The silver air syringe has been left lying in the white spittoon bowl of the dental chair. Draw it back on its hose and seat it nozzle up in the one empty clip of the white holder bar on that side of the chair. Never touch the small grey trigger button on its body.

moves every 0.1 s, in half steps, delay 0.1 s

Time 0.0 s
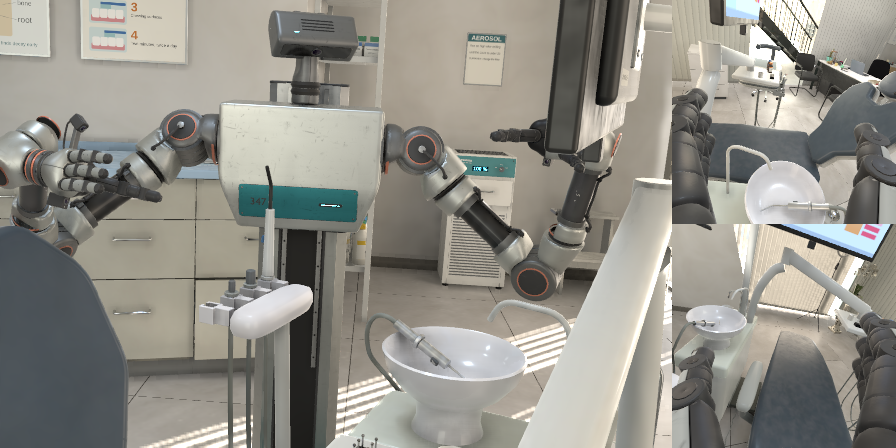C512 R425549533593507463468464413126t500425645i523574647m500574647r477574647e358596623 L594527566454507411412488545126t500576645i523426647m500426647r477426647e621603640

hold
R501500506
R500500513
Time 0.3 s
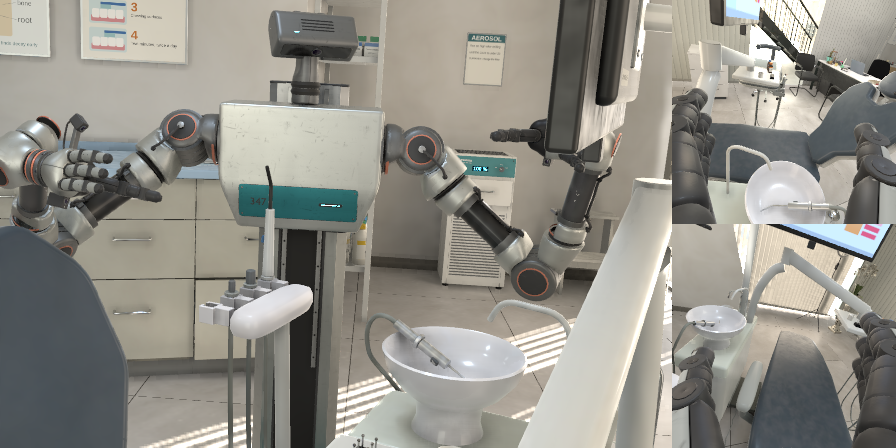C512 R425549533593507463468464413126t500425645i523574647m500574647r477574647e358596623 L594527566454507411412487545126t500576645i523426647m500426647r477426647e621603640

R500500529
R503500547
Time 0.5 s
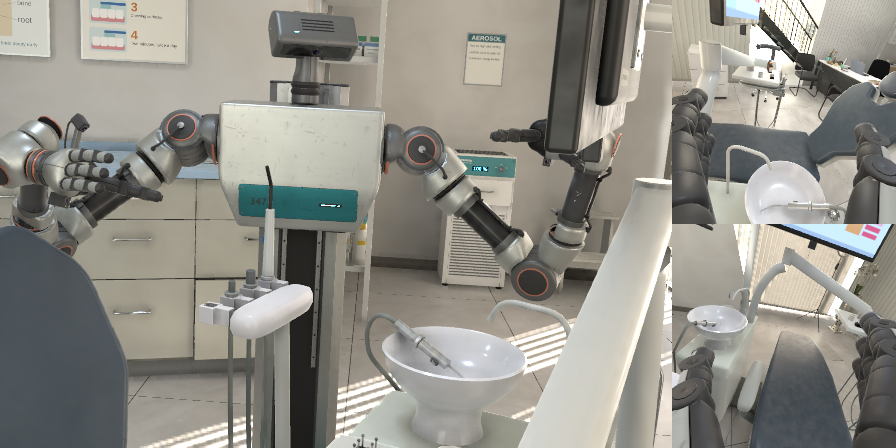C512 R425549535593507463468463413126t500425645i523574647m500574647r477574647e358596624 L594528566454507411412487545126t500576645i523426647m500426647r477426647e621603640

R503500558
R501500559
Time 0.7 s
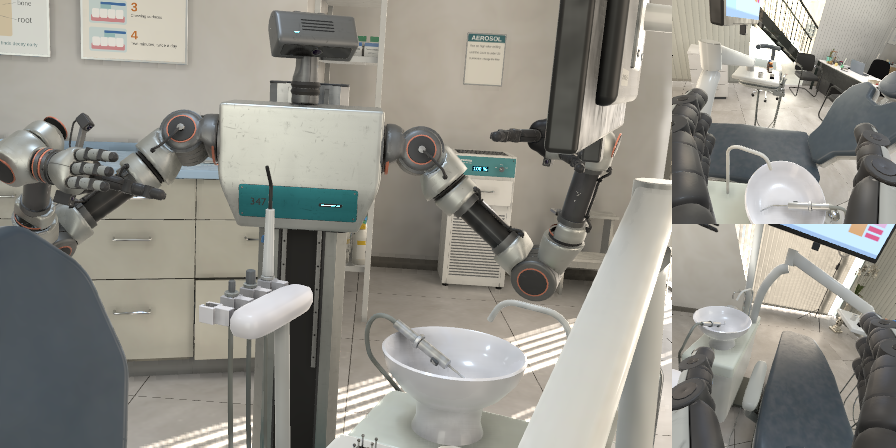C512 R425549541593507463468463413126t500425645i523574647m500574647r477574647e356597628 L594528566454507412412487545126t500576645i523426647m500426647r477426647e621603640

R501500548
R502500532
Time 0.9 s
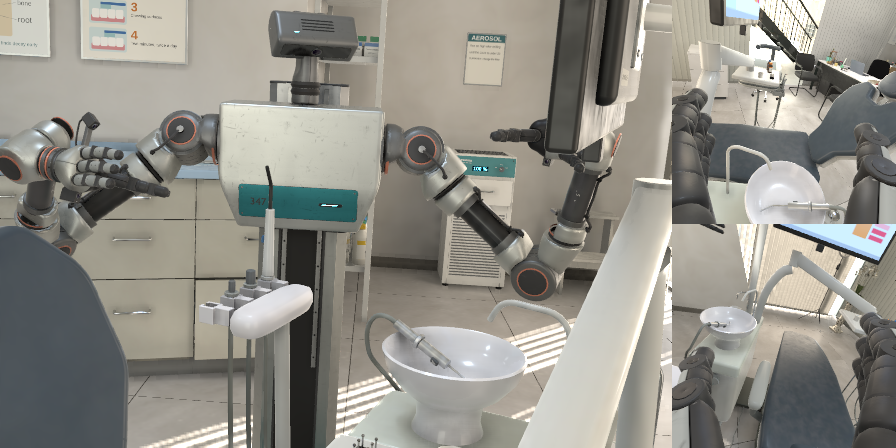C512 R425549547592507463468463413126t500425645i523574647m500574647r477574647e354598633 L594527566454507412412488545126t500576645i523426647m500426647r477426647e621603640

R501500517
hold
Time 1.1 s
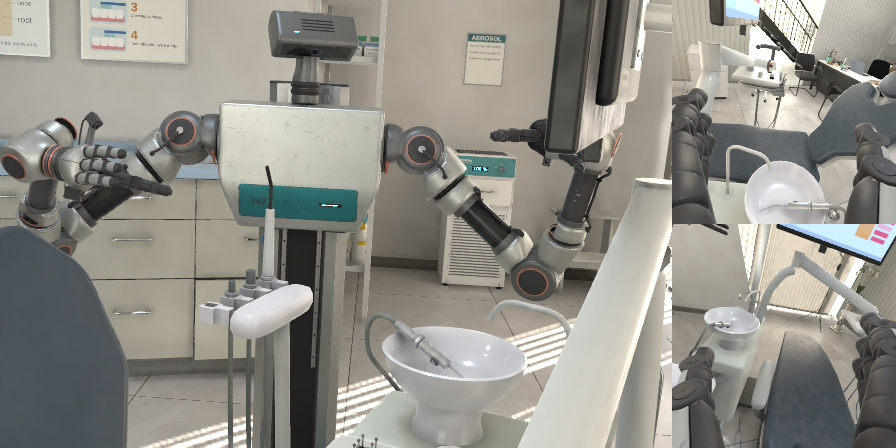C512 R425549550593507463468463413126t500425645i523574647m500574647r477574647e353598636 L594527566454507412412487545126t500576645i523426647m500426647r477426647e621603640

hold
hold
B500495500
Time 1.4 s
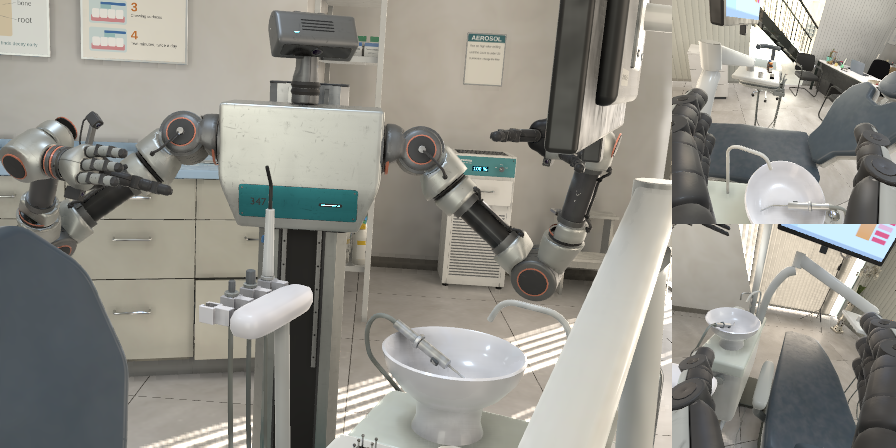C512 R425549551593507463468463413126t500425645i523574647m500574647r477574647e353598637 L594527566454507412412487545126t500576645i523426647m500426647r477426647e621603640

B500484500
B499469500
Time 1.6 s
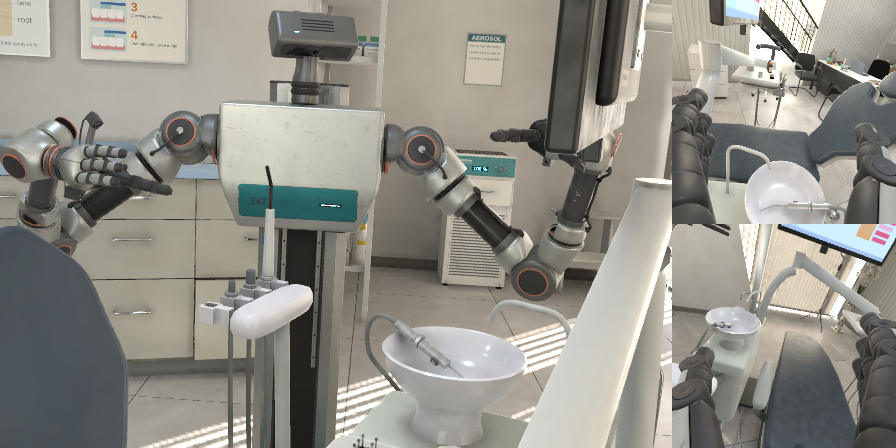C512 R425549551593507463468463413126t500425645i523574647m500574647r477574647e352598637 L594528566454507412412487545126t500576645i523426647m500426647r477426647e621603640

B499455499
B499446499
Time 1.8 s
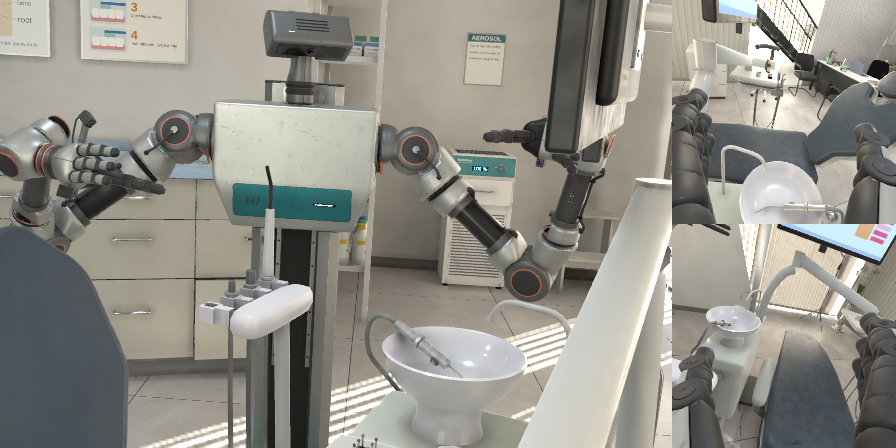C512 R420549551593508463468463412126t500425645i523574647m500574647r477574647e346598637 L589528566454507412412487545126t500576645i523426647m500426647r477426647e615603641

B498444499
B499447500
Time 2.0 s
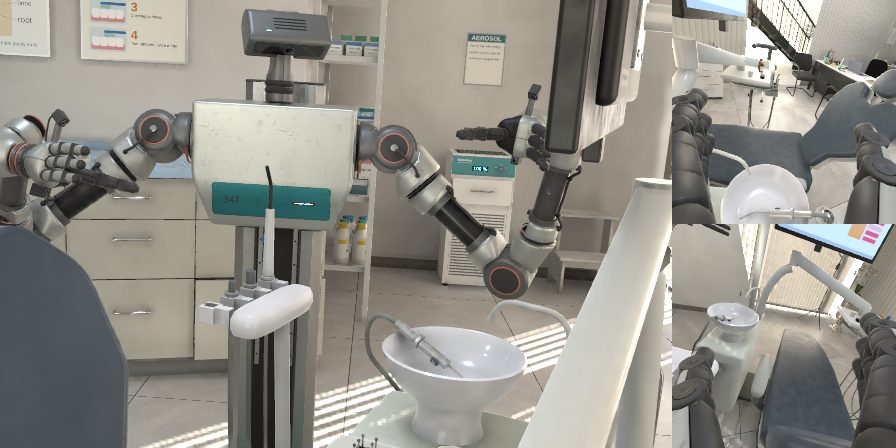C512 R407549552593507463468463413126t500425645i523574647m500574647r477574647e335598638 L575527567454507412412487545126t500576645i523426647m500426647r477426647e603603641

B499454500
B499466500
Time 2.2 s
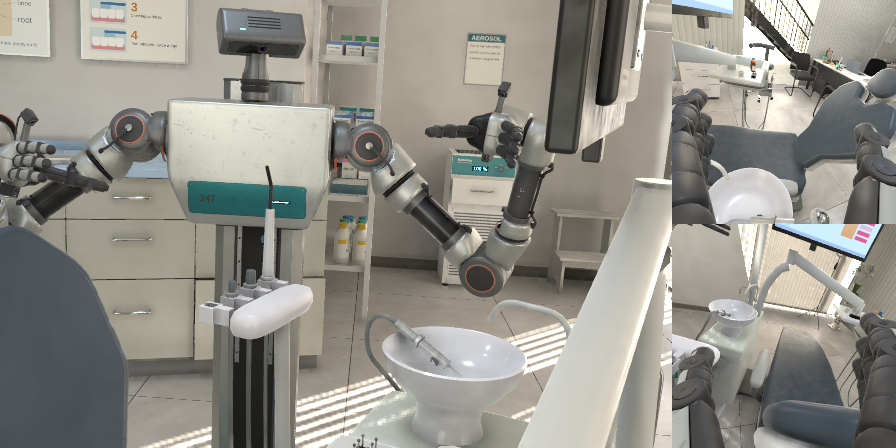C512 R394549553593507463468463413126t500425645i523574647m500574647r477574647e323598639 L562527567454507412412488545126t500576645i523426647m500426647r477426647e591603642

B500481499
hold
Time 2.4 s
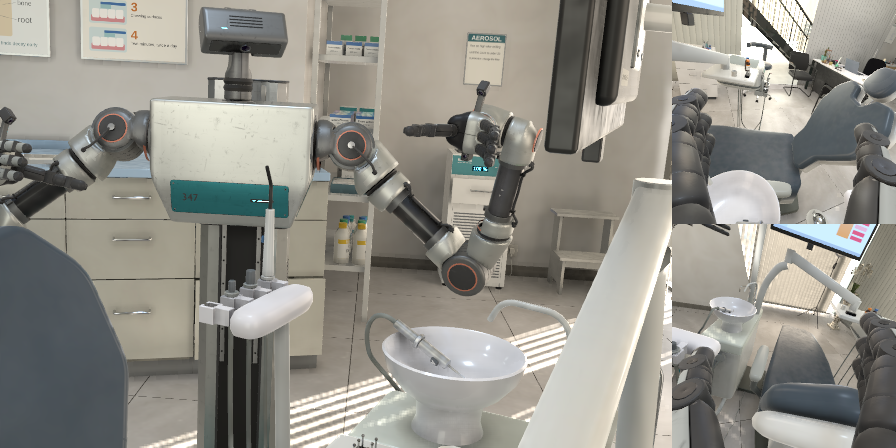C512 R386549553593507463468464413126t500425645i523574647m500574647r477574647e314598639 L554527568454507412412488545126t500576645i523426647m500426647r477426647e583603642

hold
hold
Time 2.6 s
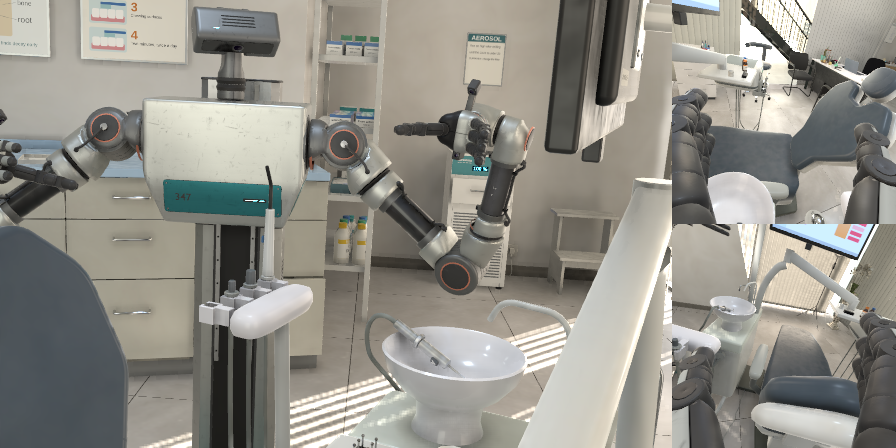C512 R384549553593507463468464413126t500425645i523574647m500574647r477574647e312598640 L552527568454507412412488545126t500576645i523426647m500426647r477426647e581603642

hold
hold
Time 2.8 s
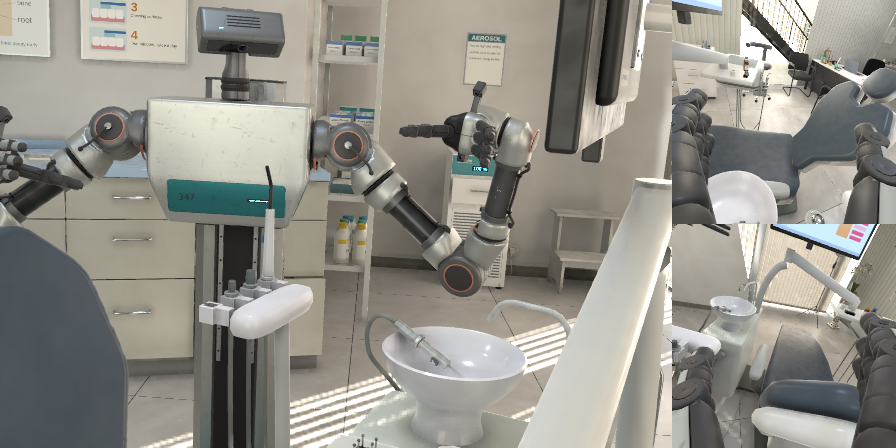C512 R386549553593507463468463413126t500425645i523574647m500574647r477574647e313598640 L554528568454507412412487545126t500576645i523426647m500426647r477426647e582603642

hold
hold
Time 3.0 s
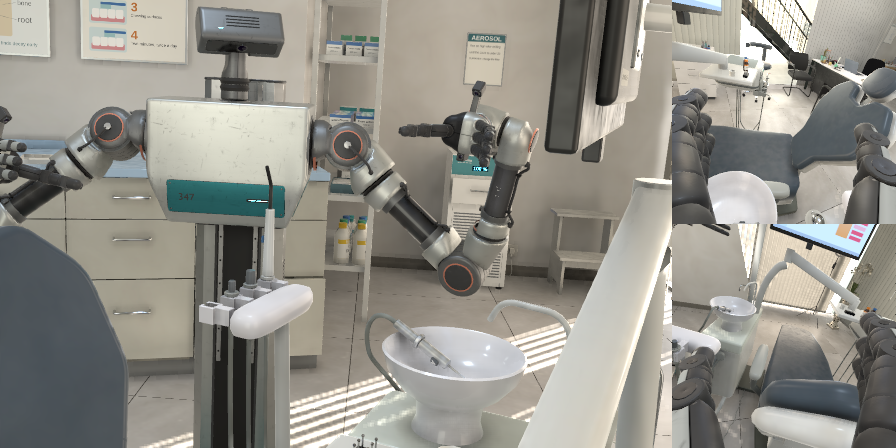C512 R385549553593507463468464413126t500425645i523574647m500574647r477574647e313598640 L553527568454507412412488545126t500576645i523426647m500426647r477426647e582603642

hold
hold
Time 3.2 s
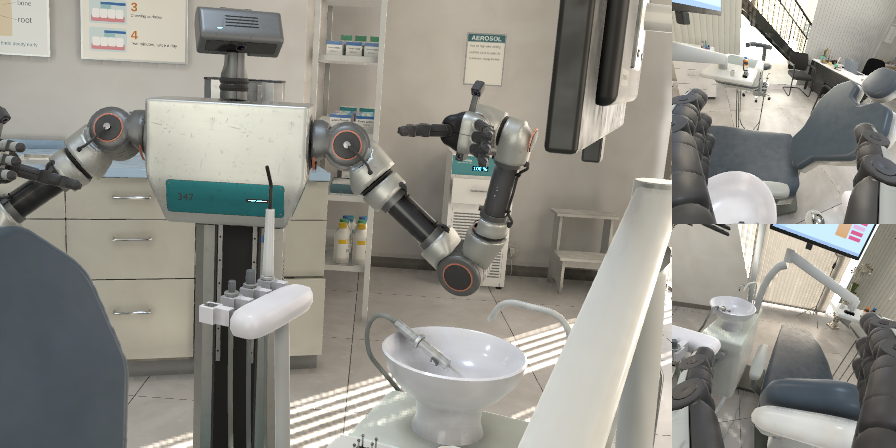C512 R385549553593507463468463413126t500425645i523574647m500574647r477574647e313598640 L553527568454507412412487545126t500576645i523426647m500426647r477426647e581603642

hold
L502506499505498502500t500495500i500505500m500505500r500505500
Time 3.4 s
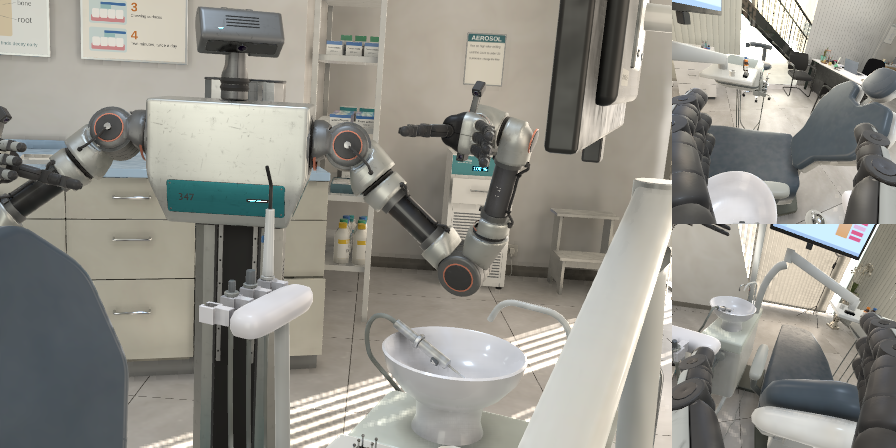C512 R385549553593507463468463413126t500425645i523574647m500574647r477574647e313598640 L553528568454507412412487545126t500576645i523426647m500426647r477426647e581603642

L504514498511496504500t500489500i500511500m500511500r500511500
L505518497516496506500t500488500i500512500m500512500r500512500
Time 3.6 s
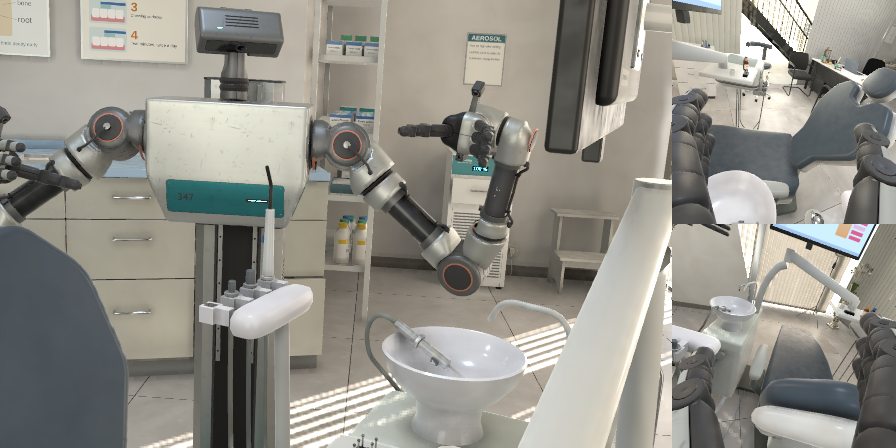C512 R385549553593507463468464413126t500425645i523574647m500574647r477574647e313598640 L553528568454508412412486545126t500575645i523427647m500427647r477427647e582603642

L505522497520494508500t500490500i500511500m500511500r500511500
L507528497524492509500t500492500i500511500m500511500r500511500
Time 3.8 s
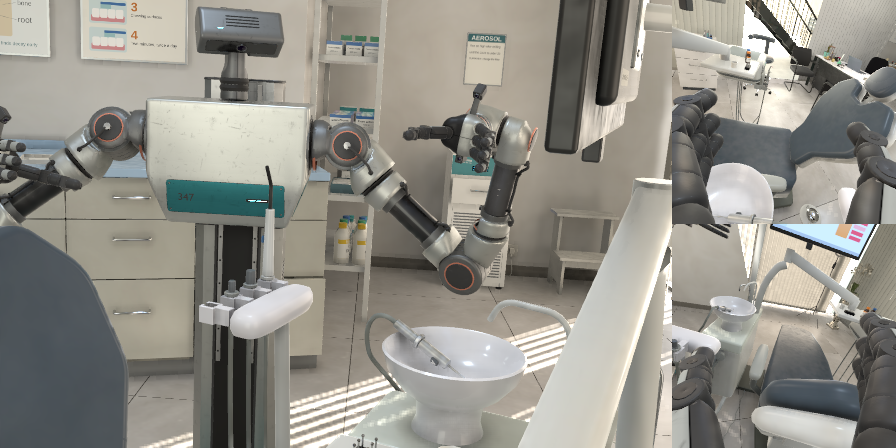C512 R385549553593507463468463413126t500425645i523574647m500574647r477574647e313598640 L554530567455512411411482542113t500567645i523436647m500436647r477436647e583602644

L509534496529490510500t500494500i500511500m500511500r500511500
L510536493532490511500t500494500i500511500m500511500r500511500
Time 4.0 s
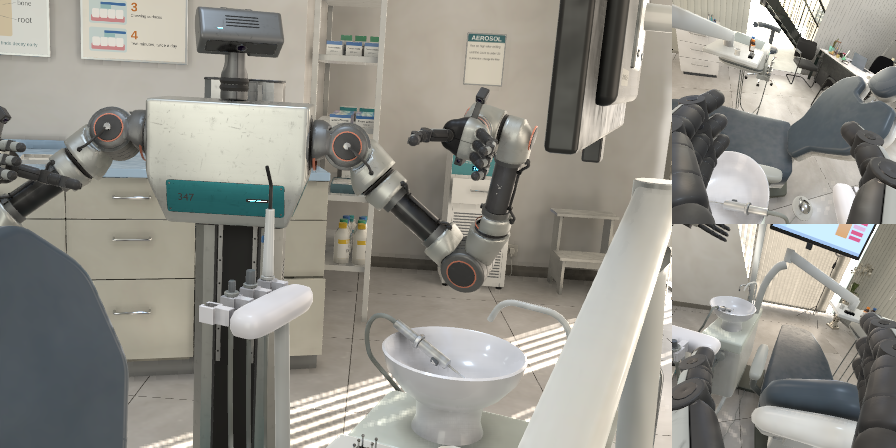C512 R385549553593507463468464413126t500425645i523574647m500574647r477574647e313598640 L555533567457518411411475538103t500562646i523442647m500442647r477442647e584601645

L510536493535490512500t500494500i500511500m500511500r500511500
L510538493535490512500t500493499i500511500m500511500r500511500
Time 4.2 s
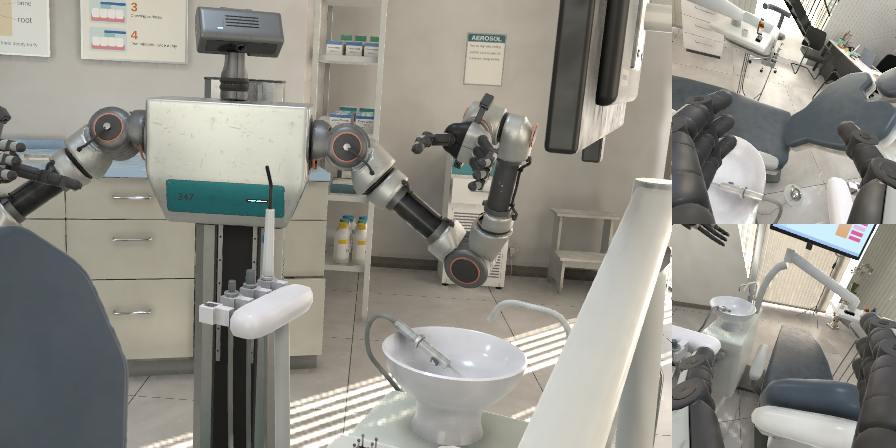C512 R385549553593507463468463413126t500425645i523574647m500574647r477574647e313598640 L556537566460527413411467531093t500559646i523448647m500448647r477448647e586599647

L510538493533488513500t500492499i500511500m500511500r500511500
L511538495532488511500t500491500i500512500m500512500r500512500
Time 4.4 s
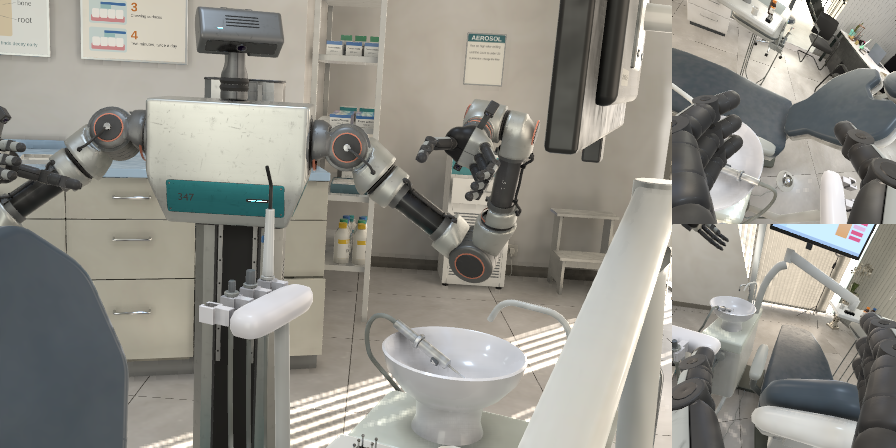C512 R385549553593507463468464413126t500425645i523574647m500574647r477574647e313598640 L557542566461536415412459523083t500556646i523455647m500455647r477455647e589596649

L511538495534490511500t500490500i500512500m500512500r500512500
L512538492535490512500t500489500i500505500m500505500r500505500
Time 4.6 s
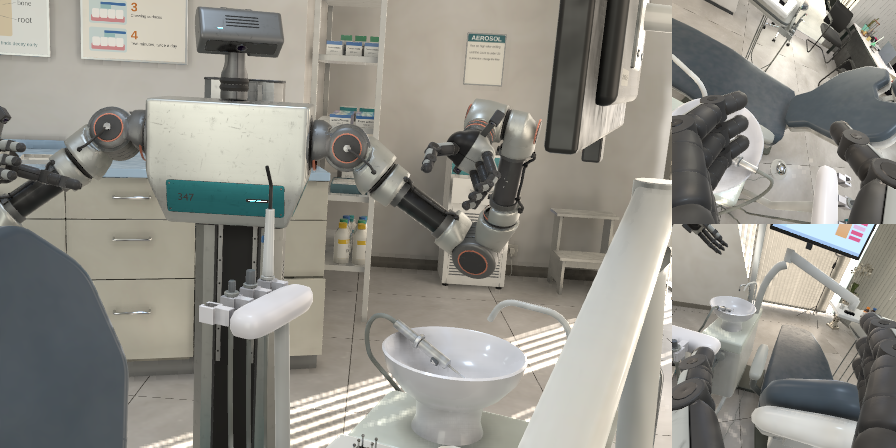C512 R385549553593507463468464413126t500425645i523574647m500574647r477574647e313598640 L558546565463545418413452513072t500551645i523461647m500461647r477461647e590594650

L512538492535490512500t500489500i500505500m500505500r500505500
L510538493532490511500t500490500
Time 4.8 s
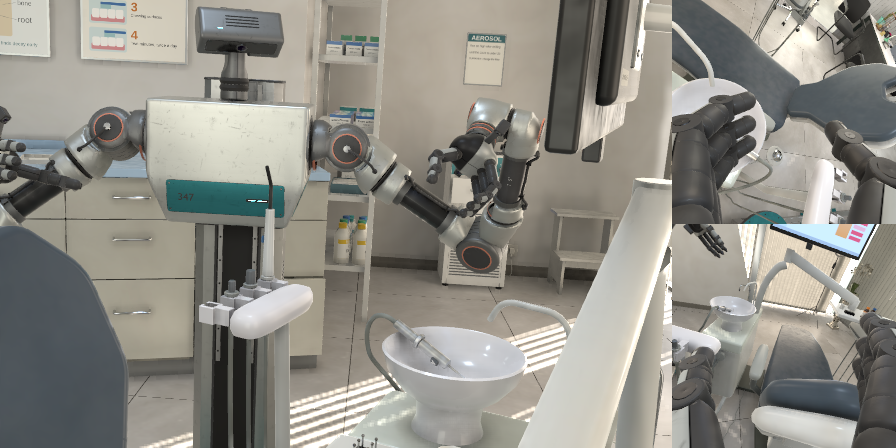C512 R385549553593507463468463413126t500425645i523574647m500574647r477574647e313598640 L559551564464553424415447504061t500546645i523467647m500467647r477467647e593591651

L510538493532490511500t500497500i500501500m500501500r500501500
L510536493533488513500t500493499i500505499m500505499r500505499
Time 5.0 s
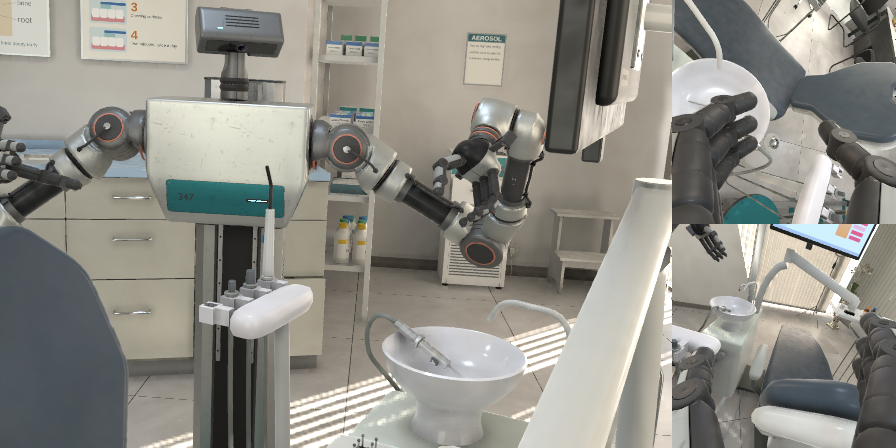C512 R385549553593507463468464413126t500425645i523574647m500574647r477574647e313598640 L561555564464561429418443494054t500540645i523468647m500468647r477468647e594588651

L512538492535488512500t500498500i500501500m500501500r500501500
L512538492534490511500t500495500
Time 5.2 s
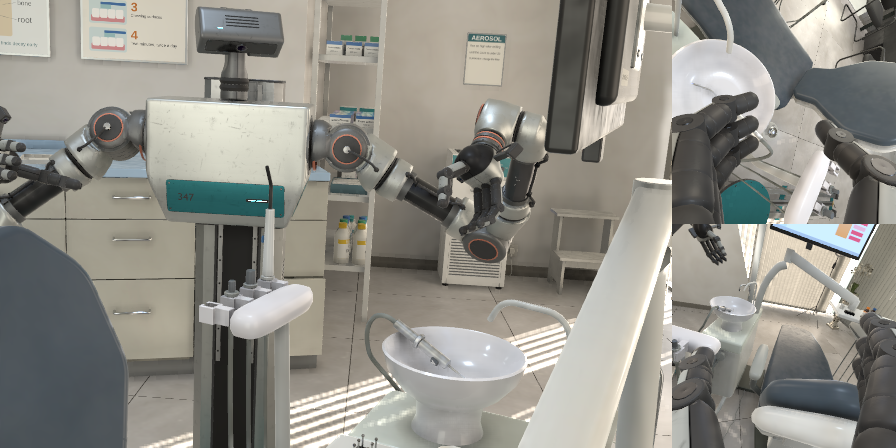C512 R385549553593507463468463413126t500425645i523574647m500574647r477574647e313598640 L562559563463567436421441483051t500538645i523469647m500469647r477469647e596585651

L512540492532490511500t500494499i500502500m500502500r500502500
L509540491533490513500t500487497i500506498m500506498r500506498
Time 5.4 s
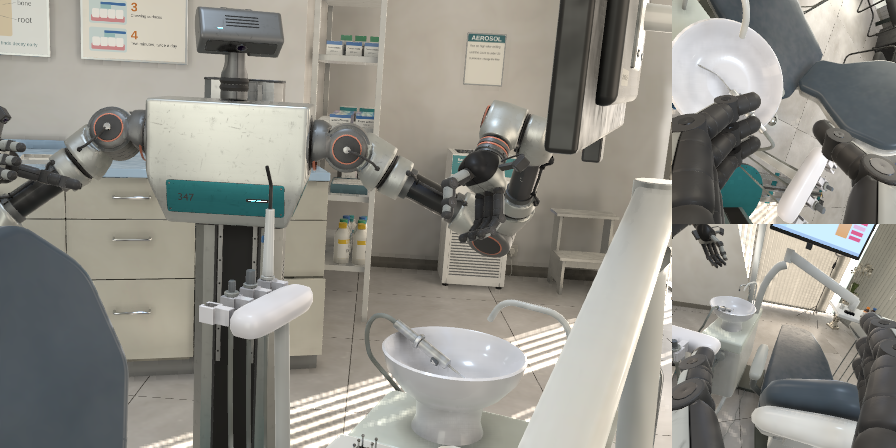C512 R385549553593507463468463413126t500425645i523574647m500574647r477574647e313598640 L563564562463574443425440472048t500536645i523471647m500471647r477471647e598581651

L509540491533490513500t500498500i500499500m500499500r500499500
L509542491532490511500
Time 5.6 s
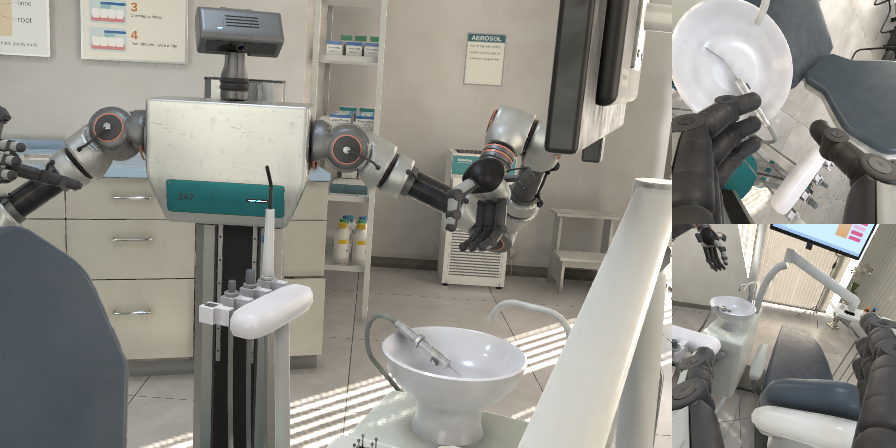C512 R385549553593507463468463413126t500425645i523574647m500574647r477574647e313598640 L564568562461578452429441462041t500531644i523472646m500472646r477472646e599578650

L506544490532490511500
L504546489532488511500e506478484
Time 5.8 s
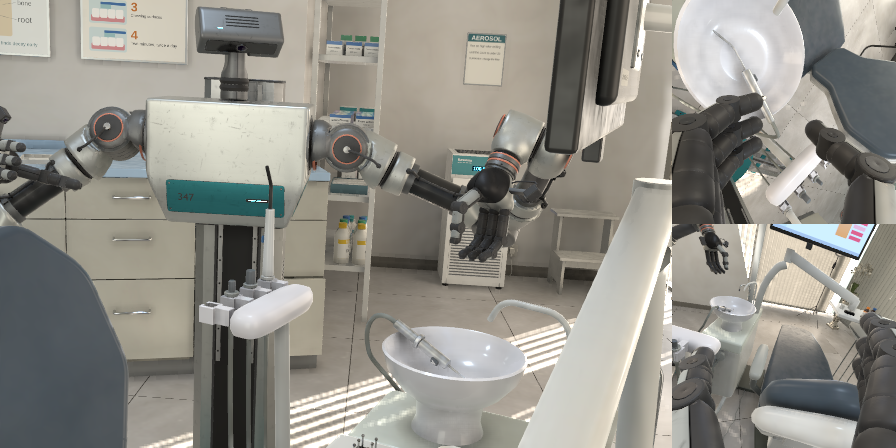C512 R385549553593507463468463413126t500425645i523574647m500574647r477574647e313598640 L565573561458582460434443452040t500530644i523472646m500472646r477472646e600576650

L503548488532488511500e504480480
L500552487533490513500e503482479
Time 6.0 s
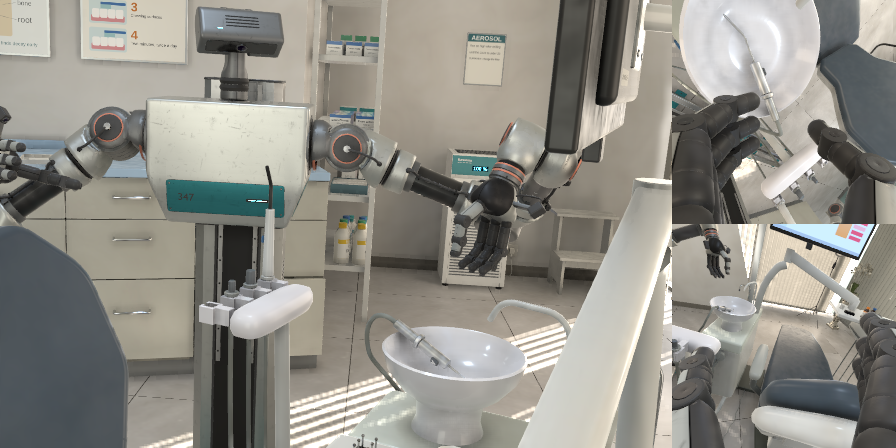C512 R385549553593507463468463413126t500425645i523574647m500574647r477574647e313598640 L565578560456584468438446442044t500531645i523470647m500470647r477470647e601573648

L498556486533490513500e499490474
L492560484532490511500e493502466
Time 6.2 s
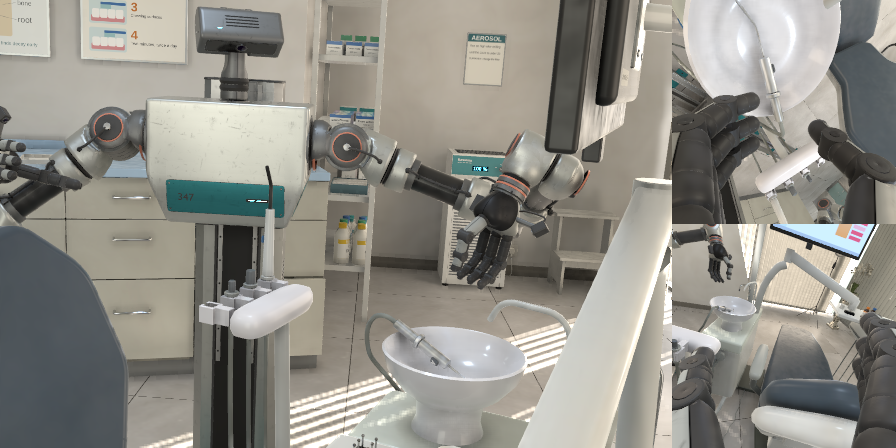C512 R385549553593507463468463413126t500425645i523574647m500574647r477574647e313598640 L565584559453585478443451433044t500532645i523470647m500470647r477470647e601571646

L485562483532490511500e485518459
L482562482529490510500
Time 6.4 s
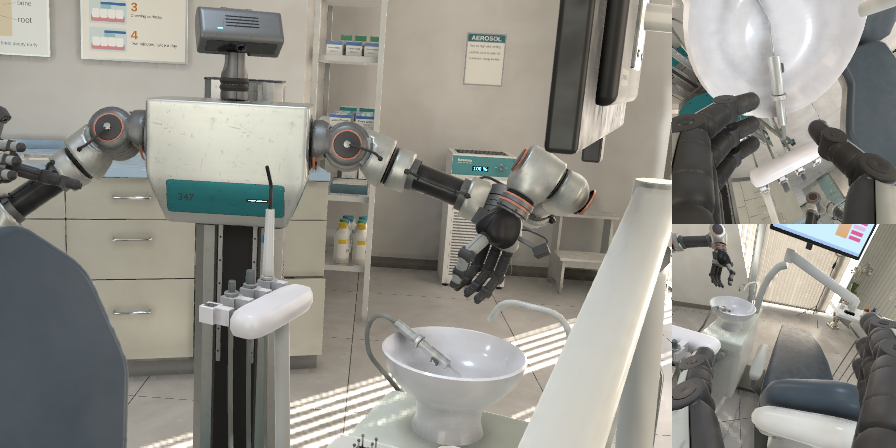C512 R385549553593507463468463413126t500425645i523574647m500574647r477574647e313598640 L565590557450585487448458426044t500532645i523470647m500470647r477470647e600571642

L481558483524492509500
L483544488516494506500
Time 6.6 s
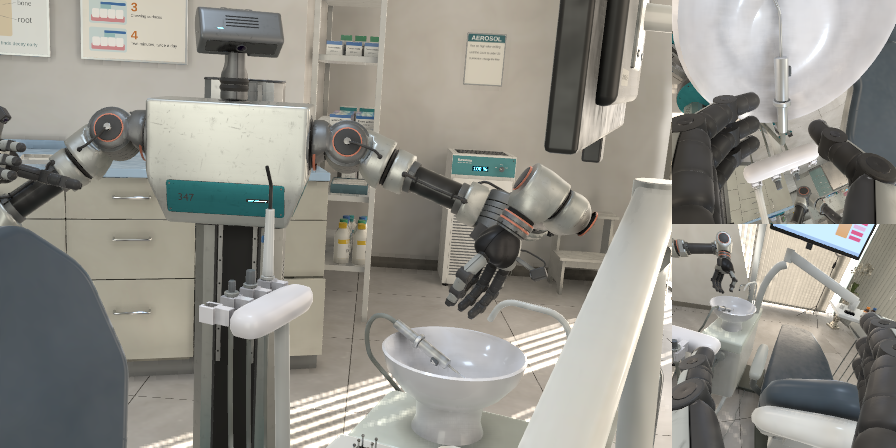C512 R385549553593507463468464413126t500425645i523574647m500574647r477574647e313598640 L563597555446584495453465419044t500532645i523470647m500470647r477470647e598574637

L489526492510496502500
L494512496
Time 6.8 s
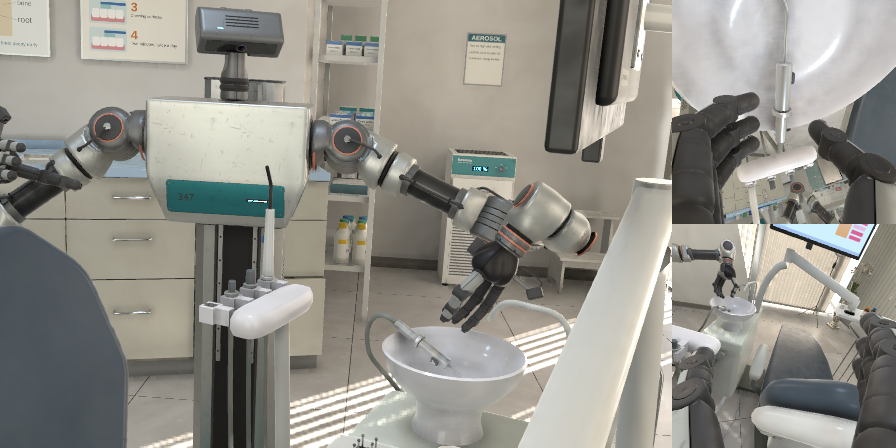C512 R385549553593507463468464413126t500425645i523574647m500574647r477574647e313598640 L561602554444583499456469416044t500532645i523470647m500470647r477470647e596577634

L499502498500500500500
hold
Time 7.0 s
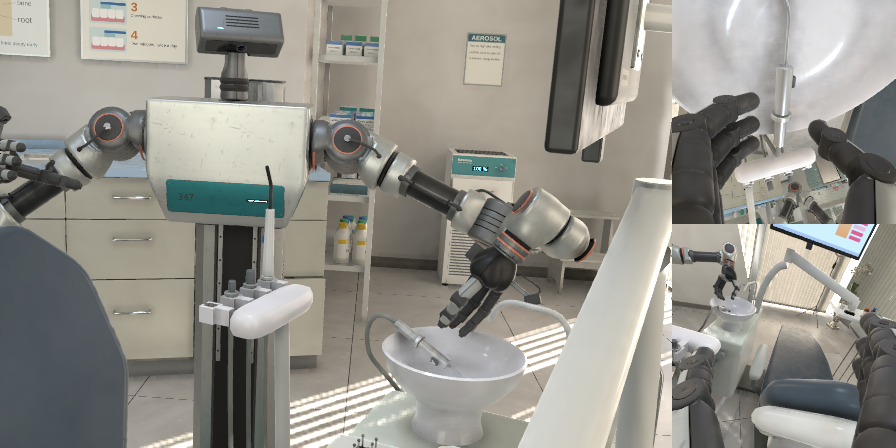C512 R385549553593507463468463413126t500425645i523574647m500574647r477574647e313598640 L560604553444583500456471415044t500532645i523470647m500470647r477470647e595578633

hold
L494510501
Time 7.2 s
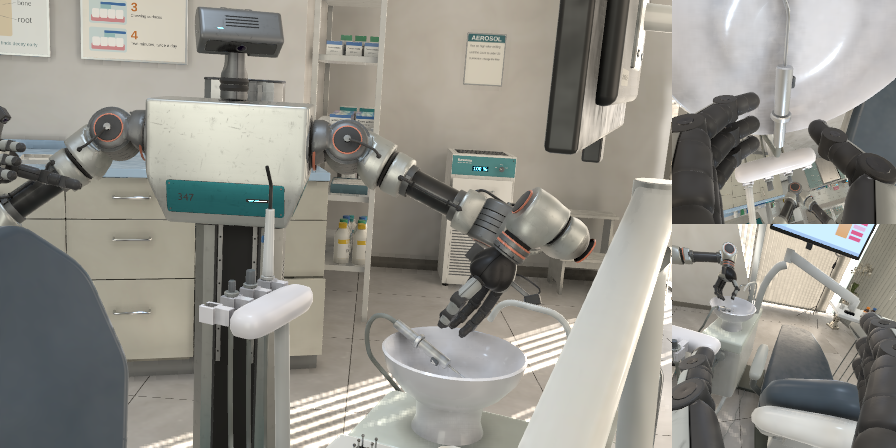C512 R385549553593507463468463413126t500425645i523574647m500574647r477574647e313598640 L560604553444583500456471415044t500532645i523470647m500470647r477470647e595578633

L487520502
L481532502
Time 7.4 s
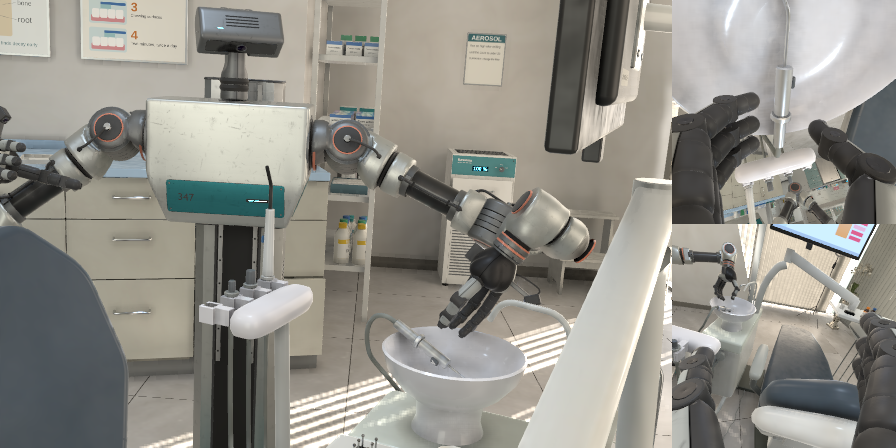C512 R385549553593507463468463413126t500425645i523574647m500574647r477574647e313598640 L560605553444583500456470415044t500532645i523470647m500470647r477470647e595578633

L477540502
L476538500
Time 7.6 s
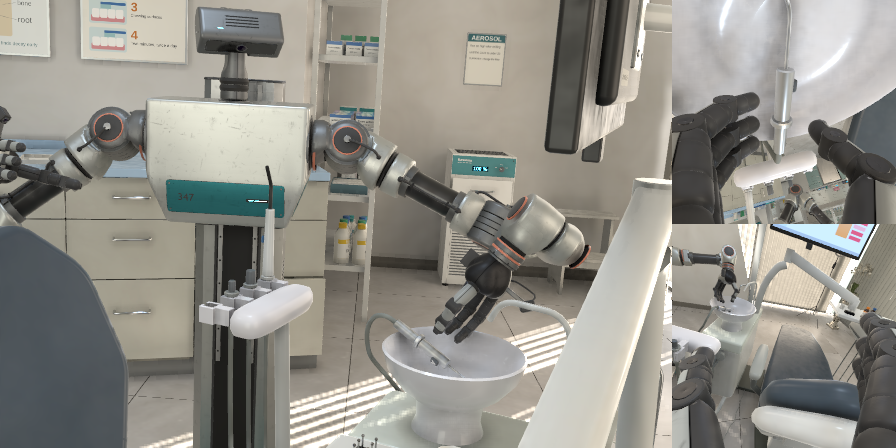C512 R385549553593507463468464413126t500425645i523574647m500574647r477574647e313598640 L558608554444583500456471415044t500532645i523470647m500470647r477470647e595579634

L479534499
L483528501
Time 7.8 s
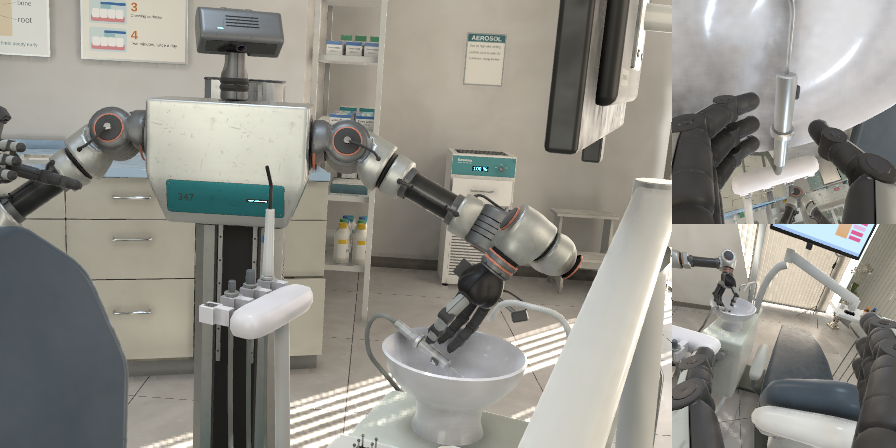C512 R385549553593507463468464413126t500425645i523574647m500574647r477574647e313598640 L555612554444583500456470415044t500532645i523470647m500470647r477470647e594582634

L487520502
L494510501
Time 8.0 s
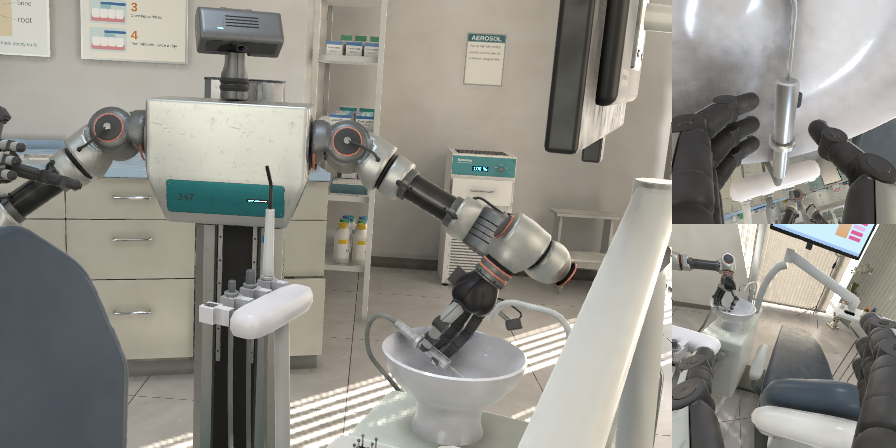C512 R385549553593507463468464413126t500425645i523574647m500574647r477574647e313598640 L553616554444583500456471415044t500532645i523470647m500470647r477470647e593583635

hold
hold
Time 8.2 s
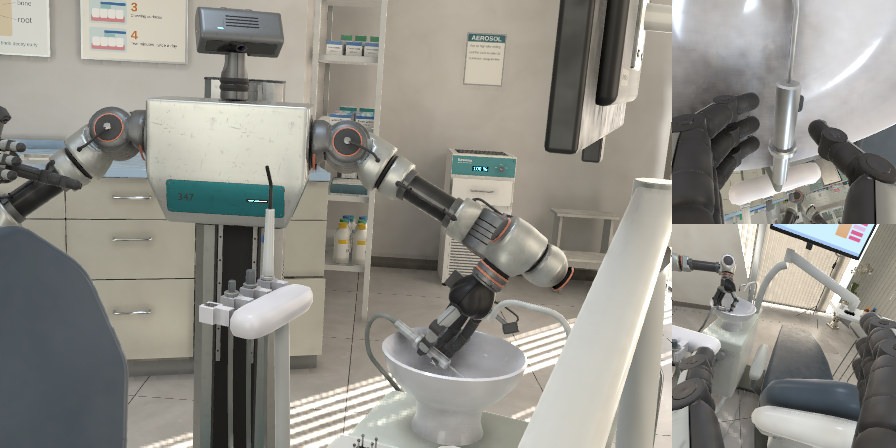C512 R385549553593507463468463413126t500425645i523574647m500574647r477574647e313598640 L552617554444583500456470415044t500532645i523470647m500470647r477470647e593584635

Lt500497500i500503500m500503500r500503500
Lt500495500i500505500m500505500r500505500
Lt500495500i500505500m500505500r500505500
Lt500495500i500505500m500505500r500505500
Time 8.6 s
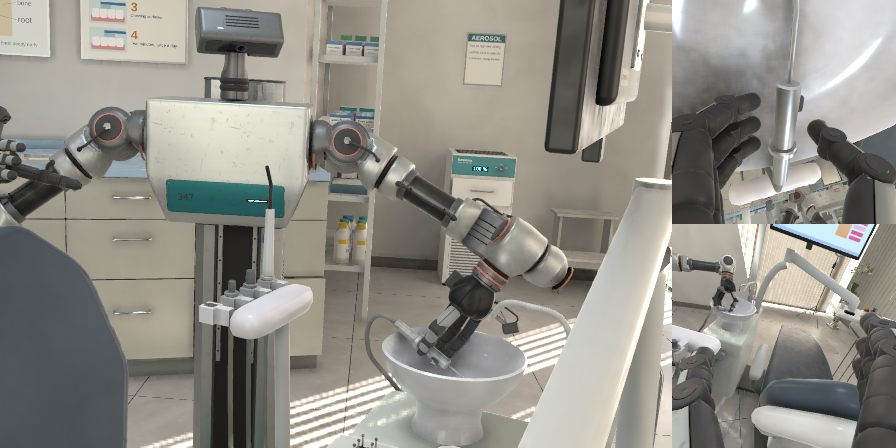C512 R385549553593507463468464413126t500425645i523574647m500574647r477574647e313598640 L552617554444583500456470415041t500530645i523472647m500472647r477472647e593584635

Lt500495500i500505500m500505500r500505500
Lt500495500i500505500m500505500r500505500
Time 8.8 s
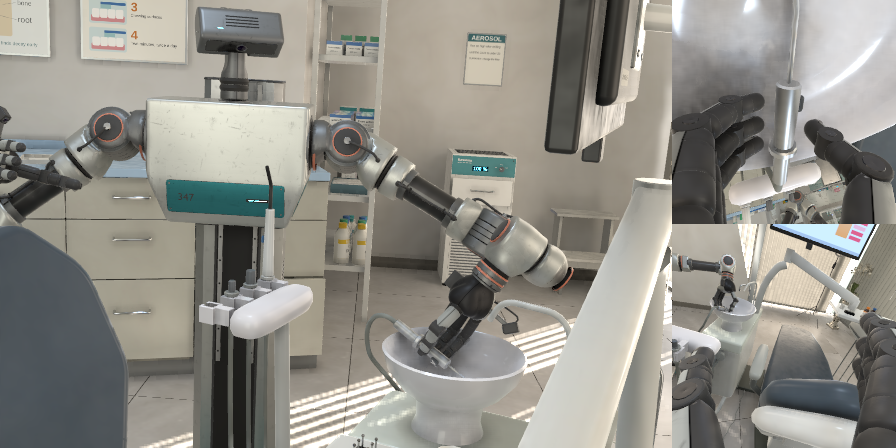C512 R385549553593507463468464413126t500425645i523574647m500574647r477574647e313598640 L552617554444583500456470415035t500527645i523475647m500475647r477475647e593584635

Lt500495500i500505500m500505500r500505500
Lt500495500i500505500m500505500r500505500
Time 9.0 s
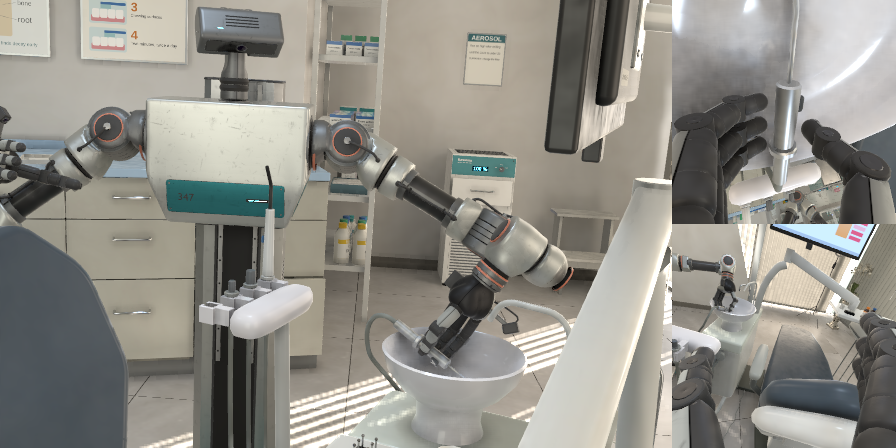C512 R385549553593507463468464413126t500425645i523574647m500574647r477574647e313598640 L552617554444583500456470415029t500525645i523478647m500478647r477478647e593584635

Lt500495500i500505500m500505500r500505500
Lt500495500i500505500m500505500r500501500
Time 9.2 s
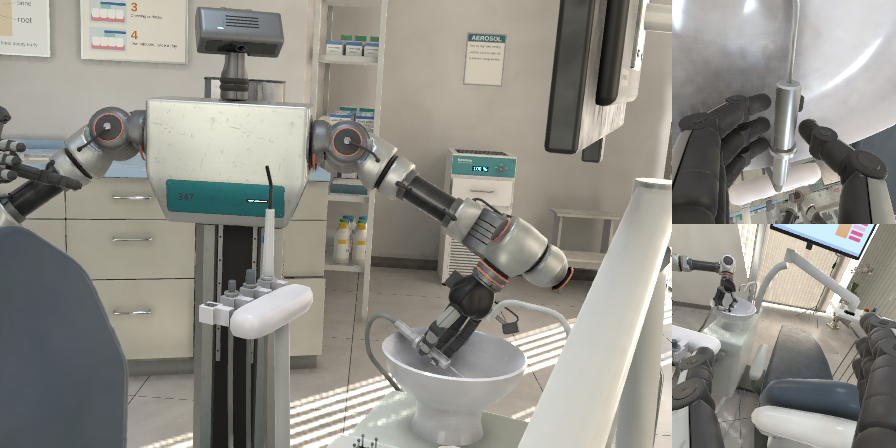C512 R385549553593507463468464413126t500425645i523574647m500574647r477574647e313598640 L552617554444583500456470415024t500522645i523480647m500480647r477480647e593584635

Lt500495500i500505500m500505500r500499500
Lt500501500i500505500m500505500
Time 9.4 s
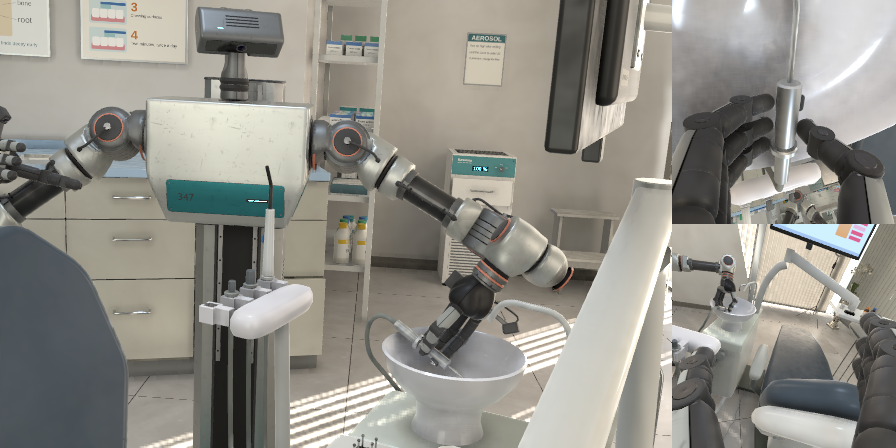C512 R385549553593507463468463413126t500425645i523574647m500574647r477574647e313598640 L552617554444583500456470415019t500520645i523483647m500483647r477481647e593584635

Lt500499500i500501500m500501500r500502500
Lt500488495i500506497m500506497r500508497
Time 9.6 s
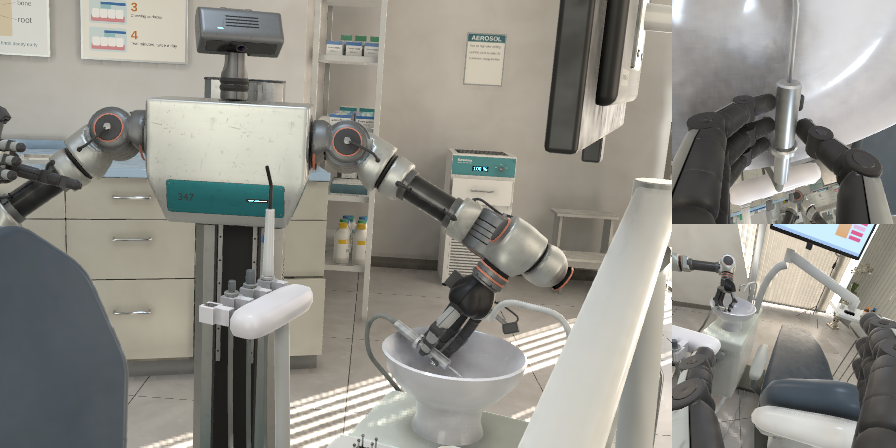C512 R385549553593507463468464413126t500425645i523574647m500574647r477574647e313598640 L552617554444583500456470415017t500519645i523485647m500485647r477480647e593584635

Lt500476489i500510495m500511495r500513495
Lt500469483i500515493m500515493r500517493
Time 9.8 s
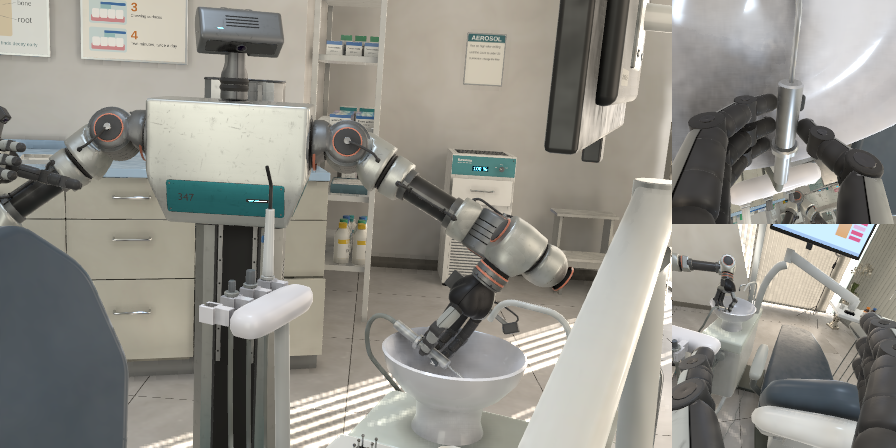C512 R385549553593507463468463413126t500425645i523574647m500574647r477574647e313598640 L552617554444583500456470415017t500520645i523486647m500485647r477481647e593584635

Lt500471484
Lt500472485m500515494
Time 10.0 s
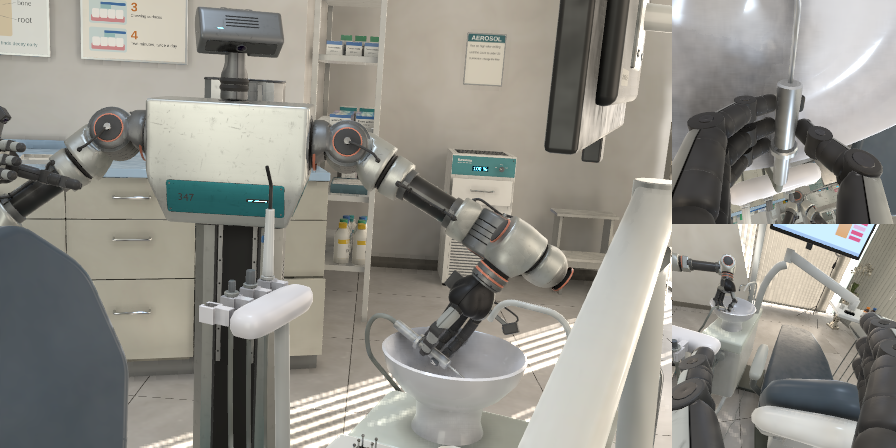C512 R385549553593507463468464413126t500425645i523574647m500574647r477574647e313598640 L552617554444583500456470415014t500518644i523486646m500486646r477482646e593584635

hold
Lr500517494
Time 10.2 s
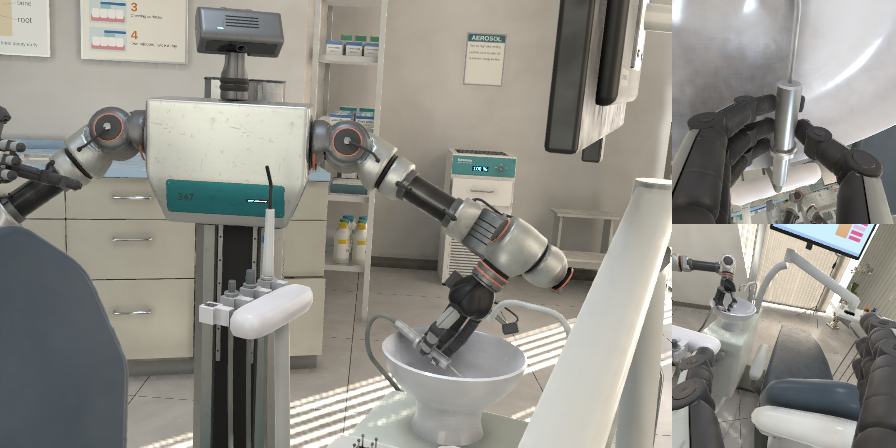C512 R385549553593507463468464413126t500425645i523574647m500574647r477574647e313598640 L552617554444583500456470415013t500517644i523486646m500486646r477482646e593584635

hold
L500496500
L496488502498502501500
L493476503495504503500
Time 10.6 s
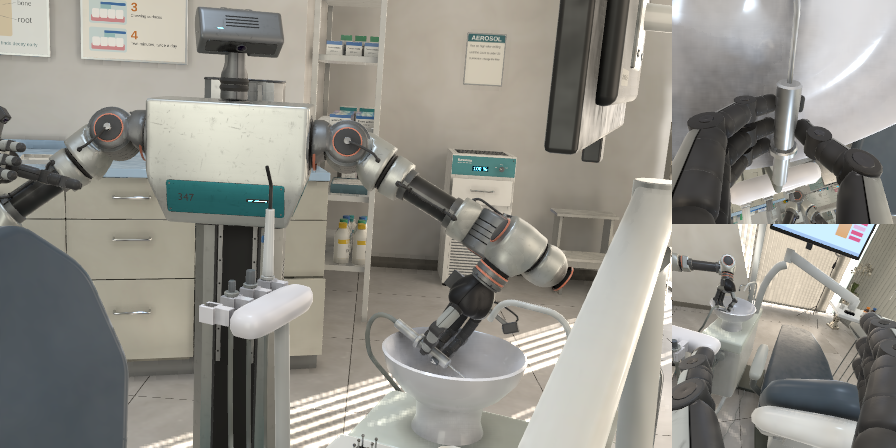C512 R385549553593507463468464413126t500425645i523574647m500574647r477574647e313598640 L552617554444583500456470415014t500517644i523486646m500486646r477482646e593584635

L487458506490506502500
L484446508486508504500e506494508
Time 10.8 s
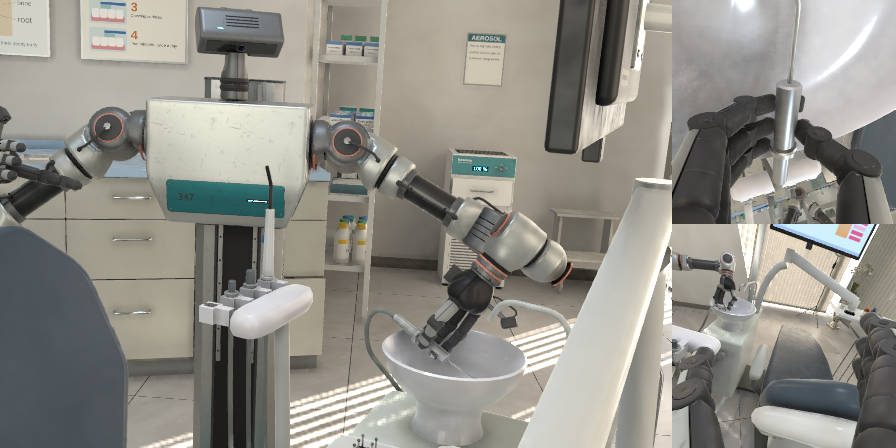C512 R385549553593507463468464413126t500425645i523574647m500574647r477574647e313598640 L551613554443582499454467417014t500517644i523486646m500486646r477482647e593583635

L477438508483510506500e503498507
L471438509481512507500
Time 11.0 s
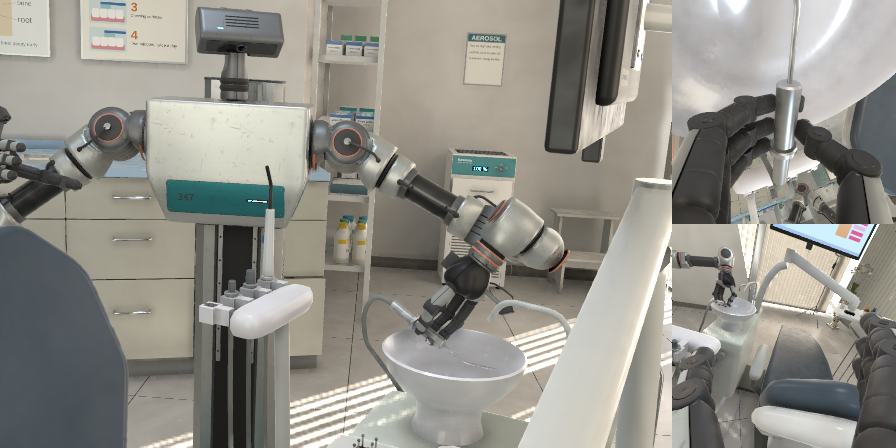C512 R385549553593507463468464413126t500425645i523574647m500574647r477574647e313598640 L549607555442581496452462421013t500517644i523486646m500486646r477482647e594582636

L464440508477516508500
L457446507472518511500
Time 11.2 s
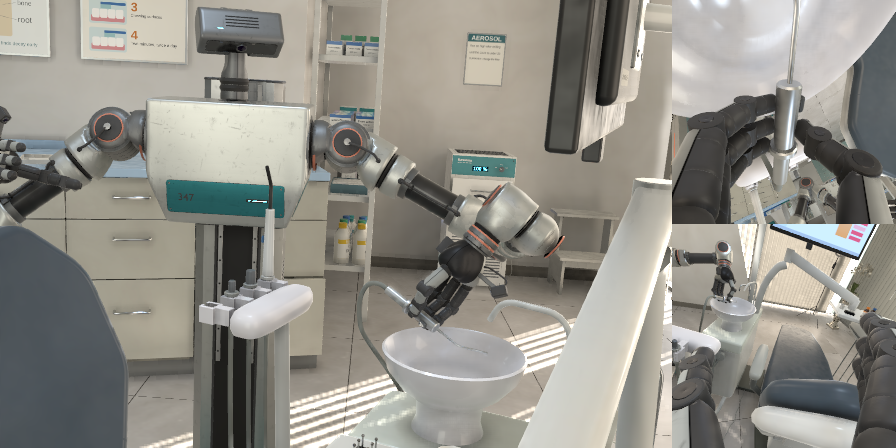C512 R385549553593507463468464413126t500425645i523574647m500574647r477574647e313598640 L545600556440579493449455426013t500517644i523486646m500486646r477482647e595582637

L452454505470520512500
L450462506470520512500
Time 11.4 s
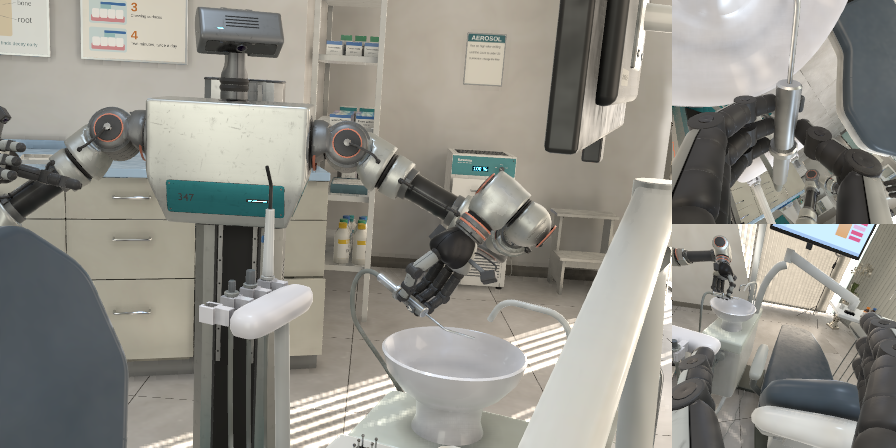C512 R385549553593507463468463413126t500425645i523574647m500574647r477574647e313598640 L540594557436576488446445436013t500517644i523486646m500486646r477482647e595582638

L448470502470520512500
L448476502470520512500
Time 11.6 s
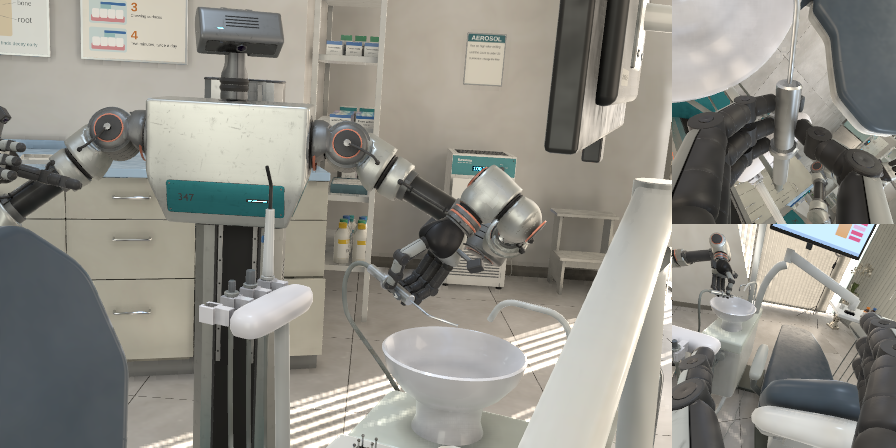C512 R385549553593507463468464413126t500425645i523574647m500574647r477574647e313598640 L535591557432572485444436447013t500517644i523486646m500486646r477482647e593584638

L447478501468520513500
L448480502468520511500
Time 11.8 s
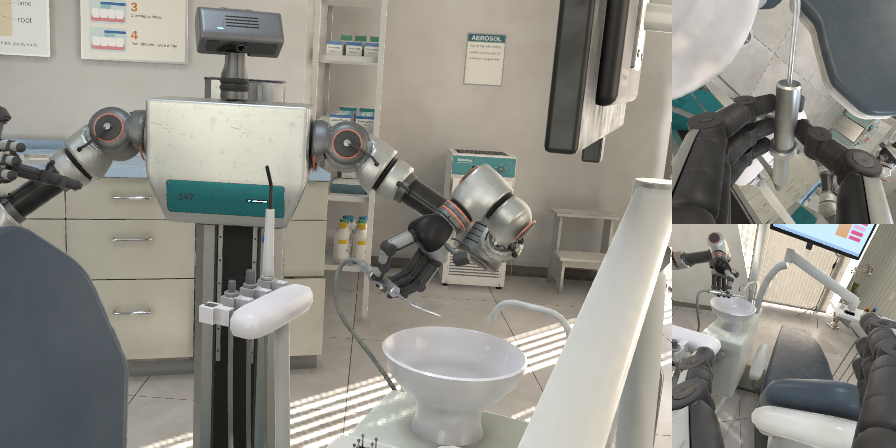C512 R385549553593507463468464413126t500425645i523574647m500574647r477574647e313598640 L529588557428567482443428459013t500517644i523486646m500486646r477482647e592588638

L448480502469520510500
L447480501470520512500e467540487
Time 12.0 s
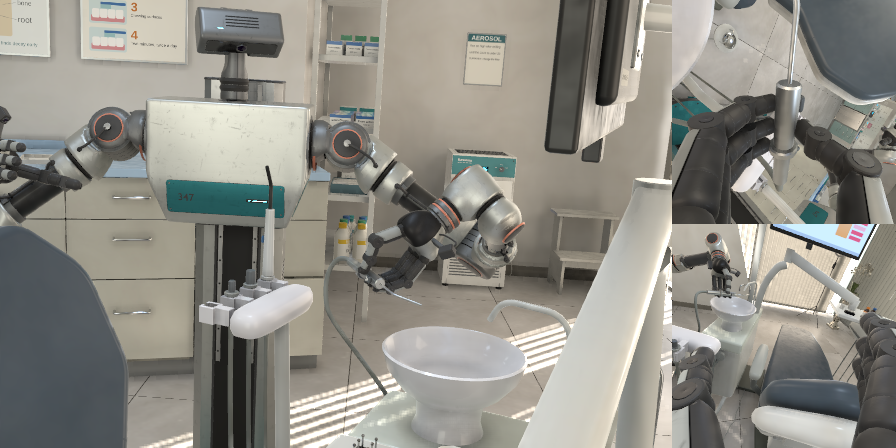C512 R385549553593507463468464413126t500425645i523574647m500574647r477574647e313598640 L523586558424562480443422473013t500517644i523486646m500486646r477482647e589591637

L447480501470520512500
L447480501468520511500
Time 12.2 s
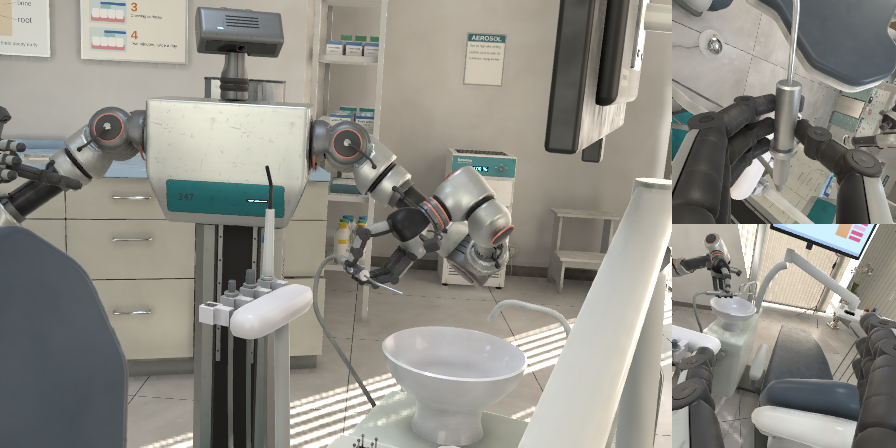C512 R385549553593507463468463413126t500425645i523574647m500574647r477574647e313598640 L517583558420557480445418486013t500517644i523486646m500486646r477482647e586595636

L447482501468520511500
L447482501470520512500
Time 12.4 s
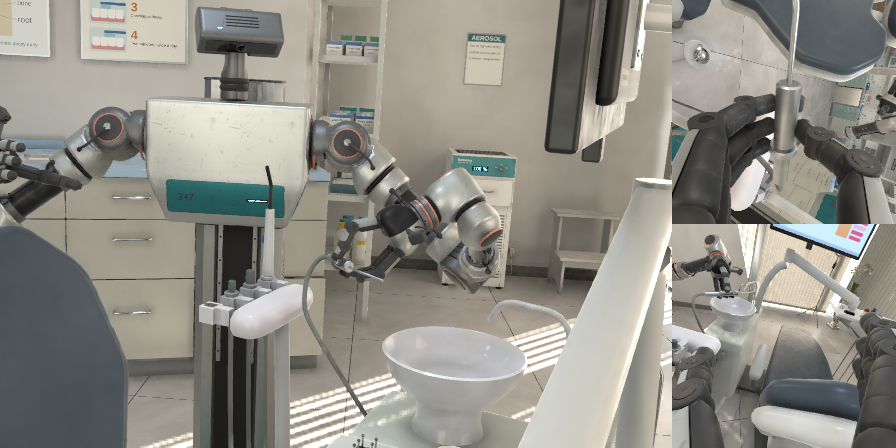C512 R385549553593507463468464413126t500425645i523574647m500574647r477574647e313598640 L511581558417551479448415501013t500517644i523486646m500486646r477482647e582599634

L447480501470520512500
L447480501469520510500
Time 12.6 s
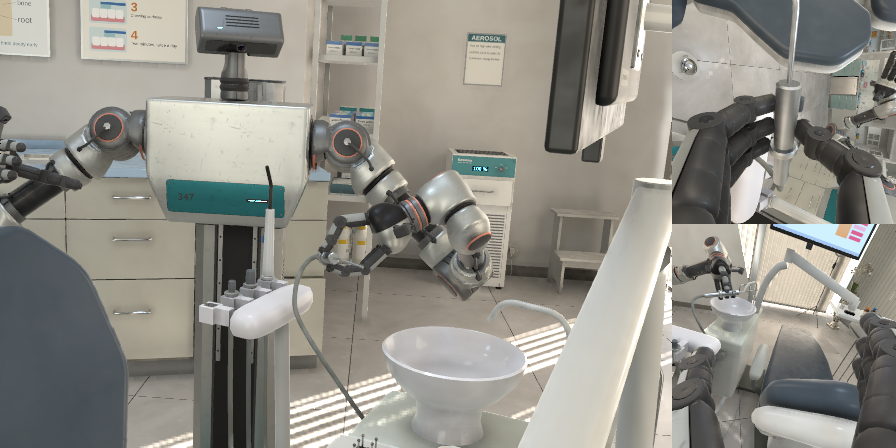C512 R385549553593507463468463413126t500425645i523574647m500574647r477574647e313598640 L505579558413545480452414514013t500517644i523486646m500486646r477482646e579602632

L447480501469520510500
L447480501468520511500
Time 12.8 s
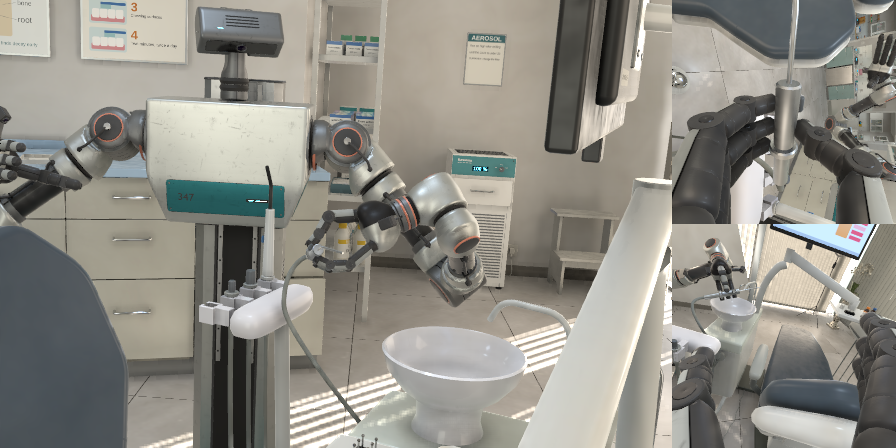C512 R385549553593507463468464413126t500425645i523574647m500574647r477574647e313598640 L499577558410540482456414528013t500517644i523486646m500486646r477482646e575605630

L448482502468520513500t500473486i500515494m500516493
L451484503470520512500
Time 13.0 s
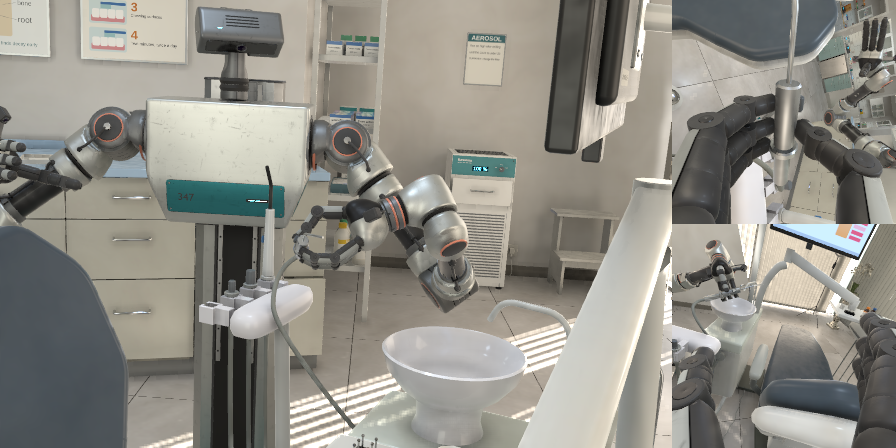C512 R385549553593507463468464413126t500425645i523574647m500574647r477574647e313598640 L493575558407534485463417542013t500517644i523486646m500486646r477482646e570608627

L452488505469520510500
L452490507469520510500e449526482
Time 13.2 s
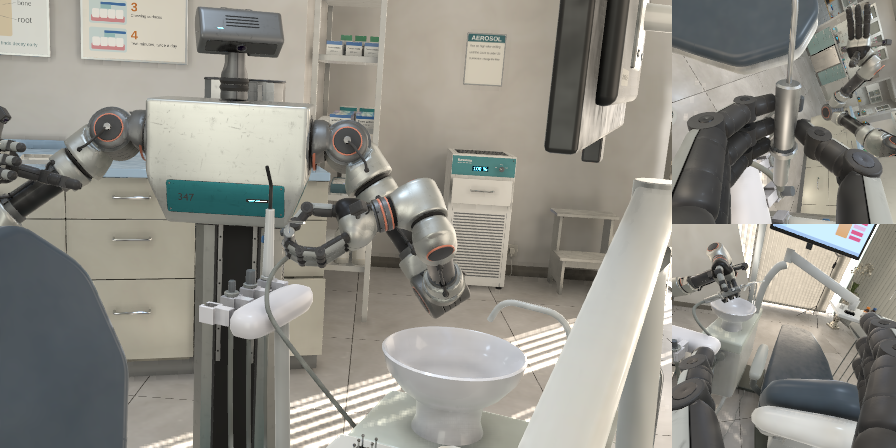C512 R385549553593507463468464413126t500425645i523574647m500574647r477574647e313598640 L488573558405529488470421553013t500517644i523486646m500486646r477482646e566610624

L451492510468520513500
L453494509468518513500
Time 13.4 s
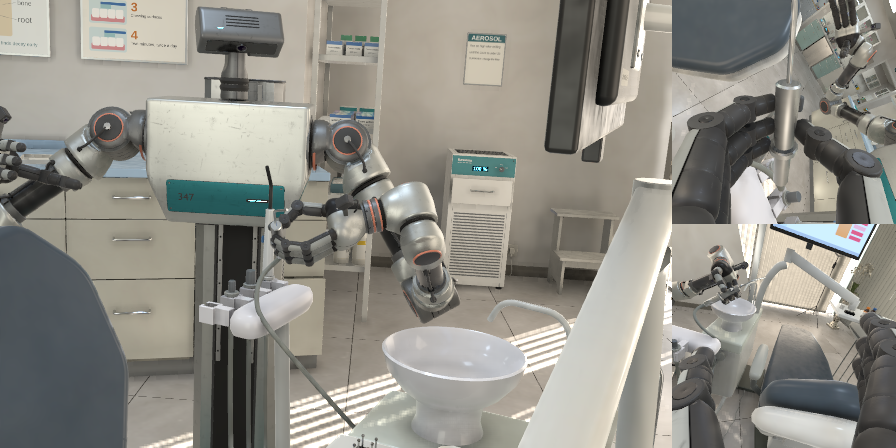C512 R385549553593507463468463413126t500425645i523574647m500574647r477574647e313598640 L483572559403524493477427564013t500517644i523486646m500486646r477482646e560613622

L454498511469518510500
L456500514469520510500
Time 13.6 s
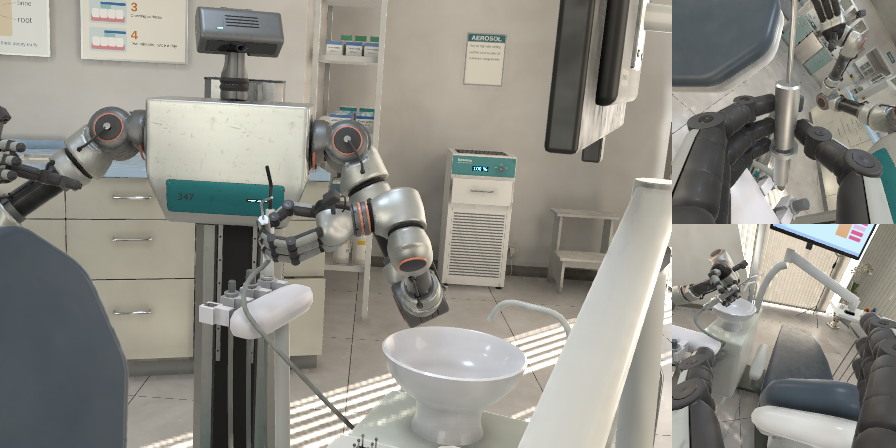C512 R385549553593507463468464413126t500425645i523574647m500574647r477574647e313598640 L478571561402519497485434574013t500517644i523486646m500486646r477482646e555616621

L459502515469520510500
L459502517468520511500
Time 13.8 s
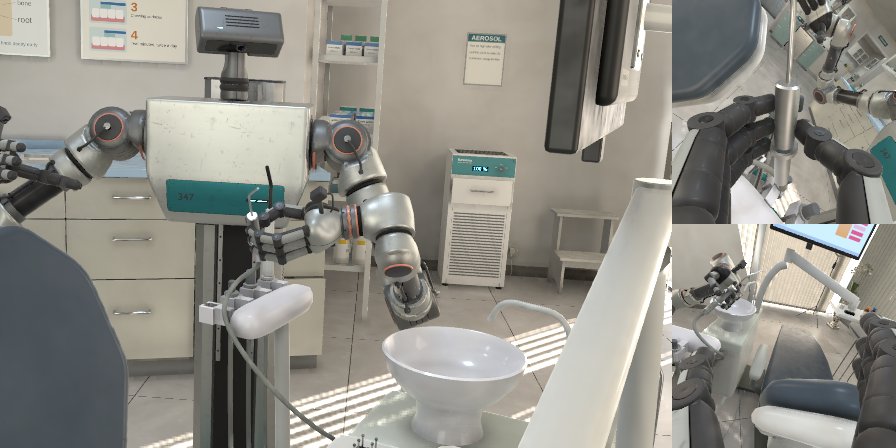C512 R385549553593507463468464413126t500425645i523574647m500574647r477574647e313598640 L473571562401515502493443582013t500517644i523486646m500486646r477482646e550617620

L460504519468520511500
L460506519469520510500
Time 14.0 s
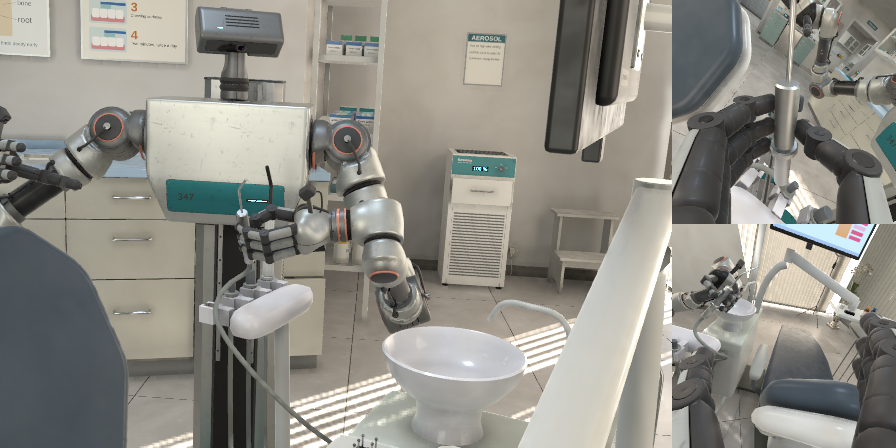C512 R385549553593507463468464413126t500425645i523574647m500574647r477574647e313598640 L468571564401512508502454589013t500517644i523486646m500486646r477482646e546619619

L461508521469520510500
L462510522469520510500
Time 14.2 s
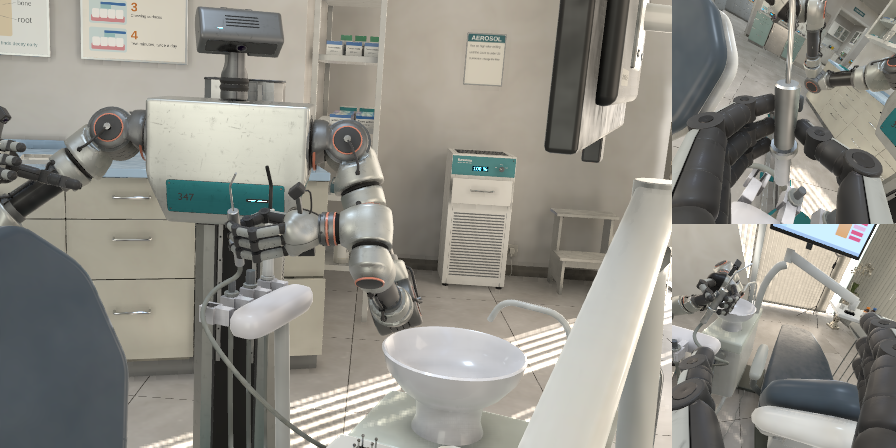C512 R385549553593507463468464413126t500425645i523574647m500574647r477574647e313598640 L464572567401509514510464593013t500517644i523486646m500486646r477482646e542620619

L462512522467520509500
L465512523467520509500
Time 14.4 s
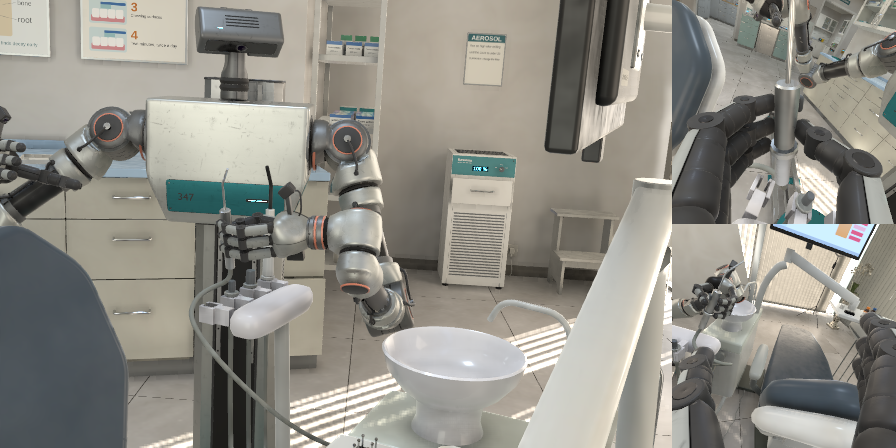C512 R385549553593507463468464413126t500425645i523574647m500574647r477574647e313598640 L460573569402508521518476595013t500517644i523486646m500486646r477482646e538622618

L468510522471518509500
L474508519477516507500
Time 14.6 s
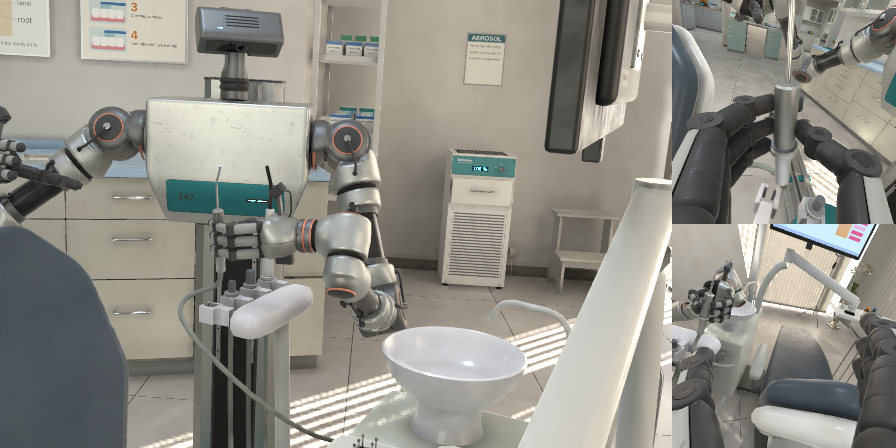C512 R385549553593507463468464413126t500425645i523574647m500574647r477574647e313598640 L456575572404507527526488596013t500517644i523486646m500486646r477482646e534622618

L480506514483512506500
L488504508488508503500
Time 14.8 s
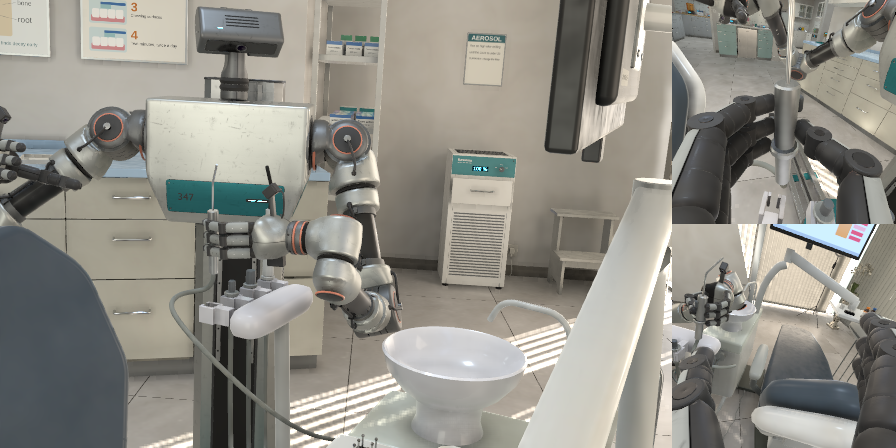C512 R385549553593507463468464413126t500425645i523574647m500574647r477574647e313598640 L453576574405507532531496595013t500517644i523486646m500486646r477482646e532623617

hold
Lt500474487
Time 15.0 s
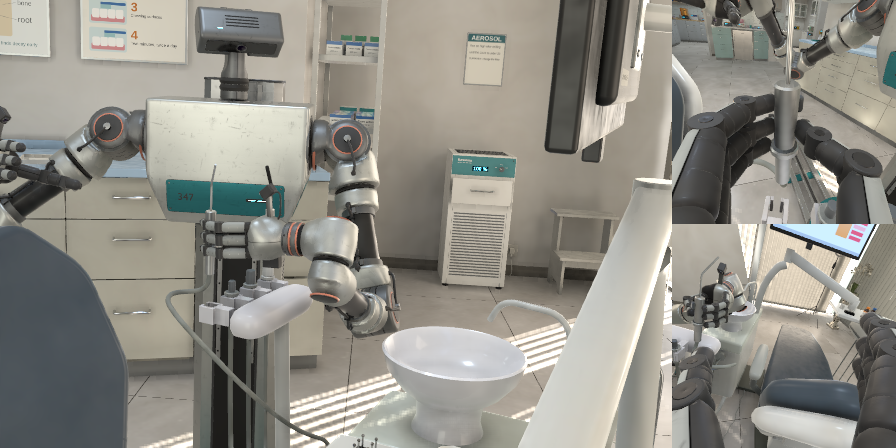C512 R385549553593507463468464413126t500425645i523574647m500574647r477574647e313598640 L452576575406507534534500594013t500517644i523486646m500486646r477482646e530623617

L500500500
hold
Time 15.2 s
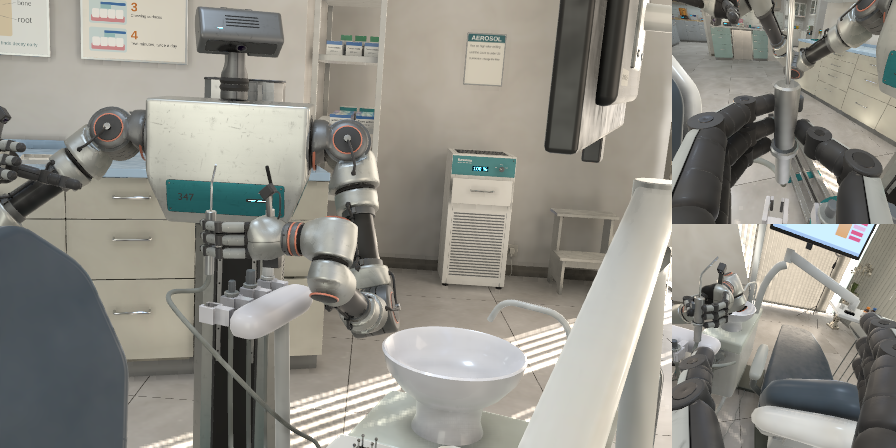C512 R385549553593507463468464413126t500425645i523574647m500574647r477574647e313598640 L452576575406507534534500594013t500517644i523486646m500486646r477482646e530623617

hold
hold
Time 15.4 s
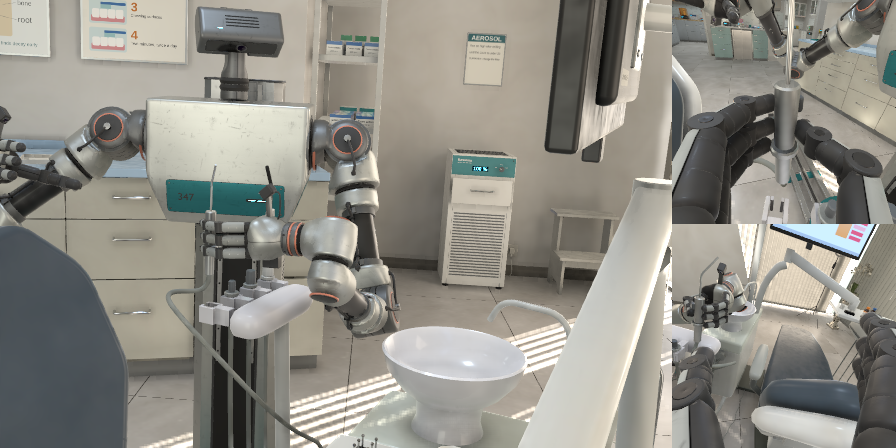C512 R385549553593507463468464413126t500425645i523574647m500574647r477574647e313598640 L452576575406507534534500594013t500517644i523486646m500486646r477482646e530623617

hold
hold
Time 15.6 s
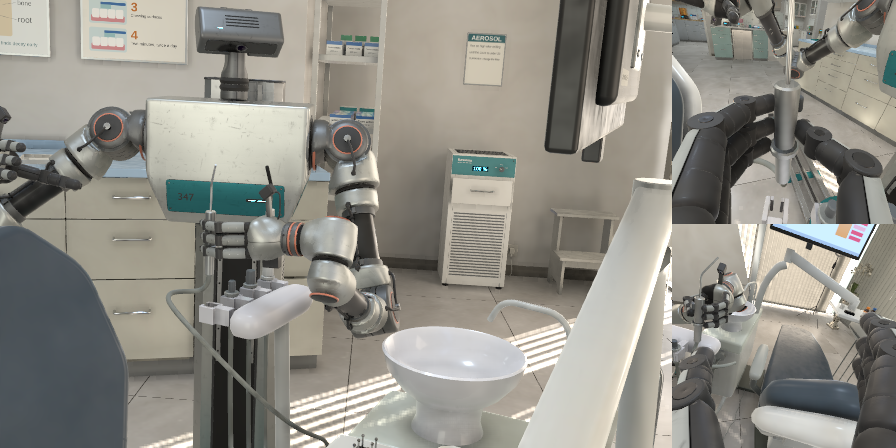C512 R385549553593507463468464413126t500425645i523574647m500574647r477574647e313598640 L452576575406507534534499594013t500517644i523486646m500486646r477482646e530623617

hold
hold
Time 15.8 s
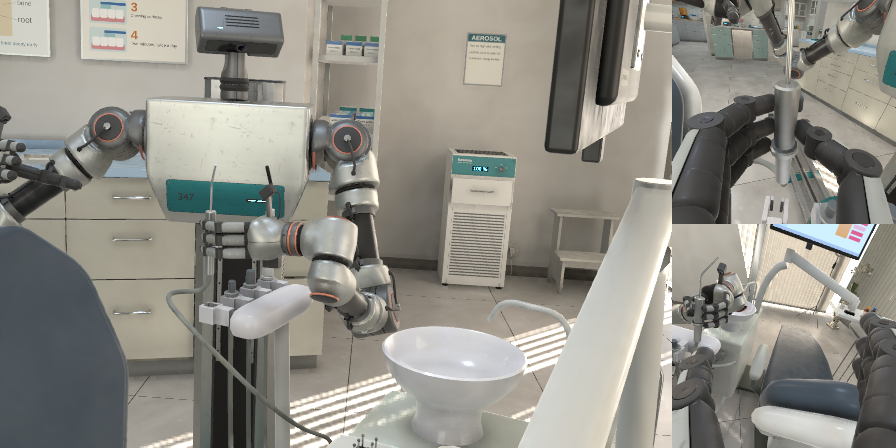C512 R385549553593507463468464413126t500425645i523574647m500574647r477574647e313598640 L452576575406507534534499594013t500517644i523486646m500486646r477482646e530623617

hold
hold
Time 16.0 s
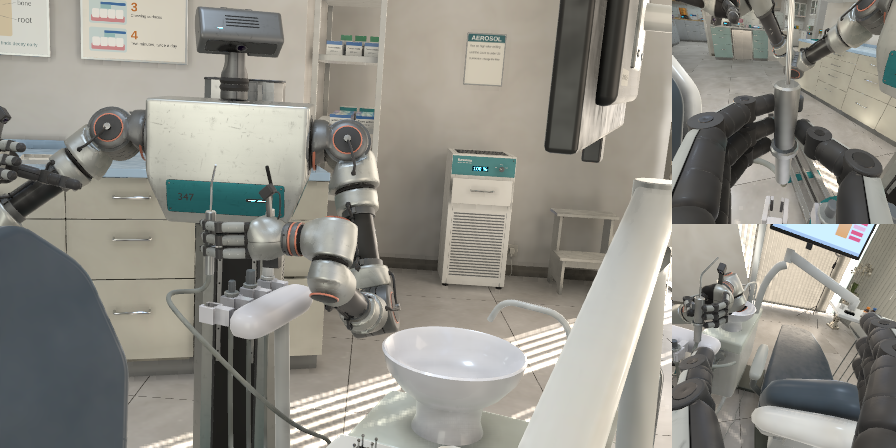C512 R385549553593507463468464413126t500425645i523574647m500574647r477574647e313598640 L452576575406507534534499594013t500517644i523486646m500486646r477482646e530623617

hold
hold
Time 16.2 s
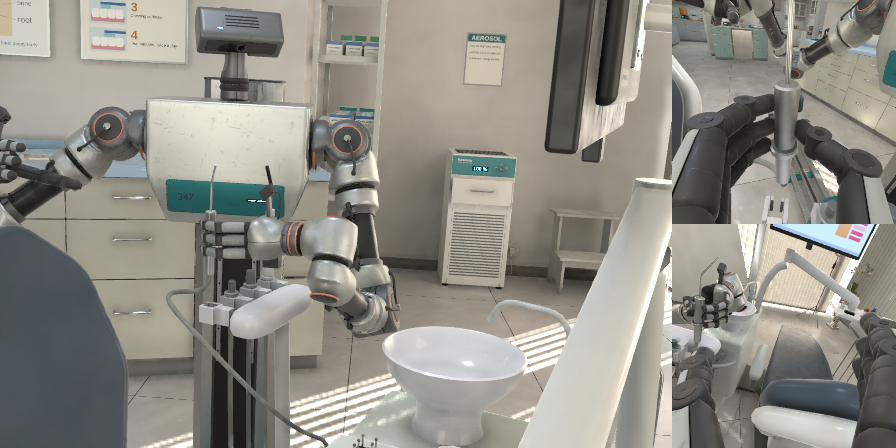C512 R385549553593507463468464413126t500425645i523574647m500574647r477574647e313598640 L452576575406507534534499594013t500517644i523486646m500486646r477482646e530623617

hold
hold
L502506499496500500500
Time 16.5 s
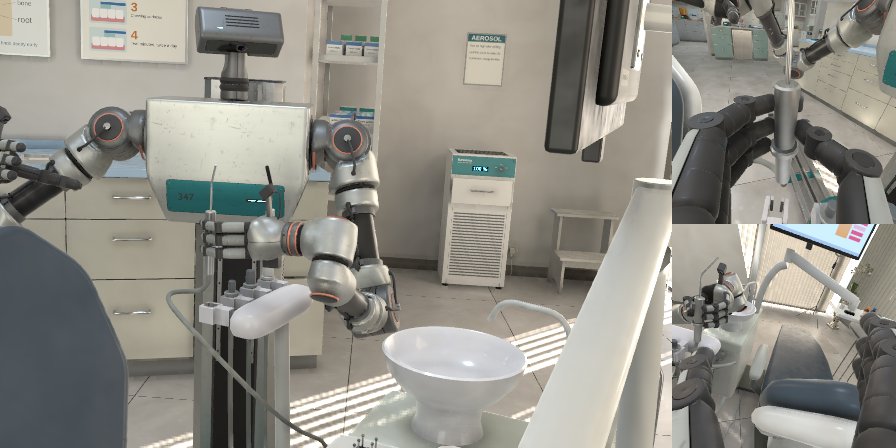C512 R385549553593507463468464413126t500425645i523574647m500574647r477574647e313598640 L452576575406507534534499594013t500517644i523486646m500486646r477482646e530623617

L502516499493500499500
L504522498492502497500
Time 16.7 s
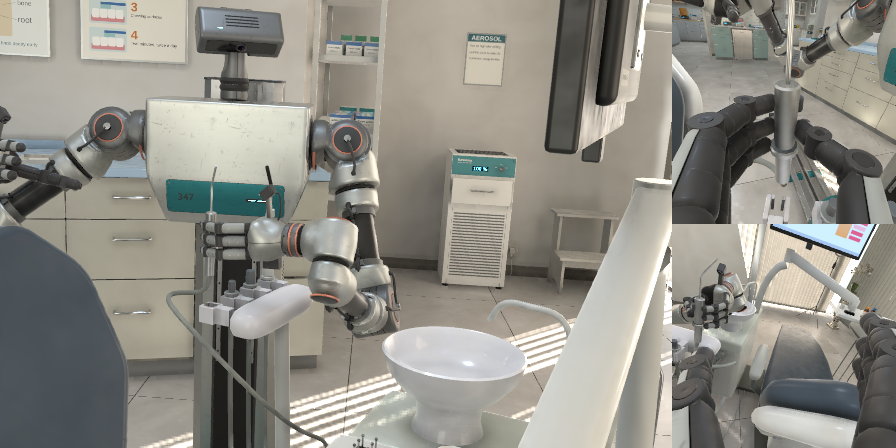C512 R385549553593507463468464413126t500425645i523574647m500574647r477574647e313598640 L453577575406508533534501594013t500517644i523486646m500486646r477482646e530623617

L504526498494502496500
L504528498e498506510
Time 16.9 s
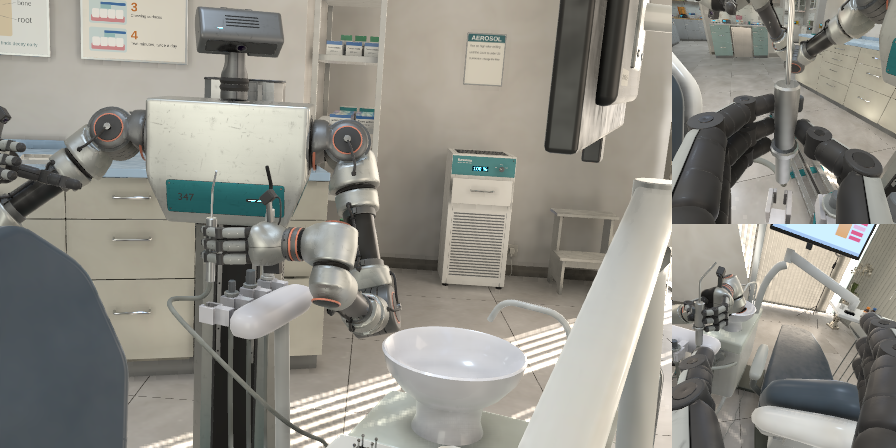C512 R385549553593507463468464413126t500425645i523574647m500574647r477574647e313598640 L453580574406509534534503594013t500517644i523486646m500486646r477482646e531623618

L502528499497500499500
L500526500
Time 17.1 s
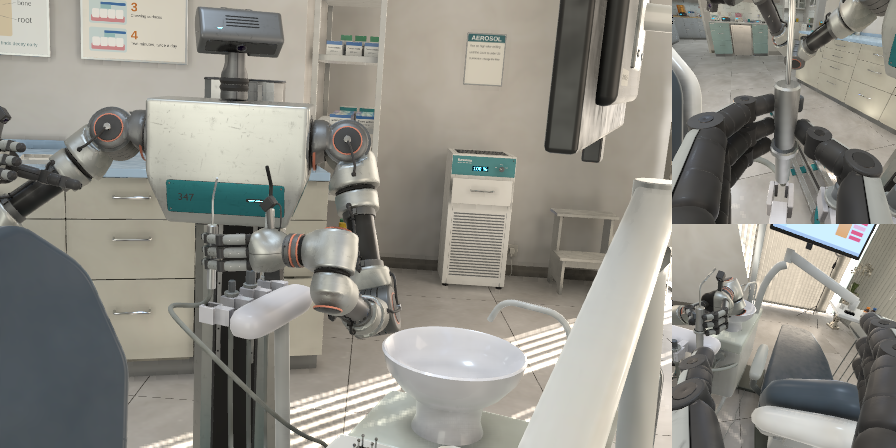C512 R385549553593507463468464413126t500425645i523574647m500574647r477574647e313598640 L453583574406510534534503594013t500517644i523486646m500486646r477482646e531624619

L500526500
L500524500
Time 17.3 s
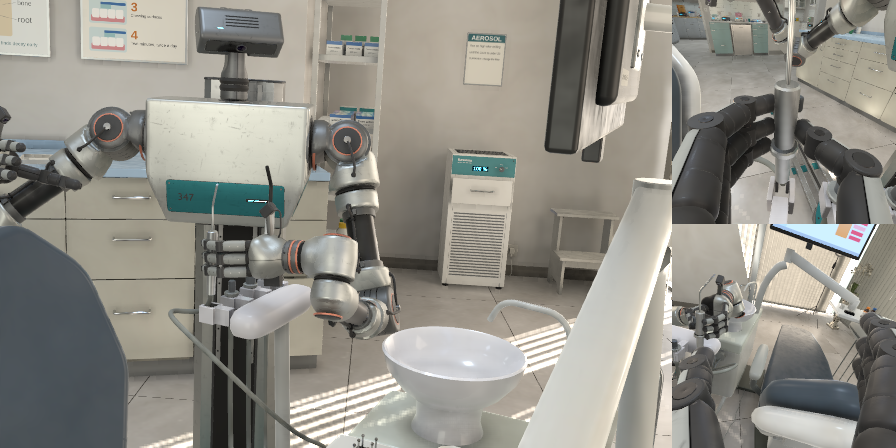C512 R385549553593507463468464413126t500425645i523574647m500574647r477574647e313598640 L453586574406510534534504594013t500517644i523486646m500486646r477482646e531625620

L500520500
hold
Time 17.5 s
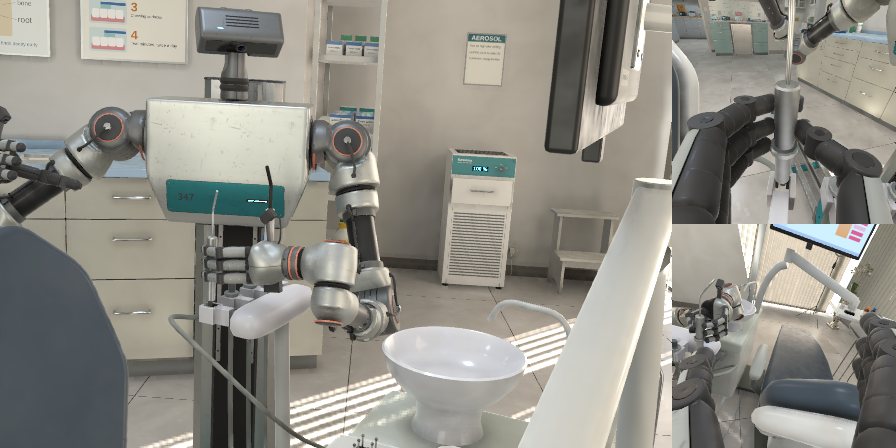C512 R385549553593507463468464413126t500425645i523574647m500574647r477574647e313598640 L453589574406510534534504594013t500517644i523486646m500486646r477482646e531625622

L500502500
hold
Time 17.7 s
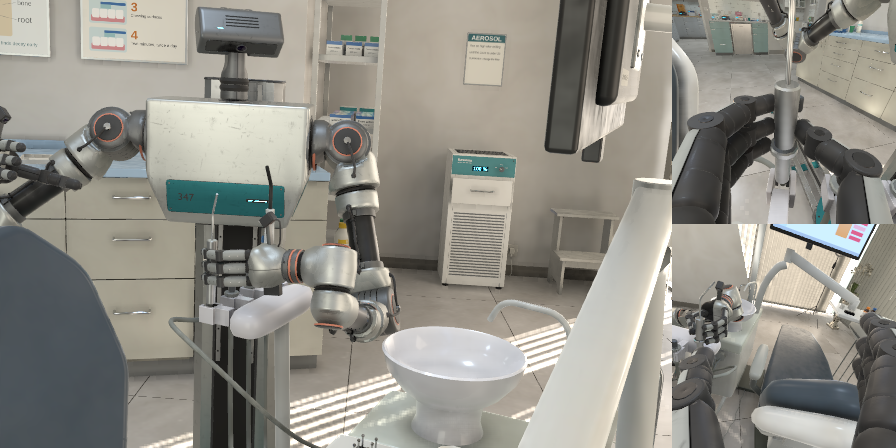C512 R385549553593507463468464413126t500425645i523574647m500574647r477574647e313598640 L453589574406510534534503594013t500517644i523486646m500486646r477482646e531625622

hold
hold
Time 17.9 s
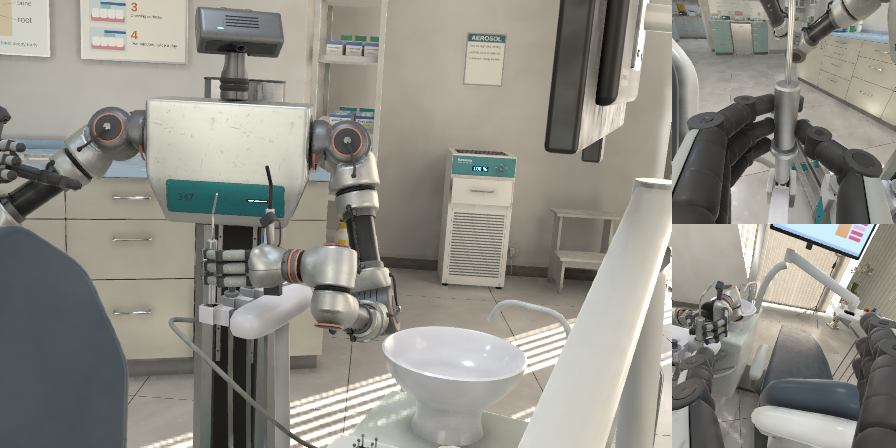C512 R385549553593507463468464413126t500425645i523574647m500574647r477574647e313598640 L453590574406510534534503594013t500517644i523486646m500486646r477482646e531625622

hold
L500502500499502498500
L500504500498502496500
L502506499
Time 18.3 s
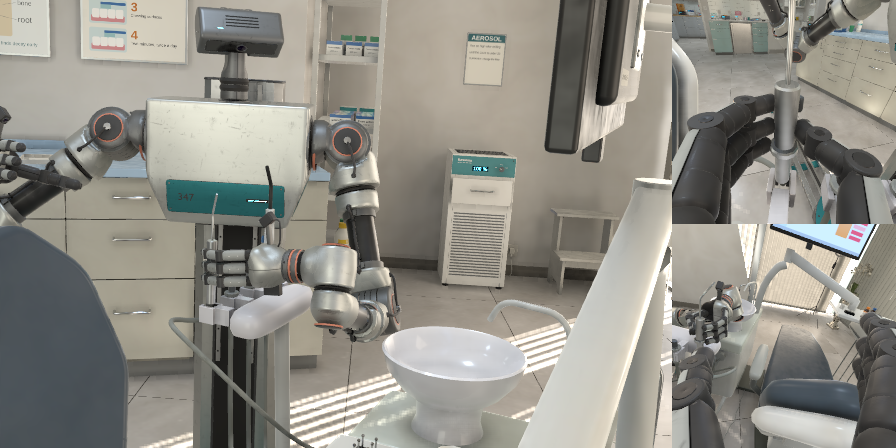C512 R385549553593507463468464413126t500425645i523574647m500574647r477574647e313598640 L453590574407511534535503594013t500517644i523486646m500486646r477482646e531625622

L502508499498500496500
L500512500
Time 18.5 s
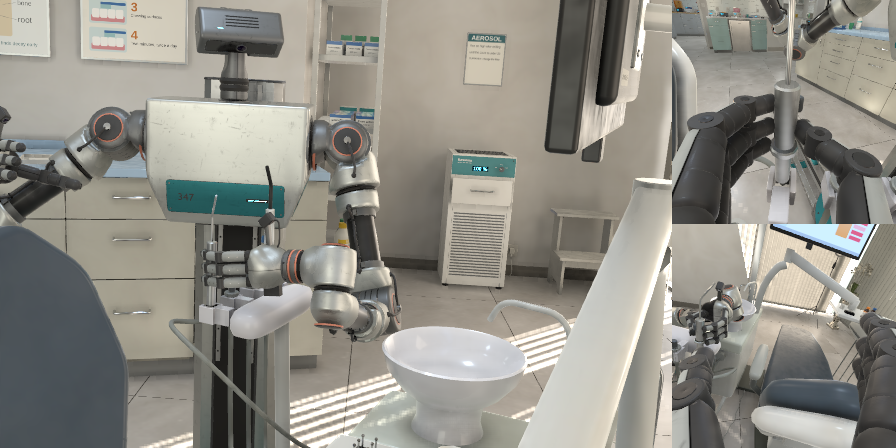C512 R385549553593507463468464413126t500425645i523574647m500574647r477574647e313598640 L453590574407512534535503594013t500517644i523486646m500486646r477482646e532625622

L498512501
L500510500
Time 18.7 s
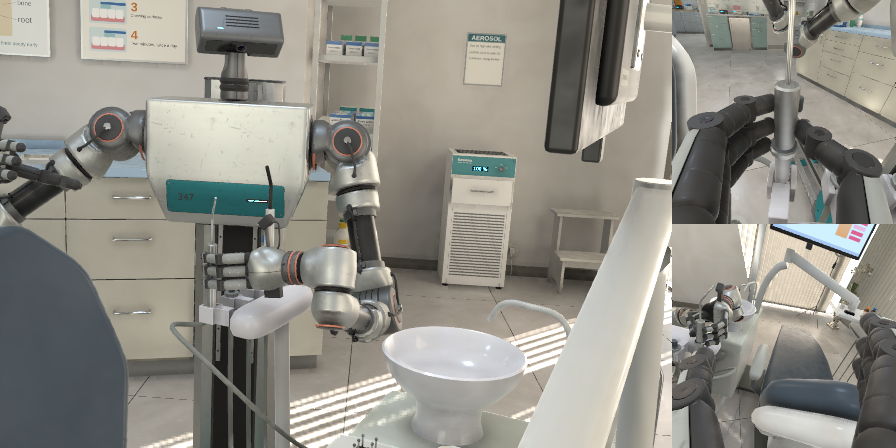C512 R385549553593507463468464413126t500425645i523574647m500574647r477574647e313598640 L453592574407513534535503594013t500517644i523486646m500486646r477482646e532625622

L500510500t500474488i500516493m500516493r500517493
L500510500
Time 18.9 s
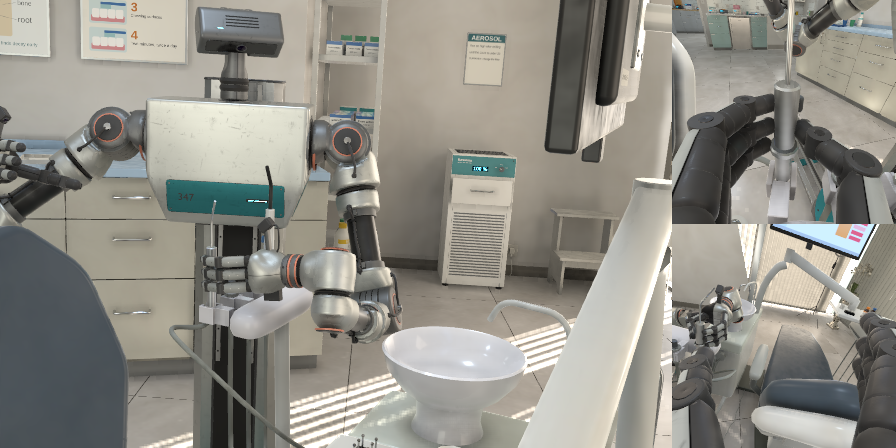C512 R385549553593507463468464413126t500425645i523574647m500574647r477574647e313598640 L453593574407513534535503594013t500517644i523486646m500486646r477482646e532625623

L500510500
L500512500
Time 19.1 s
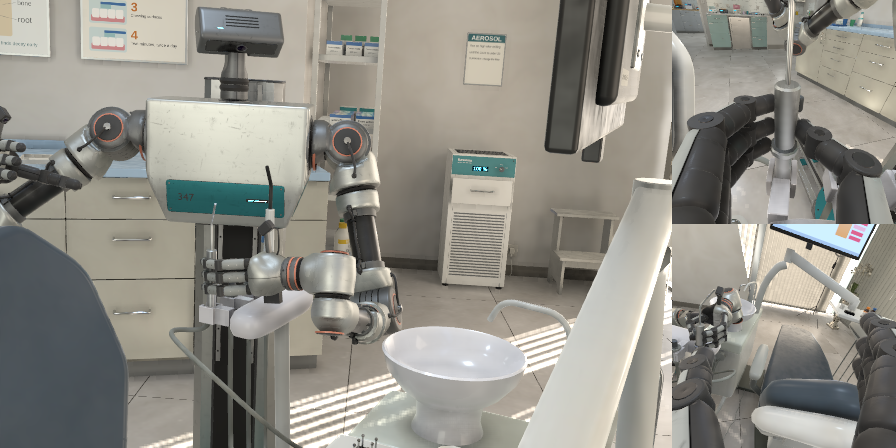C512 R385549553593507463468464413126t500425645i523574647m500574647r477574647e313598640 L453594574407513534535503594014t500517644i523486646m500486646r477483646e532626623

L500512500
L500510500
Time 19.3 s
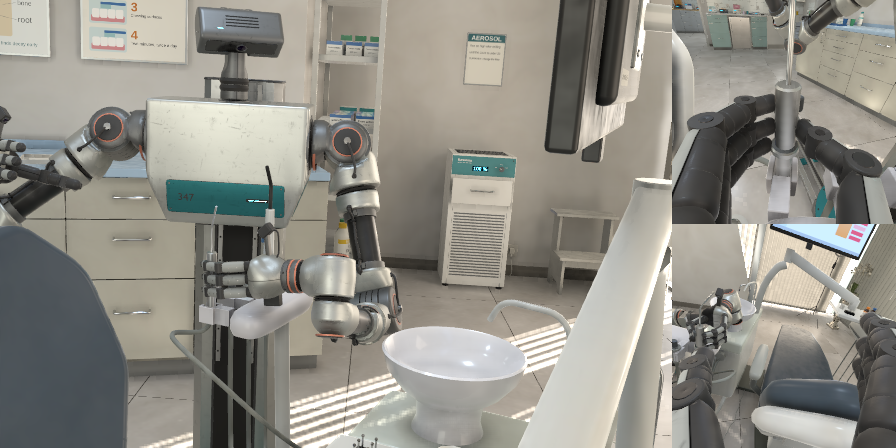C512 R385549553593507463468464413126t500425645i523574647m500574647r477574647e313598640 L453595574407513534535503594014t500518644i523486646m500487646r477483646e532626624

L498510501
L498512501
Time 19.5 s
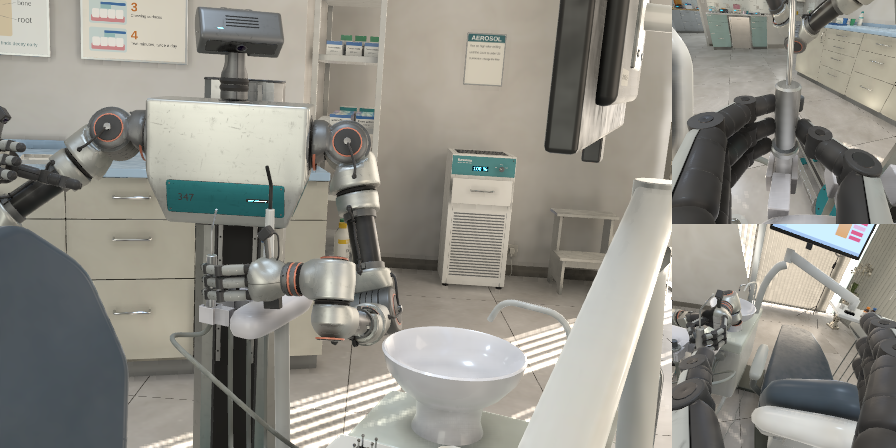C512 R385549553593507463468464413126t500425645i523574647m500574647r477574647e313598640 L453597574407513534535503594014t500518645i523486646m500487646r477483646e532626624

L500510500497500499500
L500510500
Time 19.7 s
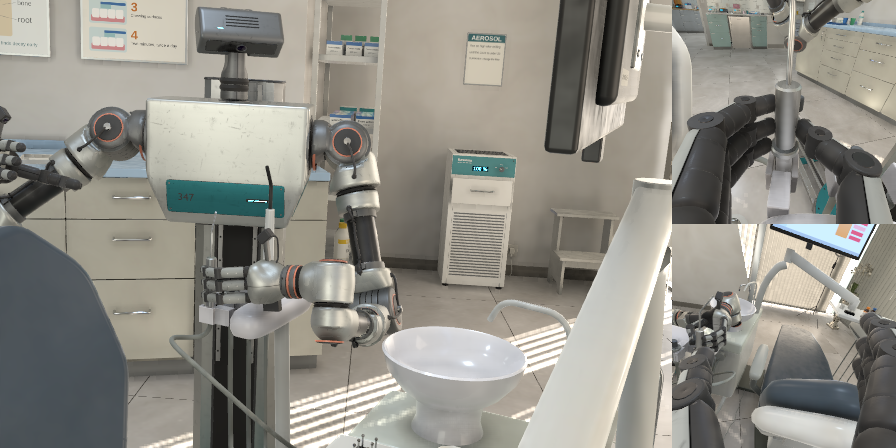C512 R385549553593507463468464413126t500425645i523574647m500574647r477574647e313598640 L453598574407513534535503594014t500518645i523486646m500487646r477483646e532626625

L500510500499502498500
L500510500
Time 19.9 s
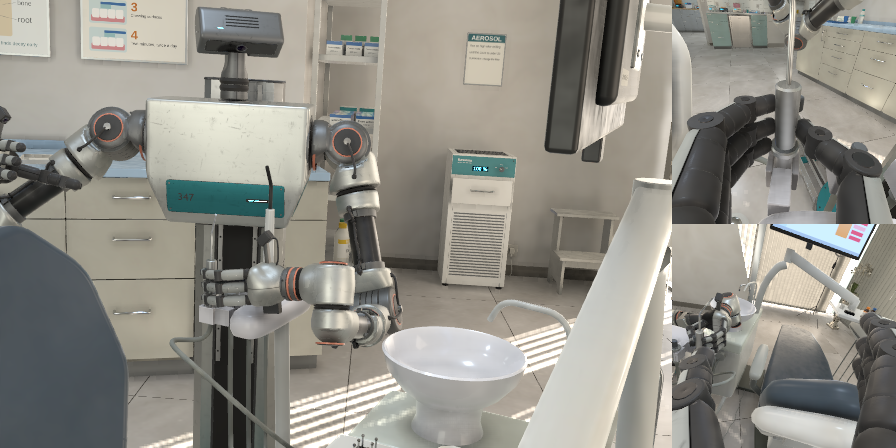C512 R385549553593507463468464413126t500425645i523574647m500574647r477574647e313598640 L453599574407513534535504594014t500518645i523486646m500487646r477483646e533626625

L500508500
L500506500
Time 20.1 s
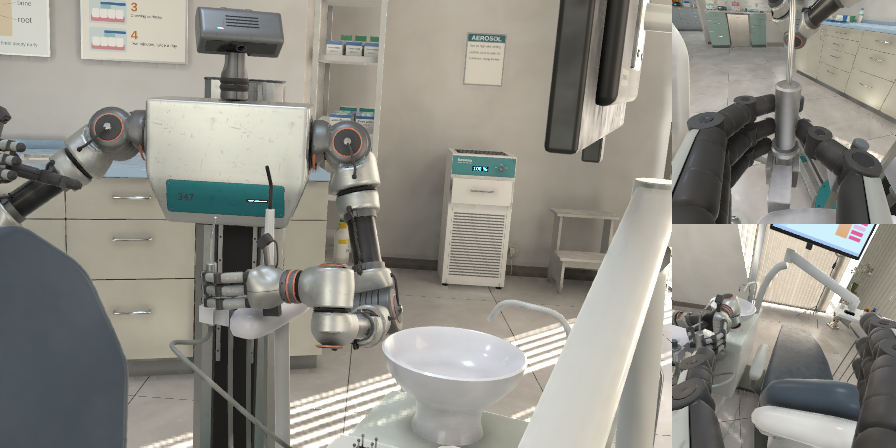C512 R385549553593507463468464413126t500425645i523574647m500574647r477574647e313598640 L453600574407514535535503593014t500518645i523486646m500487646r477483646e533626625

hold
hold
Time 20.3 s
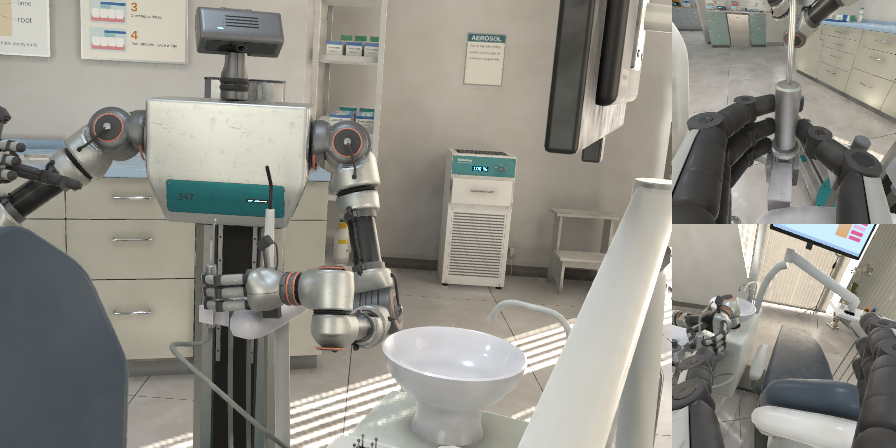C512 R385549553593507463468464413126t500425645i523574647m500574647r477574647e313598640 L453601574407514535535503593014t500518645i523486646m500487646r477483646e533627626

L497498495505500496500
L496498491512500492500
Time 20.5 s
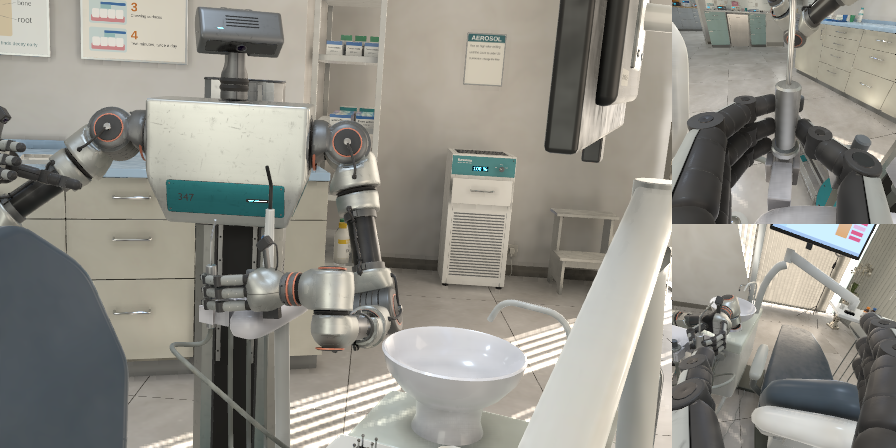C512 R385549553593507463468464413126t500425645i523574647m500574647r477574647e313598640 L453601574407514535535503593014t500518645i523486646m500487646r477483646e533627626

L495500489514500493500
L495502489514500493500t500479491i500511496m500511496r500512496
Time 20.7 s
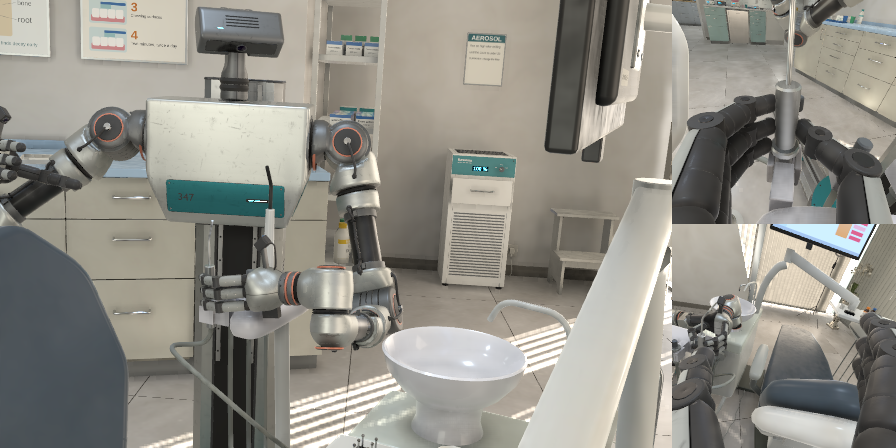C512 R385549553593507463468463413126t500425645i523574647m500574647r477574647e313598640 L453601573408515535535498594014t500518645i523486646m500487646r477483646e533626624

L494502487t500492497i500503499m500503499r500504499
L493502486t500499499i500498500m500499500r500499500
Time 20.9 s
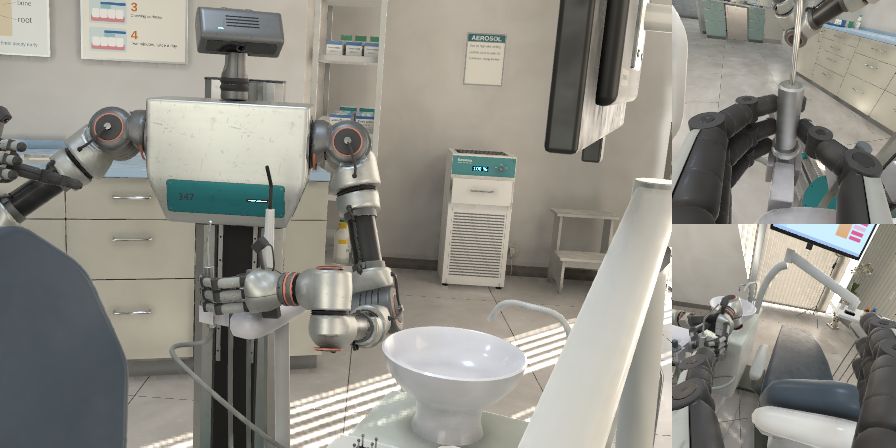C512 R385549554593507463468463413126t500425645i523574647m500574647r477574647e313598640 L453601573408515536536492593014t500519645i523488645m500488645r477483646e533625623

L493500486t500499499i500496500m500497500r500498500
L494500487t500496499i500496501m500497501r500498500
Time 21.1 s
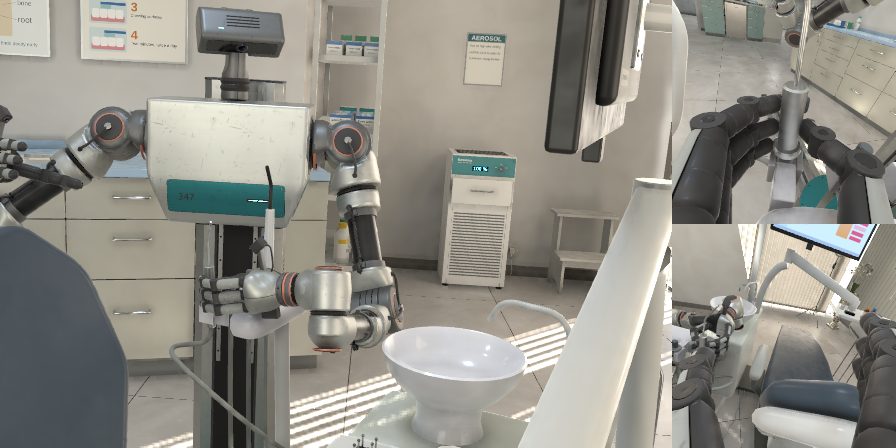C512 R385549554593507463468463413126t500425645i523574647m500574647r477574647e313598640 L452601572408515537536491593016t500523646i523489645m500489645r477484646e532625622

L493502490t500495499i500497501m500497501r500498501
L494502492t500496498i500495500m500495500r500495500
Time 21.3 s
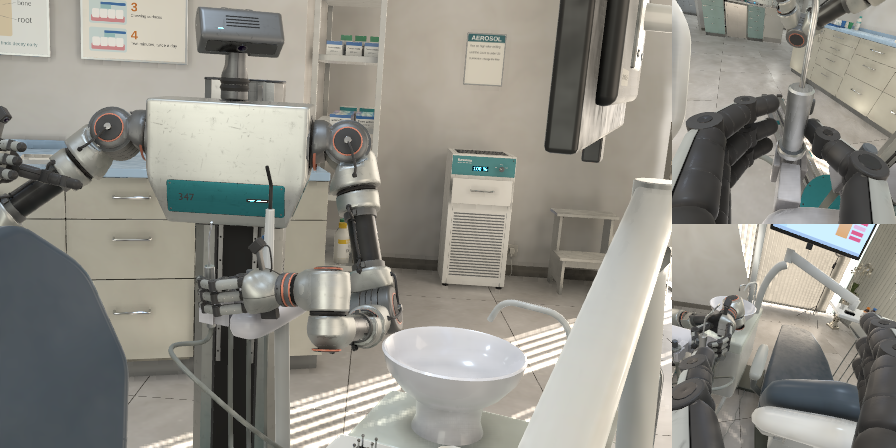C512 R385549553593507463468463413126t500425645i523574647m500574647r477574647e313598640 L452601571408515537536491593023t500527646i523486645m500486645r477483646e532625621

L496500495t500501498i500488501m500488500r500489500
L499500498502498499500t500495498i500494501m500493501r500496500
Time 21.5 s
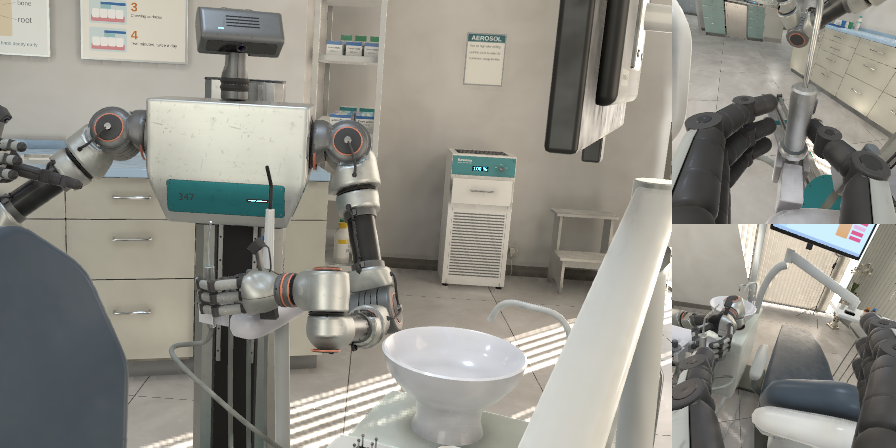C512 R385549554593507463468463413126t500425645i523574647m500574647r477574647e313598640 L452601571408515537536491593026t500529646i523485646m500485646r477481647e532625621

L502502504t500499498i500490501m500490501r500493500
L503502507i500495500r500497500
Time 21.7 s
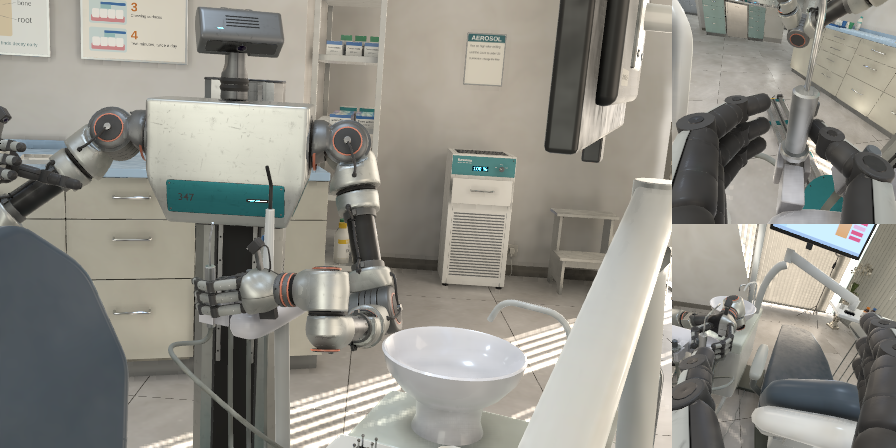C512 R385549553593507463468464413126t500425645i523574647m500574647r477574647e313598640 L451601571408515536535490593034t500530645i523478646m500478646r477475646e532625621

Lt500507498i500490500m500490500r500491500
Lt500507500i500492500
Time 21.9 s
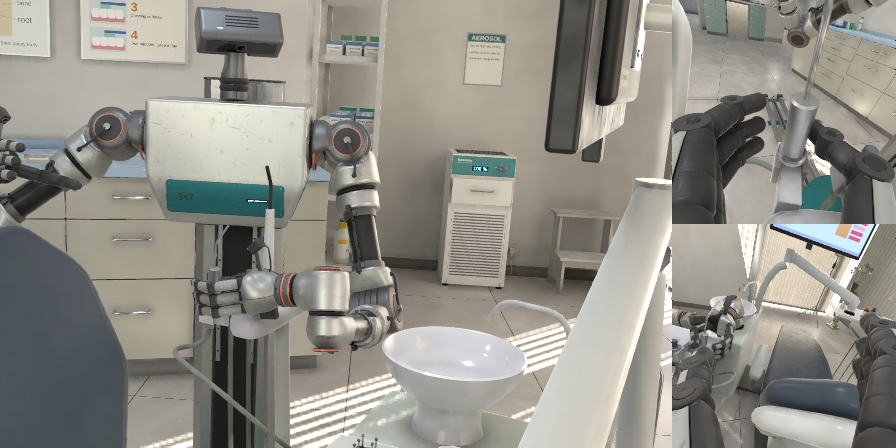C512 R385549553593507463468464413126t500425645i523574647m500574647r477574647e313598640 L452601571408515536535490593036t500528645i523474647m500474647r477474646e532625622

hold
Lt500503501
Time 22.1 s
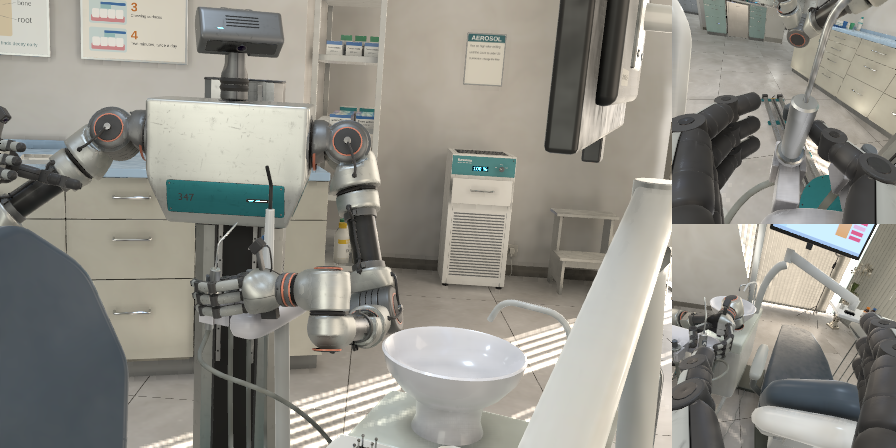C512 R385549553593507463468463413126t500425645i523574647m500574647r477574647e313598640 L452601572408515536535490593045t500532644i523470647m500469647r477469646e532625622

hold
L500498500t500503500i500497500m500497500r500497500
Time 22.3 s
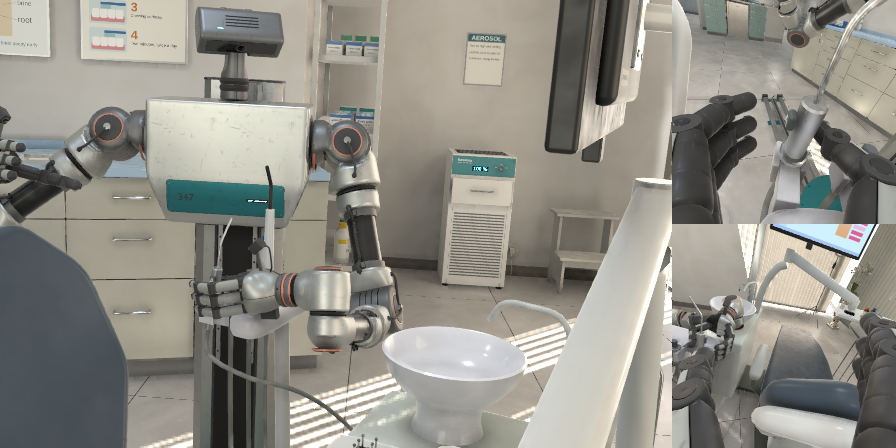C512 R385549553593507463468464413126t500425645i523574647m500574647r477574647e313598640 L452601572408515536535490593049t500534644i523467647m500467647r477467646e532625622

L505492497t500503500
L512486497499500498500i500497500
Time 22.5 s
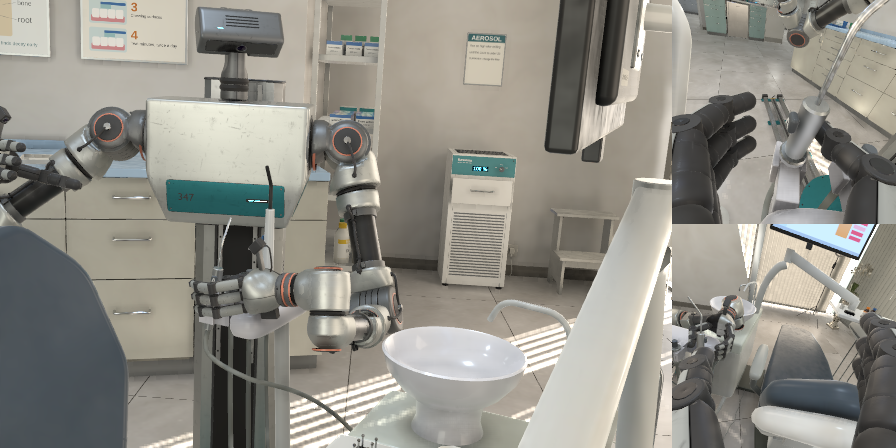C512 R385549553593507463468463413126t500425645i523574647m500574647r477574647e313598640 L452601572408515536535490593051t500535645i523467647m500467647r477466646e532625622

L519476493497500495500t500504500i500496500m500496500r500496500e508490485
L526464490497500493500i500497500m500497500r500497500
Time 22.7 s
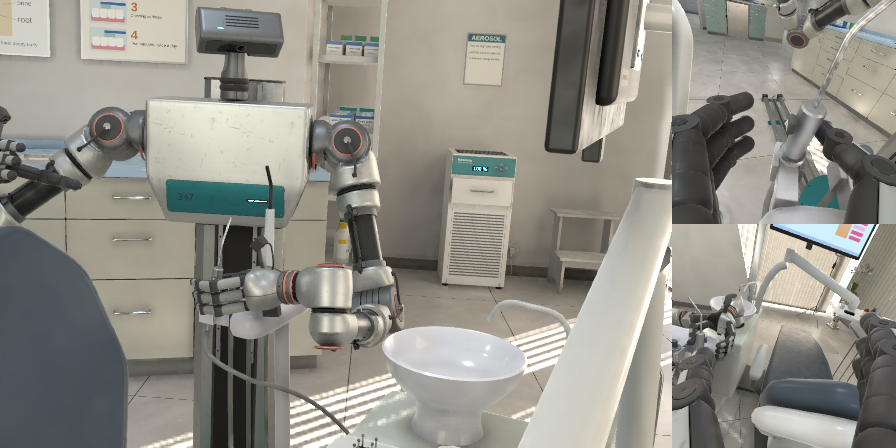C512 R385549553593507463468464413126t500425645i523574647m500574647r477574647e313598640 L453600571408516536535490593054t500537645i523465646m500465647r477465646e533624621

L532454487496498491500t500506500i500495500m500494500r500494500
L536448487495494489500t500503500i500498500m500498500r500498500
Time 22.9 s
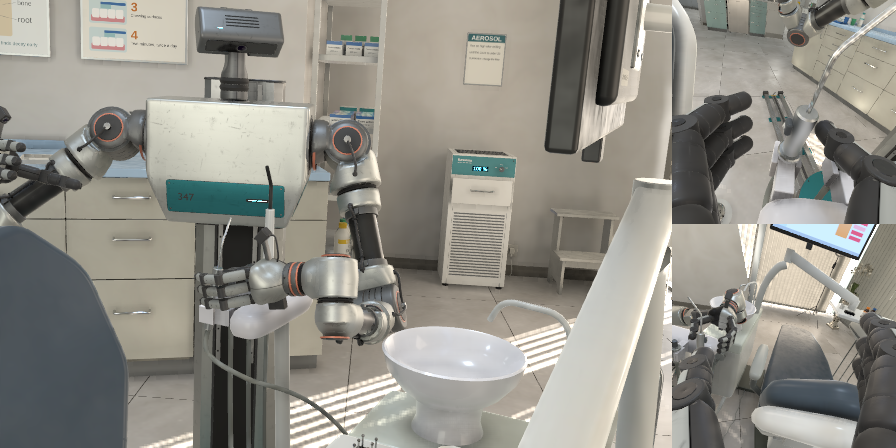C512 R385549553593507463468463413126t500425645i523574647m500574647r477574647e313598640 L456596570408519536534490593058t500538645i523463647m500463647r477463646e535623619

L540440486494488487500t500506500i500494500m500494500r500494500
L543432484495484485500t500503500i500498500m500498500r500498500
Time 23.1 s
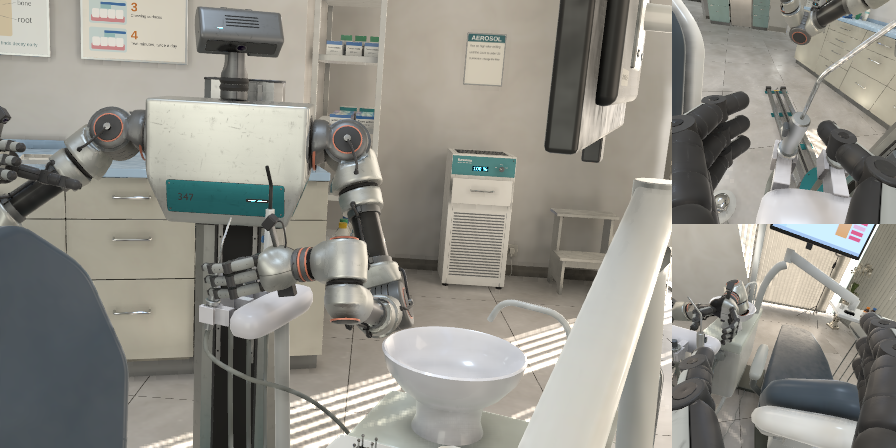C512 R385549553593507463468464413126t500425645i523574647m500574647r477574647e313598640 L460590569409523533532491594063t500541645i523461647m500460647r477460646e538620616

L546426485494482483500t500506500i500494500m500495500r500495500
L546426485492480484500t500504500i500496500e539458466
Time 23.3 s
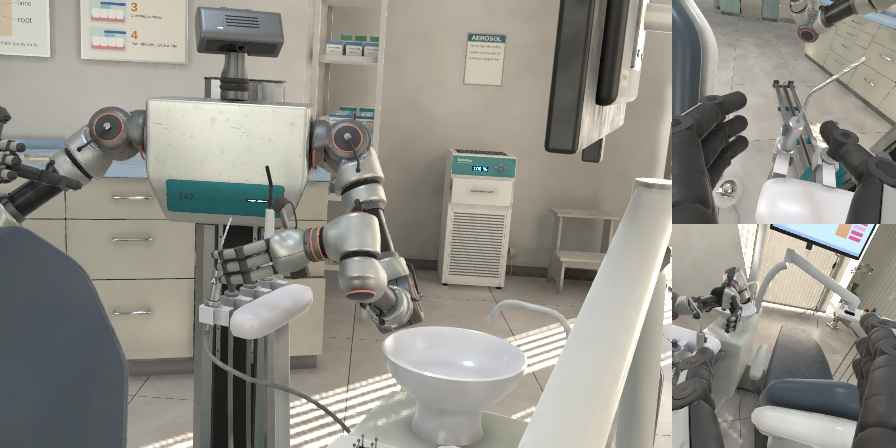C512 R385549553593507463468463413126t500425645i523574647m500574647r477574647e313598640 L464583567408529527525491596067t500543645i523458647m500458647r477458646e543616612

L540434486493482486500
L532446487494486487500m500498500
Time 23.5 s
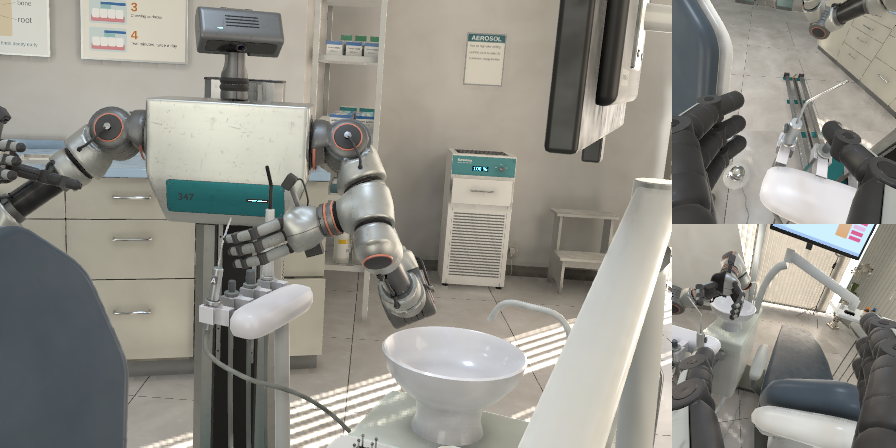C512 R385549553593507463468464413126t500425645i523574647m500574647r477574647e313598640 L470575565409536519517492598072t500546645i523456647m500456647r477456646e548612608

L523462492496490491500
L514476496498494496500
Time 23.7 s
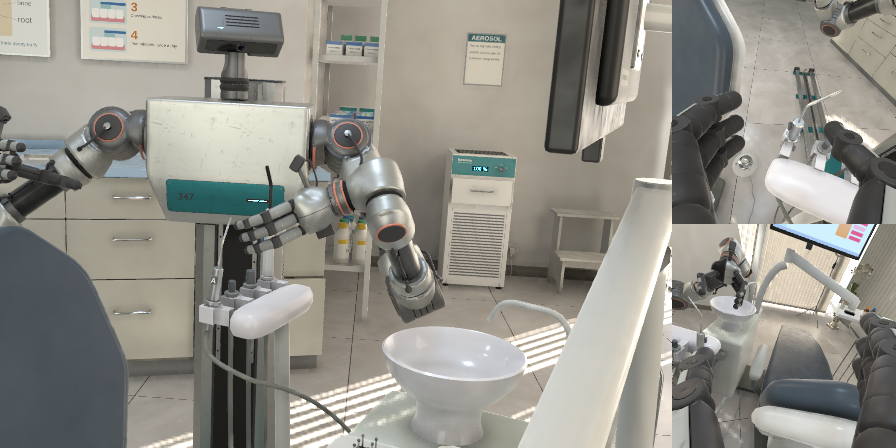C512 R385549553593507463468463413126t500425645i523574647m500574647r477574647e313598640 L473569563410541513511494599074t500547645i523455647m500455647r477455646e551607605

L506488499499498498500
hold
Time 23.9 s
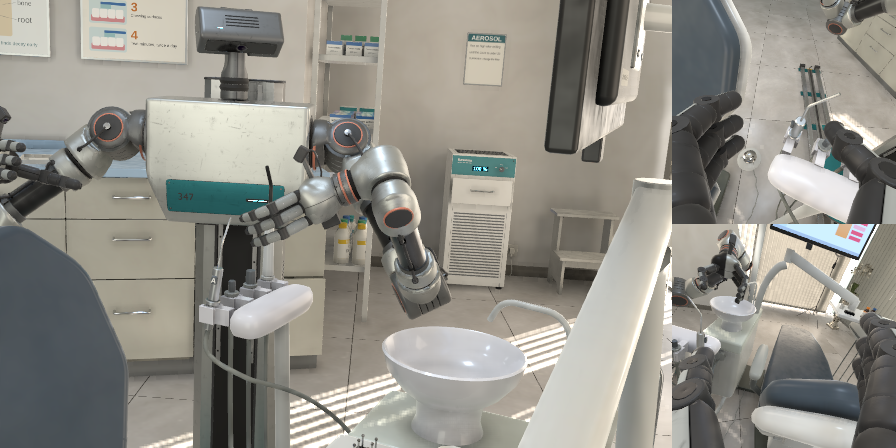C512 R385549553593507463468464413126t500425645i523574647m500574647r477574647e313598640 L475566563410543510509495599074t500547645i523455647m500455647r477455646e553605604

hold
hold
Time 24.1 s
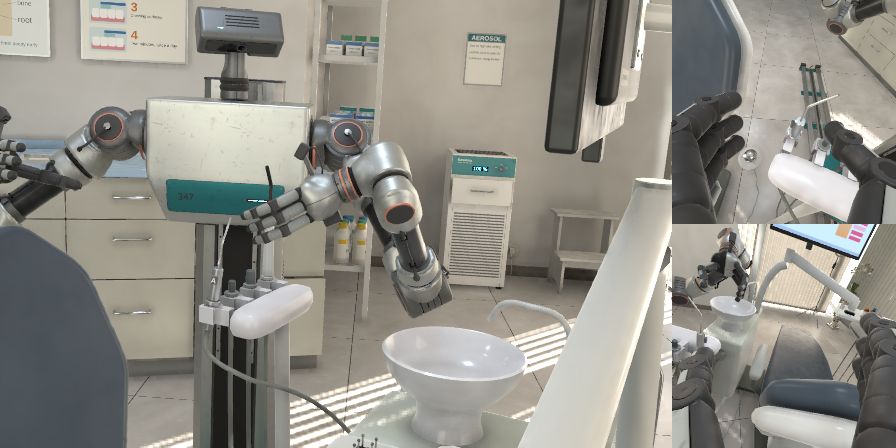C512 R385549553593507463468464413126t500425645i523574647m500574647r477574647e313598640 L475566563411544510508495600074t500547645i523455647m500455647r477455646e553604603

hold
hold
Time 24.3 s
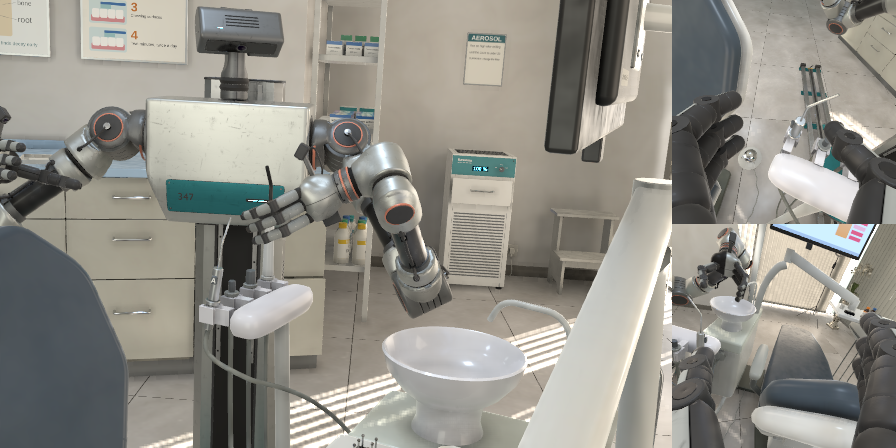C512 R385549553593507463468464413126t500425645i523574647m500574647r477574647e313598640 L475566563411543510509495599074t500547645i523455647m500455647r477455646e553604603

hold
hold
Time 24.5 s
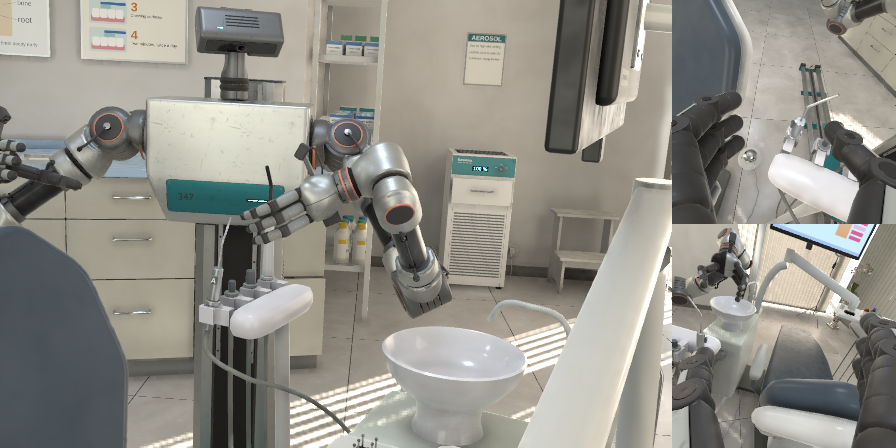C512 R385549553593507463468463413126t500425645i523574647m500574647r477574647e313598640 L475566563410543510509495599074t500547645i523455647m500455647r477455646e553604603

hold
hold
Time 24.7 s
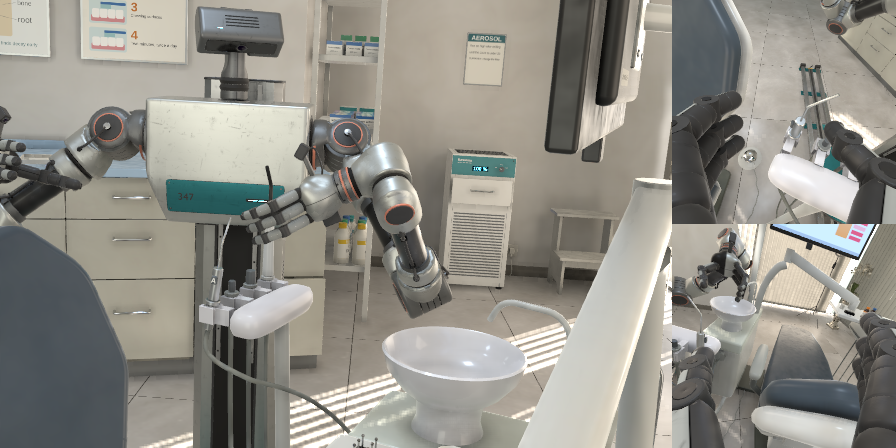C512 R385549553593507463468463413126t500425645i523574647m500574647r477574647e313598640 L475566563410543510509495599074t500547645i523455647m500455647r477455646e553604603

done
